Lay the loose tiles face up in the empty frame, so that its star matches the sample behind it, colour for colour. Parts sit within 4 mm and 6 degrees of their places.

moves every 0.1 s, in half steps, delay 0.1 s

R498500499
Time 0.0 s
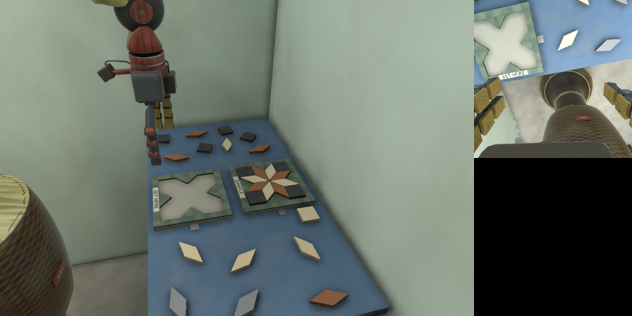C536 R460596394500600499508500400132e378468366

B501505500
B504517500
R497502501 B508532500
B511544500
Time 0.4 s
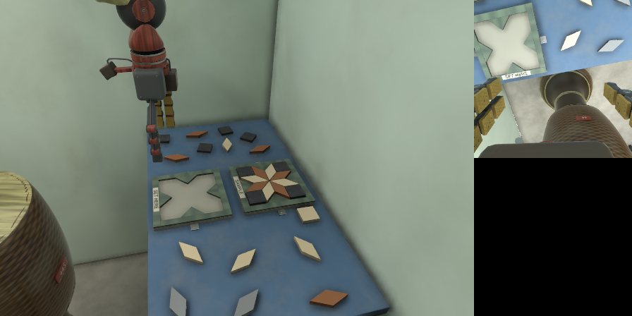C536 R461595398500600500508500400132e379468369

B512550500
B512549500
B511543500
B508532500
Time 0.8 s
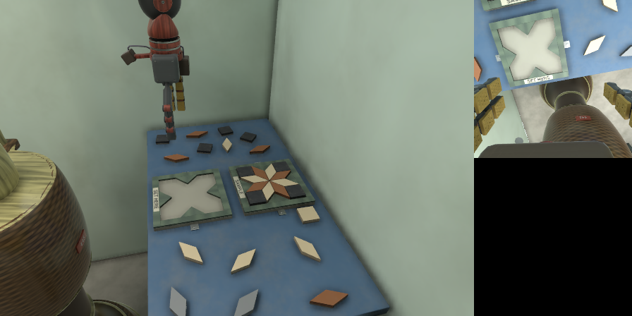C536 R464596420499600499508499400132e382469389

B504516500
hold
hold
hold
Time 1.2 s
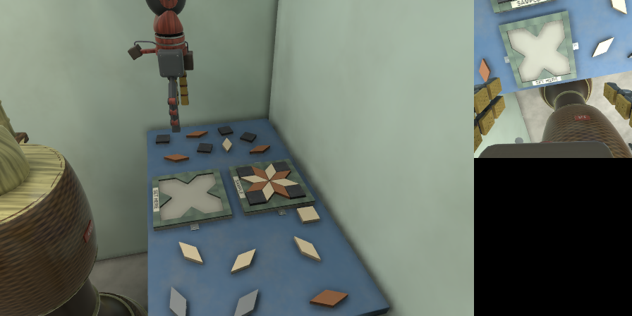C536 R465595425499600499508499400132e383468397

hold
R512508488500502500460
R527516470501504498460
R546526457501504498460
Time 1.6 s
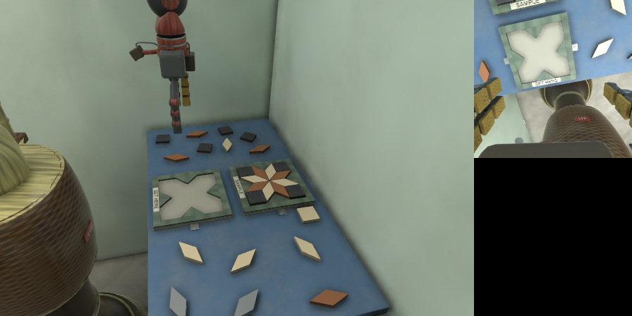C536 R467596424500600499507499400132e384469398

R558534448500504500500
R568540440498506499500
R573542436499506497460
R573542436499504497460
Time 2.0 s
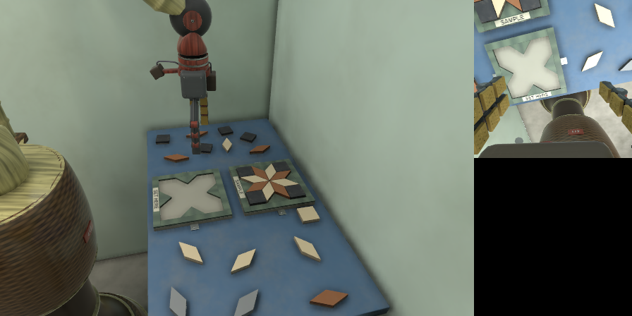C536 R480604413499600500503500400119e396472397

R573542436499504497460
R573542436499506497460
R572542438498506496460
R569544438498506496464
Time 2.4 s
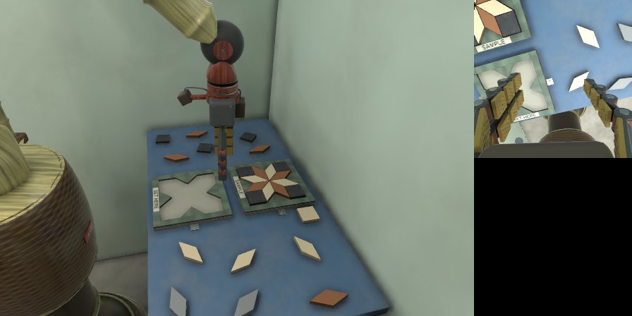C536 R496613400499600501499501400083e411479394

R568544440
R567542442498504499500
R566542444498506499500
R566544444499506497500
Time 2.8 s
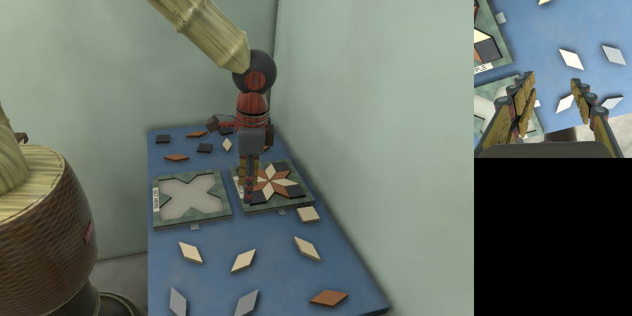C536 R510622387499600500496500400052e426489389

R565542445499506497500
R561542448499506497500
R560542449
R557544450498504496500
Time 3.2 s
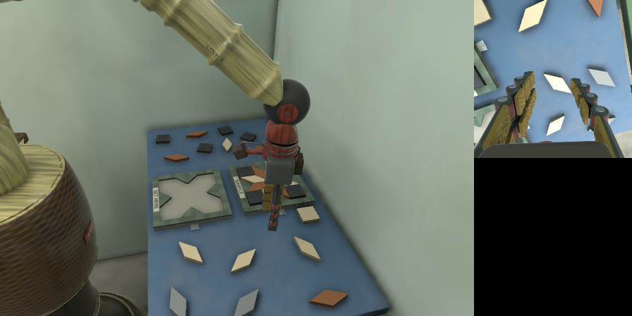C536 R524632375499600501492501400052e438500383

R557542450498506496500
R555542454499506497500
R553542457499506497500
R550542458499506497500
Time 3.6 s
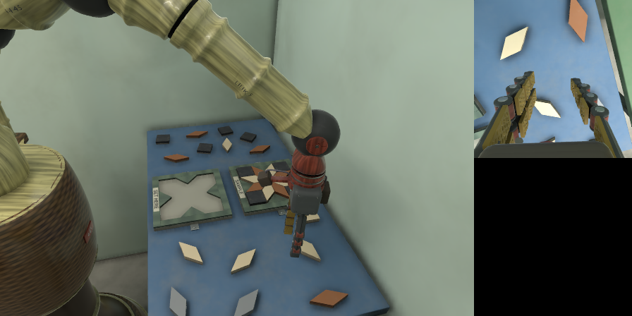C536 R536641365499600500488500401052e449512378

R548544458
R547542460499504497500
R543542463498506499500
R540542468498506499500
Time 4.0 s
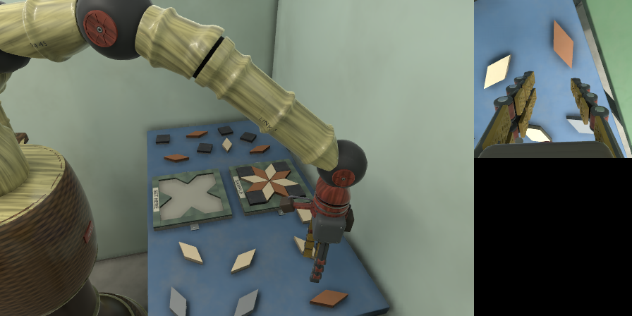C536 R545649357499600500485500401052e457526373

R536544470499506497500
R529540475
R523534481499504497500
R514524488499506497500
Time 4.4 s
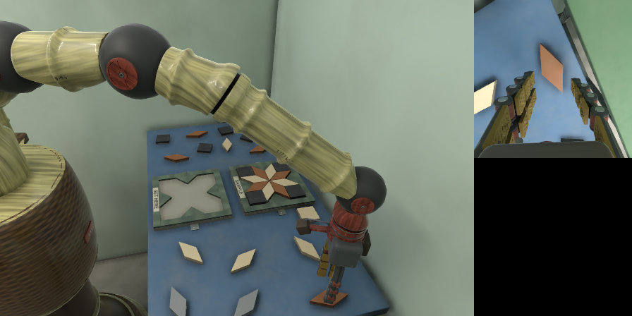C536 R554659350499600500481500402052e463540369

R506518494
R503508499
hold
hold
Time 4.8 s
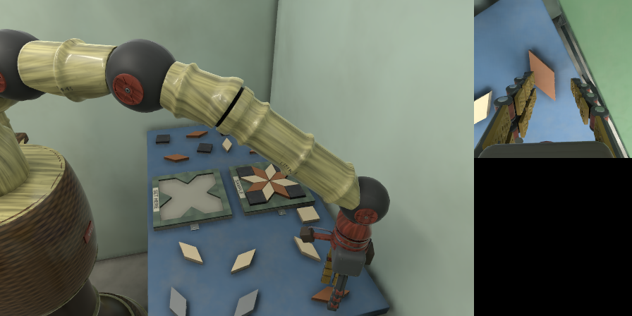C536 R556662348500600500478500402052e464545368

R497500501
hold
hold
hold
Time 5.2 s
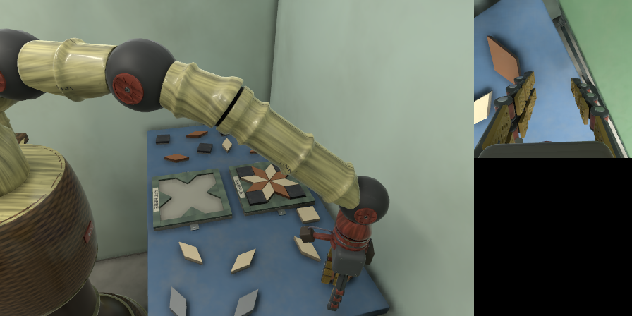C536 R556662348500600500478500402052e464545368

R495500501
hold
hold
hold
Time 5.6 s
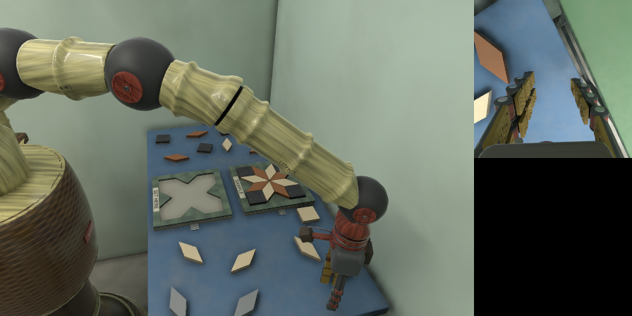C536 R555662348500600500478500402052e464545368

R515490523
R533482547
R547488567500498500500
R548504572
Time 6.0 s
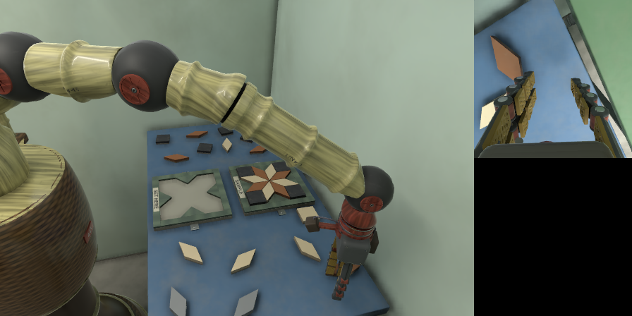C536 R560659355500600500478500402052e465547371

R543512565500498500500
R533512550
R517508526
R503504511
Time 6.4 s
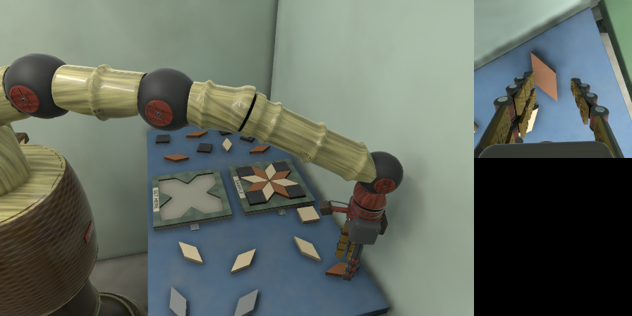C536 R569662367499600500480500402052e470560378

hold
hold
R501508505500498500500
R503516511
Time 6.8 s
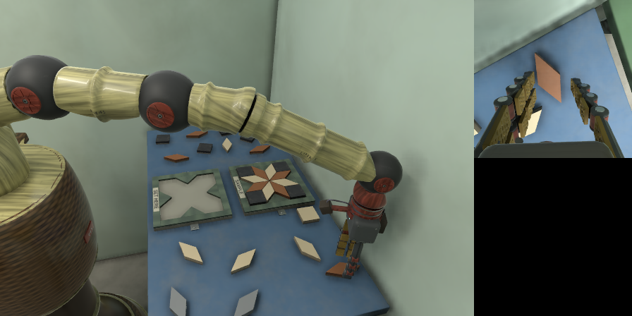C536 R570662368500600500480500402052e470561378

R501528510
R498530503
R496524500
R498512499
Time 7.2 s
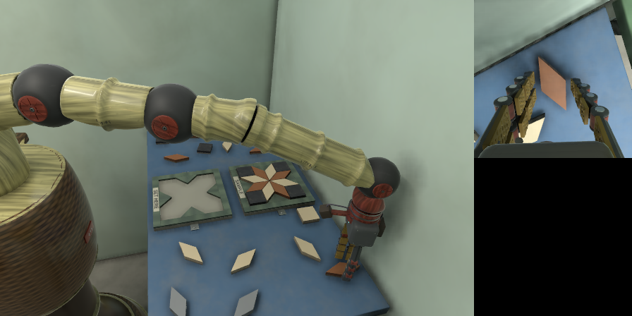C536 R570668369499600500480500402052e471567379

hold
hold
R496498500
R496500500500500500474
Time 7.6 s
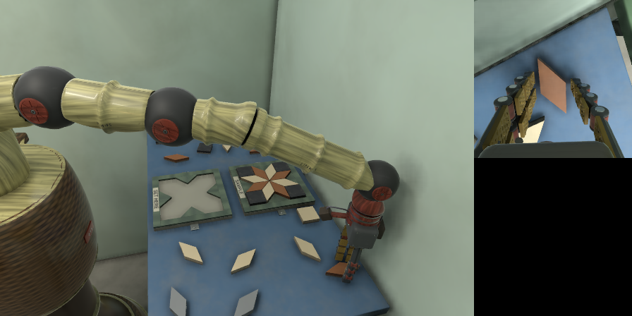C536 R571668369500600500480500402052e471569379

hold
hold
hold
hold
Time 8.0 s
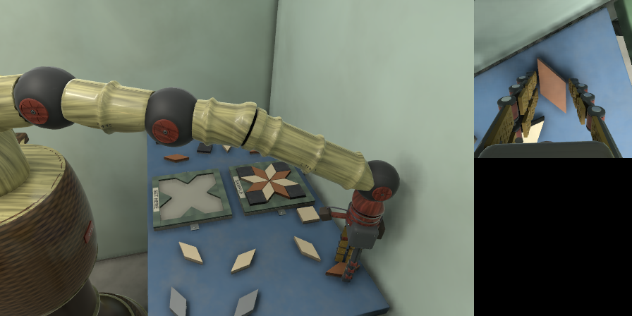C536 R571669369500600500480500402042e471569379

hold
hold
hold
hold
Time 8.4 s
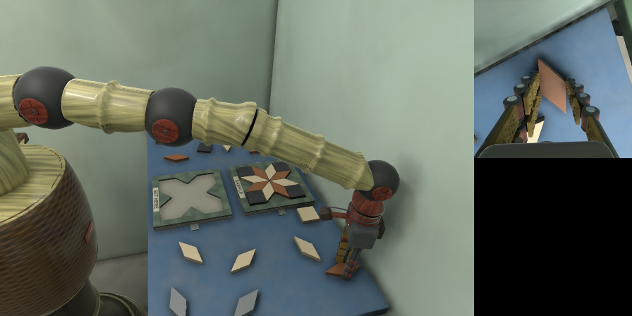C536 R571668369500600500480500402036e471569379

hold
hold
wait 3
R495500501
R493500500
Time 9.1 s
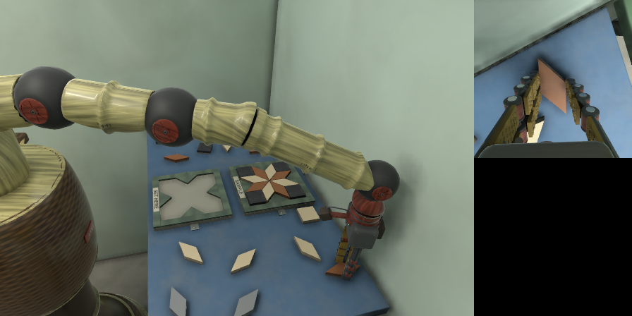C536 R571668369500600500480500402036e471569379

hold
hold
hold
R497482501
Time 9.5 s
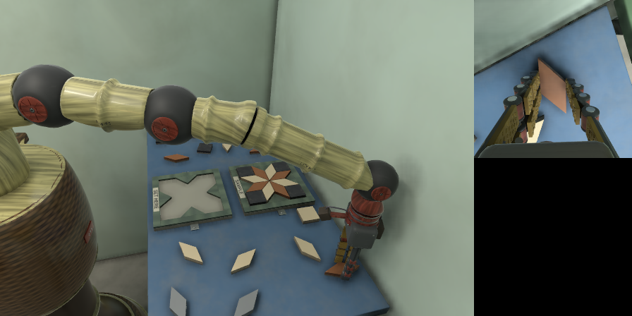C536 R570668369499600500480500402036e471568379

R495464501501502498500
R481452509501508498500
R460456521500518500500
R439464533499524502500
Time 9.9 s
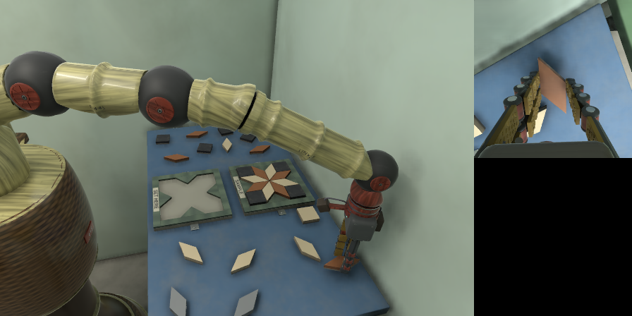C536 R568662370501600500476500403036e470559379

R422472542499528502500
R411486549499530502500
R404494553501530503500
R400500555501528503500
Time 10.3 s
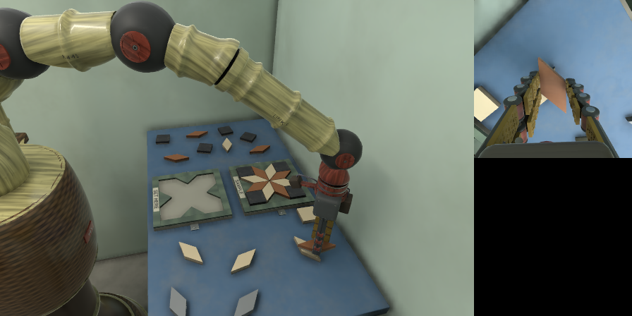C536 R551657380501600499456500410036e462535384

R400500555502528501500
R399500554502530501500
R399500554501530503500
R400500555501530503500
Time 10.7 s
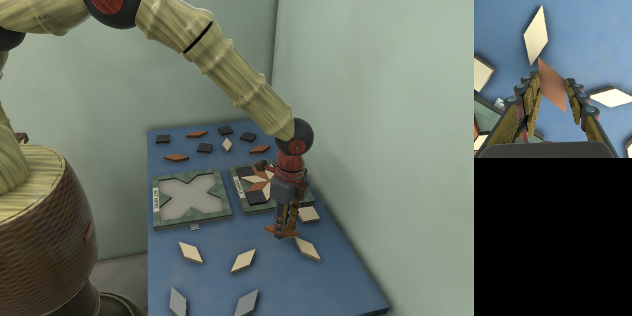C536 R530657392501600499438500422036e452519391

R400500555501530503500
R400500555502530501500
R401500553502530501500
R401500553501528503500
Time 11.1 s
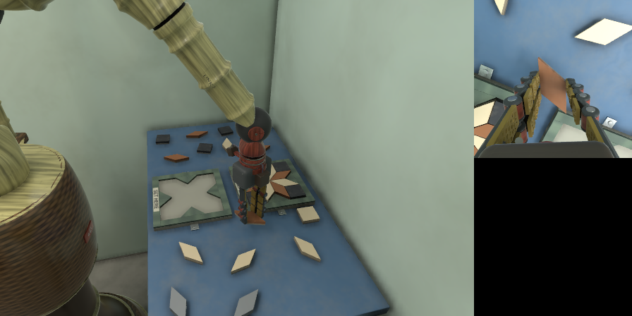C536 R509657404501600499422501438036e442509397

R401502553501528503500
R401504553502530501500
R401506553502530501500
R409508548502530501500
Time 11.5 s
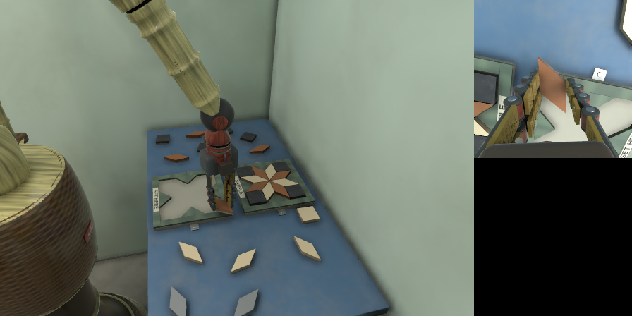C536 R488657416501600499410500457036e432501404

R419512543502528501500
R440514532502526501500
R457514521501522503500
R478508510
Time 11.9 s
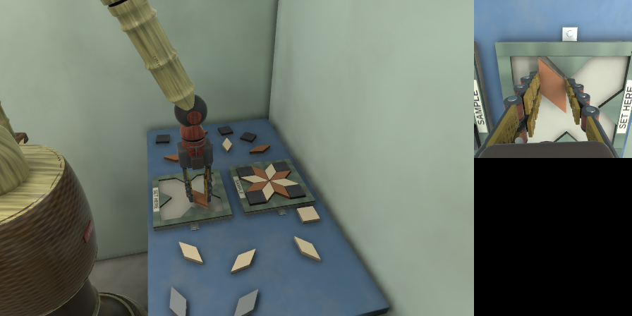C536 R473660425501600499403501476036e425498410

R492504502502504501500
hold
R499500497
hold
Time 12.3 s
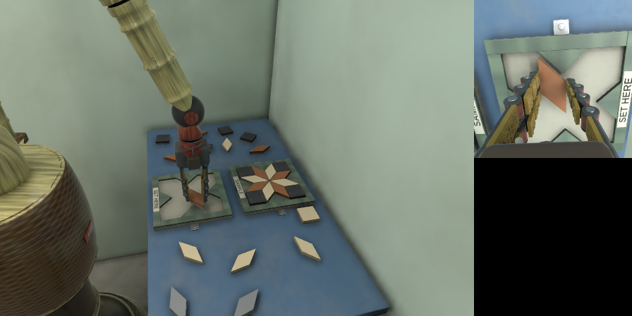C536 R471660426500600500402500479036e425499411

hold
R501500498
R502500497
hold
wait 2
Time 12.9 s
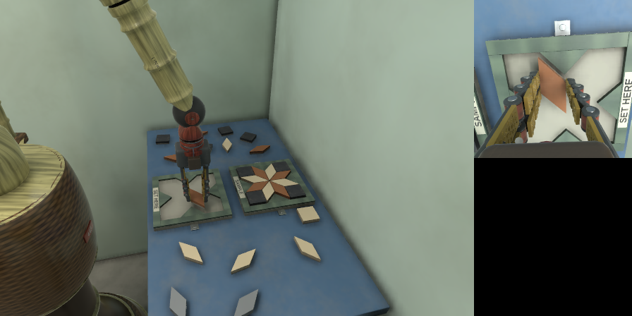C536 R472660425500600500402500479036e425499411

R498502499500498500500
R499504497
R499506497500498500500
R499508497
R498510499
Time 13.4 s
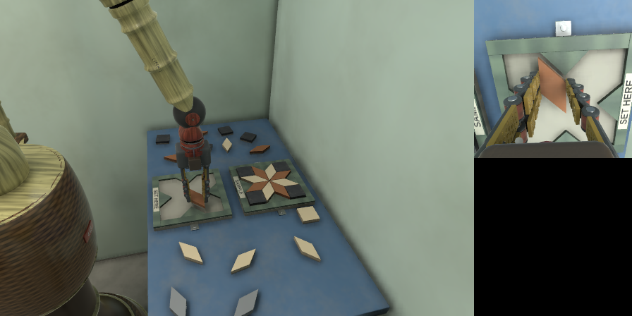C536 R472661425500600500402500478036e426499411

R497510498
R497510498
R498510496
R499510497
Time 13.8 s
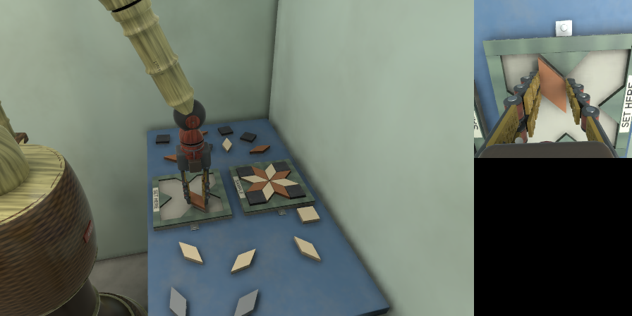C536 R472663425500600499403500478036e427501411

R498510499
R498508499
hold
hold
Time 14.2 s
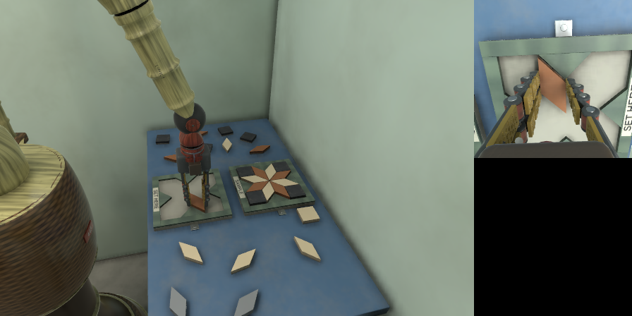C536 R472665425500600499403499478036e428502412

hold
R498500499500500500510
R498500499500498500509
hold
R499500497501500498500
hold
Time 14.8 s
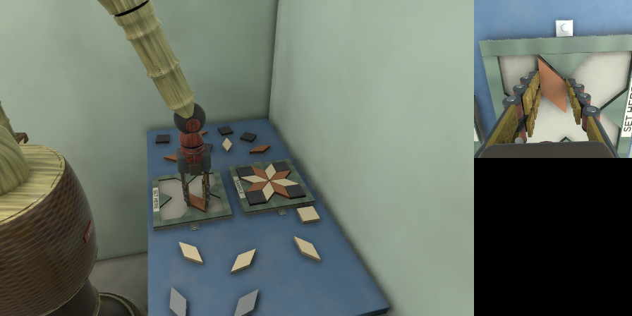C536 R472665425500600499403499477040e428502412

hold
hold
hold
hold
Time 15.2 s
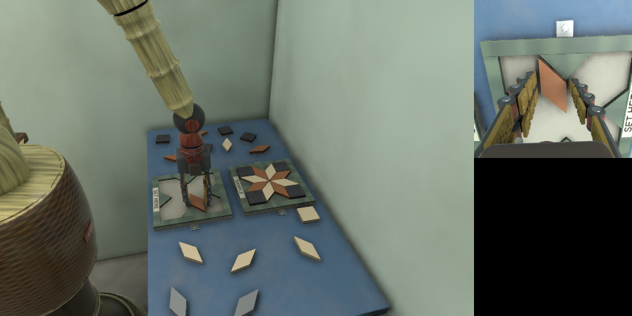C536 R472665425500600500403500477046e428502412

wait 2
R498490499
R501478498500500500506
R515472490500492500500
R534476478500486500500
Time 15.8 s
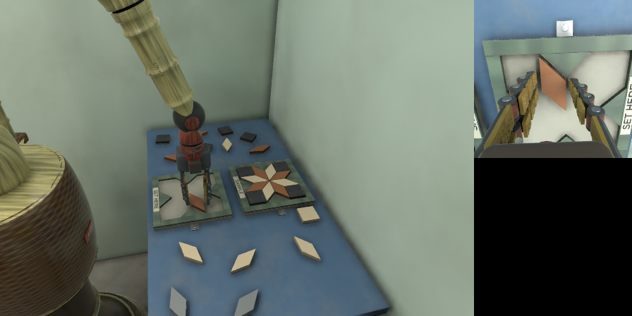C536 R472663425500600500403500477045e427500411

R556482468500480500500
R574486460500476500500
R586492453500474500500
R593498448500474500500
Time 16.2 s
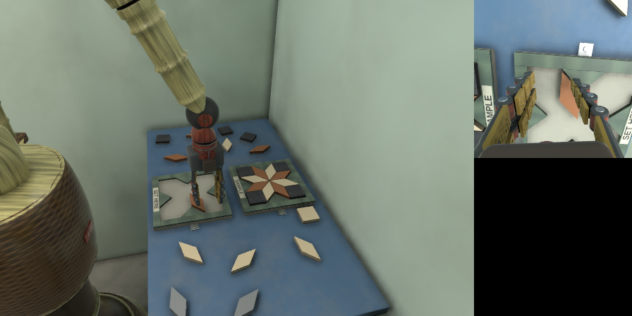C536 R483658419500600500407500464051e430500407

R596500447498476499500
R596500447498476499500
R596500447498474499500
R598500448499474497500
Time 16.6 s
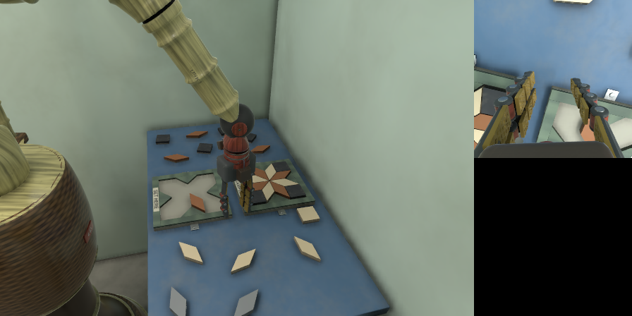C536 R504658408499600500415499447051e440507400

R596500447499476497500
R596502447499476497500
R595504449499474497500
R595506449499474497500
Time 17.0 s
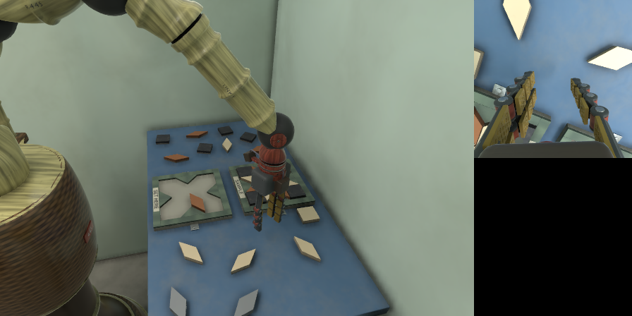C536 R525658397499600500427499432051e450517394

R588508452499476497500
R577512460499476497500
R558516469499478497500
R538516478499482497500
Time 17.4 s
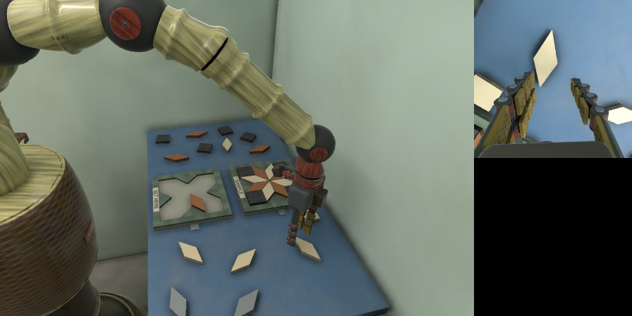C536 R544660387499600500441500419051e459530388

R518510490
hold
hold
R497500501500498500500
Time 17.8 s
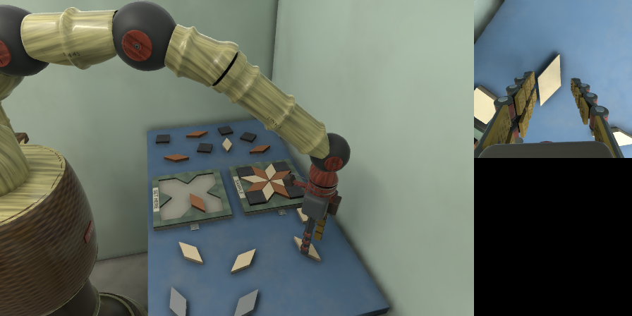C536 R550662384500600500448500415051e462535387

hold
R500500500500500500500
hold
R500508504
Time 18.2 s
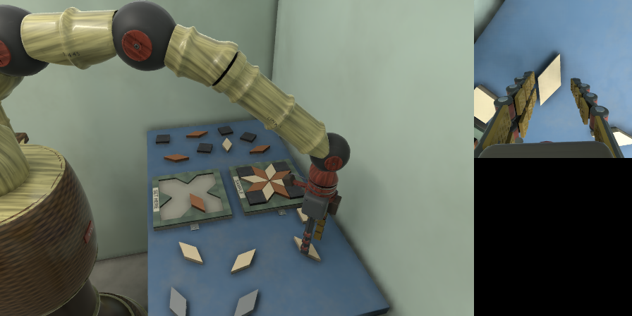C536 R550662384500600500448500414051e462536387

R501516510
R502526508
R501528503
R497522501
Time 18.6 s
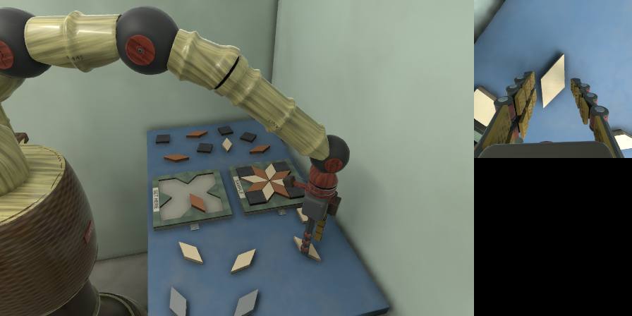C536 R550665385500600500448500414051e463538388

R497512501
hold
hold
R498502499500500500474
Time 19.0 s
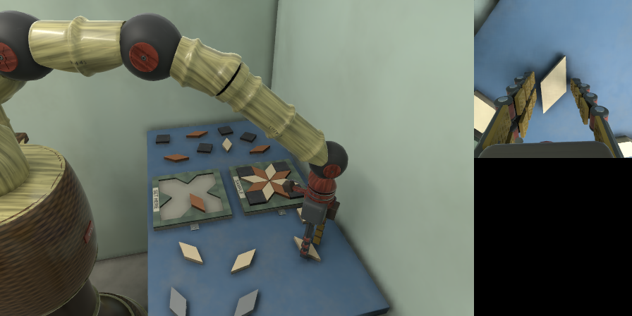C536 R550668385500600500448500414051e463540388

hold
hold
R498498499
hold
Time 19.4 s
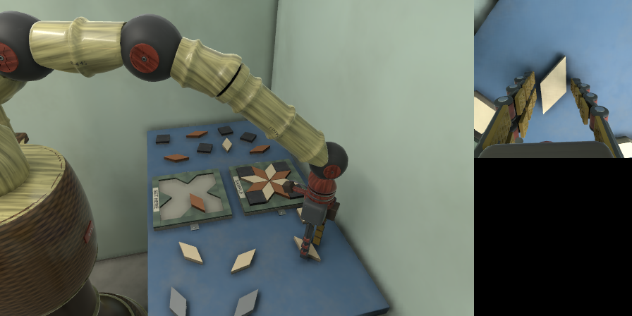C536 R550668385500600500448500414051e464541388

hold
hold
hold
hold
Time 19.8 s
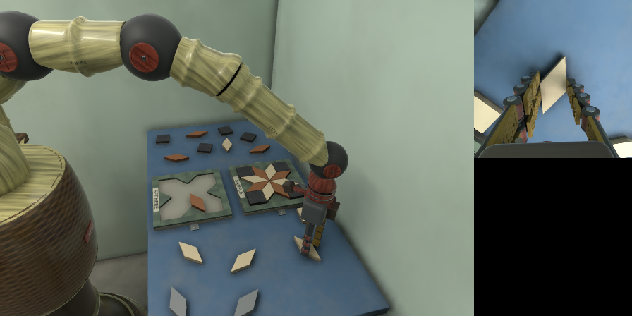C536 R550668385500600500448500414037e463540388

hold
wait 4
R496502500
hold
hold
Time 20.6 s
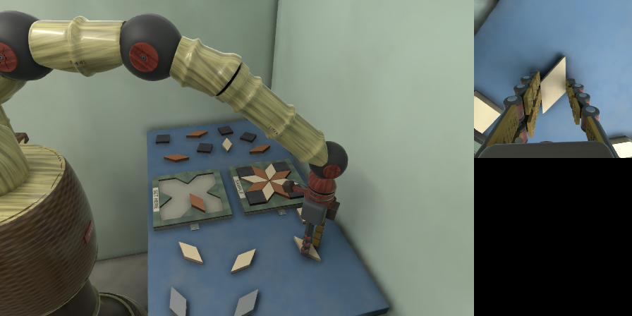C536 R550668385500600500448500414036e463540388

R497502501
hold
R497498501
R497484501
R496466502
R482454510500492500500
R464454521500486500500
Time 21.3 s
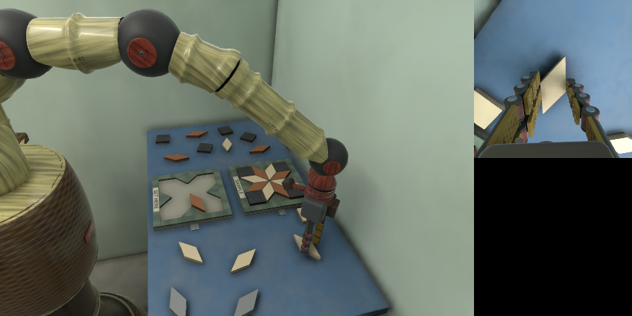C536 R550665385500600500448500414036e462538388

R445464535500480500500
R431472545500478500500
R417486553499476502500
R410494558499476502500
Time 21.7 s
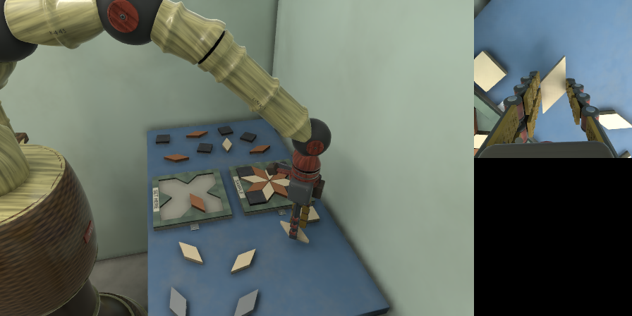C536 R540657392501600500460500408036e456524392

R404502560501476503500
R406500561501476503500
R407500559502476501500
R407500559502476501500
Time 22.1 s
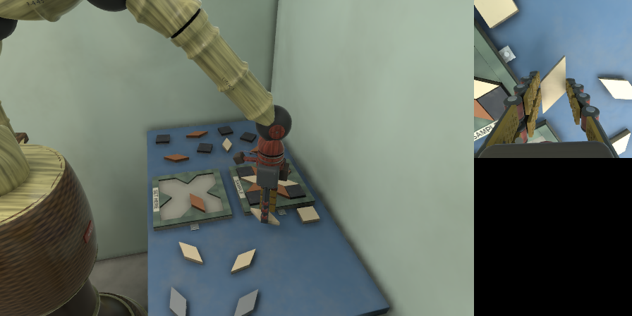C536 R520656406500600499478499403036e446513399

R405502558501476503500
R406500561501476503500
R406502561501476503500
R407504559502476501500
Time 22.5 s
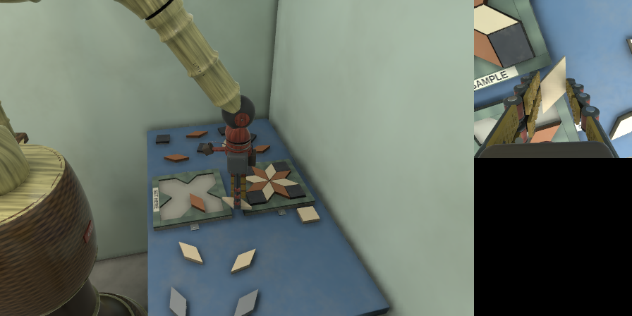C536 R501656419500600499495499400036e437505406

R415510554502476501500
R426512547502476501500
R442514535501480503500
R461514523502484501500
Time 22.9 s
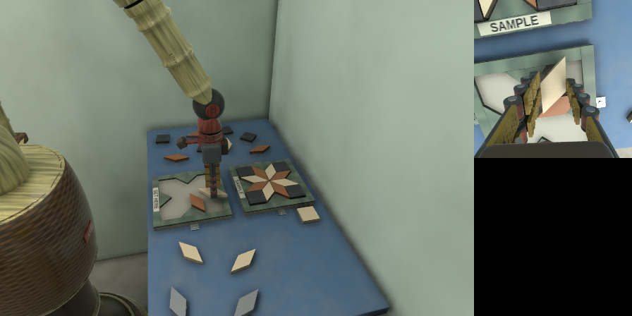C536 R483658431500600500514500401036e429501413

R480508511500490500500
R492504502
hold
hold
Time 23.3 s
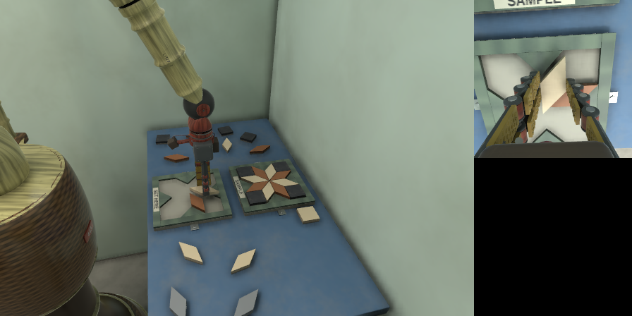C536 R477660435500600499521499402036e427501416

hold
hold
R499500497
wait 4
R499502497500498500500
R501506498
R500510500
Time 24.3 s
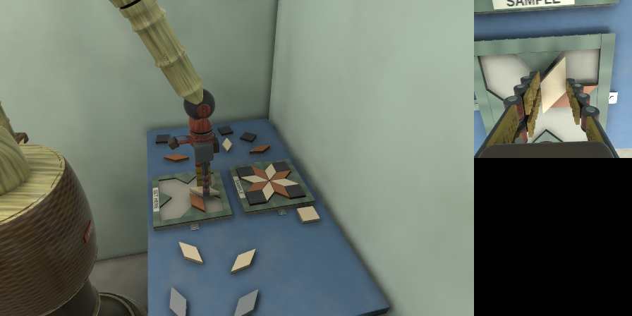C536 R478660434500600499522499402036e427501416

R498510499
R497510498
R499510497
R499510497
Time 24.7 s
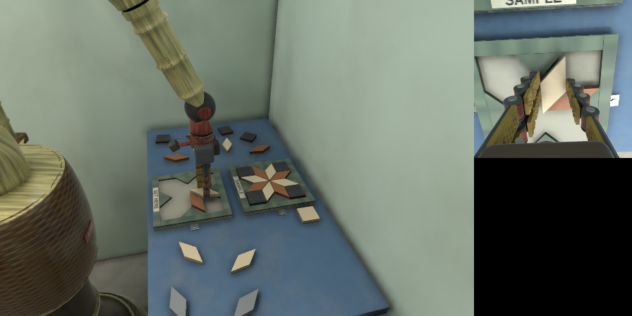C536 R478662434500600499522499402036e428503416

R499510497
R498510499
R498508499
hold
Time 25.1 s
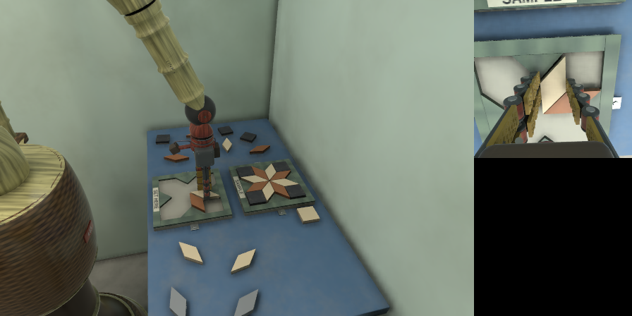C536 R478664434500600499522499402036e430504417

hold
hold
R498500499500500500510
R498500499500500500509
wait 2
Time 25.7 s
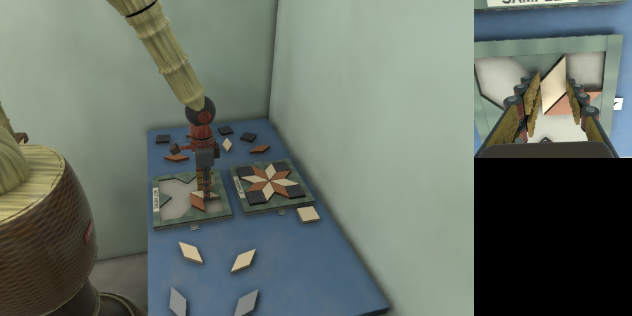C536 R478665435500600499522499402036e430505417

hold
hold
hold
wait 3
R499488497
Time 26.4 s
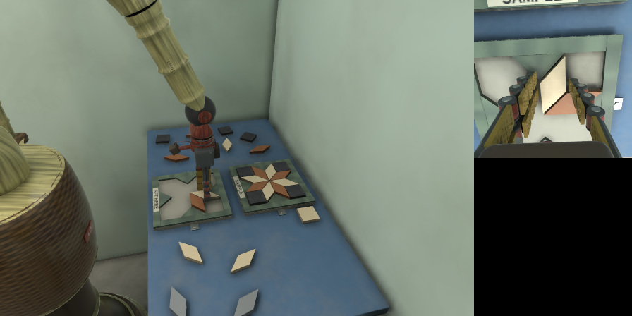C536 R478665435500600499522499402045e430505417

R500478500503500499506
R508474514503494499500
R519478530500488500500
R535482551500484500500
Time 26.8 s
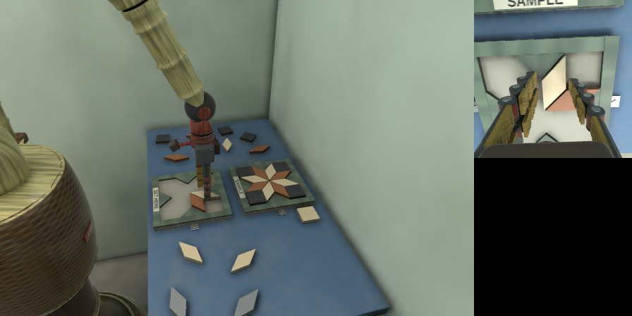C536 R478661436500600500524500403045e428502416

R543488565500480500500
R551494579500480500500
R555498584500480500500
R558500587500480500500
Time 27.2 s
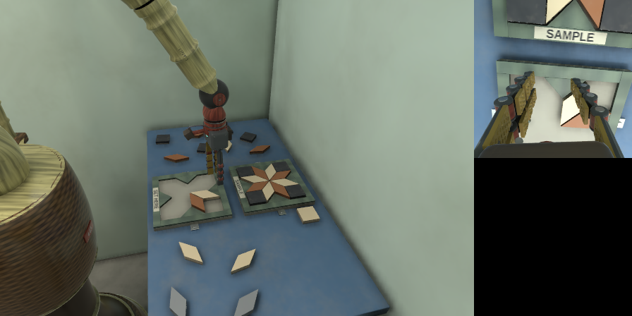C536 R488658449500600500537500407051e431505423

R558500587501480498500
R559502586503478499500
R557500585503478499500
R556500586501480498500
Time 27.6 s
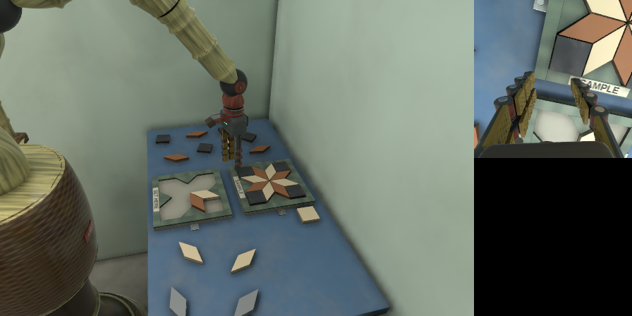C536 R501658468499600499551499414051e437515433

R558500587501480498500
R558502587503480499500
R557506585503480499500
R552510577502480497500
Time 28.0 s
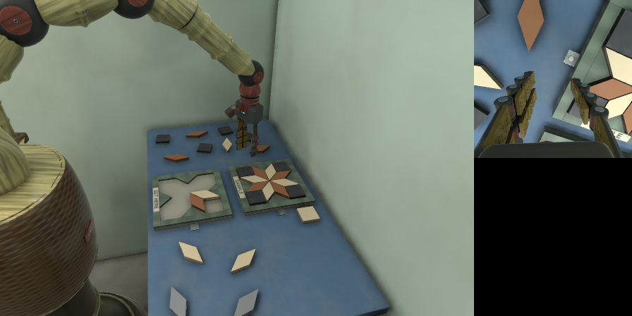C536 R514658487499600499563500423051e442528442

R547512570502480497500
R536514554504482498500
R524514535503486499500
R510510515501492498500
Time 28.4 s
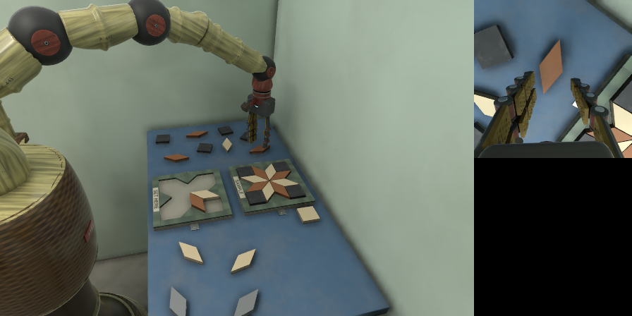C536 R524661502499600499574500433051e447545450

R502502504
hold
hold
R498514499
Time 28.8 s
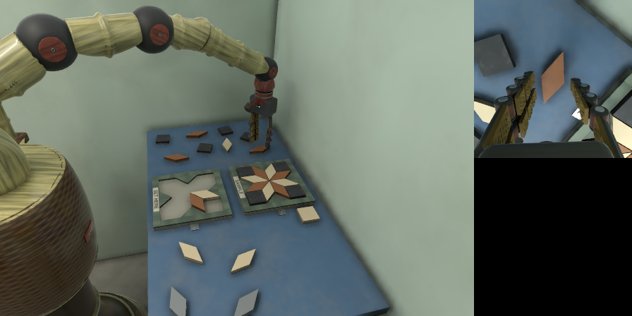C536 R526662505500600499576500435051e448548451

R499524502
R500528500
R498522499
R499514497
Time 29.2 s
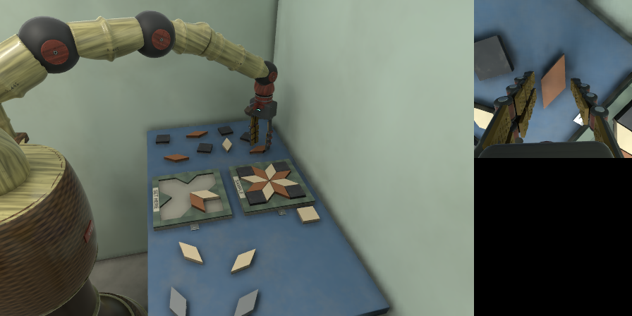C536 R526666505500600499576500435051e448552452

R497508498
R498504499
hold
R498500496
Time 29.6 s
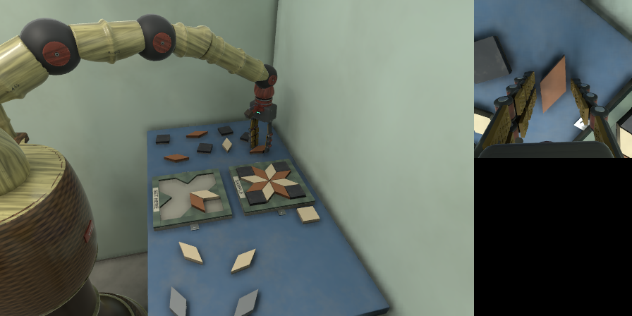C536 R526668505500600499576500435051e448553452

R498500496500498500474
hold
hold
hold
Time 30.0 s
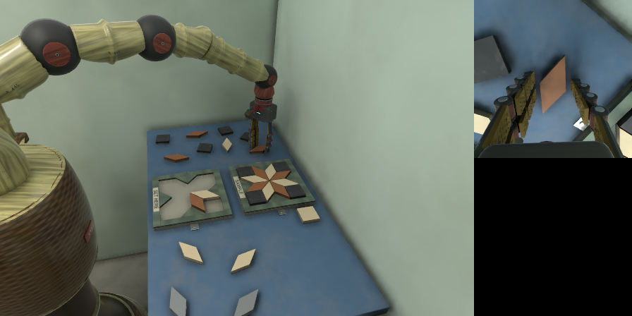C536 R526668505500600499577500436051e449554452

hold
hold
hold
hold
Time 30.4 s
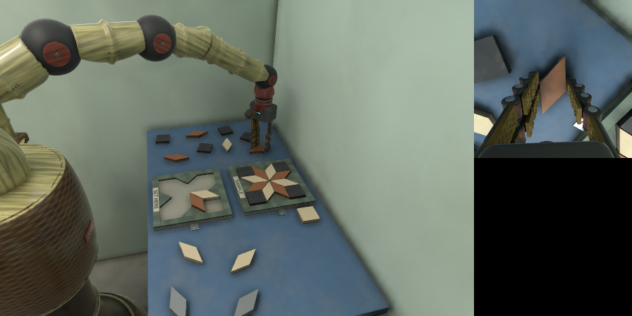C536 R526668505500600499577500436037e449554452

hold
hold
hold
hold
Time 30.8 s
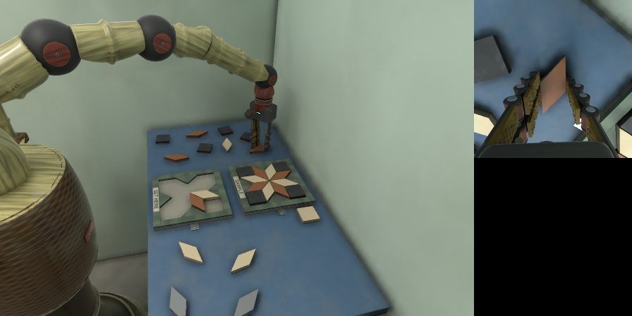C536 R526668505500600499577500436036e449554452

R498482499
R496464495
R488452486
R474458469500498500500
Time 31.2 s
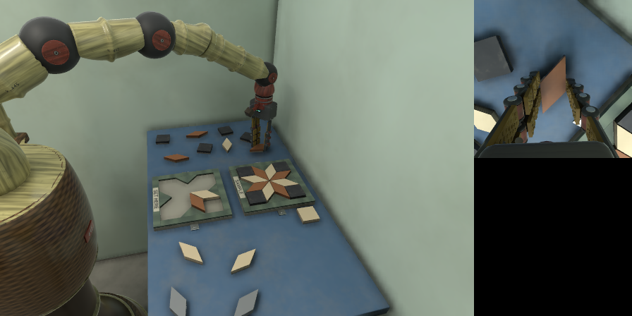C536 R526665505500600499577500436036e448551451

R461466452
R450474438500496500500
R442486429499496502500
R438494424499496502500
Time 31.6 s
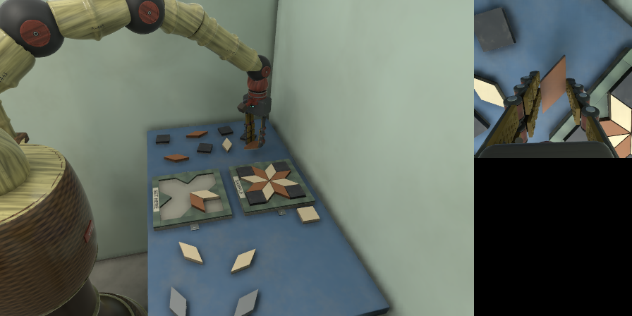C536 R520658498501600500578499437036e444533446

R435500422499496502500
R433498421499496502500
R434498419499496502500
R436500420499496502500
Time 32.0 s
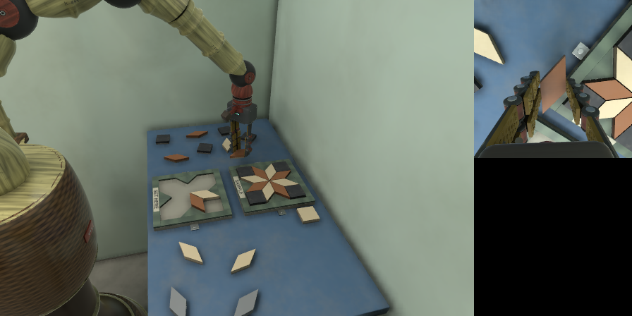C536 R505657480501600500580500440036e437519438

R435500422499496502500
R435500422499496502500
R436502420497496501500
R437504421497496501500
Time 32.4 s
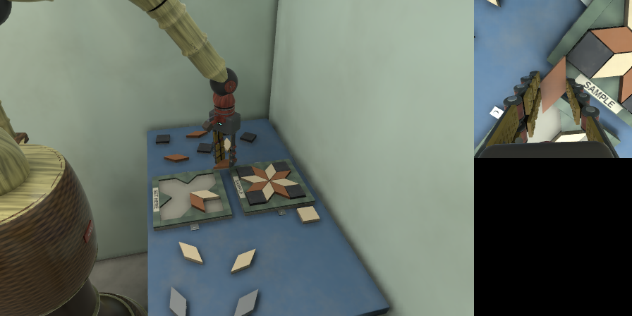C536 R491657463500600501582500442036e431508430

R440508428499496502500
R447512436499496502500
R459514451
R474512466500496500500
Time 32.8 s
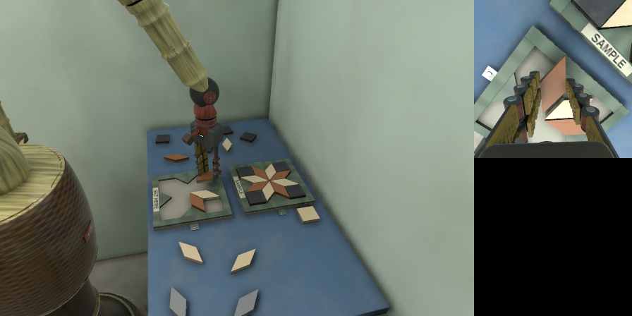C536 R479658448500600500583500445036e426502423

R485508482
hold
hold
hold
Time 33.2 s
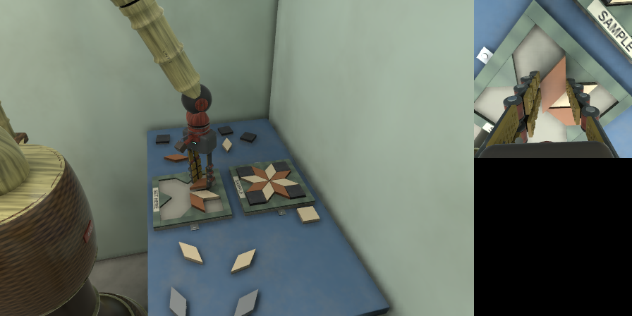C536 R475660444500600500584500446036e426502421

R498500499
R498504499
R498506499
R498510499
R498510499
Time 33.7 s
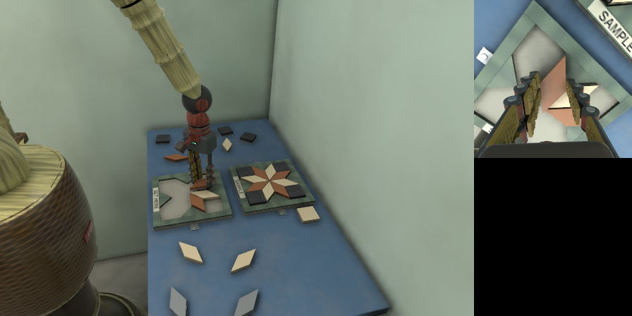C536 R475661444500600500584500446036e426502421

R498510499
R498510499
R498510499
R499510497
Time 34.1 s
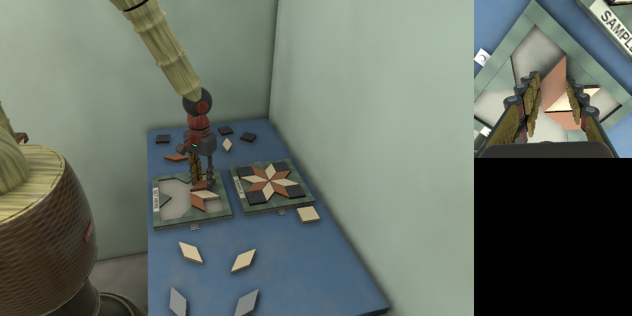C536 R475663444500600500584500446036e427504422

R499510497
R498508499
hold
hold
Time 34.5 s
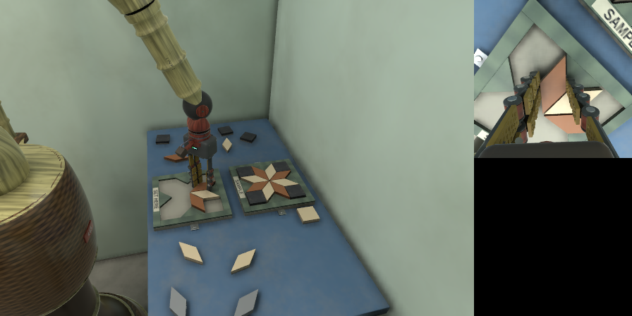C536 R475665444500600500584500446036e428505422

hold
R499500497500502500510
R499500497500502500509
R499500497500500500500
hold
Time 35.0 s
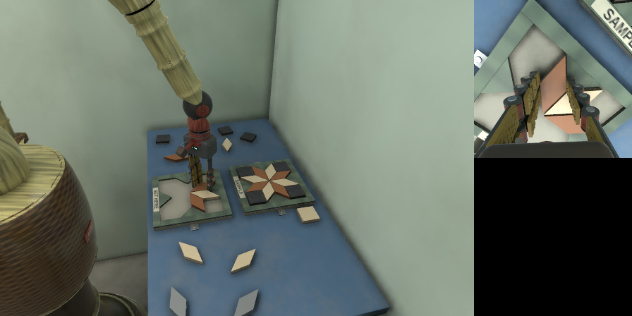C536 R475665444500600500584500446036e428505422

hold
hold
hold
hold
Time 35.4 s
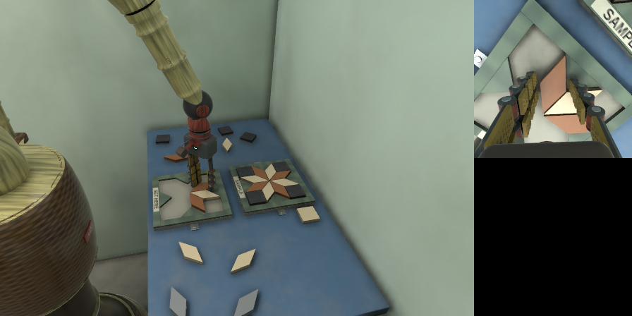C536 R475665444500600500584500446045e428505422

R498502499
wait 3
R497488498
R499476502500500500522
R509472517
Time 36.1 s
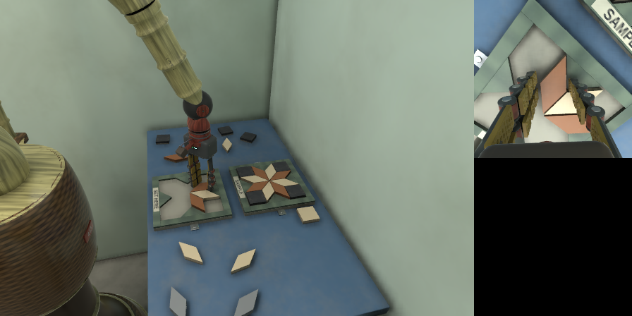C536 R475664444500600500584500446045e428505422

R516476535500498500500
R526482559
R533486578500496500500
R541492592
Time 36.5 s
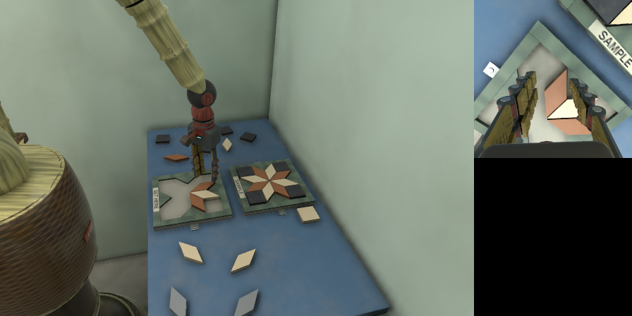C536 R479659452500600500585500447050e426504425

R547498597
R548500600503496499500
R547500602
R547500602501496498500
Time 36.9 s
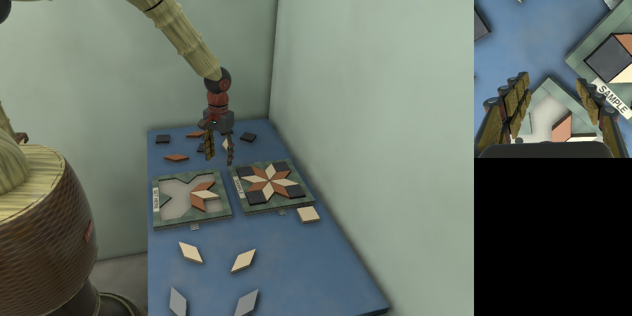C536 R489658473500600499586500449067e430511436

R549500603
R547502605503496499500
R547500602
R547502602503498499500
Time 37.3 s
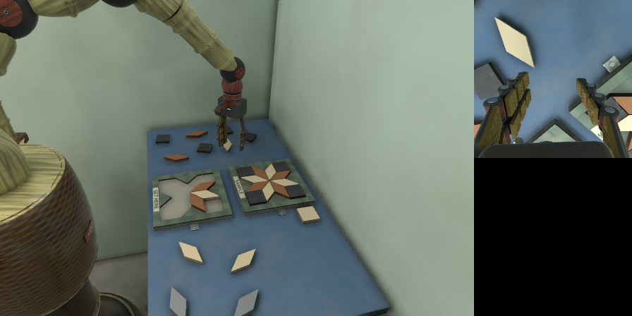C536 R500658495500600499587500451067e435523447

R548504600501496498500
R543510593
R537514582504498498500
R528516563504498498500
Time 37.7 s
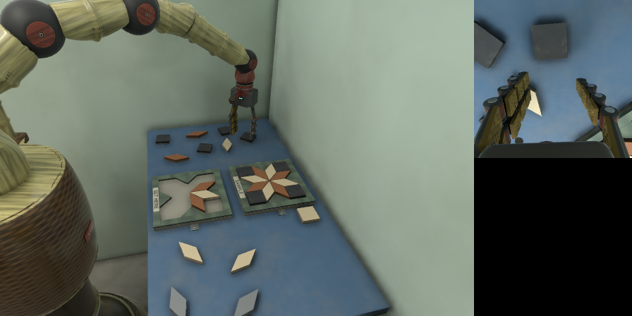C536 R510659517499600498588500453067e439542458

R520514542
R509510519501498498500
hold
hold
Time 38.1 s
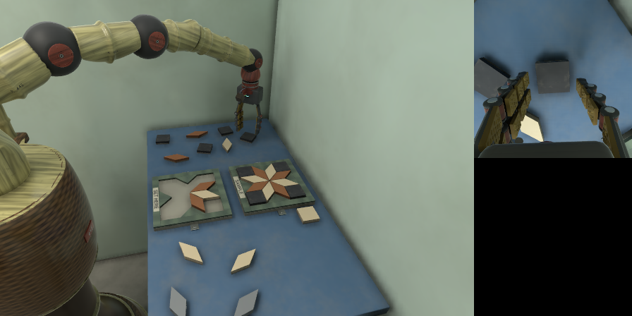C536 R515662527499600499589500454067e441556463

hold
hold
R499500497
R499506497
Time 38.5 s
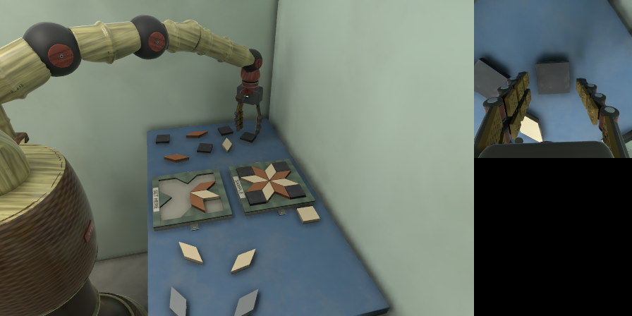C536 R515662527500600499589500454067e441556463

R499518497
R498526499
R498524499
R497518498
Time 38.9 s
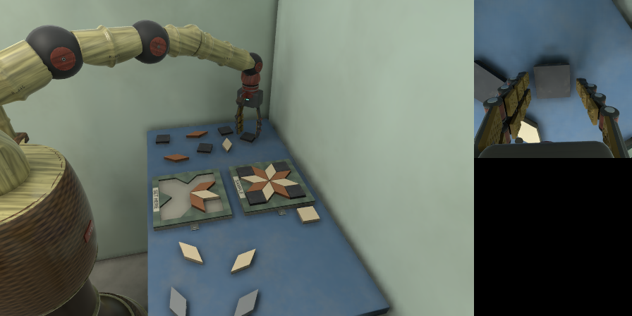C536 R515666527500600499589500454067e442559463

R498512496
hold
hold
R498500499503500499474
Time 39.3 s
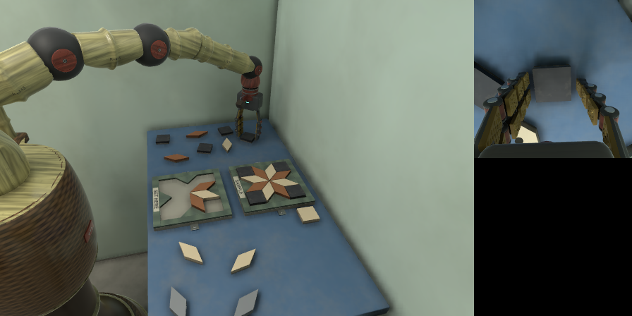C536 R515668527500600499589500454067e442561463

hold
R498500496500500500500
hold
hold
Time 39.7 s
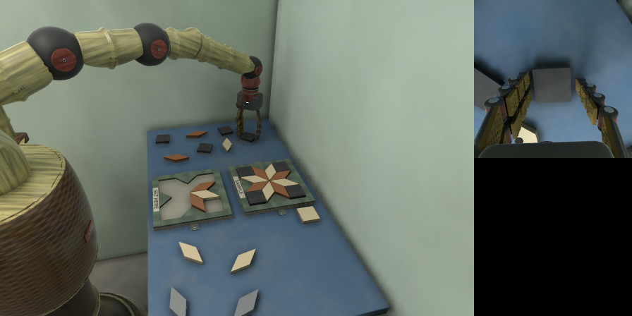C536 R515668527500600500589500454063e442561463

hold
hold
hold
hold
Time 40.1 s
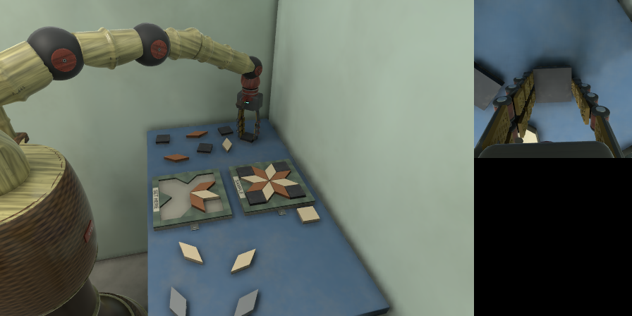C536 R515669527500600500589500454053e442561463

hold
hold
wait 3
R497496498
hold
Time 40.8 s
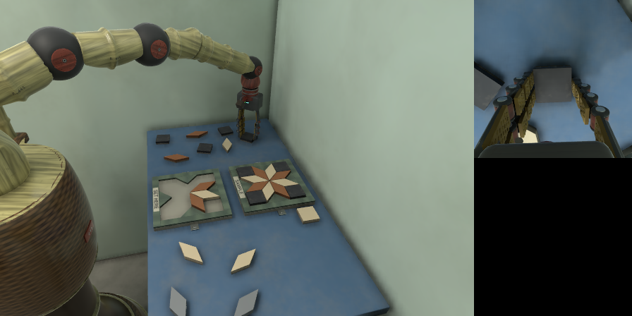C536 R515669527500600500589500454052e442561463

hold
R498500496
hold
R498496496
R497482498
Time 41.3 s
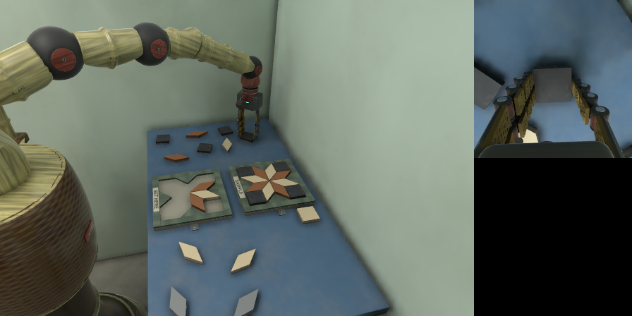C536 R515668527500600500589500454052e442560463

R496464495500498500500
R490456482500494500500
R482456464500488500500
R471464446500482500500
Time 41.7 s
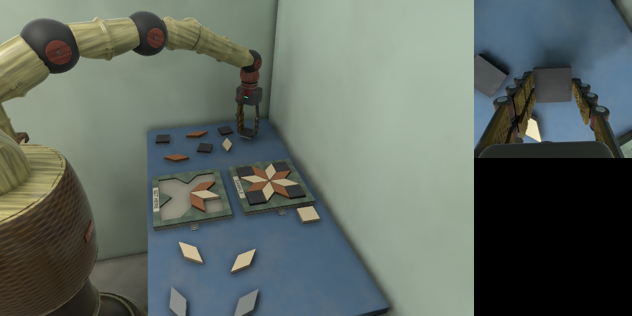C536 R514661525500600500590500457052e441554462

R463472429500480500500
R455486418499478502500
R452494412499478502500
R452498409497478501500
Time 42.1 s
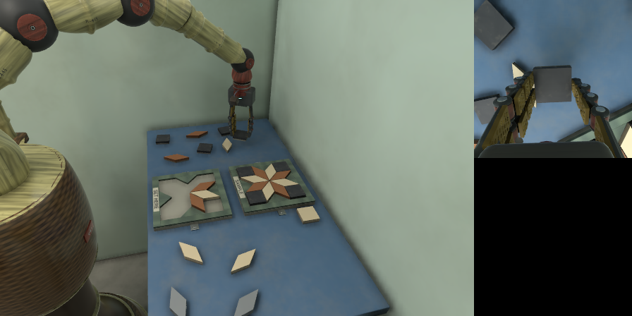C536 R506657510500600501596500472052e437533455

R451498406497478501500
R450498408499478502500
R452500409499480502500
R452500409497480501500
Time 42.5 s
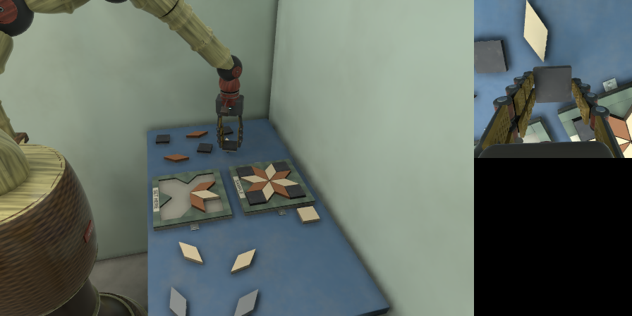C536 R495656491500600501599500488052e433519445

R452500409497478501500
R452502409499478502500
R451504411499478502500
R455508415497478501500
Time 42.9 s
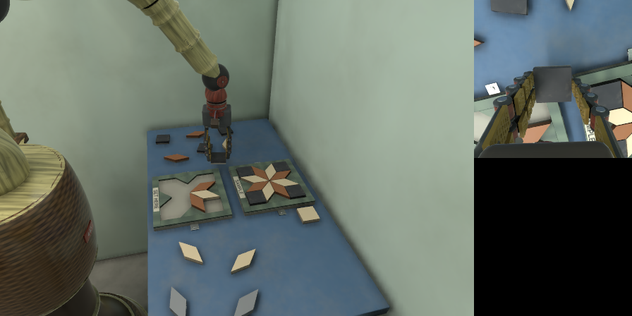C536 R485657471500600501600500504052e428509435

R460510426498478499500
R469512442499482502500
R478512462499486502500
R489508480498492499500
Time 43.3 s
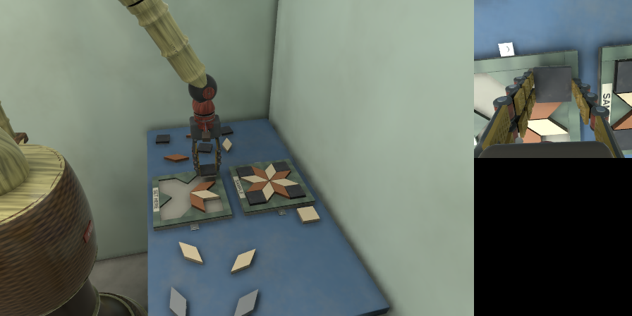C536 R477659458500600500598500519052e425504428

R495502492498496499500
hold
hold
hold
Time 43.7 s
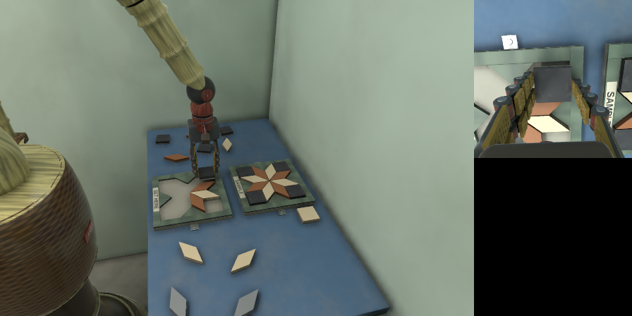C536 R477660456500600499598500522052e425504427

hold
R499502497
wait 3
R498500499
R498502499
R498504499
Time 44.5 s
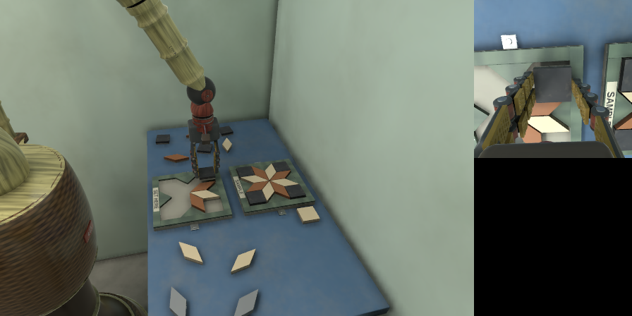C536 R477660456500600499598500521052e426504428

R498508499
R498510499
R498510499
R498508499
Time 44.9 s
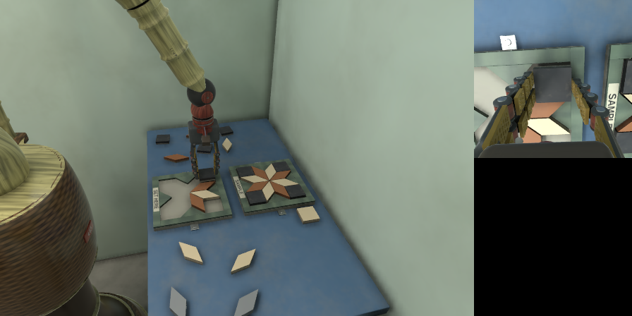C536 R477662456500600499598500521052e426505428

R499508497
R499510497
R499510497
R498510499
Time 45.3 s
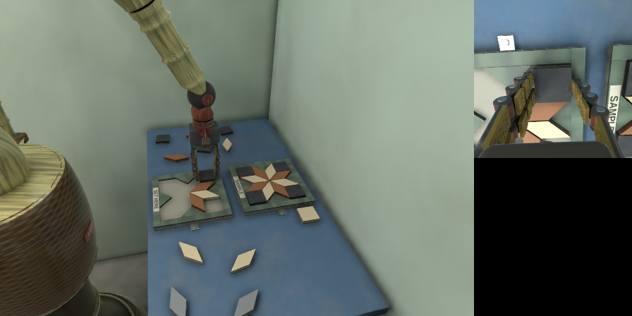C536 R477664456500600499598500521052e427507428

hold
R497502498
hold
hold
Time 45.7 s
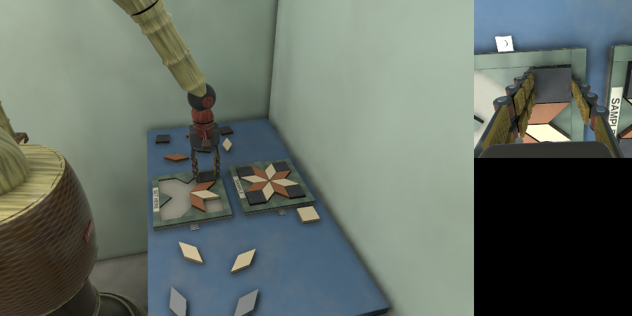C536 R477665456500600499598500521052e428508429

R499500497500500500510
R499500497500500500509
hold
hold
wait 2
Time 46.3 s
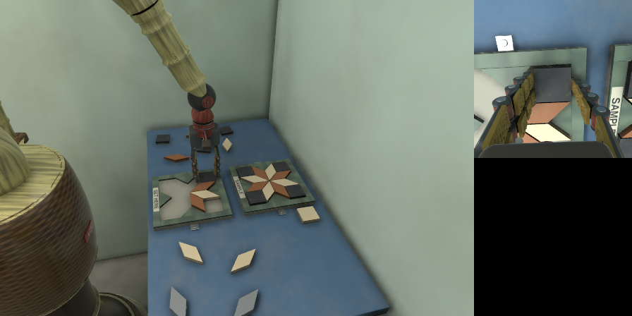C536 R477665456500600499598500521056e428508429

hold
hold
R497490498
R497478501500502500490
R494472518502510501500
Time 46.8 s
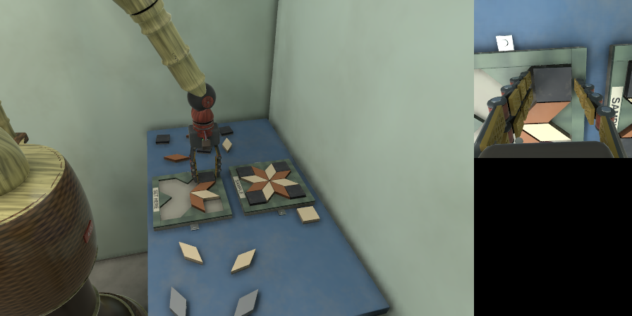C536 R477664456500600499598500521061e427507429

R491476539502520501500
R486482564500530500500
R479488583500534500500
R475494597500536500500
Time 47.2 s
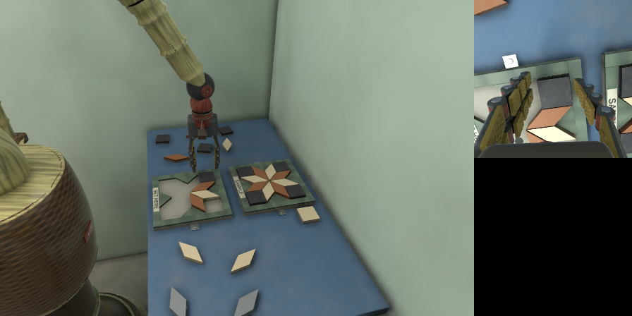C536 R475659464500600500600500508060e424505432

R474498603502536501500
R472500607503536499500
R472500607503538499500
R474500608502538501500
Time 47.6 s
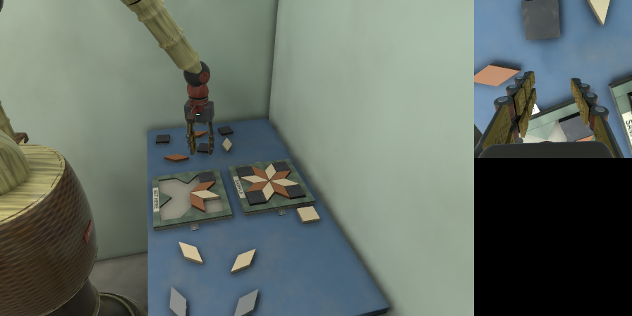C536 R470658486500600499598500481051e420508443

R474502608502536501500
R474504608502536501500
R475504606503536499500
R477508598503536499500
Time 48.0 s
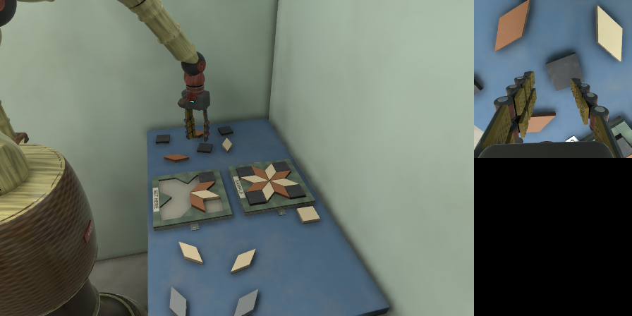C536 R465658510500600499589500454051e417514456

R479512587503536499500
R483514564502532501500
R488514544502526501500
R495508520503516499500
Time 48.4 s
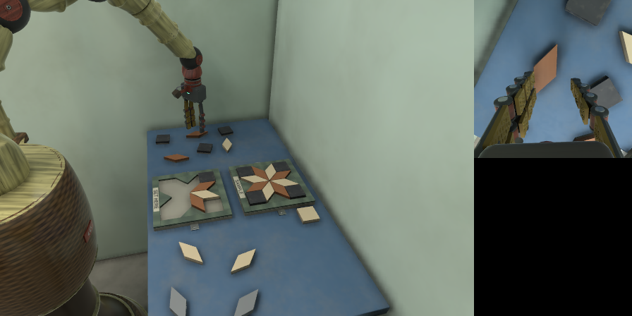C536 R461661529500600499574499433051e414523466

R497504505
hold
hold
R499512497500498500500
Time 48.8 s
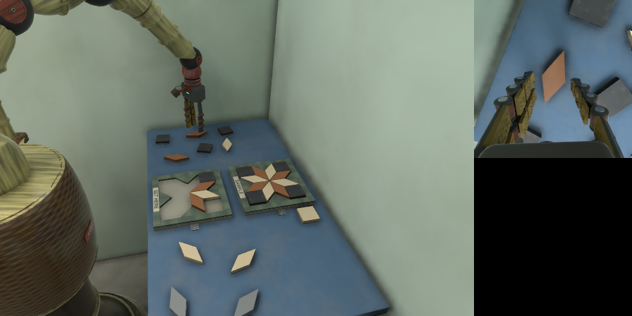C536 R461662532500600500569500428051e414525467

R499524495
R499528495500498500500
R499522497
R498514499
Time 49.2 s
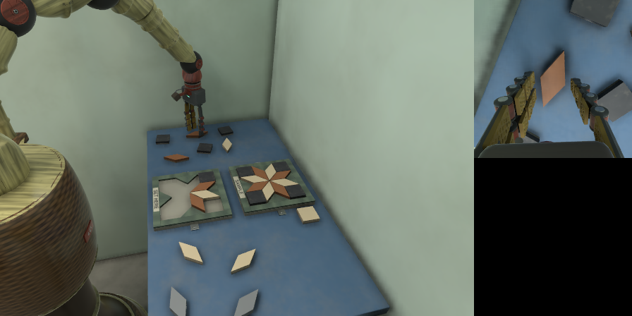C536 R461666532500600499570499428051e415527468

R498510499
hold
hold
R499500497500500500474
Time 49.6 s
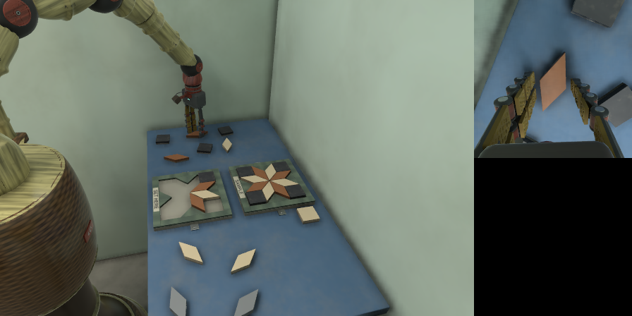C536 R461668532500600499570500429051e415529469

hold
hold
hold
hold
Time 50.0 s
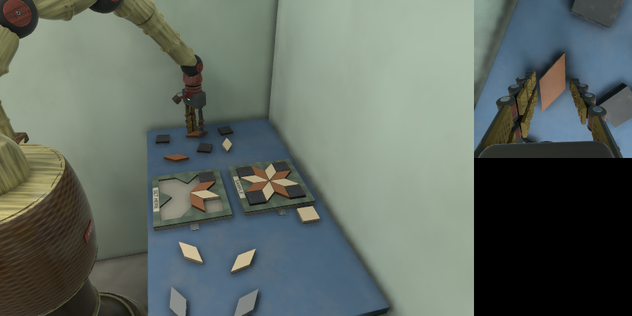C536 R461668532500600499570500429044e415529469

hold
hold
hold
hold
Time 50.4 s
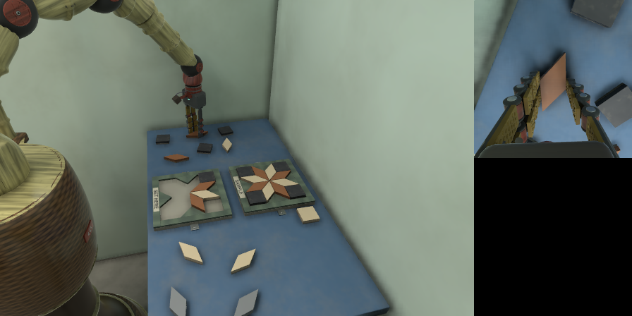C536 R461668532500600499570499429036e415529469

hold
hold
hold
R497482498
R496464495502502501500
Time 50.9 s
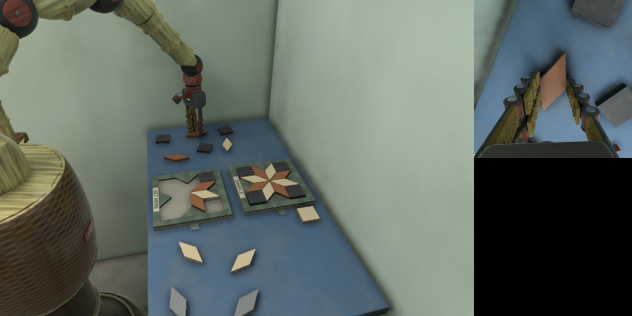C536 R461668532500600499570500429036e415529469

R498454483502512501500
R498458464500522500500
R497466442500530500500
R497474426500536500500
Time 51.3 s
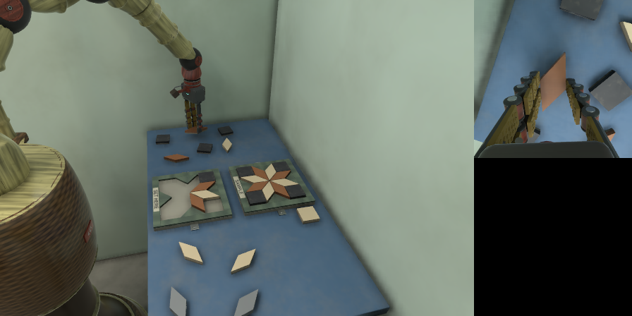C536 R461660528500600500564500423036e414521465

R495486414497538501500
R495494409497538501500
R494500404497538501500
R494500404500538500500
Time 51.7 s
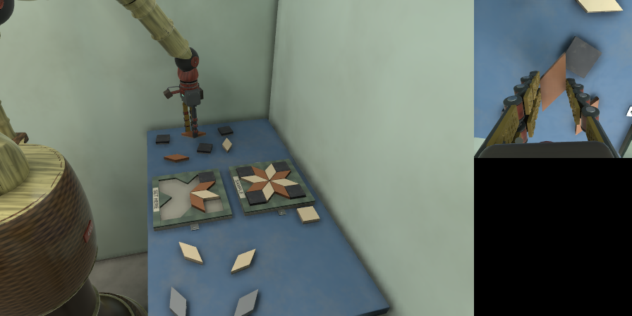C536 R460657511500600500540500409036e414512455

R494500404500538500500
R496500405498538499500
R495500406497538501500
R493500405499538502500
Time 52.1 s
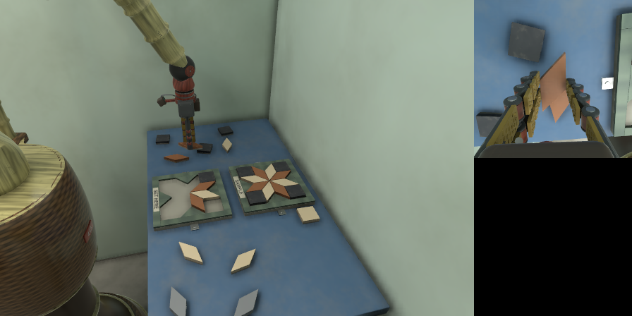C536 R459657491500600500513500401036e414505445

R496498405500538500500
R494500404498538499500
R496502405498538499500
R495506406497538501500
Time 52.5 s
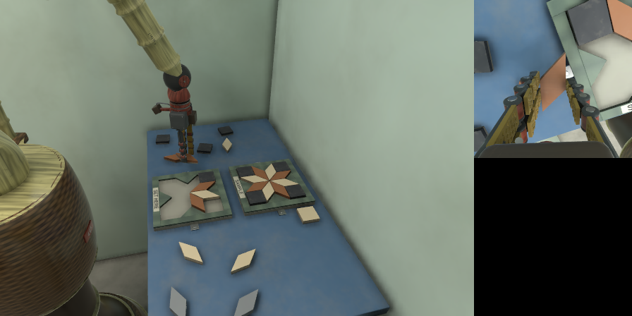C536 R458656471500600501484501401036e414499435

R495508414497538501500
R495510423498536499500
R494512439500532500500
R497512459500526500500
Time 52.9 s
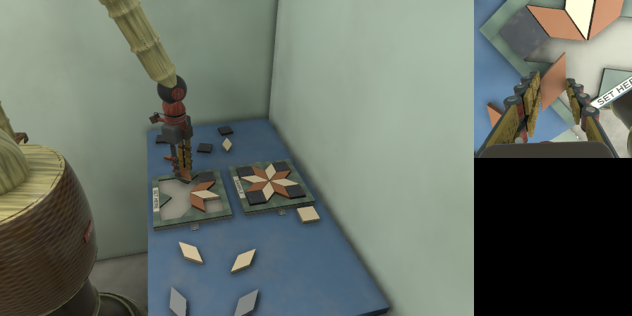C536 R457658452500600500457500410036e415497426

R499510478498516499500
R500504493498506499500
hold
hold
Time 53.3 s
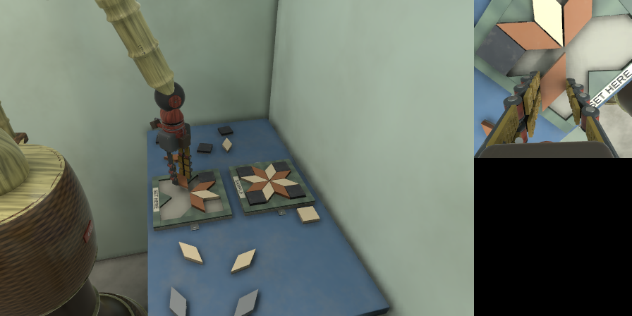C536 R456660447500600500446500416036e416497423

R498502499
R500504500500498500500
R501506498
R499508497
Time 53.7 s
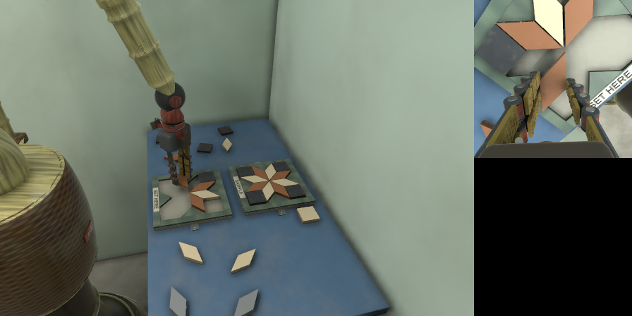C536 R457660447500600499446500416036e416498424

R498510496
R498512499
R498512499
R498510499
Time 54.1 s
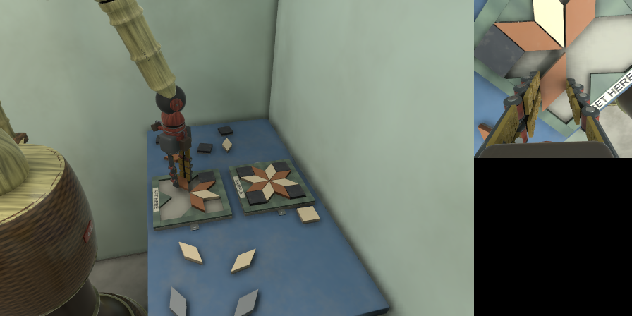C536 R457663447500600499446500416036e418499424

R498510496
R499510497
R498508499
R498504499
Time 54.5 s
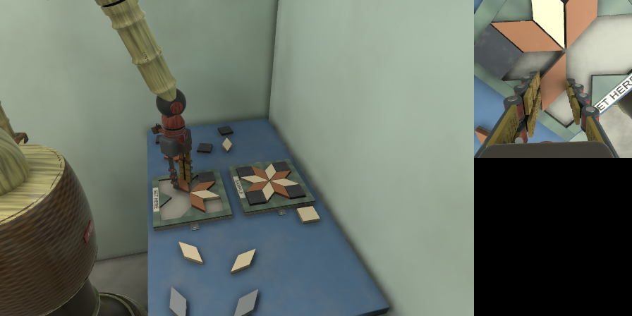C536 R457665447500600500446500416036e419501425

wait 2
R499500497500500500510
R498500499500500500509
R498500499
hold
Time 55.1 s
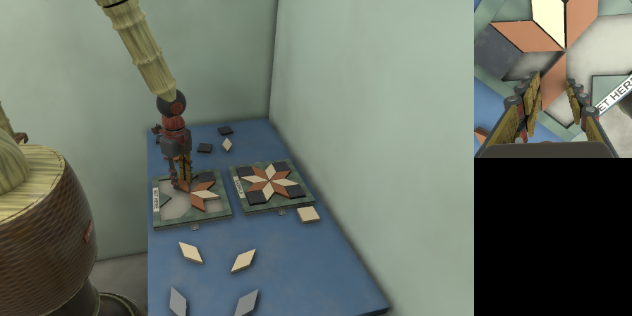C536 R457665447500600499447499416037e419501425

hold
hold
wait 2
R499490497
R497478501500498500522
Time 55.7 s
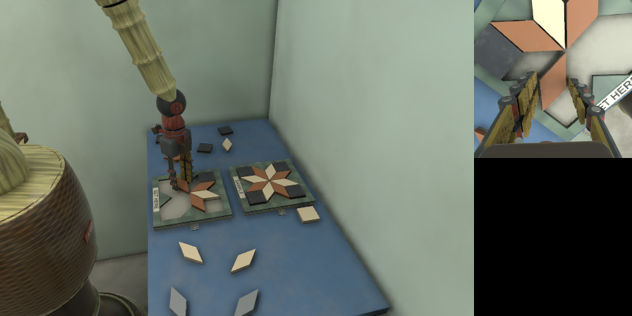C536 R457665447500600499447499416045e419501425

R491472516500494500500
R483476532500488500500
R476482553500484500500
R468488570502480501500
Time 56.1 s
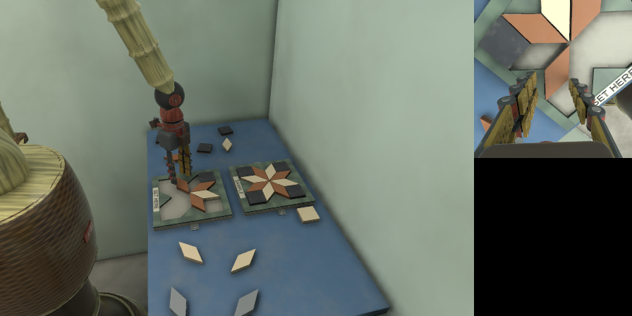C536 R455660451500600499450500413048e415498426

R463494583502480501500
R462498589500480500500
R461500593500480500500
R460500595502480501500
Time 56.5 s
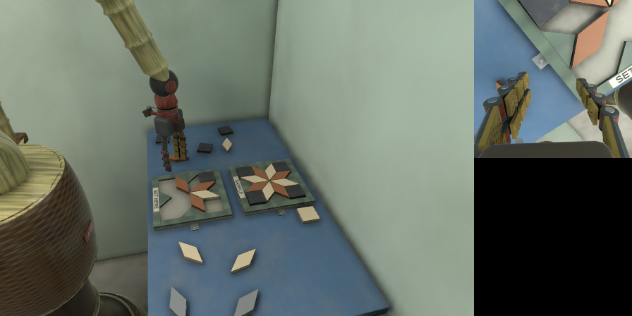C536 R448658468500600499464499407067e410498435

R459502594503480502500
R459500594502480501500
R460500592502480501500
R460502592502480501500
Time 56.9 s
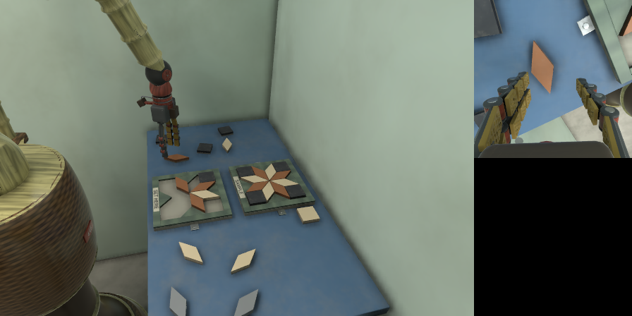C536 R440658488500600499478499402067e405501446

R461504593503480502500
R461504593502480501500
R464510585503480499500
R467514576503480499500
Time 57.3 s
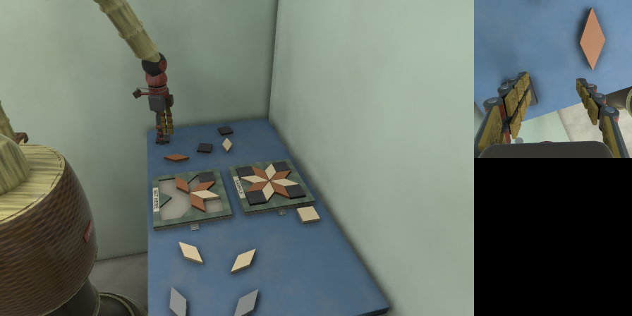C536 R432659509500600499493499400067e400505456

R474514556502482501500
R482514538502486501500
R492508518503492502500
R495504504
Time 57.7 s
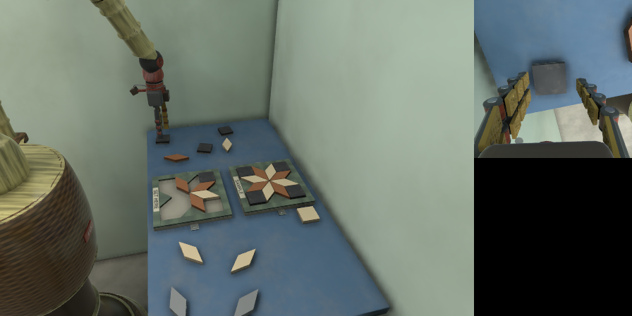C536 R427662522500600499506499400067e397511464

hold
R498500496501500498500
hold
hold
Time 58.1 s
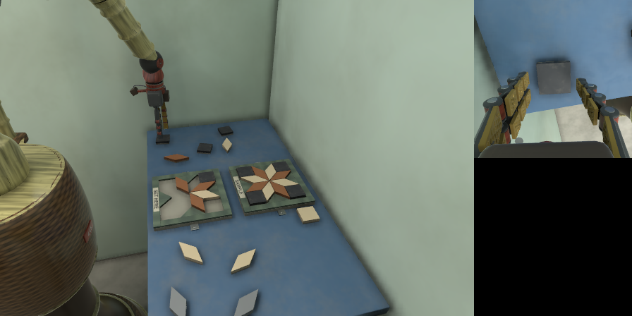C536 R427662523500600500507500400067e397511464

R499512497
R500524496
R500528496
R501522498500498500500
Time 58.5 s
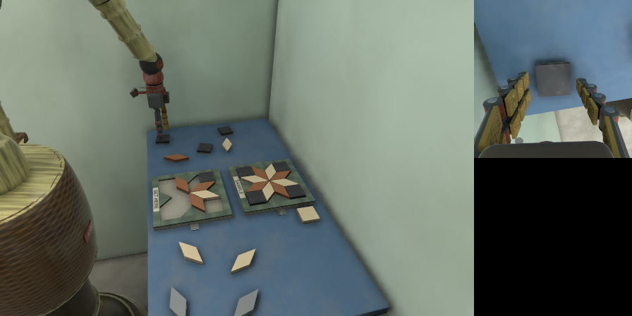C536 R427664522500600500507500400067e397513465

R498516499
R498510499
hold
hold
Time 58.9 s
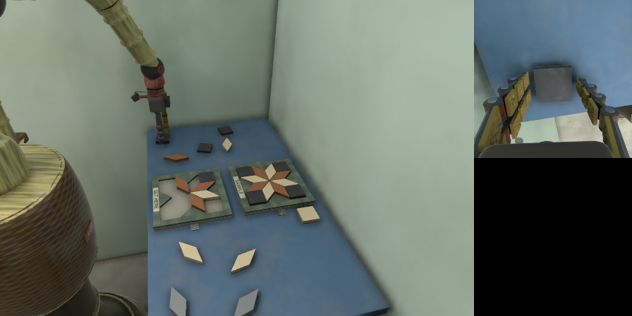C536 R427668522500600499508499400067e398516467

R499500497500500500474
hold
hold
hold
hold
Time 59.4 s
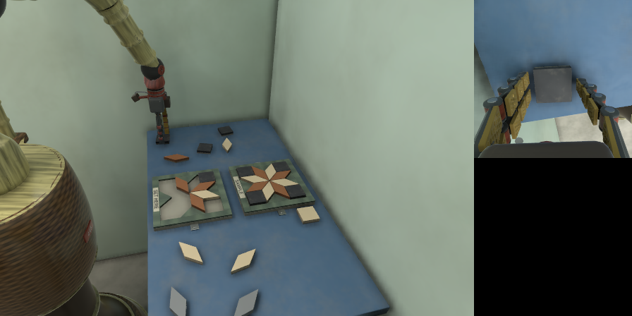C536 R427668522500600499508499400067e398516467

hold
hold
hold
hold
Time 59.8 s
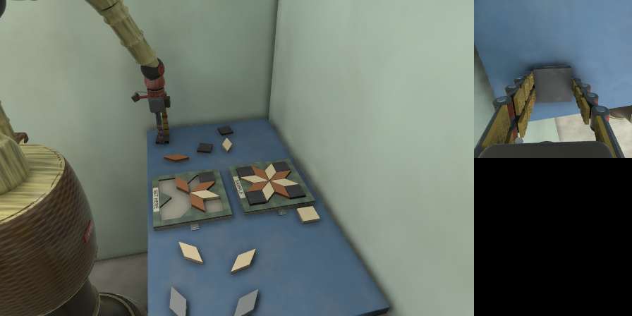C536 R427668522500600499508499400053e398516467

hold
hold
hold
R497482498
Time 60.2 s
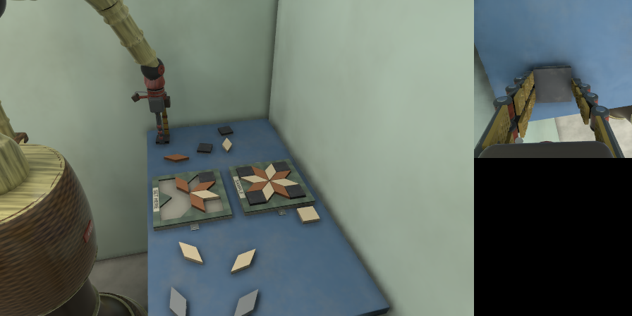C536 R427668522500600499508499400052e398516467

R499466495
R502456480
R508460458500498500500
R514464436500496500500
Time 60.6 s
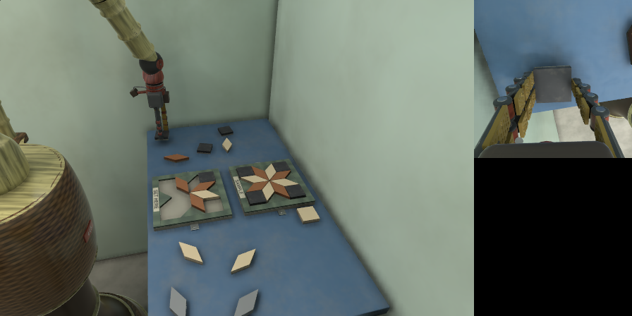C536 R427661520500600500509500400052e397511464

R519474416500496500500
R523488402500496500500
R524496396498494499500
R526500392
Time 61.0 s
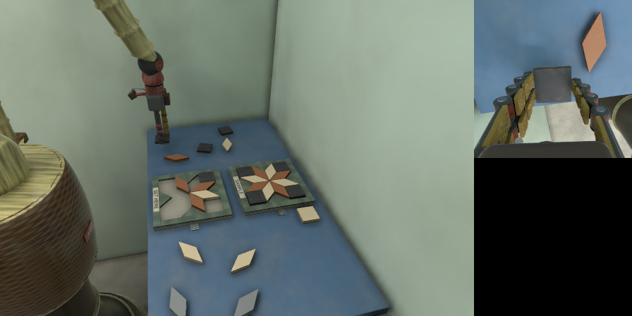C536 R432657502500600501512501401052e399502453

R526500392498496499500
R525500391497494501500
R525500391497494501500
R526504392498496499500
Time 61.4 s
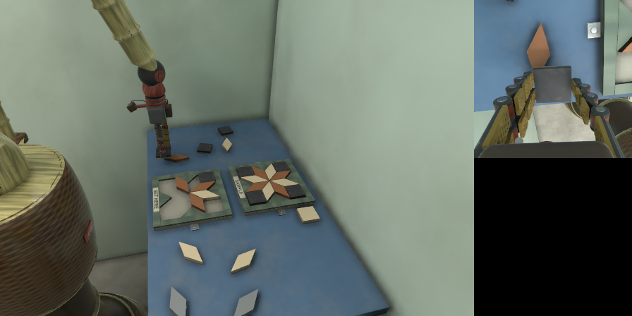C536 R438656479499600501516501401052e403497441

R526506392498496499500
R524508400498494499500
R520512412
R515514432497496498500
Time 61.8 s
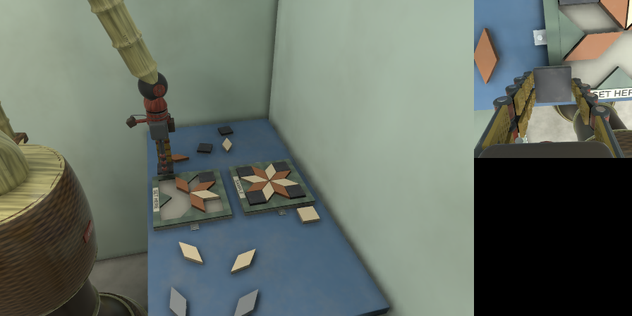C536 R443658457499600501519501402052e407495430

R511512453497496498500
R504508477
R501504491
hold
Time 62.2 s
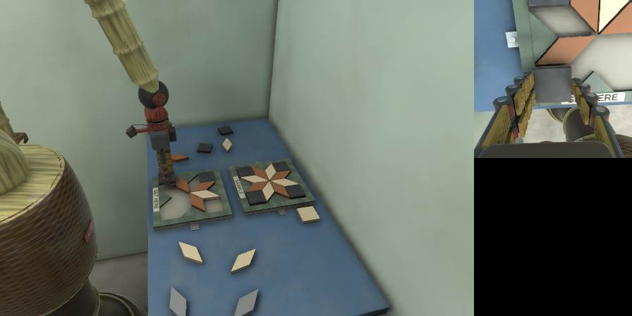C536 R445660449500600500521500402052e410495425

hold
hold
R497504498500498500500
R498508496
R499510497
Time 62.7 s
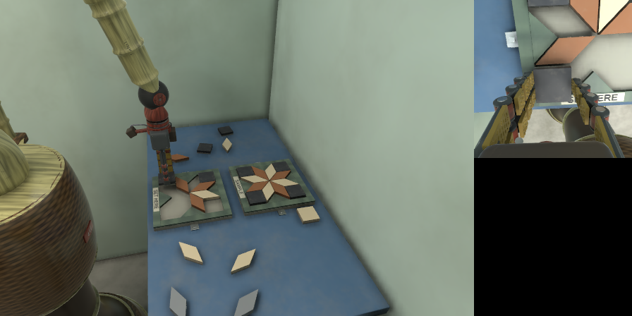C536 R445660449500600499522499402052e410495426

R499510497
R498510499
R498510499
R500510500
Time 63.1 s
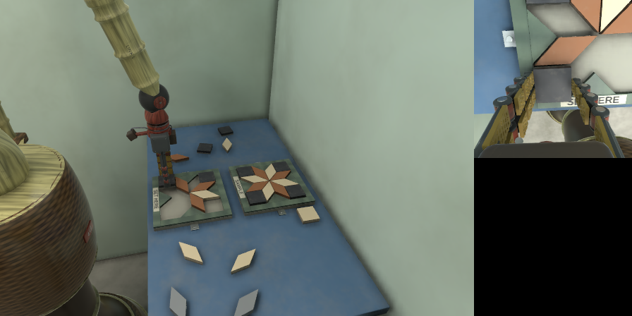C536 R445662449500600499522499402052e412497426

R498510499
R499510497
R499508497
hold
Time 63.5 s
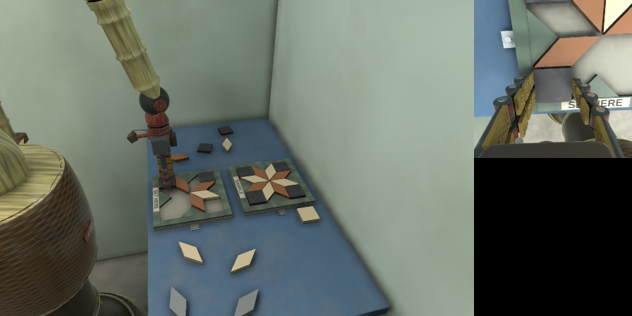C536 R445664449500600499522499402052e413499427

R498502499
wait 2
R497502498501500498510
R497502498501500498509
hold
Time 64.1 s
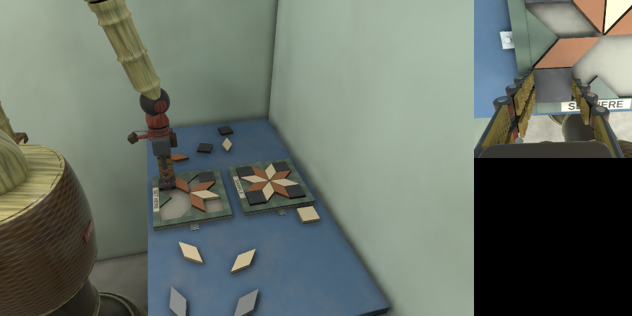C536 R445665449500600499522499402052e413499427

hold
hold
hold
hold
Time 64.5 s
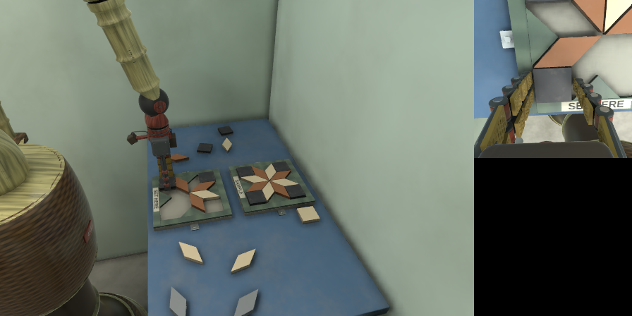C536 R445665449500600499522499402059e413499428

hold
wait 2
R499488497
R499478502502500501490
R499474518502498501500
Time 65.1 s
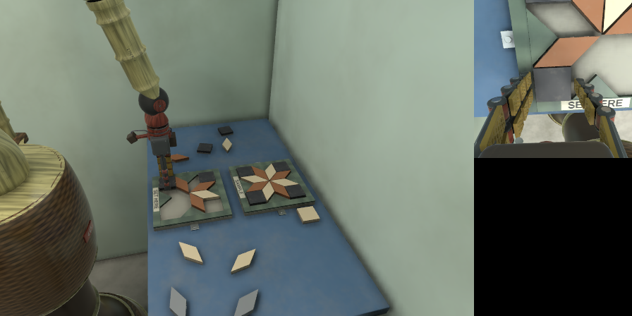C536 R445663449500600500522500402061e413498427

R498476538500496500500
R500480563500492500500
R498486582499492502500
R499496597500492500500
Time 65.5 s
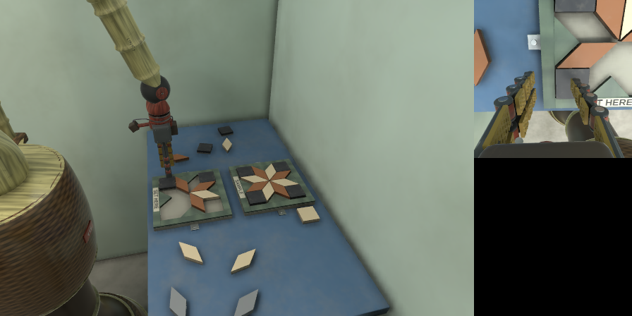C536 R445659459500600500526500403051e409496429

R497504603502492501500
R499510597502492501500
R500512586502492501500
R498516566503492499500
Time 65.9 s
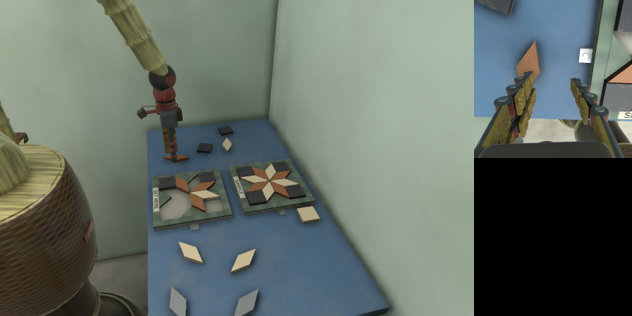C536 R445660481500600499532499405051e408500441

R499514546503494499500
R498510520
hold
hold
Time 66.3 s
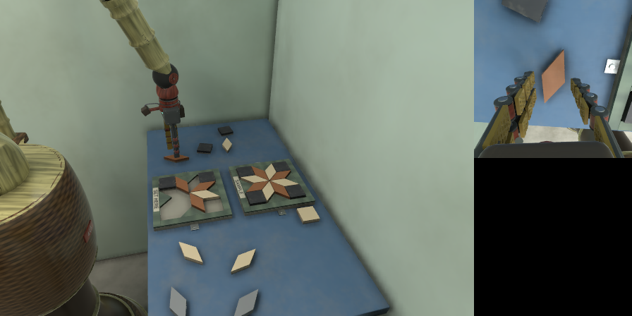C536 R445662489500600499535499406051e409505447

hold
R499512497500498500500
R499524497
R498526496
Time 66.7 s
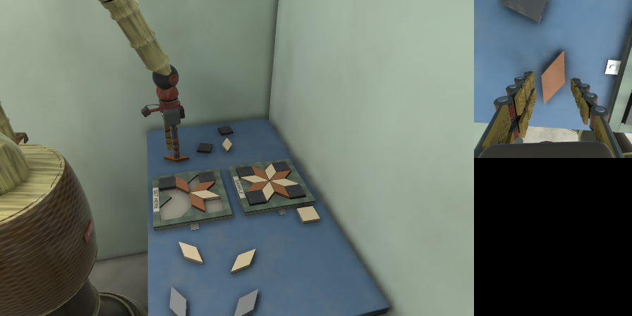C536 R445664489500600499536499407051e409505447

R498522499
R498514499
R498510496
hold
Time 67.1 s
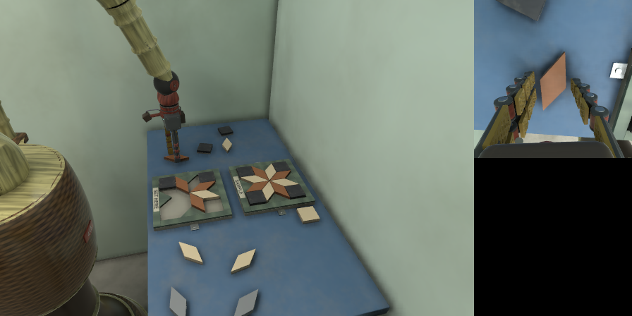C536 R445668489500600499536499407051e411508449

hold
R498500499501500498474
hold
hold
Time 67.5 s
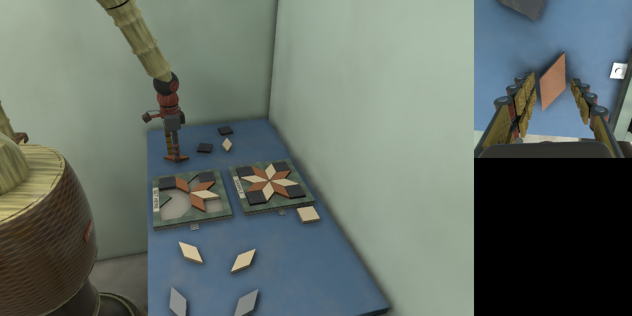C536 R445668489500600499536499407051e411509449

hold
hold
hold
hold
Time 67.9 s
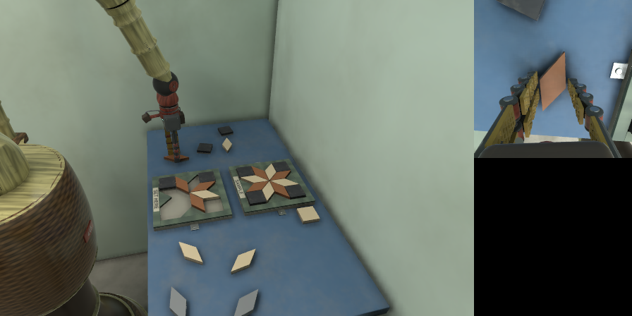C536 R445668489500600500536499407039e410509449

hold
hold
hold
hold
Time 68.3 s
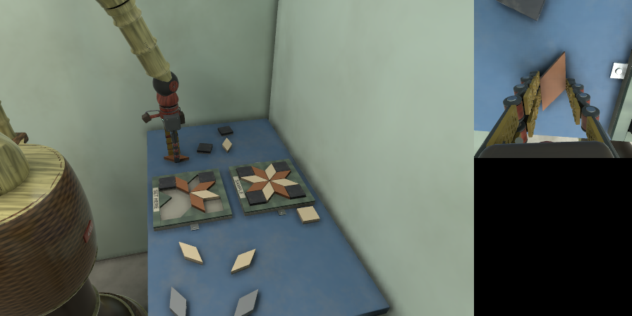C536 R445668489500600500536499407036e410509449

hold
R498484499
R500466496502498501500
R502456480500492500500
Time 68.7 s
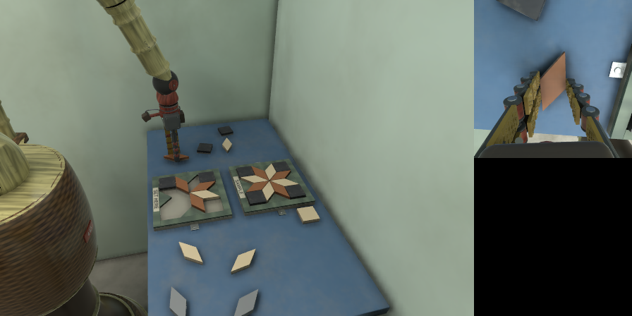C536 R445666489500600500536500407036e410508449

R504458461500484500500
R507466437500478500500
R511474418499476502500
R512488405497476501500
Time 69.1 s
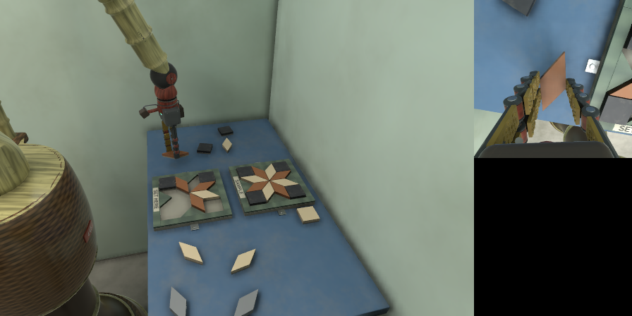C536 R447658479500600501548500412036e408500441

R513496399498474499500
R514502394498474499500
R515502393498474499500
R514502394498474499500
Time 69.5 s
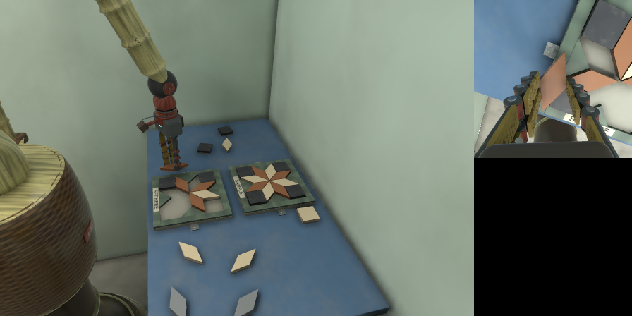C536 R450657457500600501563501423036e410495429

R511504395498474499500
R511508402498474499500
R511512414497474498500
R509514433497476498500
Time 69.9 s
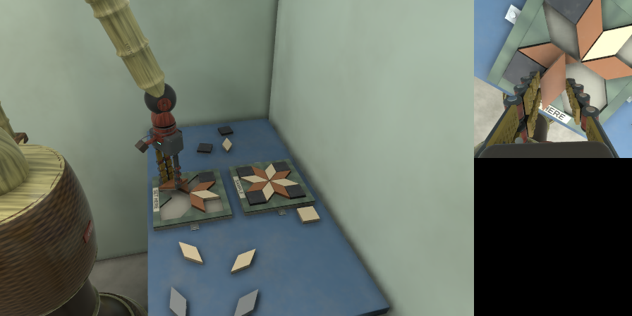C536 R452658436499600501577501436036e413493418

R506514455498480499500
R503510476
R501504491
hold
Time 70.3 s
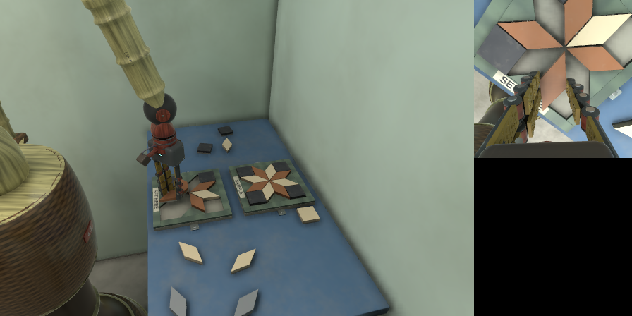C536 R453660428500600500584500446036e416494413

hold
R498502499
R500504500500500500500
R500506500
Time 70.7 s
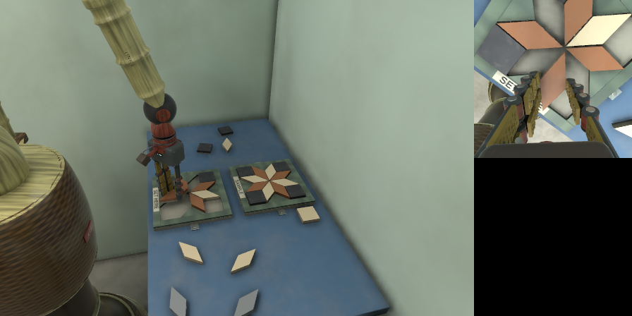C536 R453660428500600500584500446036e416495413

R498510499
R499512497
R499512497
R498510499
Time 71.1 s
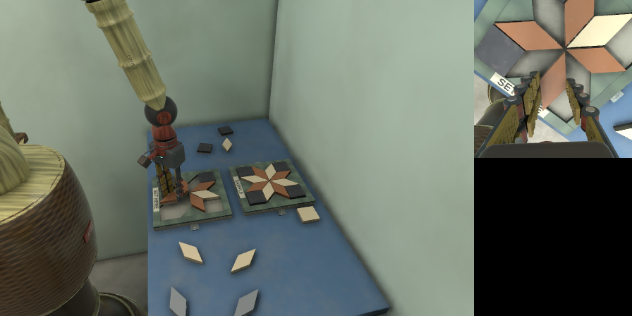C536 R454662428500600500584500446036e417496414

R498510499
R498510499
R499512497
hold
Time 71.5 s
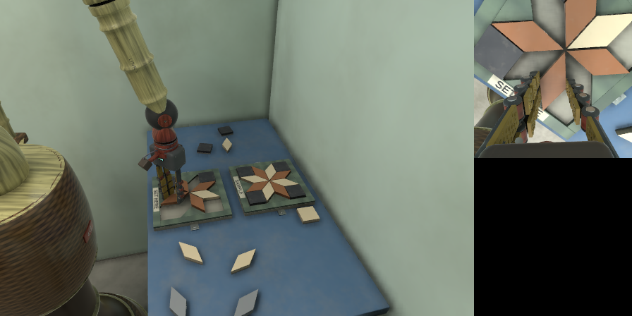C536 R454664429500600500584500446036e419498414

R497504498
hold
hold
hold
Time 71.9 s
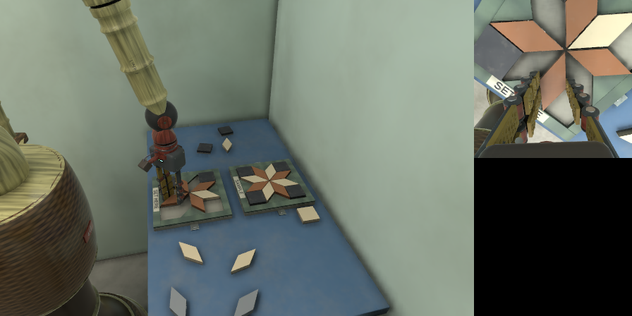C536 R454665429500600500584500446036e419498415

R499502497500500500510
R499502497500500500509
hold
hold
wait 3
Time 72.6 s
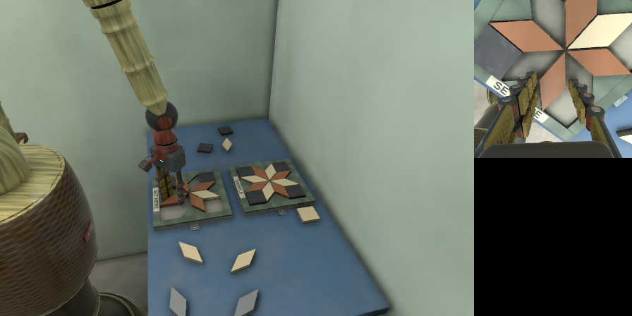C536 R454665428500600500584500446045e419498415

hold
R498488499
R499476502500500500506
R505472515500498500500
R514478531500496500500
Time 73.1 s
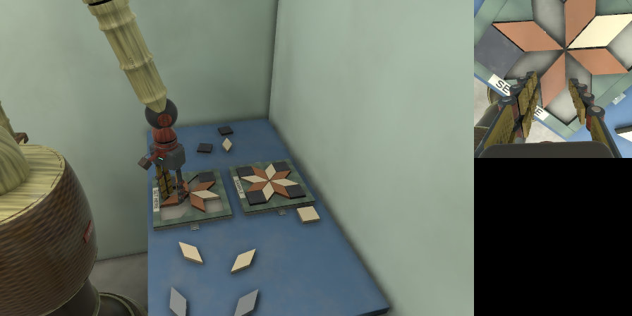C536 R454663429500600500584500446045e418497414

R525482552500494500500
R531488569500494500500
R537494582500494500500
R541498589502494501500
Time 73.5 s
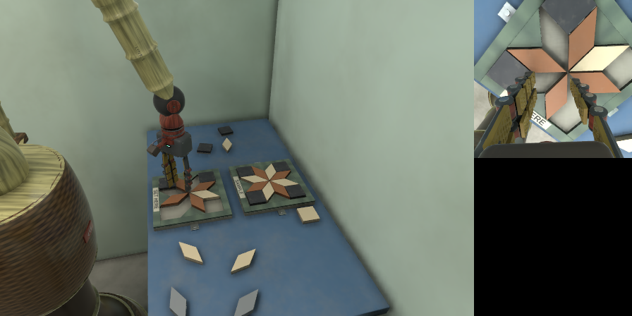C536 R459658439500600499586500449051e417496419

R542500590503494499500
R542500590503494499500
R539500591501494498500
R541500592501494498500
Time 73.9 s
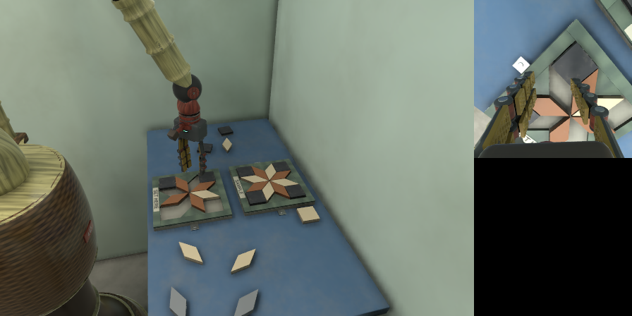C536 R468658459500600499588500453051e421501429

R542500590503494499500
R542500590502494501500
R542500590503494499500
R539502591503494499500
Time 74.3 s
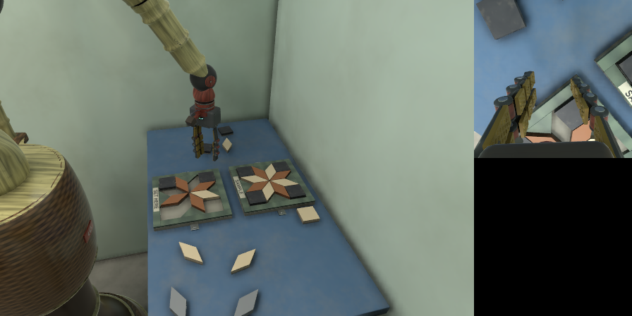C536 R478658479499600499590500457051e424509439

R541502589503494499500
R541504589501494498500
R537508582501494498500
R531512574503494499500
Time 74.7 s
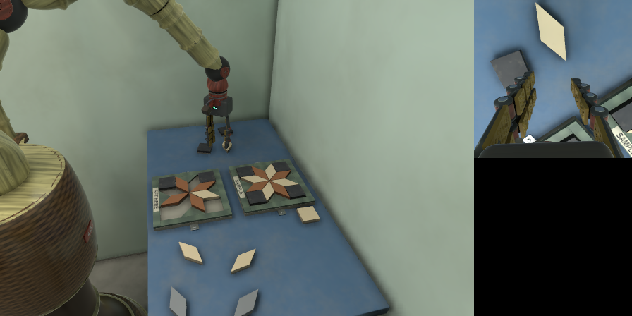C536 R487659498499600499592500461051e429519449

R526514555503494499500
R518514536
R506510517
hold
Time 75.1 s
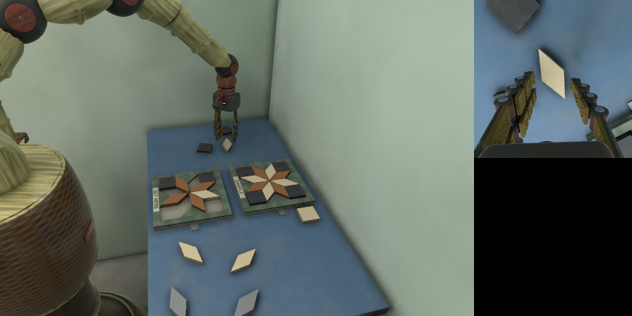C536 R493662511499600499593501464051e432529456

R499500497501498498500
hold
R499500497
R498502499
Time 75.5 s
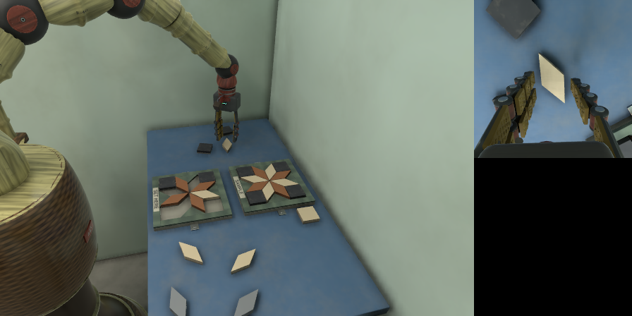C536 R494662512500600499594500465051e432529456

R498510499
R498520499
R497524498
R497520498
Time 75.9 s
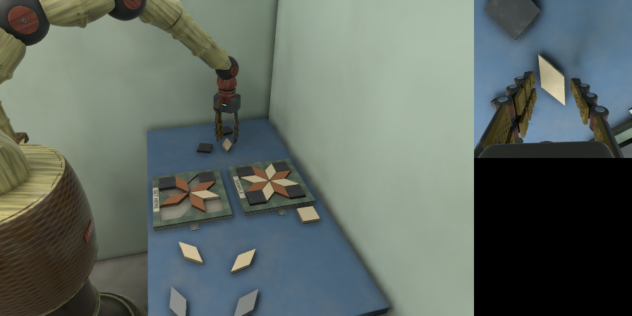C536 R494664512500600499594500465051e432531457

R498514499
R498508499
R499504497
hold
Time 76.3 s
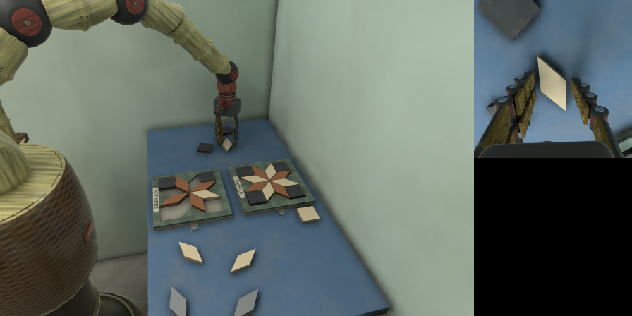C536 R493668512500600499594500465051e433533457

hold
hold
R498498499501500498474
hold
hold
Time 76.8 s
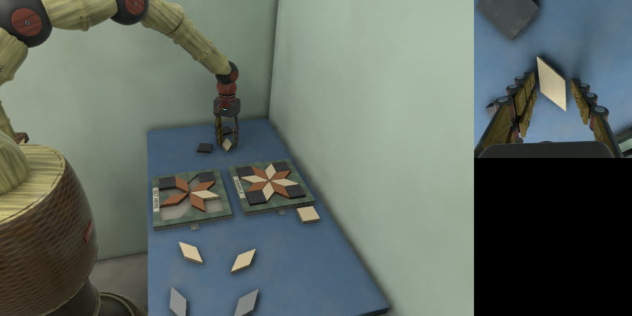C536 R494668512500600500594500465051e433533457

hold
hold
hold
hold
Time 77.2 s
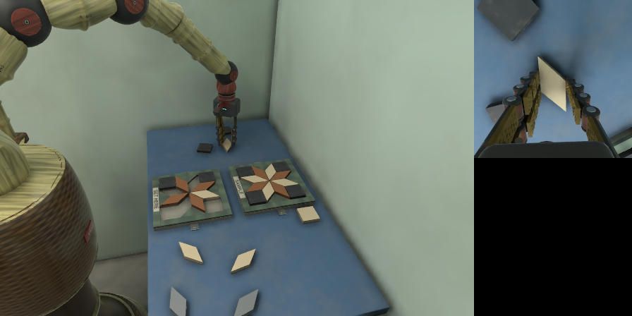C536 R494668512500600500594499465037e433533457

hold
hold
hold
hold
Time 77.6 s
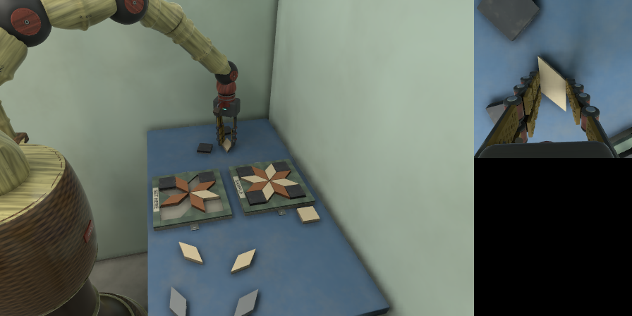C536 R494668512500600500594499465036e433533457

hold
R498484499
R496466495
R492454482500502500500
R485458463499504502500
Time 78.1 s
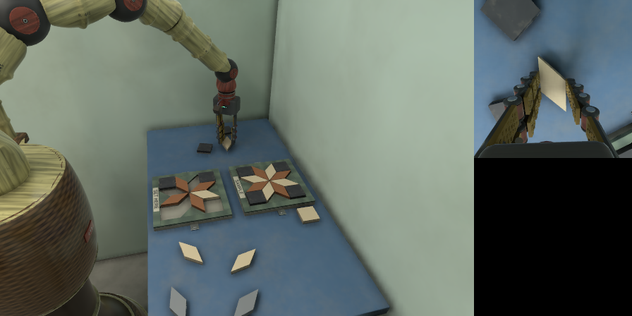C536 R493664512501600500594499465036e432530456

R477464445499506502500
R470474429500508500500
R465486417500508500500
R462496410499508502500
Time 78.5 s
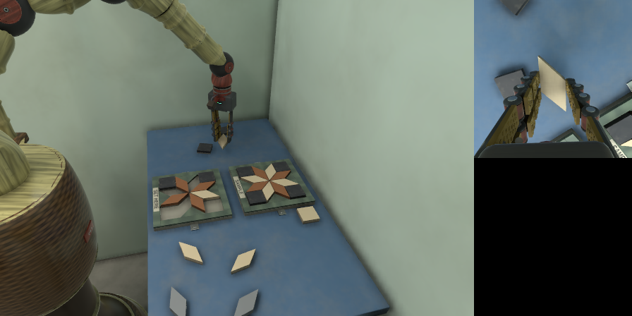C536 R489657501501600500592499461036e428519450

R460500407499508502500
R461500405499508502500
R461500405499508502500
R462500408497508501500
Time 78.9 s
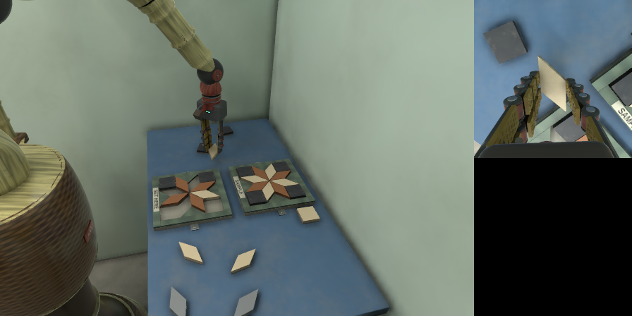C536 R481656482500600501590500456036e425509440

R460502407497508501500
R462504408497508501500
R465508414500508500500
R467510425500506500500
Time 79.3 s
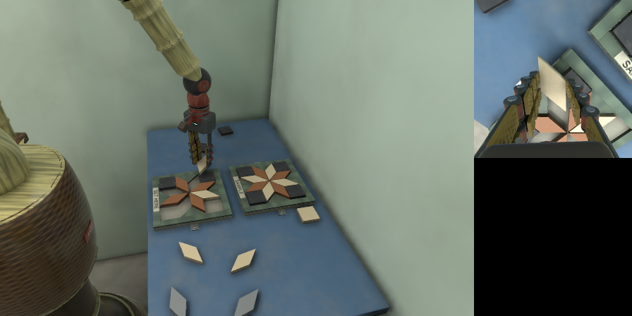C536 R473657462500600500587500450036e422502430

R474512441497506501500
R482512459497506501500
R492508479
hold
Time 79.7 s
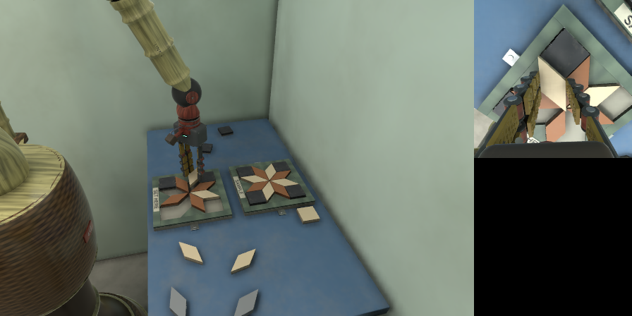C536 R467659450500600500584500446036e421500424

hold
hold
R498502499
R498504499500498500500
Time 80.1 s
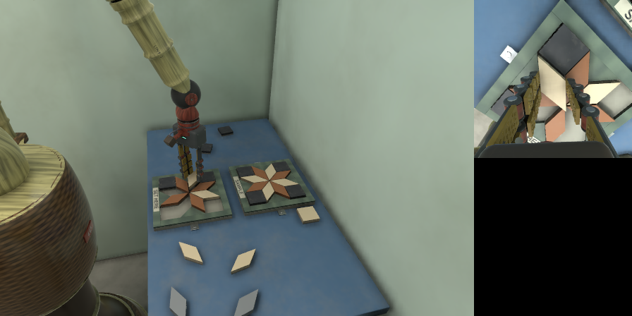C536 R467659449500600499584500446036e421500424

R496506500
R497508498
R498510499
R499512497
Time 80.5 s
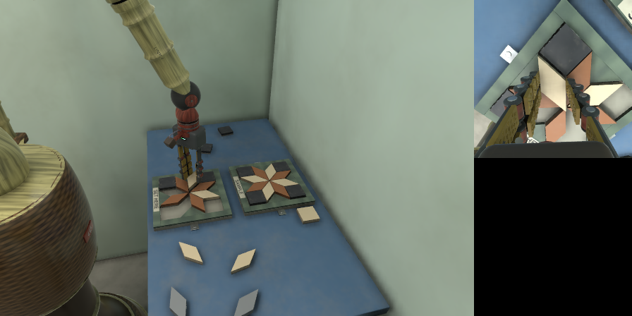C536 R467661449500600499585500447036e421501425

R498512499
R498510499
R498508499
hold
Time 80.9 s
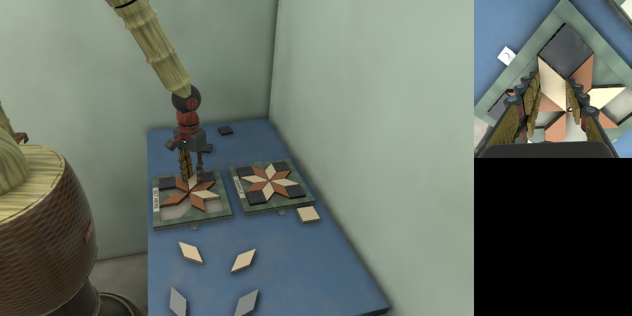C536 R467663449500600499585500447036e423502425

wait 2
R498500496500500500510
R499500497500500500509
hold
R498500499
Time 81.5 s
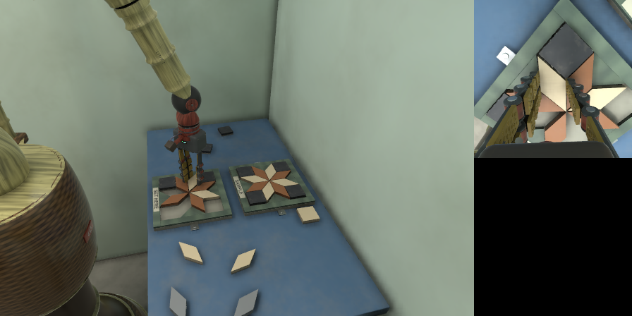C536 R467663449500600499585500447036e423503425

hold
hold
hold
hold
R499490497
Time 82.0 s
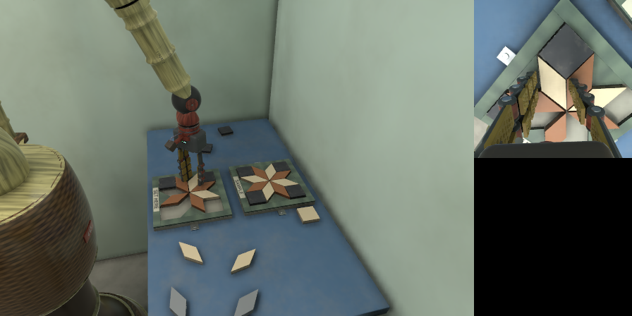C536 R467663449500600499585500447045e423503425

R499478502501500498522
R503476515501504498500
R506484534500510500500
R515490558500516500500
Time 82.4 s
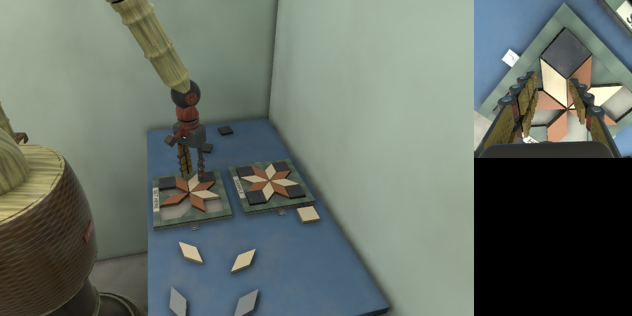C536 R467659452500600500584499445045e421501425

R519492574502518501500
R523494588502518501500
R523498595500518500500
R523500599500518500500
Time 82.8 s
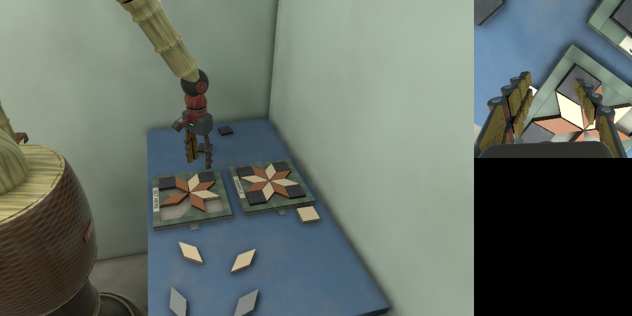C536 R472658469500600499576500434066e422503433

R523500599503518499500
R524500598503518499500
R524500598503518499500
R524502598503518499500
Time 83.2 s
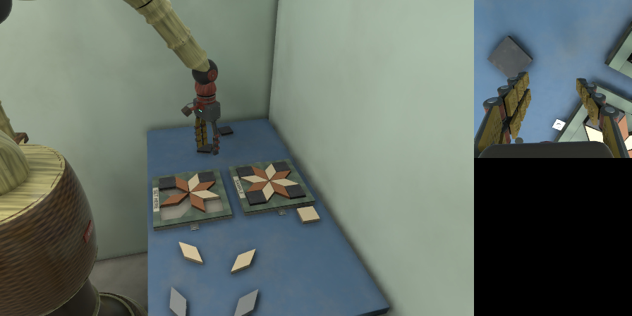C536 R478658490500600499566499425067e423511444

R524500598503518499500
R524500598503518499500
R524500598503520499500
R524502598501520498500
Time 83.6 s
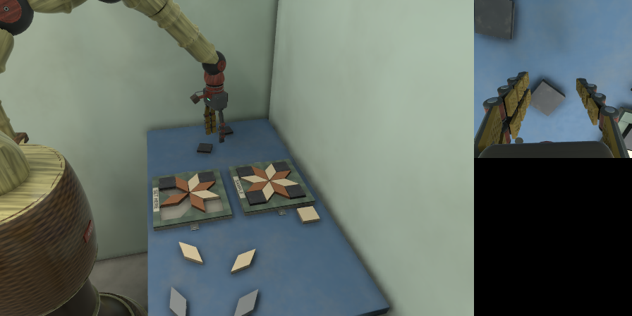C536 R483658512500600499555500416067e426521454

R525504596501518498500
R522508589503518499500
R519512578503518499500
R514514559503516499500
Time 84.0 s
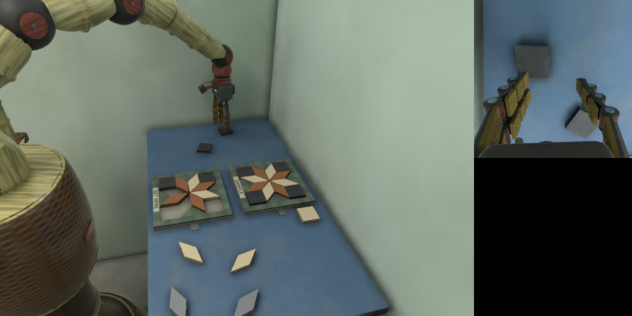C536 R489660532500600499542499409067e428535465

R509516540503512499500
R505510519
R500502504501502498500
hold
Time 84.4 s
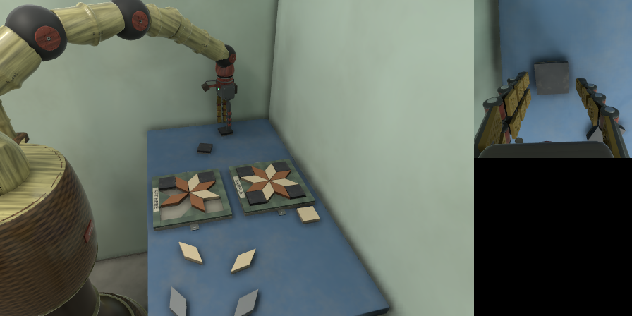C536 R491662540499600499535499406067e429546470

hold
R498514499
R498524499
R497528498
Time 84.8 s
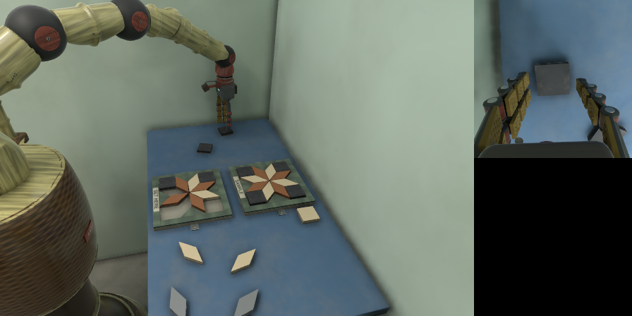C536 R491664540500600499535499406067e429546470

R498520499
R498516496
R498510496
R498504499
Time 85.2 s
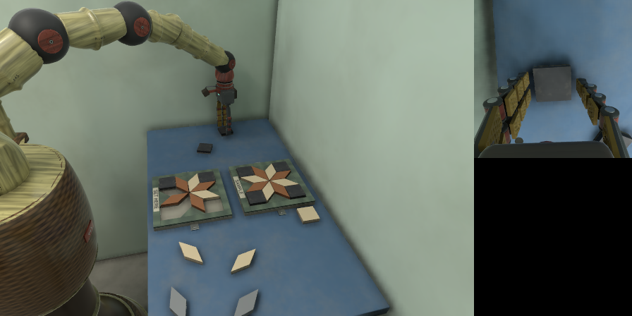C536 R491668540500600499535499406067e430549471

R498500499
R498500499502498501474
hold
R499500497500500500500
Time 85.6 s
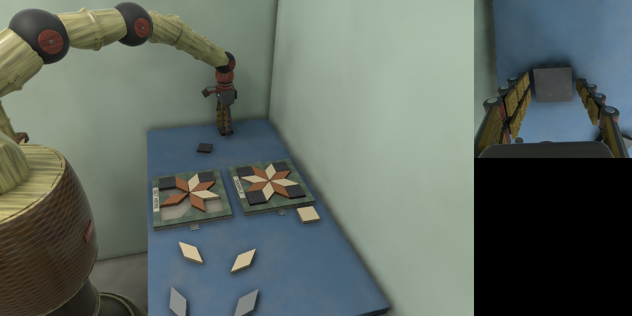C536 R491668540500600500536500407067e430550471

hold
hold
hold
hold
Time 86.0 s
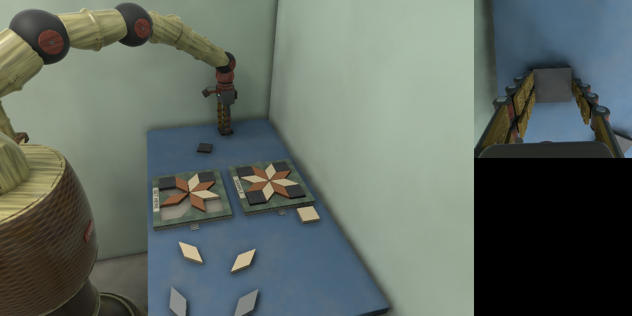C536 R491669540500600500536500407053e430550471

hold
hold
hold
hold
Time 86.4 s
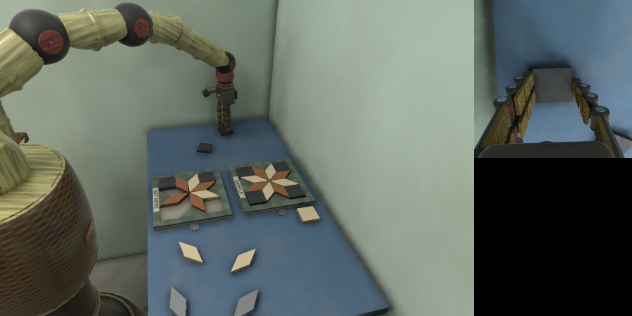C536 R491669540500600500536500407052e430550471

hold
R498480496
R497464494501502498500
R492454482501510498500
R486458461500522500500
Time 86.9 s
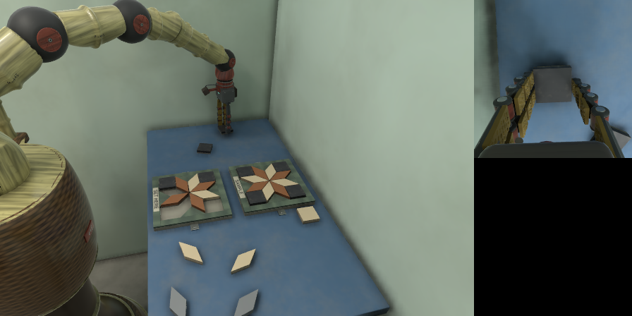C536 R491665540500600500535500406052e429546470

R481466438499530502500
R477474421499534502500
R470486408499536502500
R467494402499538502500
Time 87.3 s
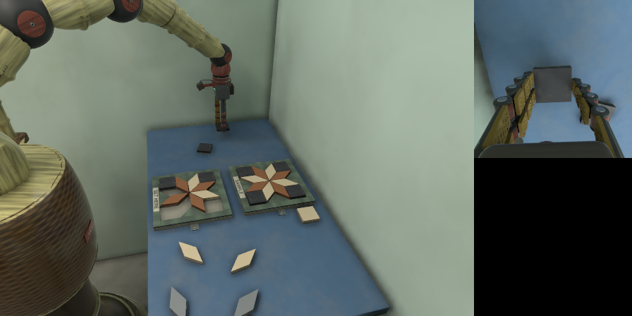C536 R488658530500600500519500402052e427531463

R468500397499538502500
R469500396497536501500
R468498397497536501500
R468500397499536502500
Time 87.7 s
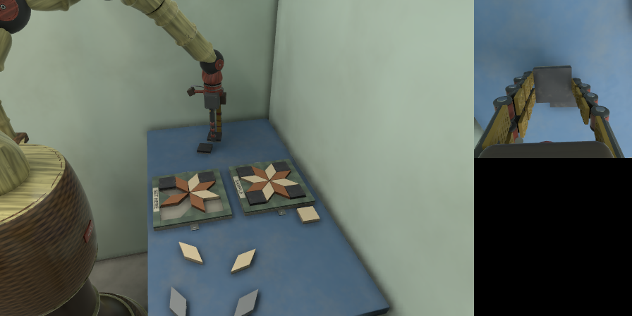C536 R480657507500600500488500401052e424518453

R468500397499538502500
R468500397497538501500
R468498397497536501500
R468500397500536500500
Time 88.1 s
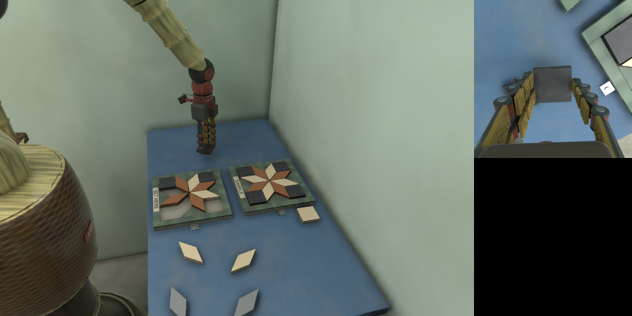C536 R474657485500600500461500408052e421508442

R468500397500536500500
R468500397497536501500
R468500397497536501500
R468500397497536501500
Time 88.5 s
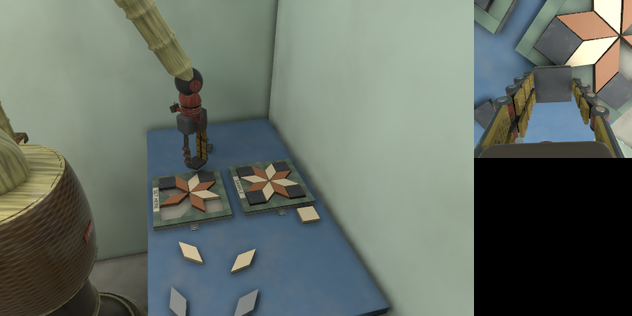C536 R467657464500600500437500422052e419501431

R468500397500538500500
R468500397500538500500
R468502397497536501500
R469504398497536501500
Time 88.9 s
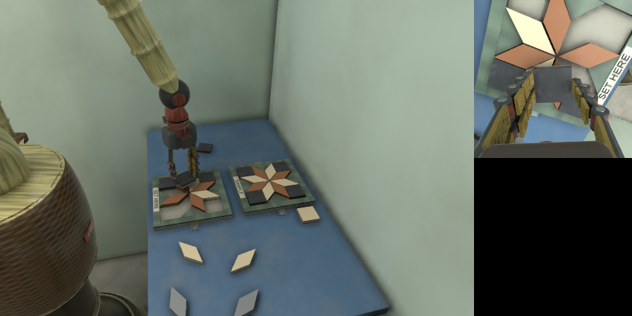C536 R460657442500600501418501443052e416495419

R471508407497536501500
R473510417497536501500
R479514437497532501500
R489514456498526499500
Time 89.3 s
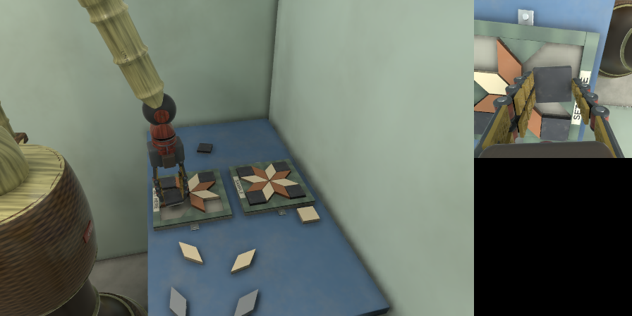C536 R453658422499600500406500467052e415493409

R493510477498514499500
hold
R498500499500500500500
hold
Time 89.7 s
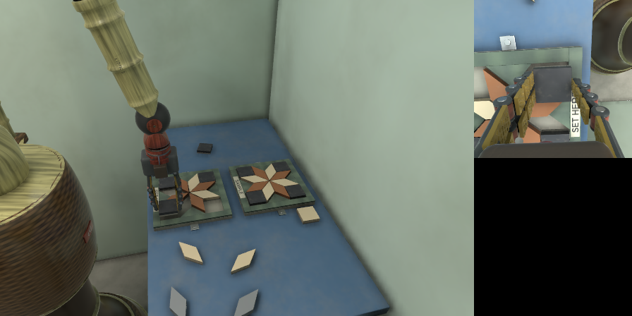C536 R451660416500600500402500479052e416494406

hold
hold
R501502498
R502504497
R502508497
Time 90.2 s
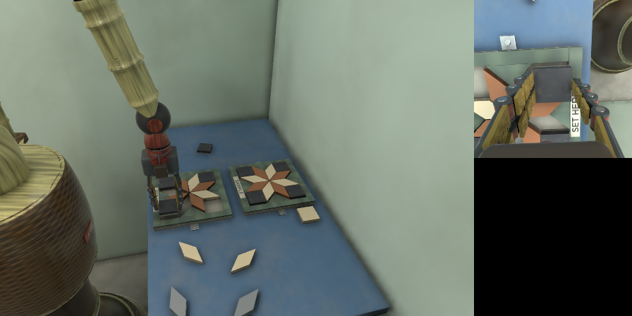C536 R452660416500600500402500479052e416494406

R499510497
R498510499
R498510499
R498512499
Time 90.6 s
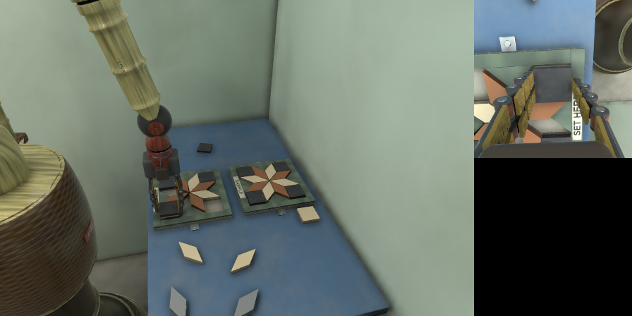C536 R452662416500600500402500479052e418495407

R498512499
R498510499
R499508497
R499506497
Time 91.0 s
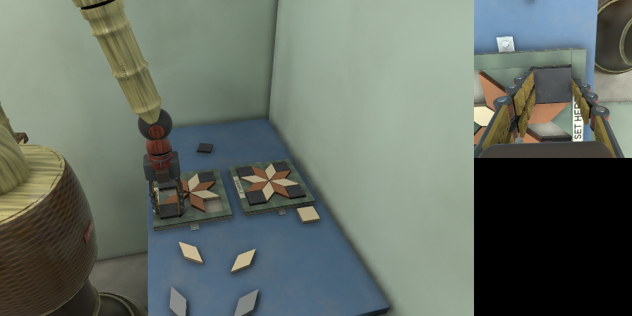C536 R452664416500600500402499479052e419497407

hold
hold
R498500499500498500510
R498500499500498500509
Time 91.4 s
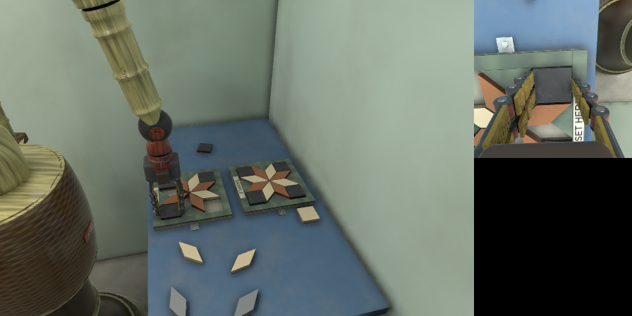C536 R452665416500600500402500478052e420497407

hold
hold
hold
hold
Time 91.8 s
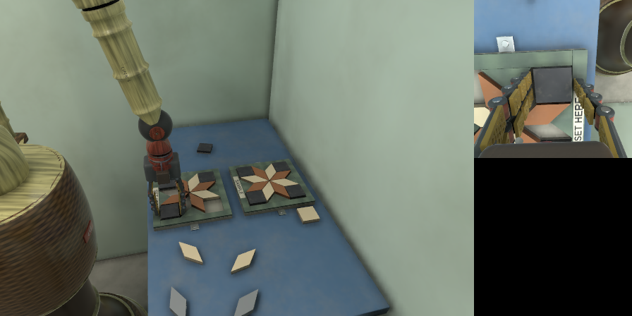C536 R452665416500600500403500478062e420497407

hold
hold
R497490498
R499478495500500500490
R508474482501498498500
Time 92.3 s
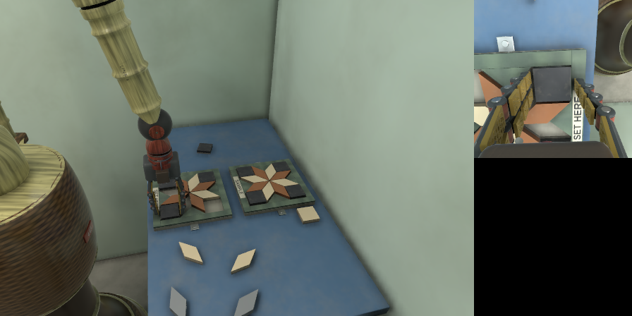C536 R452664416500600500403500478061e419497407

R519476465500494500500
R531480444500490500500
R541486427500488500500
R547496412498488499500
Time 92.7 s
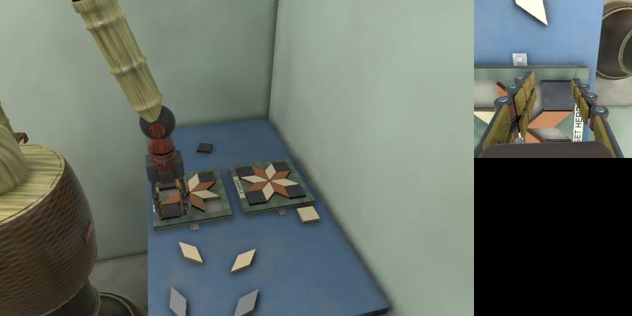C536 R457658407500600501404500473051e417493401

R553502406498488499500
R550510411497488501500
R544514421497488501500
R533516440498490499500
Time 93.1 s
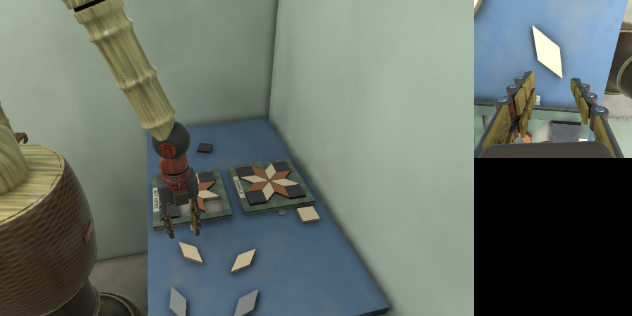C536 R468659389499600501407500464051e422495390

R523514458498492499500
R510510478
hold
hold
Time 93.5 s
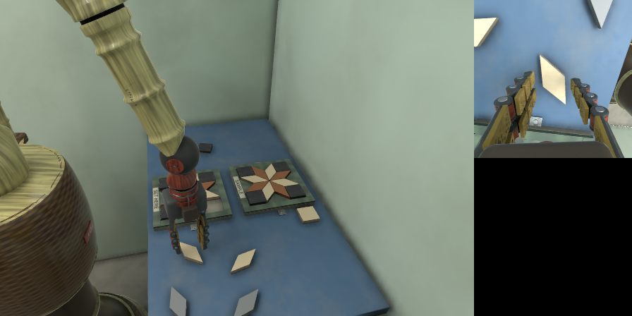C536 R472662381499600501408500460051e427499384

hold
hold
hold
R497502501
hold
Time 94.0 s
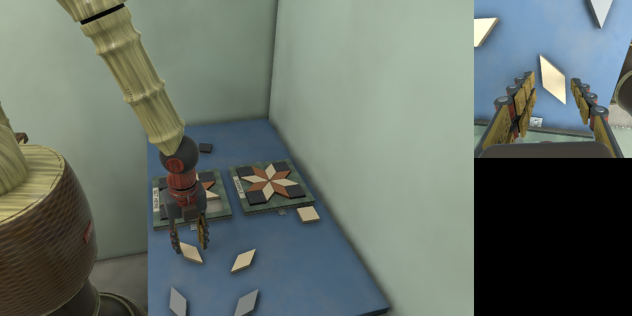C536 R472662381500600500408500460051e427499385

hold
hold
R497512501
R496524502
R496528500500498500500
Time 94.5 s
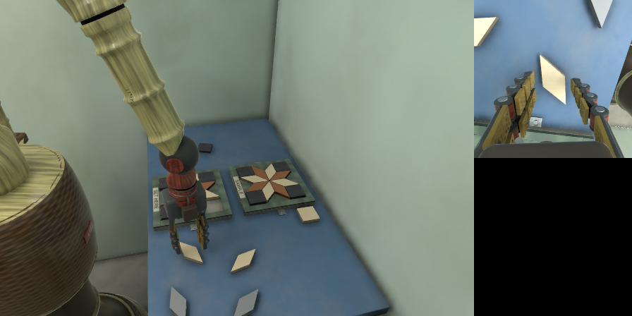C536 R472662381500600500408500460051e427499385

R498522499
R498516499
R498510499
hold
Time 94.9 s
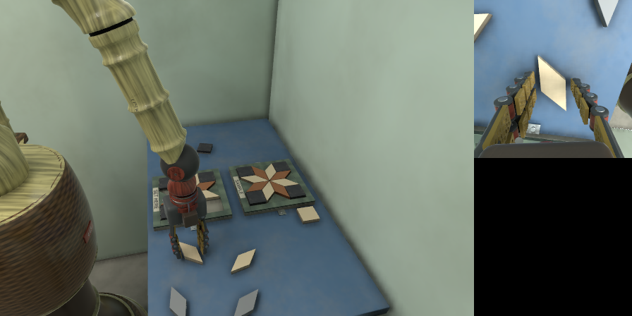C536 R472667381499600500409499459051e430503385

hold
hold
R497500501500500500474
hold
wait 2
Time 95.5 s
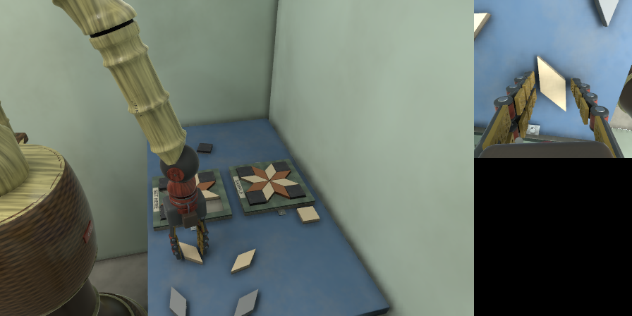C536 R471668381500600500409500459051e430503385

hold
hold
hold
hold
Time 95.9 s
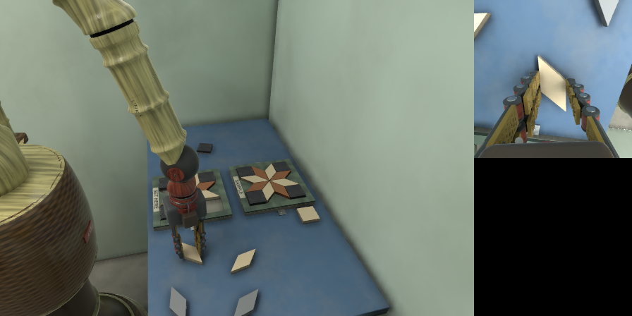C536 R471668381499600500409500459037e430503385

hold
hold
hold
hold
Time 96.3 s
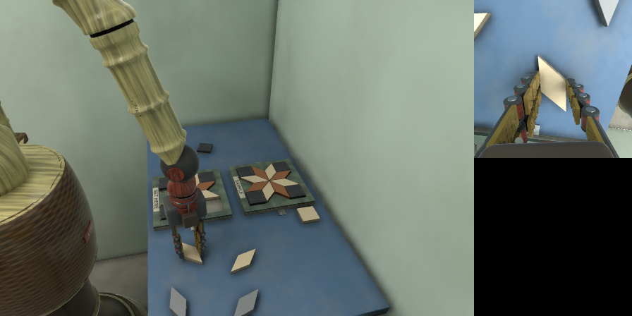C536 R471668381499600500409500459036e430503385

R498484499
R499466502
R494456518500494500500
R484460535500486500500
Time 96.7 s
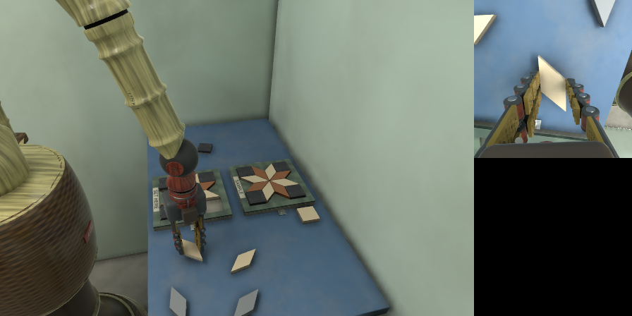C536 R471663382500600500409500459036e428500385

R478466557500480500500
R472476574500478500500
R469488588500476500500
R466498594502476501500
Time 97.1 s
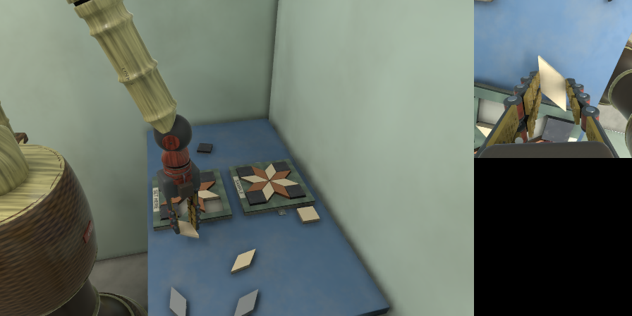C536 R468656393500600499415500447036e421494392

R465500598502476501500
R464502597502476501500
R464504597503476502500
R464506597503476502500
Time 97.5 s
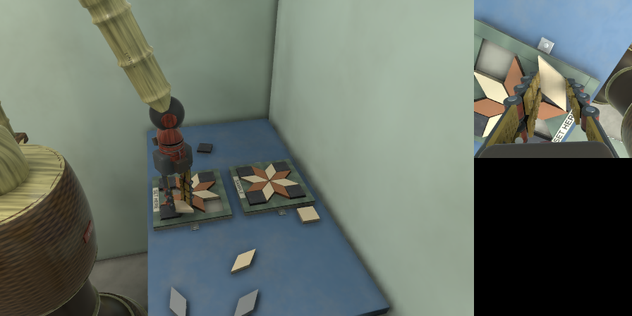C536 R460656416500600498427499431036e417493404

R468510590503476499500
R469514579503476499500
R476516560503478502500
R486514540503482502500
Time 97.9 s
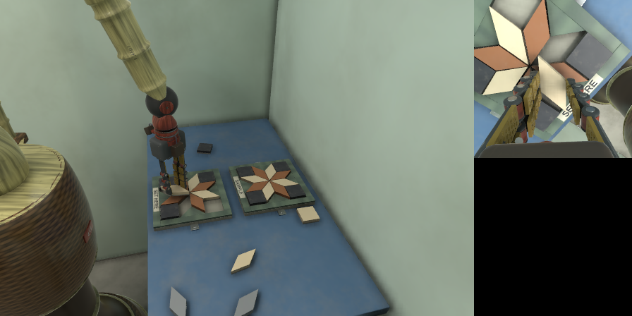C536 R454658435500600499441499420036e414494416

R492510518
R495504504
hold
hold
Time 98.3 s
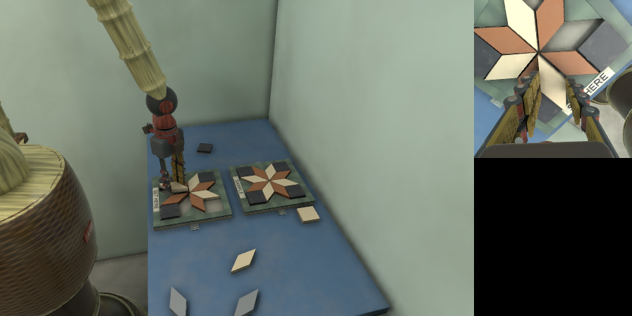C536 R452659439500600500446500416036e415495419

R499502497500498500500
hold
hold
R497504498500498500500
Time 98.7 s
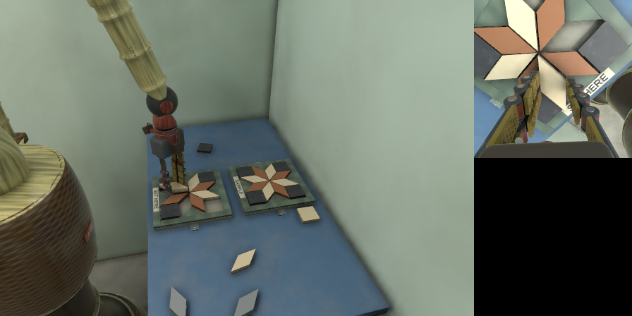C536 R452660438500600500446500416036e415495419

R497508498500496500500
R498510496
R499510497
R498510499
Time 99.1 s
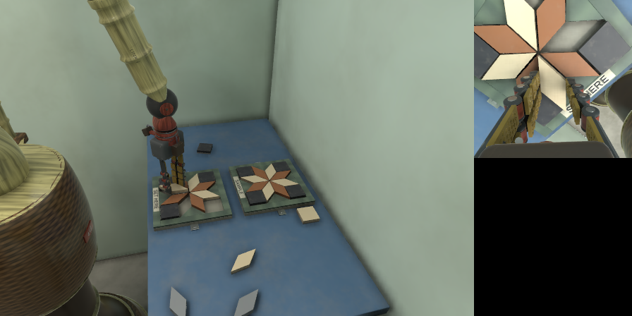C536 R452661438499600500448499415036e416496419

R498510499
R498510499
R499508497
hold
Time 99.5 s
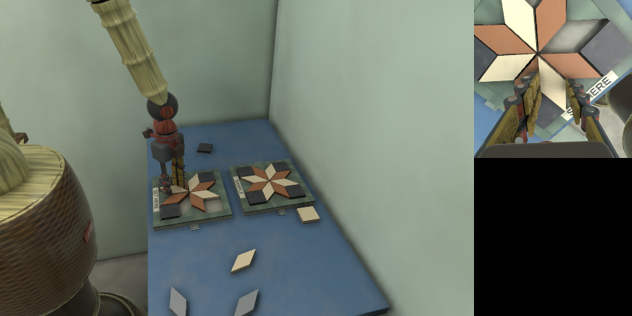C536 R452663438499600500448499415036e417498420

hold
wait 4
R498500496
hold
hold
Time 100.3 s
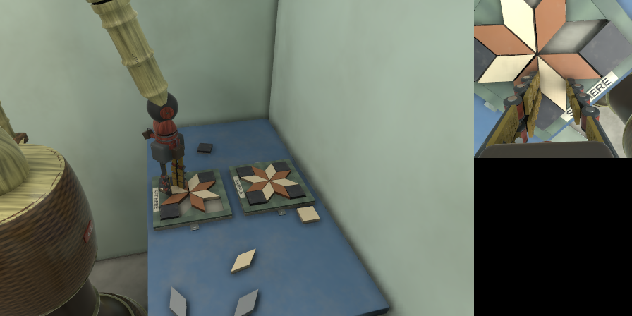C536 R452664438499600500448500415036e417498420

hold
R498500499500500500510
R498500499501500498509
hold
R499502497500500500500
hold
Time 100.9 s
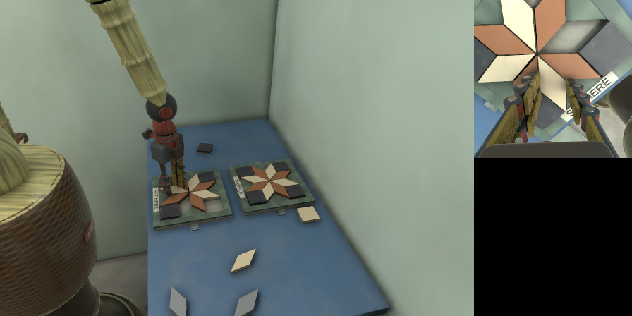C536 R452664438500600500448500415036e417498420

R498500499
R497500498
hold
hold
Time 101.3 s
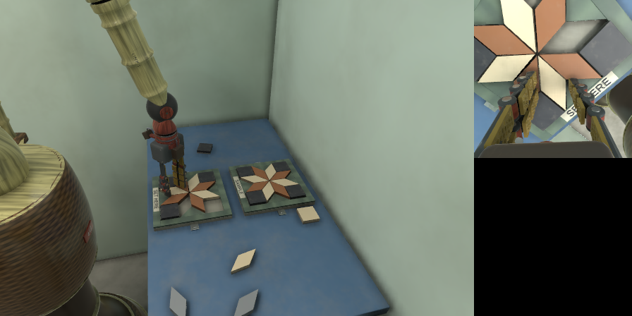C536 R452664438500600500448500415045e417498420

hold
R498490499
R499478502500500500522
R503476515500496500500
R508482533500492500500
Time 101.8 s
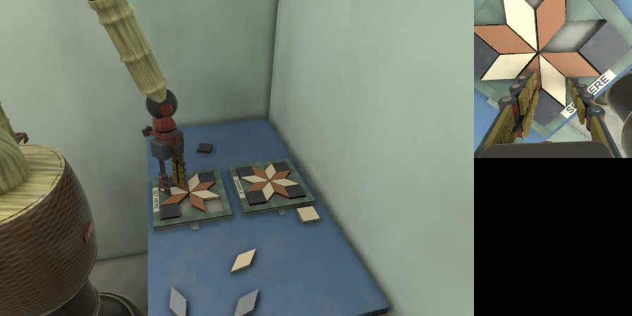C536 R452661439500600500448500415045e416496419

R515490558500488500500
R519494574500486500500
R523496588500484500500
R524498593502484501500
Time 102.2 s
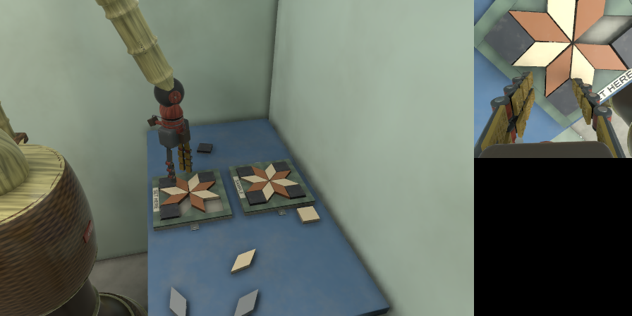C536 R456658452500600499456499410060e415497425

R525500596503484499500
R525502596503486499500
R525500599503486499500
R525500599502486501500
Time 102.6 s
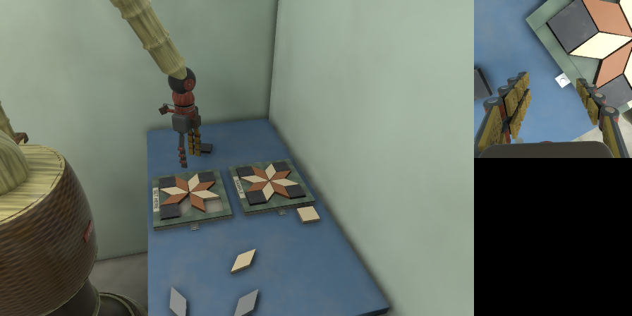C536 R462658473500600499466499406067e417502435

R525502599500484500500
R525506596501484498500
R523508588503486499500
R520512577503486499500
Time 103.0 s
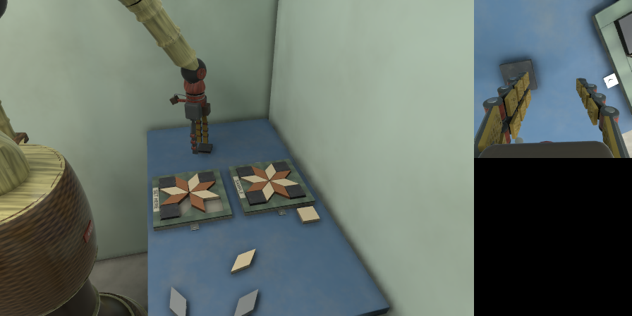C536 R468659494500600498478498403067e419509447

R515514558503486499500
R509514540503490499500
R505510519503494499500
hold
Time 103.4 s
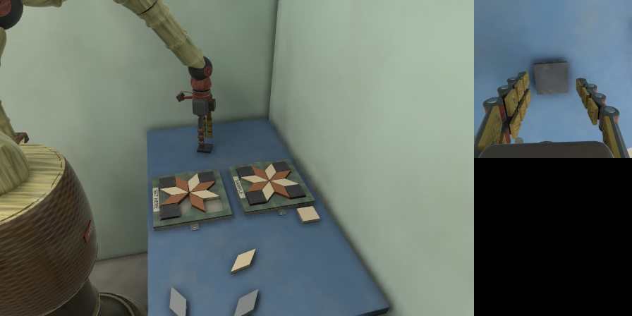C536 R471662506499600499486499401067e421517454

hold
hold
R498510496
R496520495
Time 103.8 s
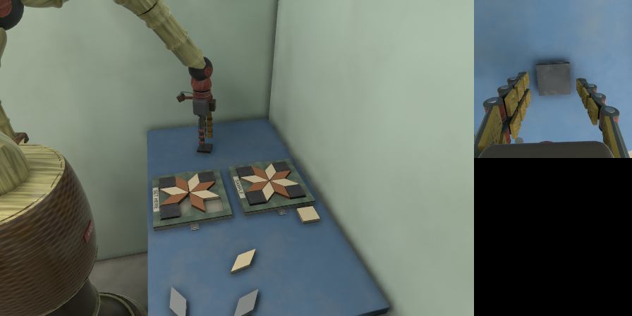C536 R472662506500600500487500401067e421518454

R496524495
R497520498
R498514499
R498508499
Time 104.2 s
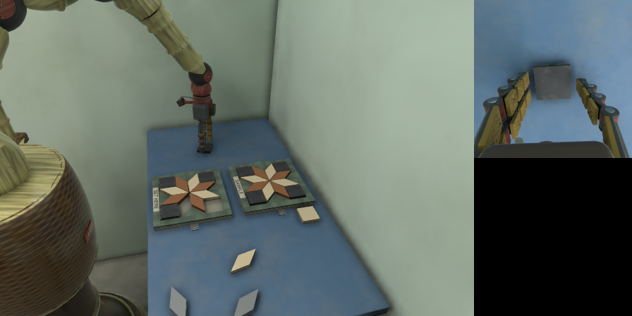C536 R471667506500600500487500401067e422520455

R499504497
hold
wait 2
R497500498500500500474
hold
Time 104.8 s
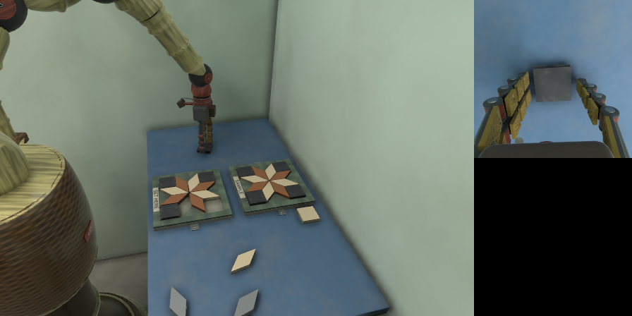C536 R471668506500600500487500401067e422521456

hold
hold
hold
hold
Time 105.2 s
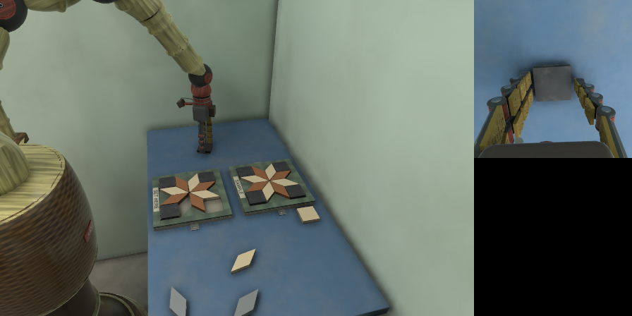C536 R471668506500600500487500401058e422521456

hold
hold
hold
hold
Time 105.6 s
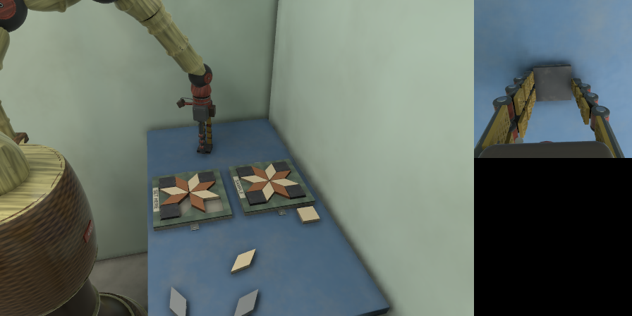C536 R471668506500600500487500401053e422521456

R499500497
hold
hold
hold
R498482499
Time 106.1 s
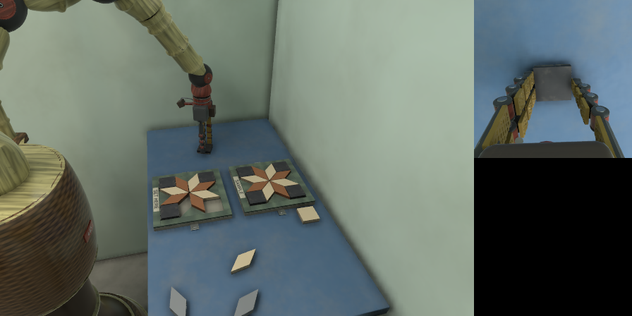C536 R471668506500600500487500401052e422521456

R499464495
R502454480501496498500
R504460461500492500500
R509468438500490500500
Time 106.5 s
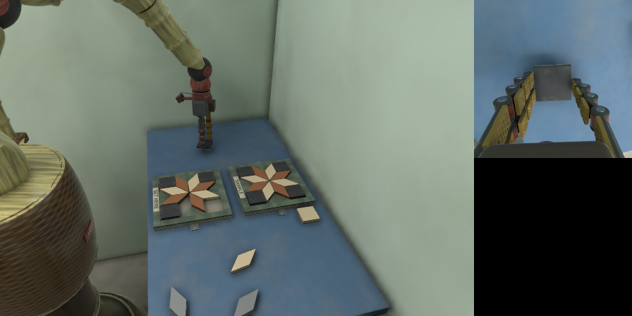C536 R472661503500600500489500401052e421516453

R512476421500490500500
R514488406499490502500
R516494398497490501500
R515500395498490499500
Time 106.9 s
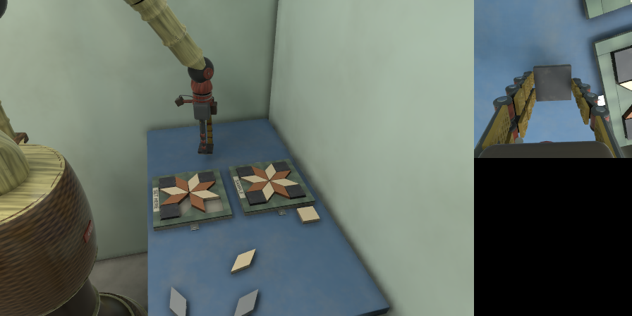C536 R474656486500600500496500400052e421509443

R515500395498490499500
R515500395498488499500
R516500394498488499500
R516500394498490499500
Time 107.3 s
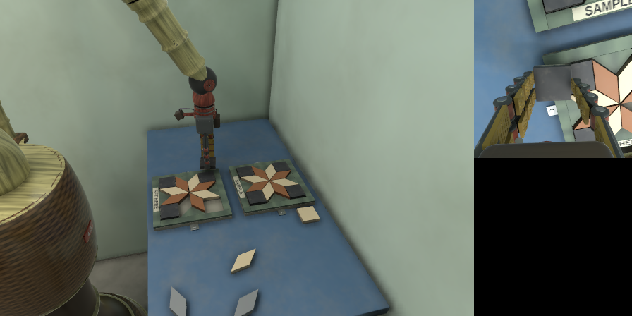C536 R478657464500600501505501400052e424504432

R515500395497490501500
R514502394497488501500
R515504395498488499500
R515506404498490499500
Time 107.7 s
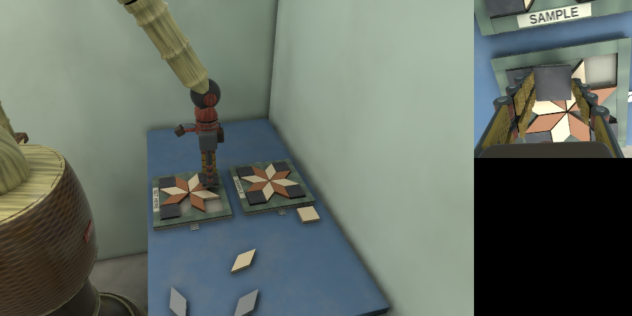C536 R481657441500600500513500401052e426501420

R513510415498490499500
R511512434498490499500
R506512455498492499500
R502508478
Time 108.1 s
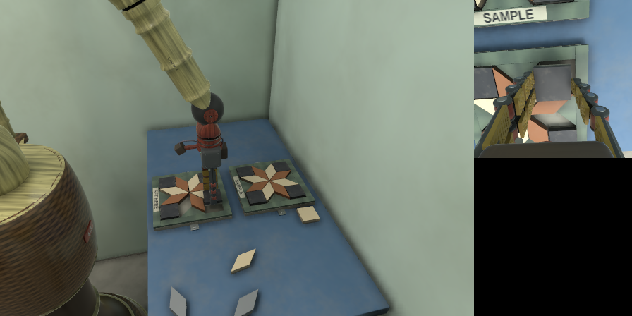C536 R484659425500600501520501402052e429501410

R498504492
hold
hold
hold
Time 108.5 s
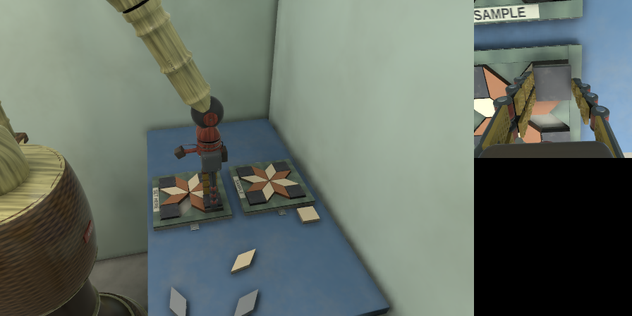C536 R484660423500600500521500402052e430502409

R500502500500498500500
R501504503
R501508503
R500510500
R498512499
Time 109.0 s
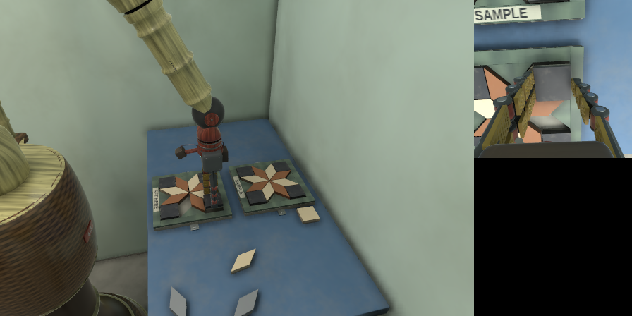C536 R484660424500600499522499402052e431503410

R497510498
R497510498
R499510497
hold
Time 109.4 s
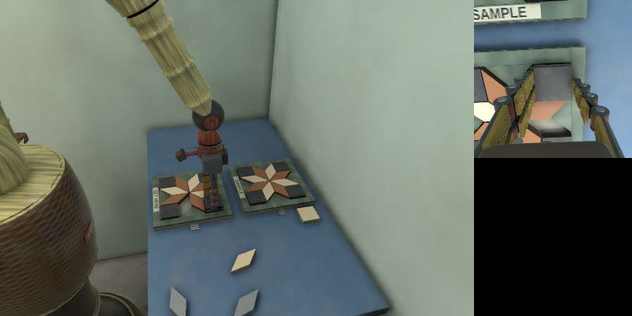C536 R484663424500600500522500402052e432504410

hold
R497500498
hold
hold
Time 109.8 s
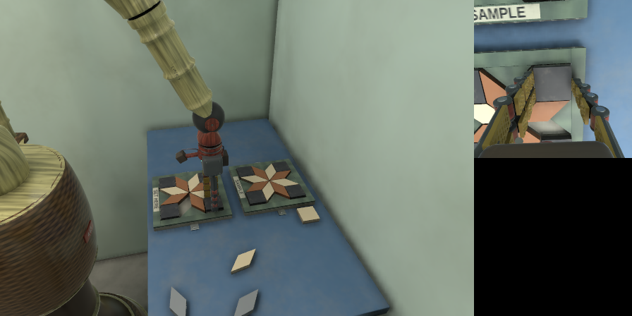C536 R484664424500600500522500402052e432505410

hold
R498500499500500500510
R498500499500500500509
hold
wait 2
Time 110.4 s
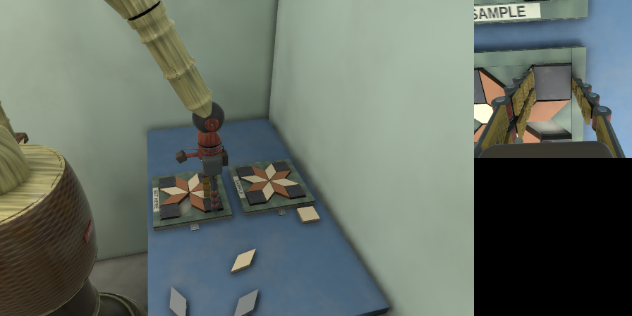C536 R484664424500600499522499402058e432505410

hold
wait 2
R499490497
R500478496500498500490
R507476481500496500500
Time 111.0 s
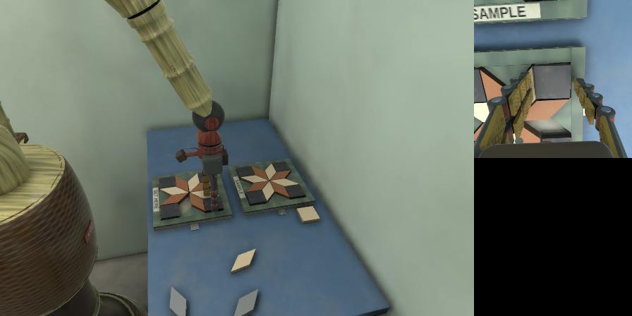C536 R484662424500600499522499402061e432504410

R516484461500496500500
R529490438500494500500
R537492422500492500500
R542496409500490500500
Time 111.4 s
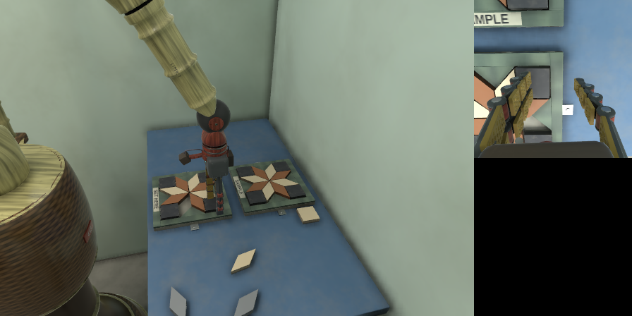C536 R489658414500600500526500403061e432502405

R545500399498490499500
R549502397498492499500
R548504398498492499500
R544508405498490499500
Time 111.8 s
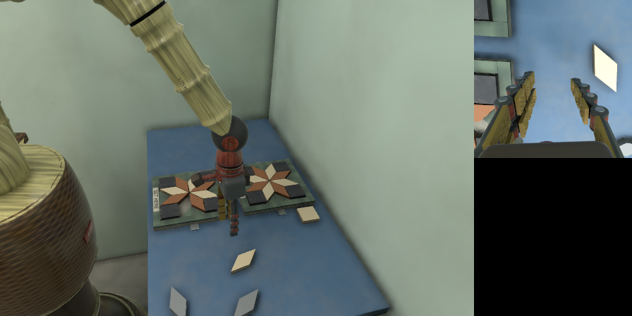C536 R499658393499600501533501405051e436504393

R538512416498490499500
R529516436498492499500
R518516457498494499500
R509510480
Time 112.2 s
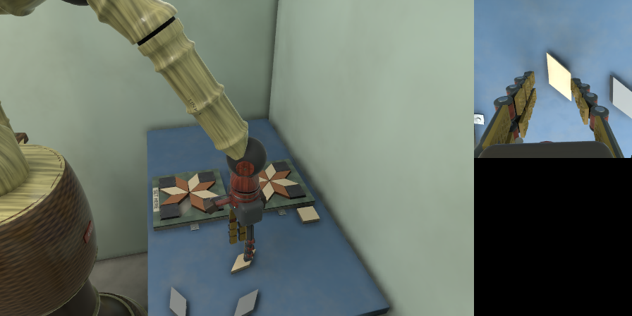C536 R506661377499600501539501408051e441509383

R504502493
hold
hold
hold
hold
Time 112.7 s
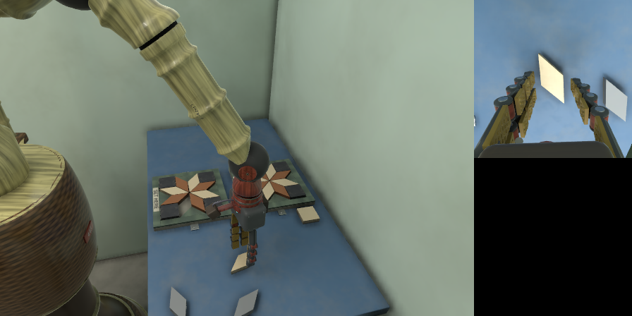C536 R507662375500600500540500408051e442511382

R499500502
R498500503
hold
hold
hold
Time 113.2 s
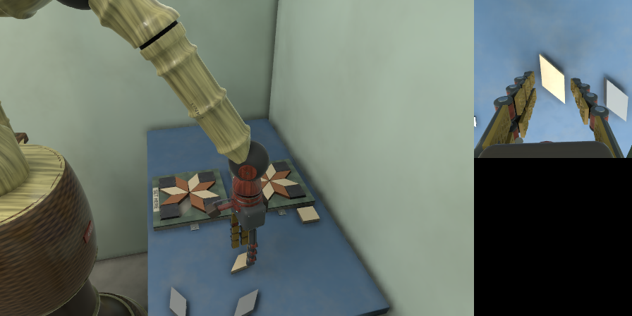C536 R507662376500600500540500408051e442511382

R498514499
R497524498
R496528500
R497522501
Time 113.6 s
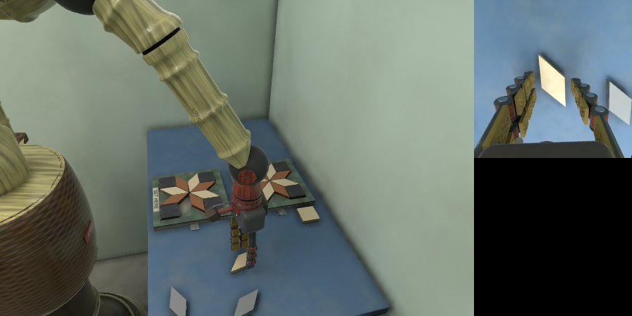C536 R507665376499600500540500408051e444512382

R497516501
R498510499
hold
hold
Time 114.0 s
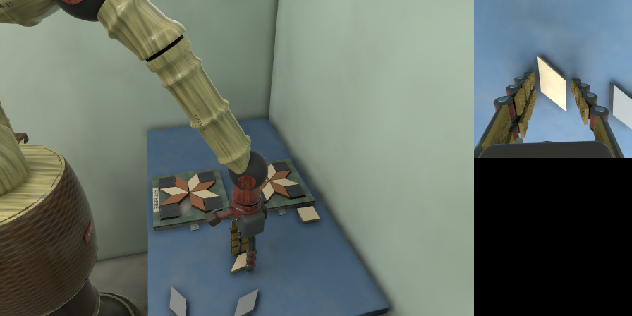C536 R507668376499600500540500408051e445515382

hold
R497502501500500500474
hold
hold
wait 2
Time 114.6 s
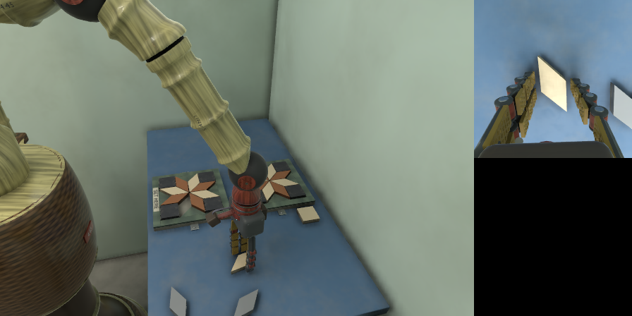C536 R507668376499600500540500408048e445515382

hold
hold
hold
hold
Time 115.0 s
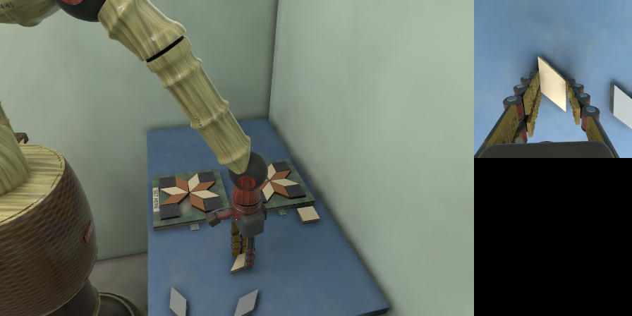C536 R507668376499600500540500408037e445515382

hold
hold
hold
R498482499
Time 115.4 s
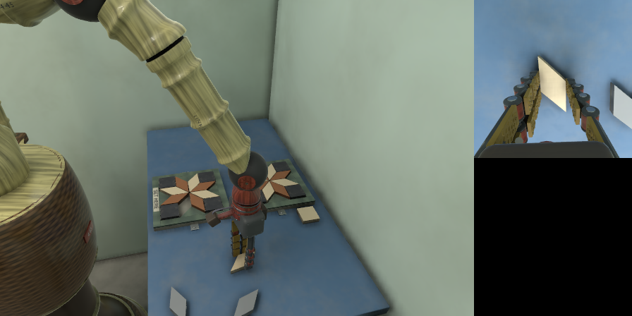C536 R507668376499600500540500408036e445515382

R496464502
R486456515501492498500
R470460531500484500500
R453466549500480500500
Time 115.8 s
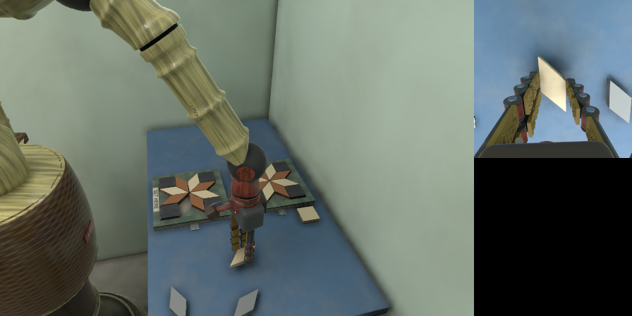C536 R506662377500600500542500409036e442510383

R440476562500478500500
R429488574499476502500
R423496580499476502500
R421502583502476501500
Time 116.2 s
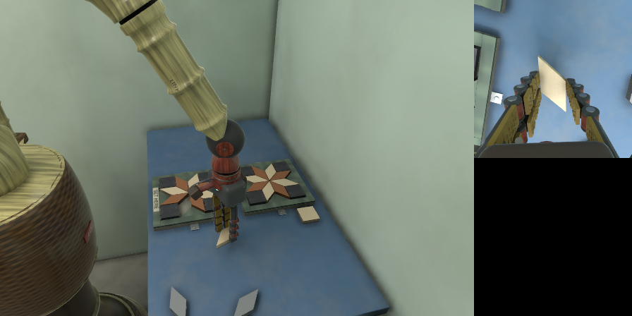C536 R494656390501600499556499417036e434502390

R422502582502474501500
R420502581502474501500
R422504582502476501500
R428510576502476501500
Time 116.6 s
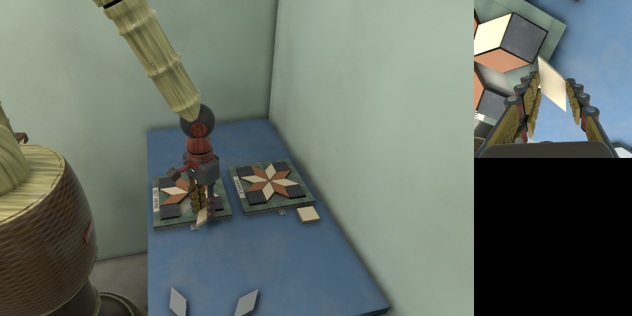C536 R478656408501600499570499429036e426497400

R435514566502476501500
R450514549503478502500
R465514535502482501500
R483508518502490501500
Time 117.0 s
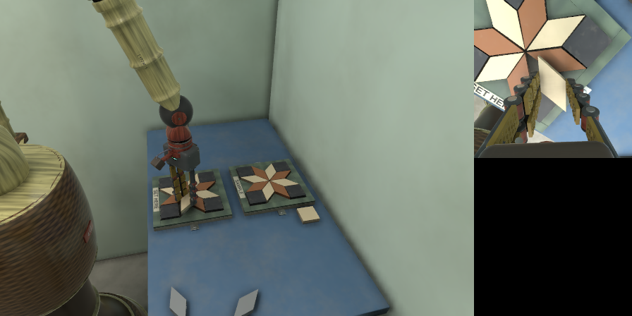C536 R464659422501600499582499442036e420496409

hold
R499502497
hold
hold
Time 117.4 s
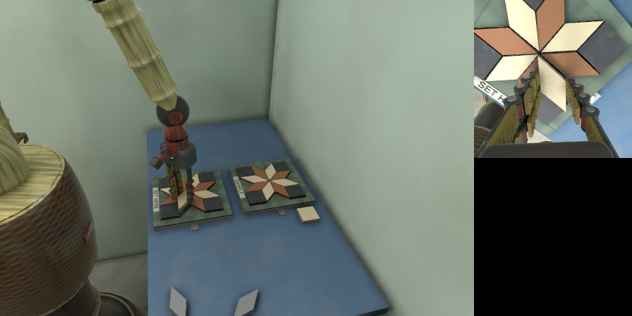C536 R462660425500600500584500446036e420496411

hold
R499500497
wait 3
R499502497500498500500
R498504496500496500500
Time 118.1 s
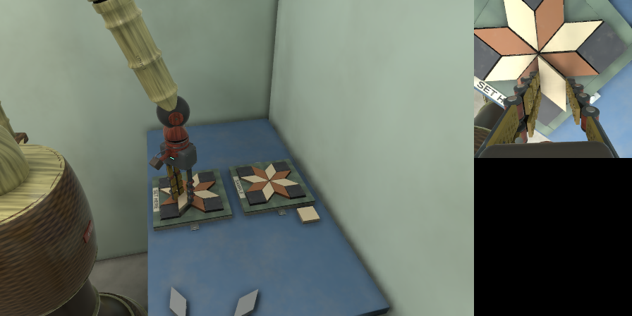C536 R462660425500600500584500446036e420496411

R498506496500496500500
R498508496
R499508497
R499510497
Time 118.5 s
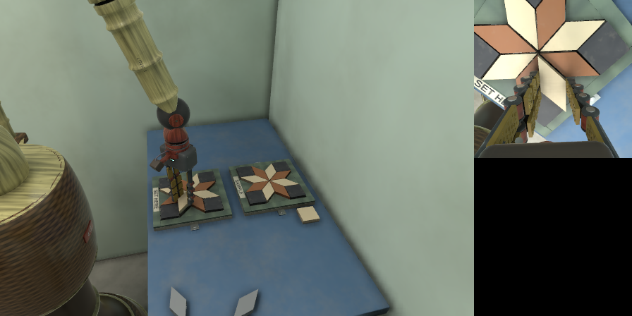C536 R462661424500600500585500448036e421497411

R498510499
R498510499
R498506499
hold
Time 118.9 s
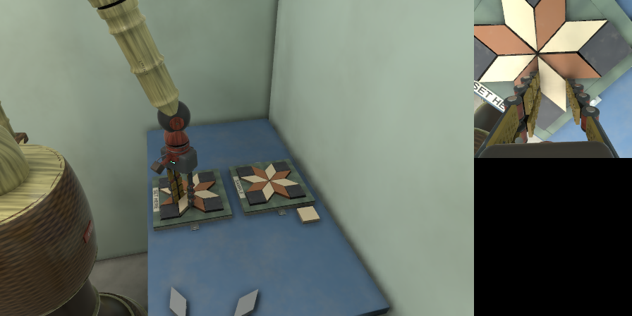C536 R462663424500600500585500448036e422499411

hold
R497502498500500500510
R498502499500500500509
hold
hold
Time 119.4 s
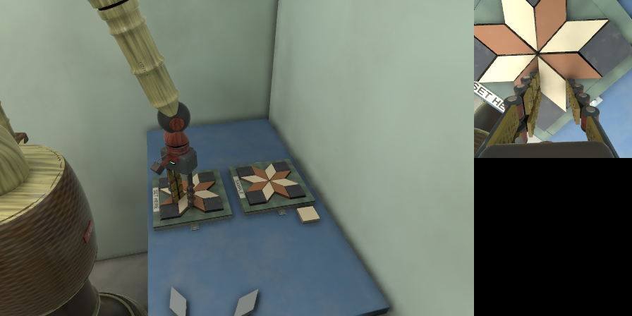C536 R462664424500600500585500448037e423499411

R498500496
hold
hold
hold
R498488499
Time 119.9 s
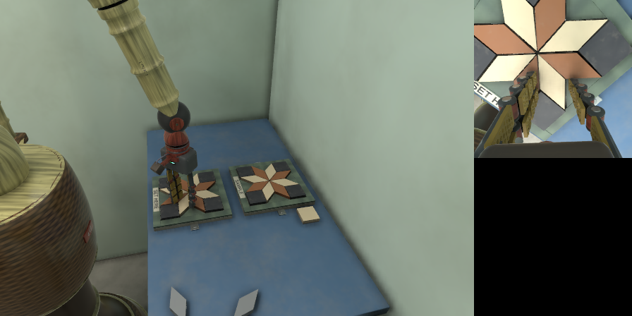C536 R462663424500600500585500448045e423499411

R498474499500500500540
R500452504500500500540
R499436509500500500540
R501418514500500500540
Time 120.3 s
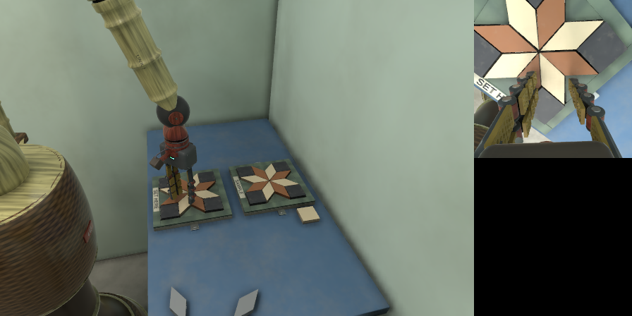C536 R462658424500600500585500448045e419495410

R500412516500500500540
R502418517500500500540
R500432516501500503540
R502452513501500503539
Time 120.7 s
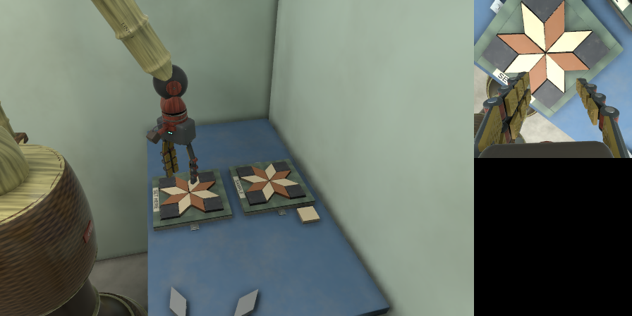C536 R463640428501600500585499448072e407484408

R502468508
R498486503
hold
hold
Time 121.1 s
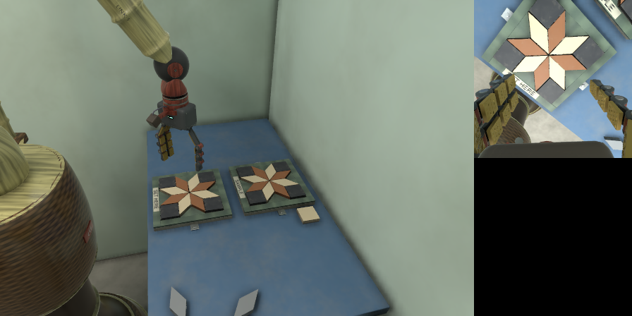C536 R463632430500600500585500448107e403481407

hold
hold
hold
hold
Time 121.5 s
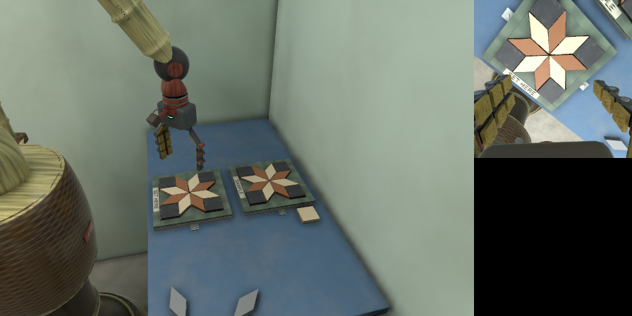C536 R463632430500600500585500448111e403481407

hold
hold
hold
hold
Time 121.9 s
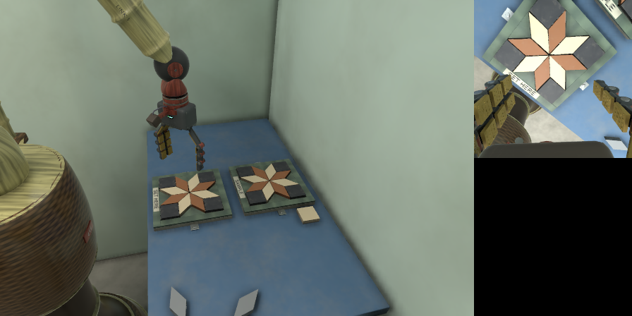C536 R463632430500600500585500448111e403481407

done
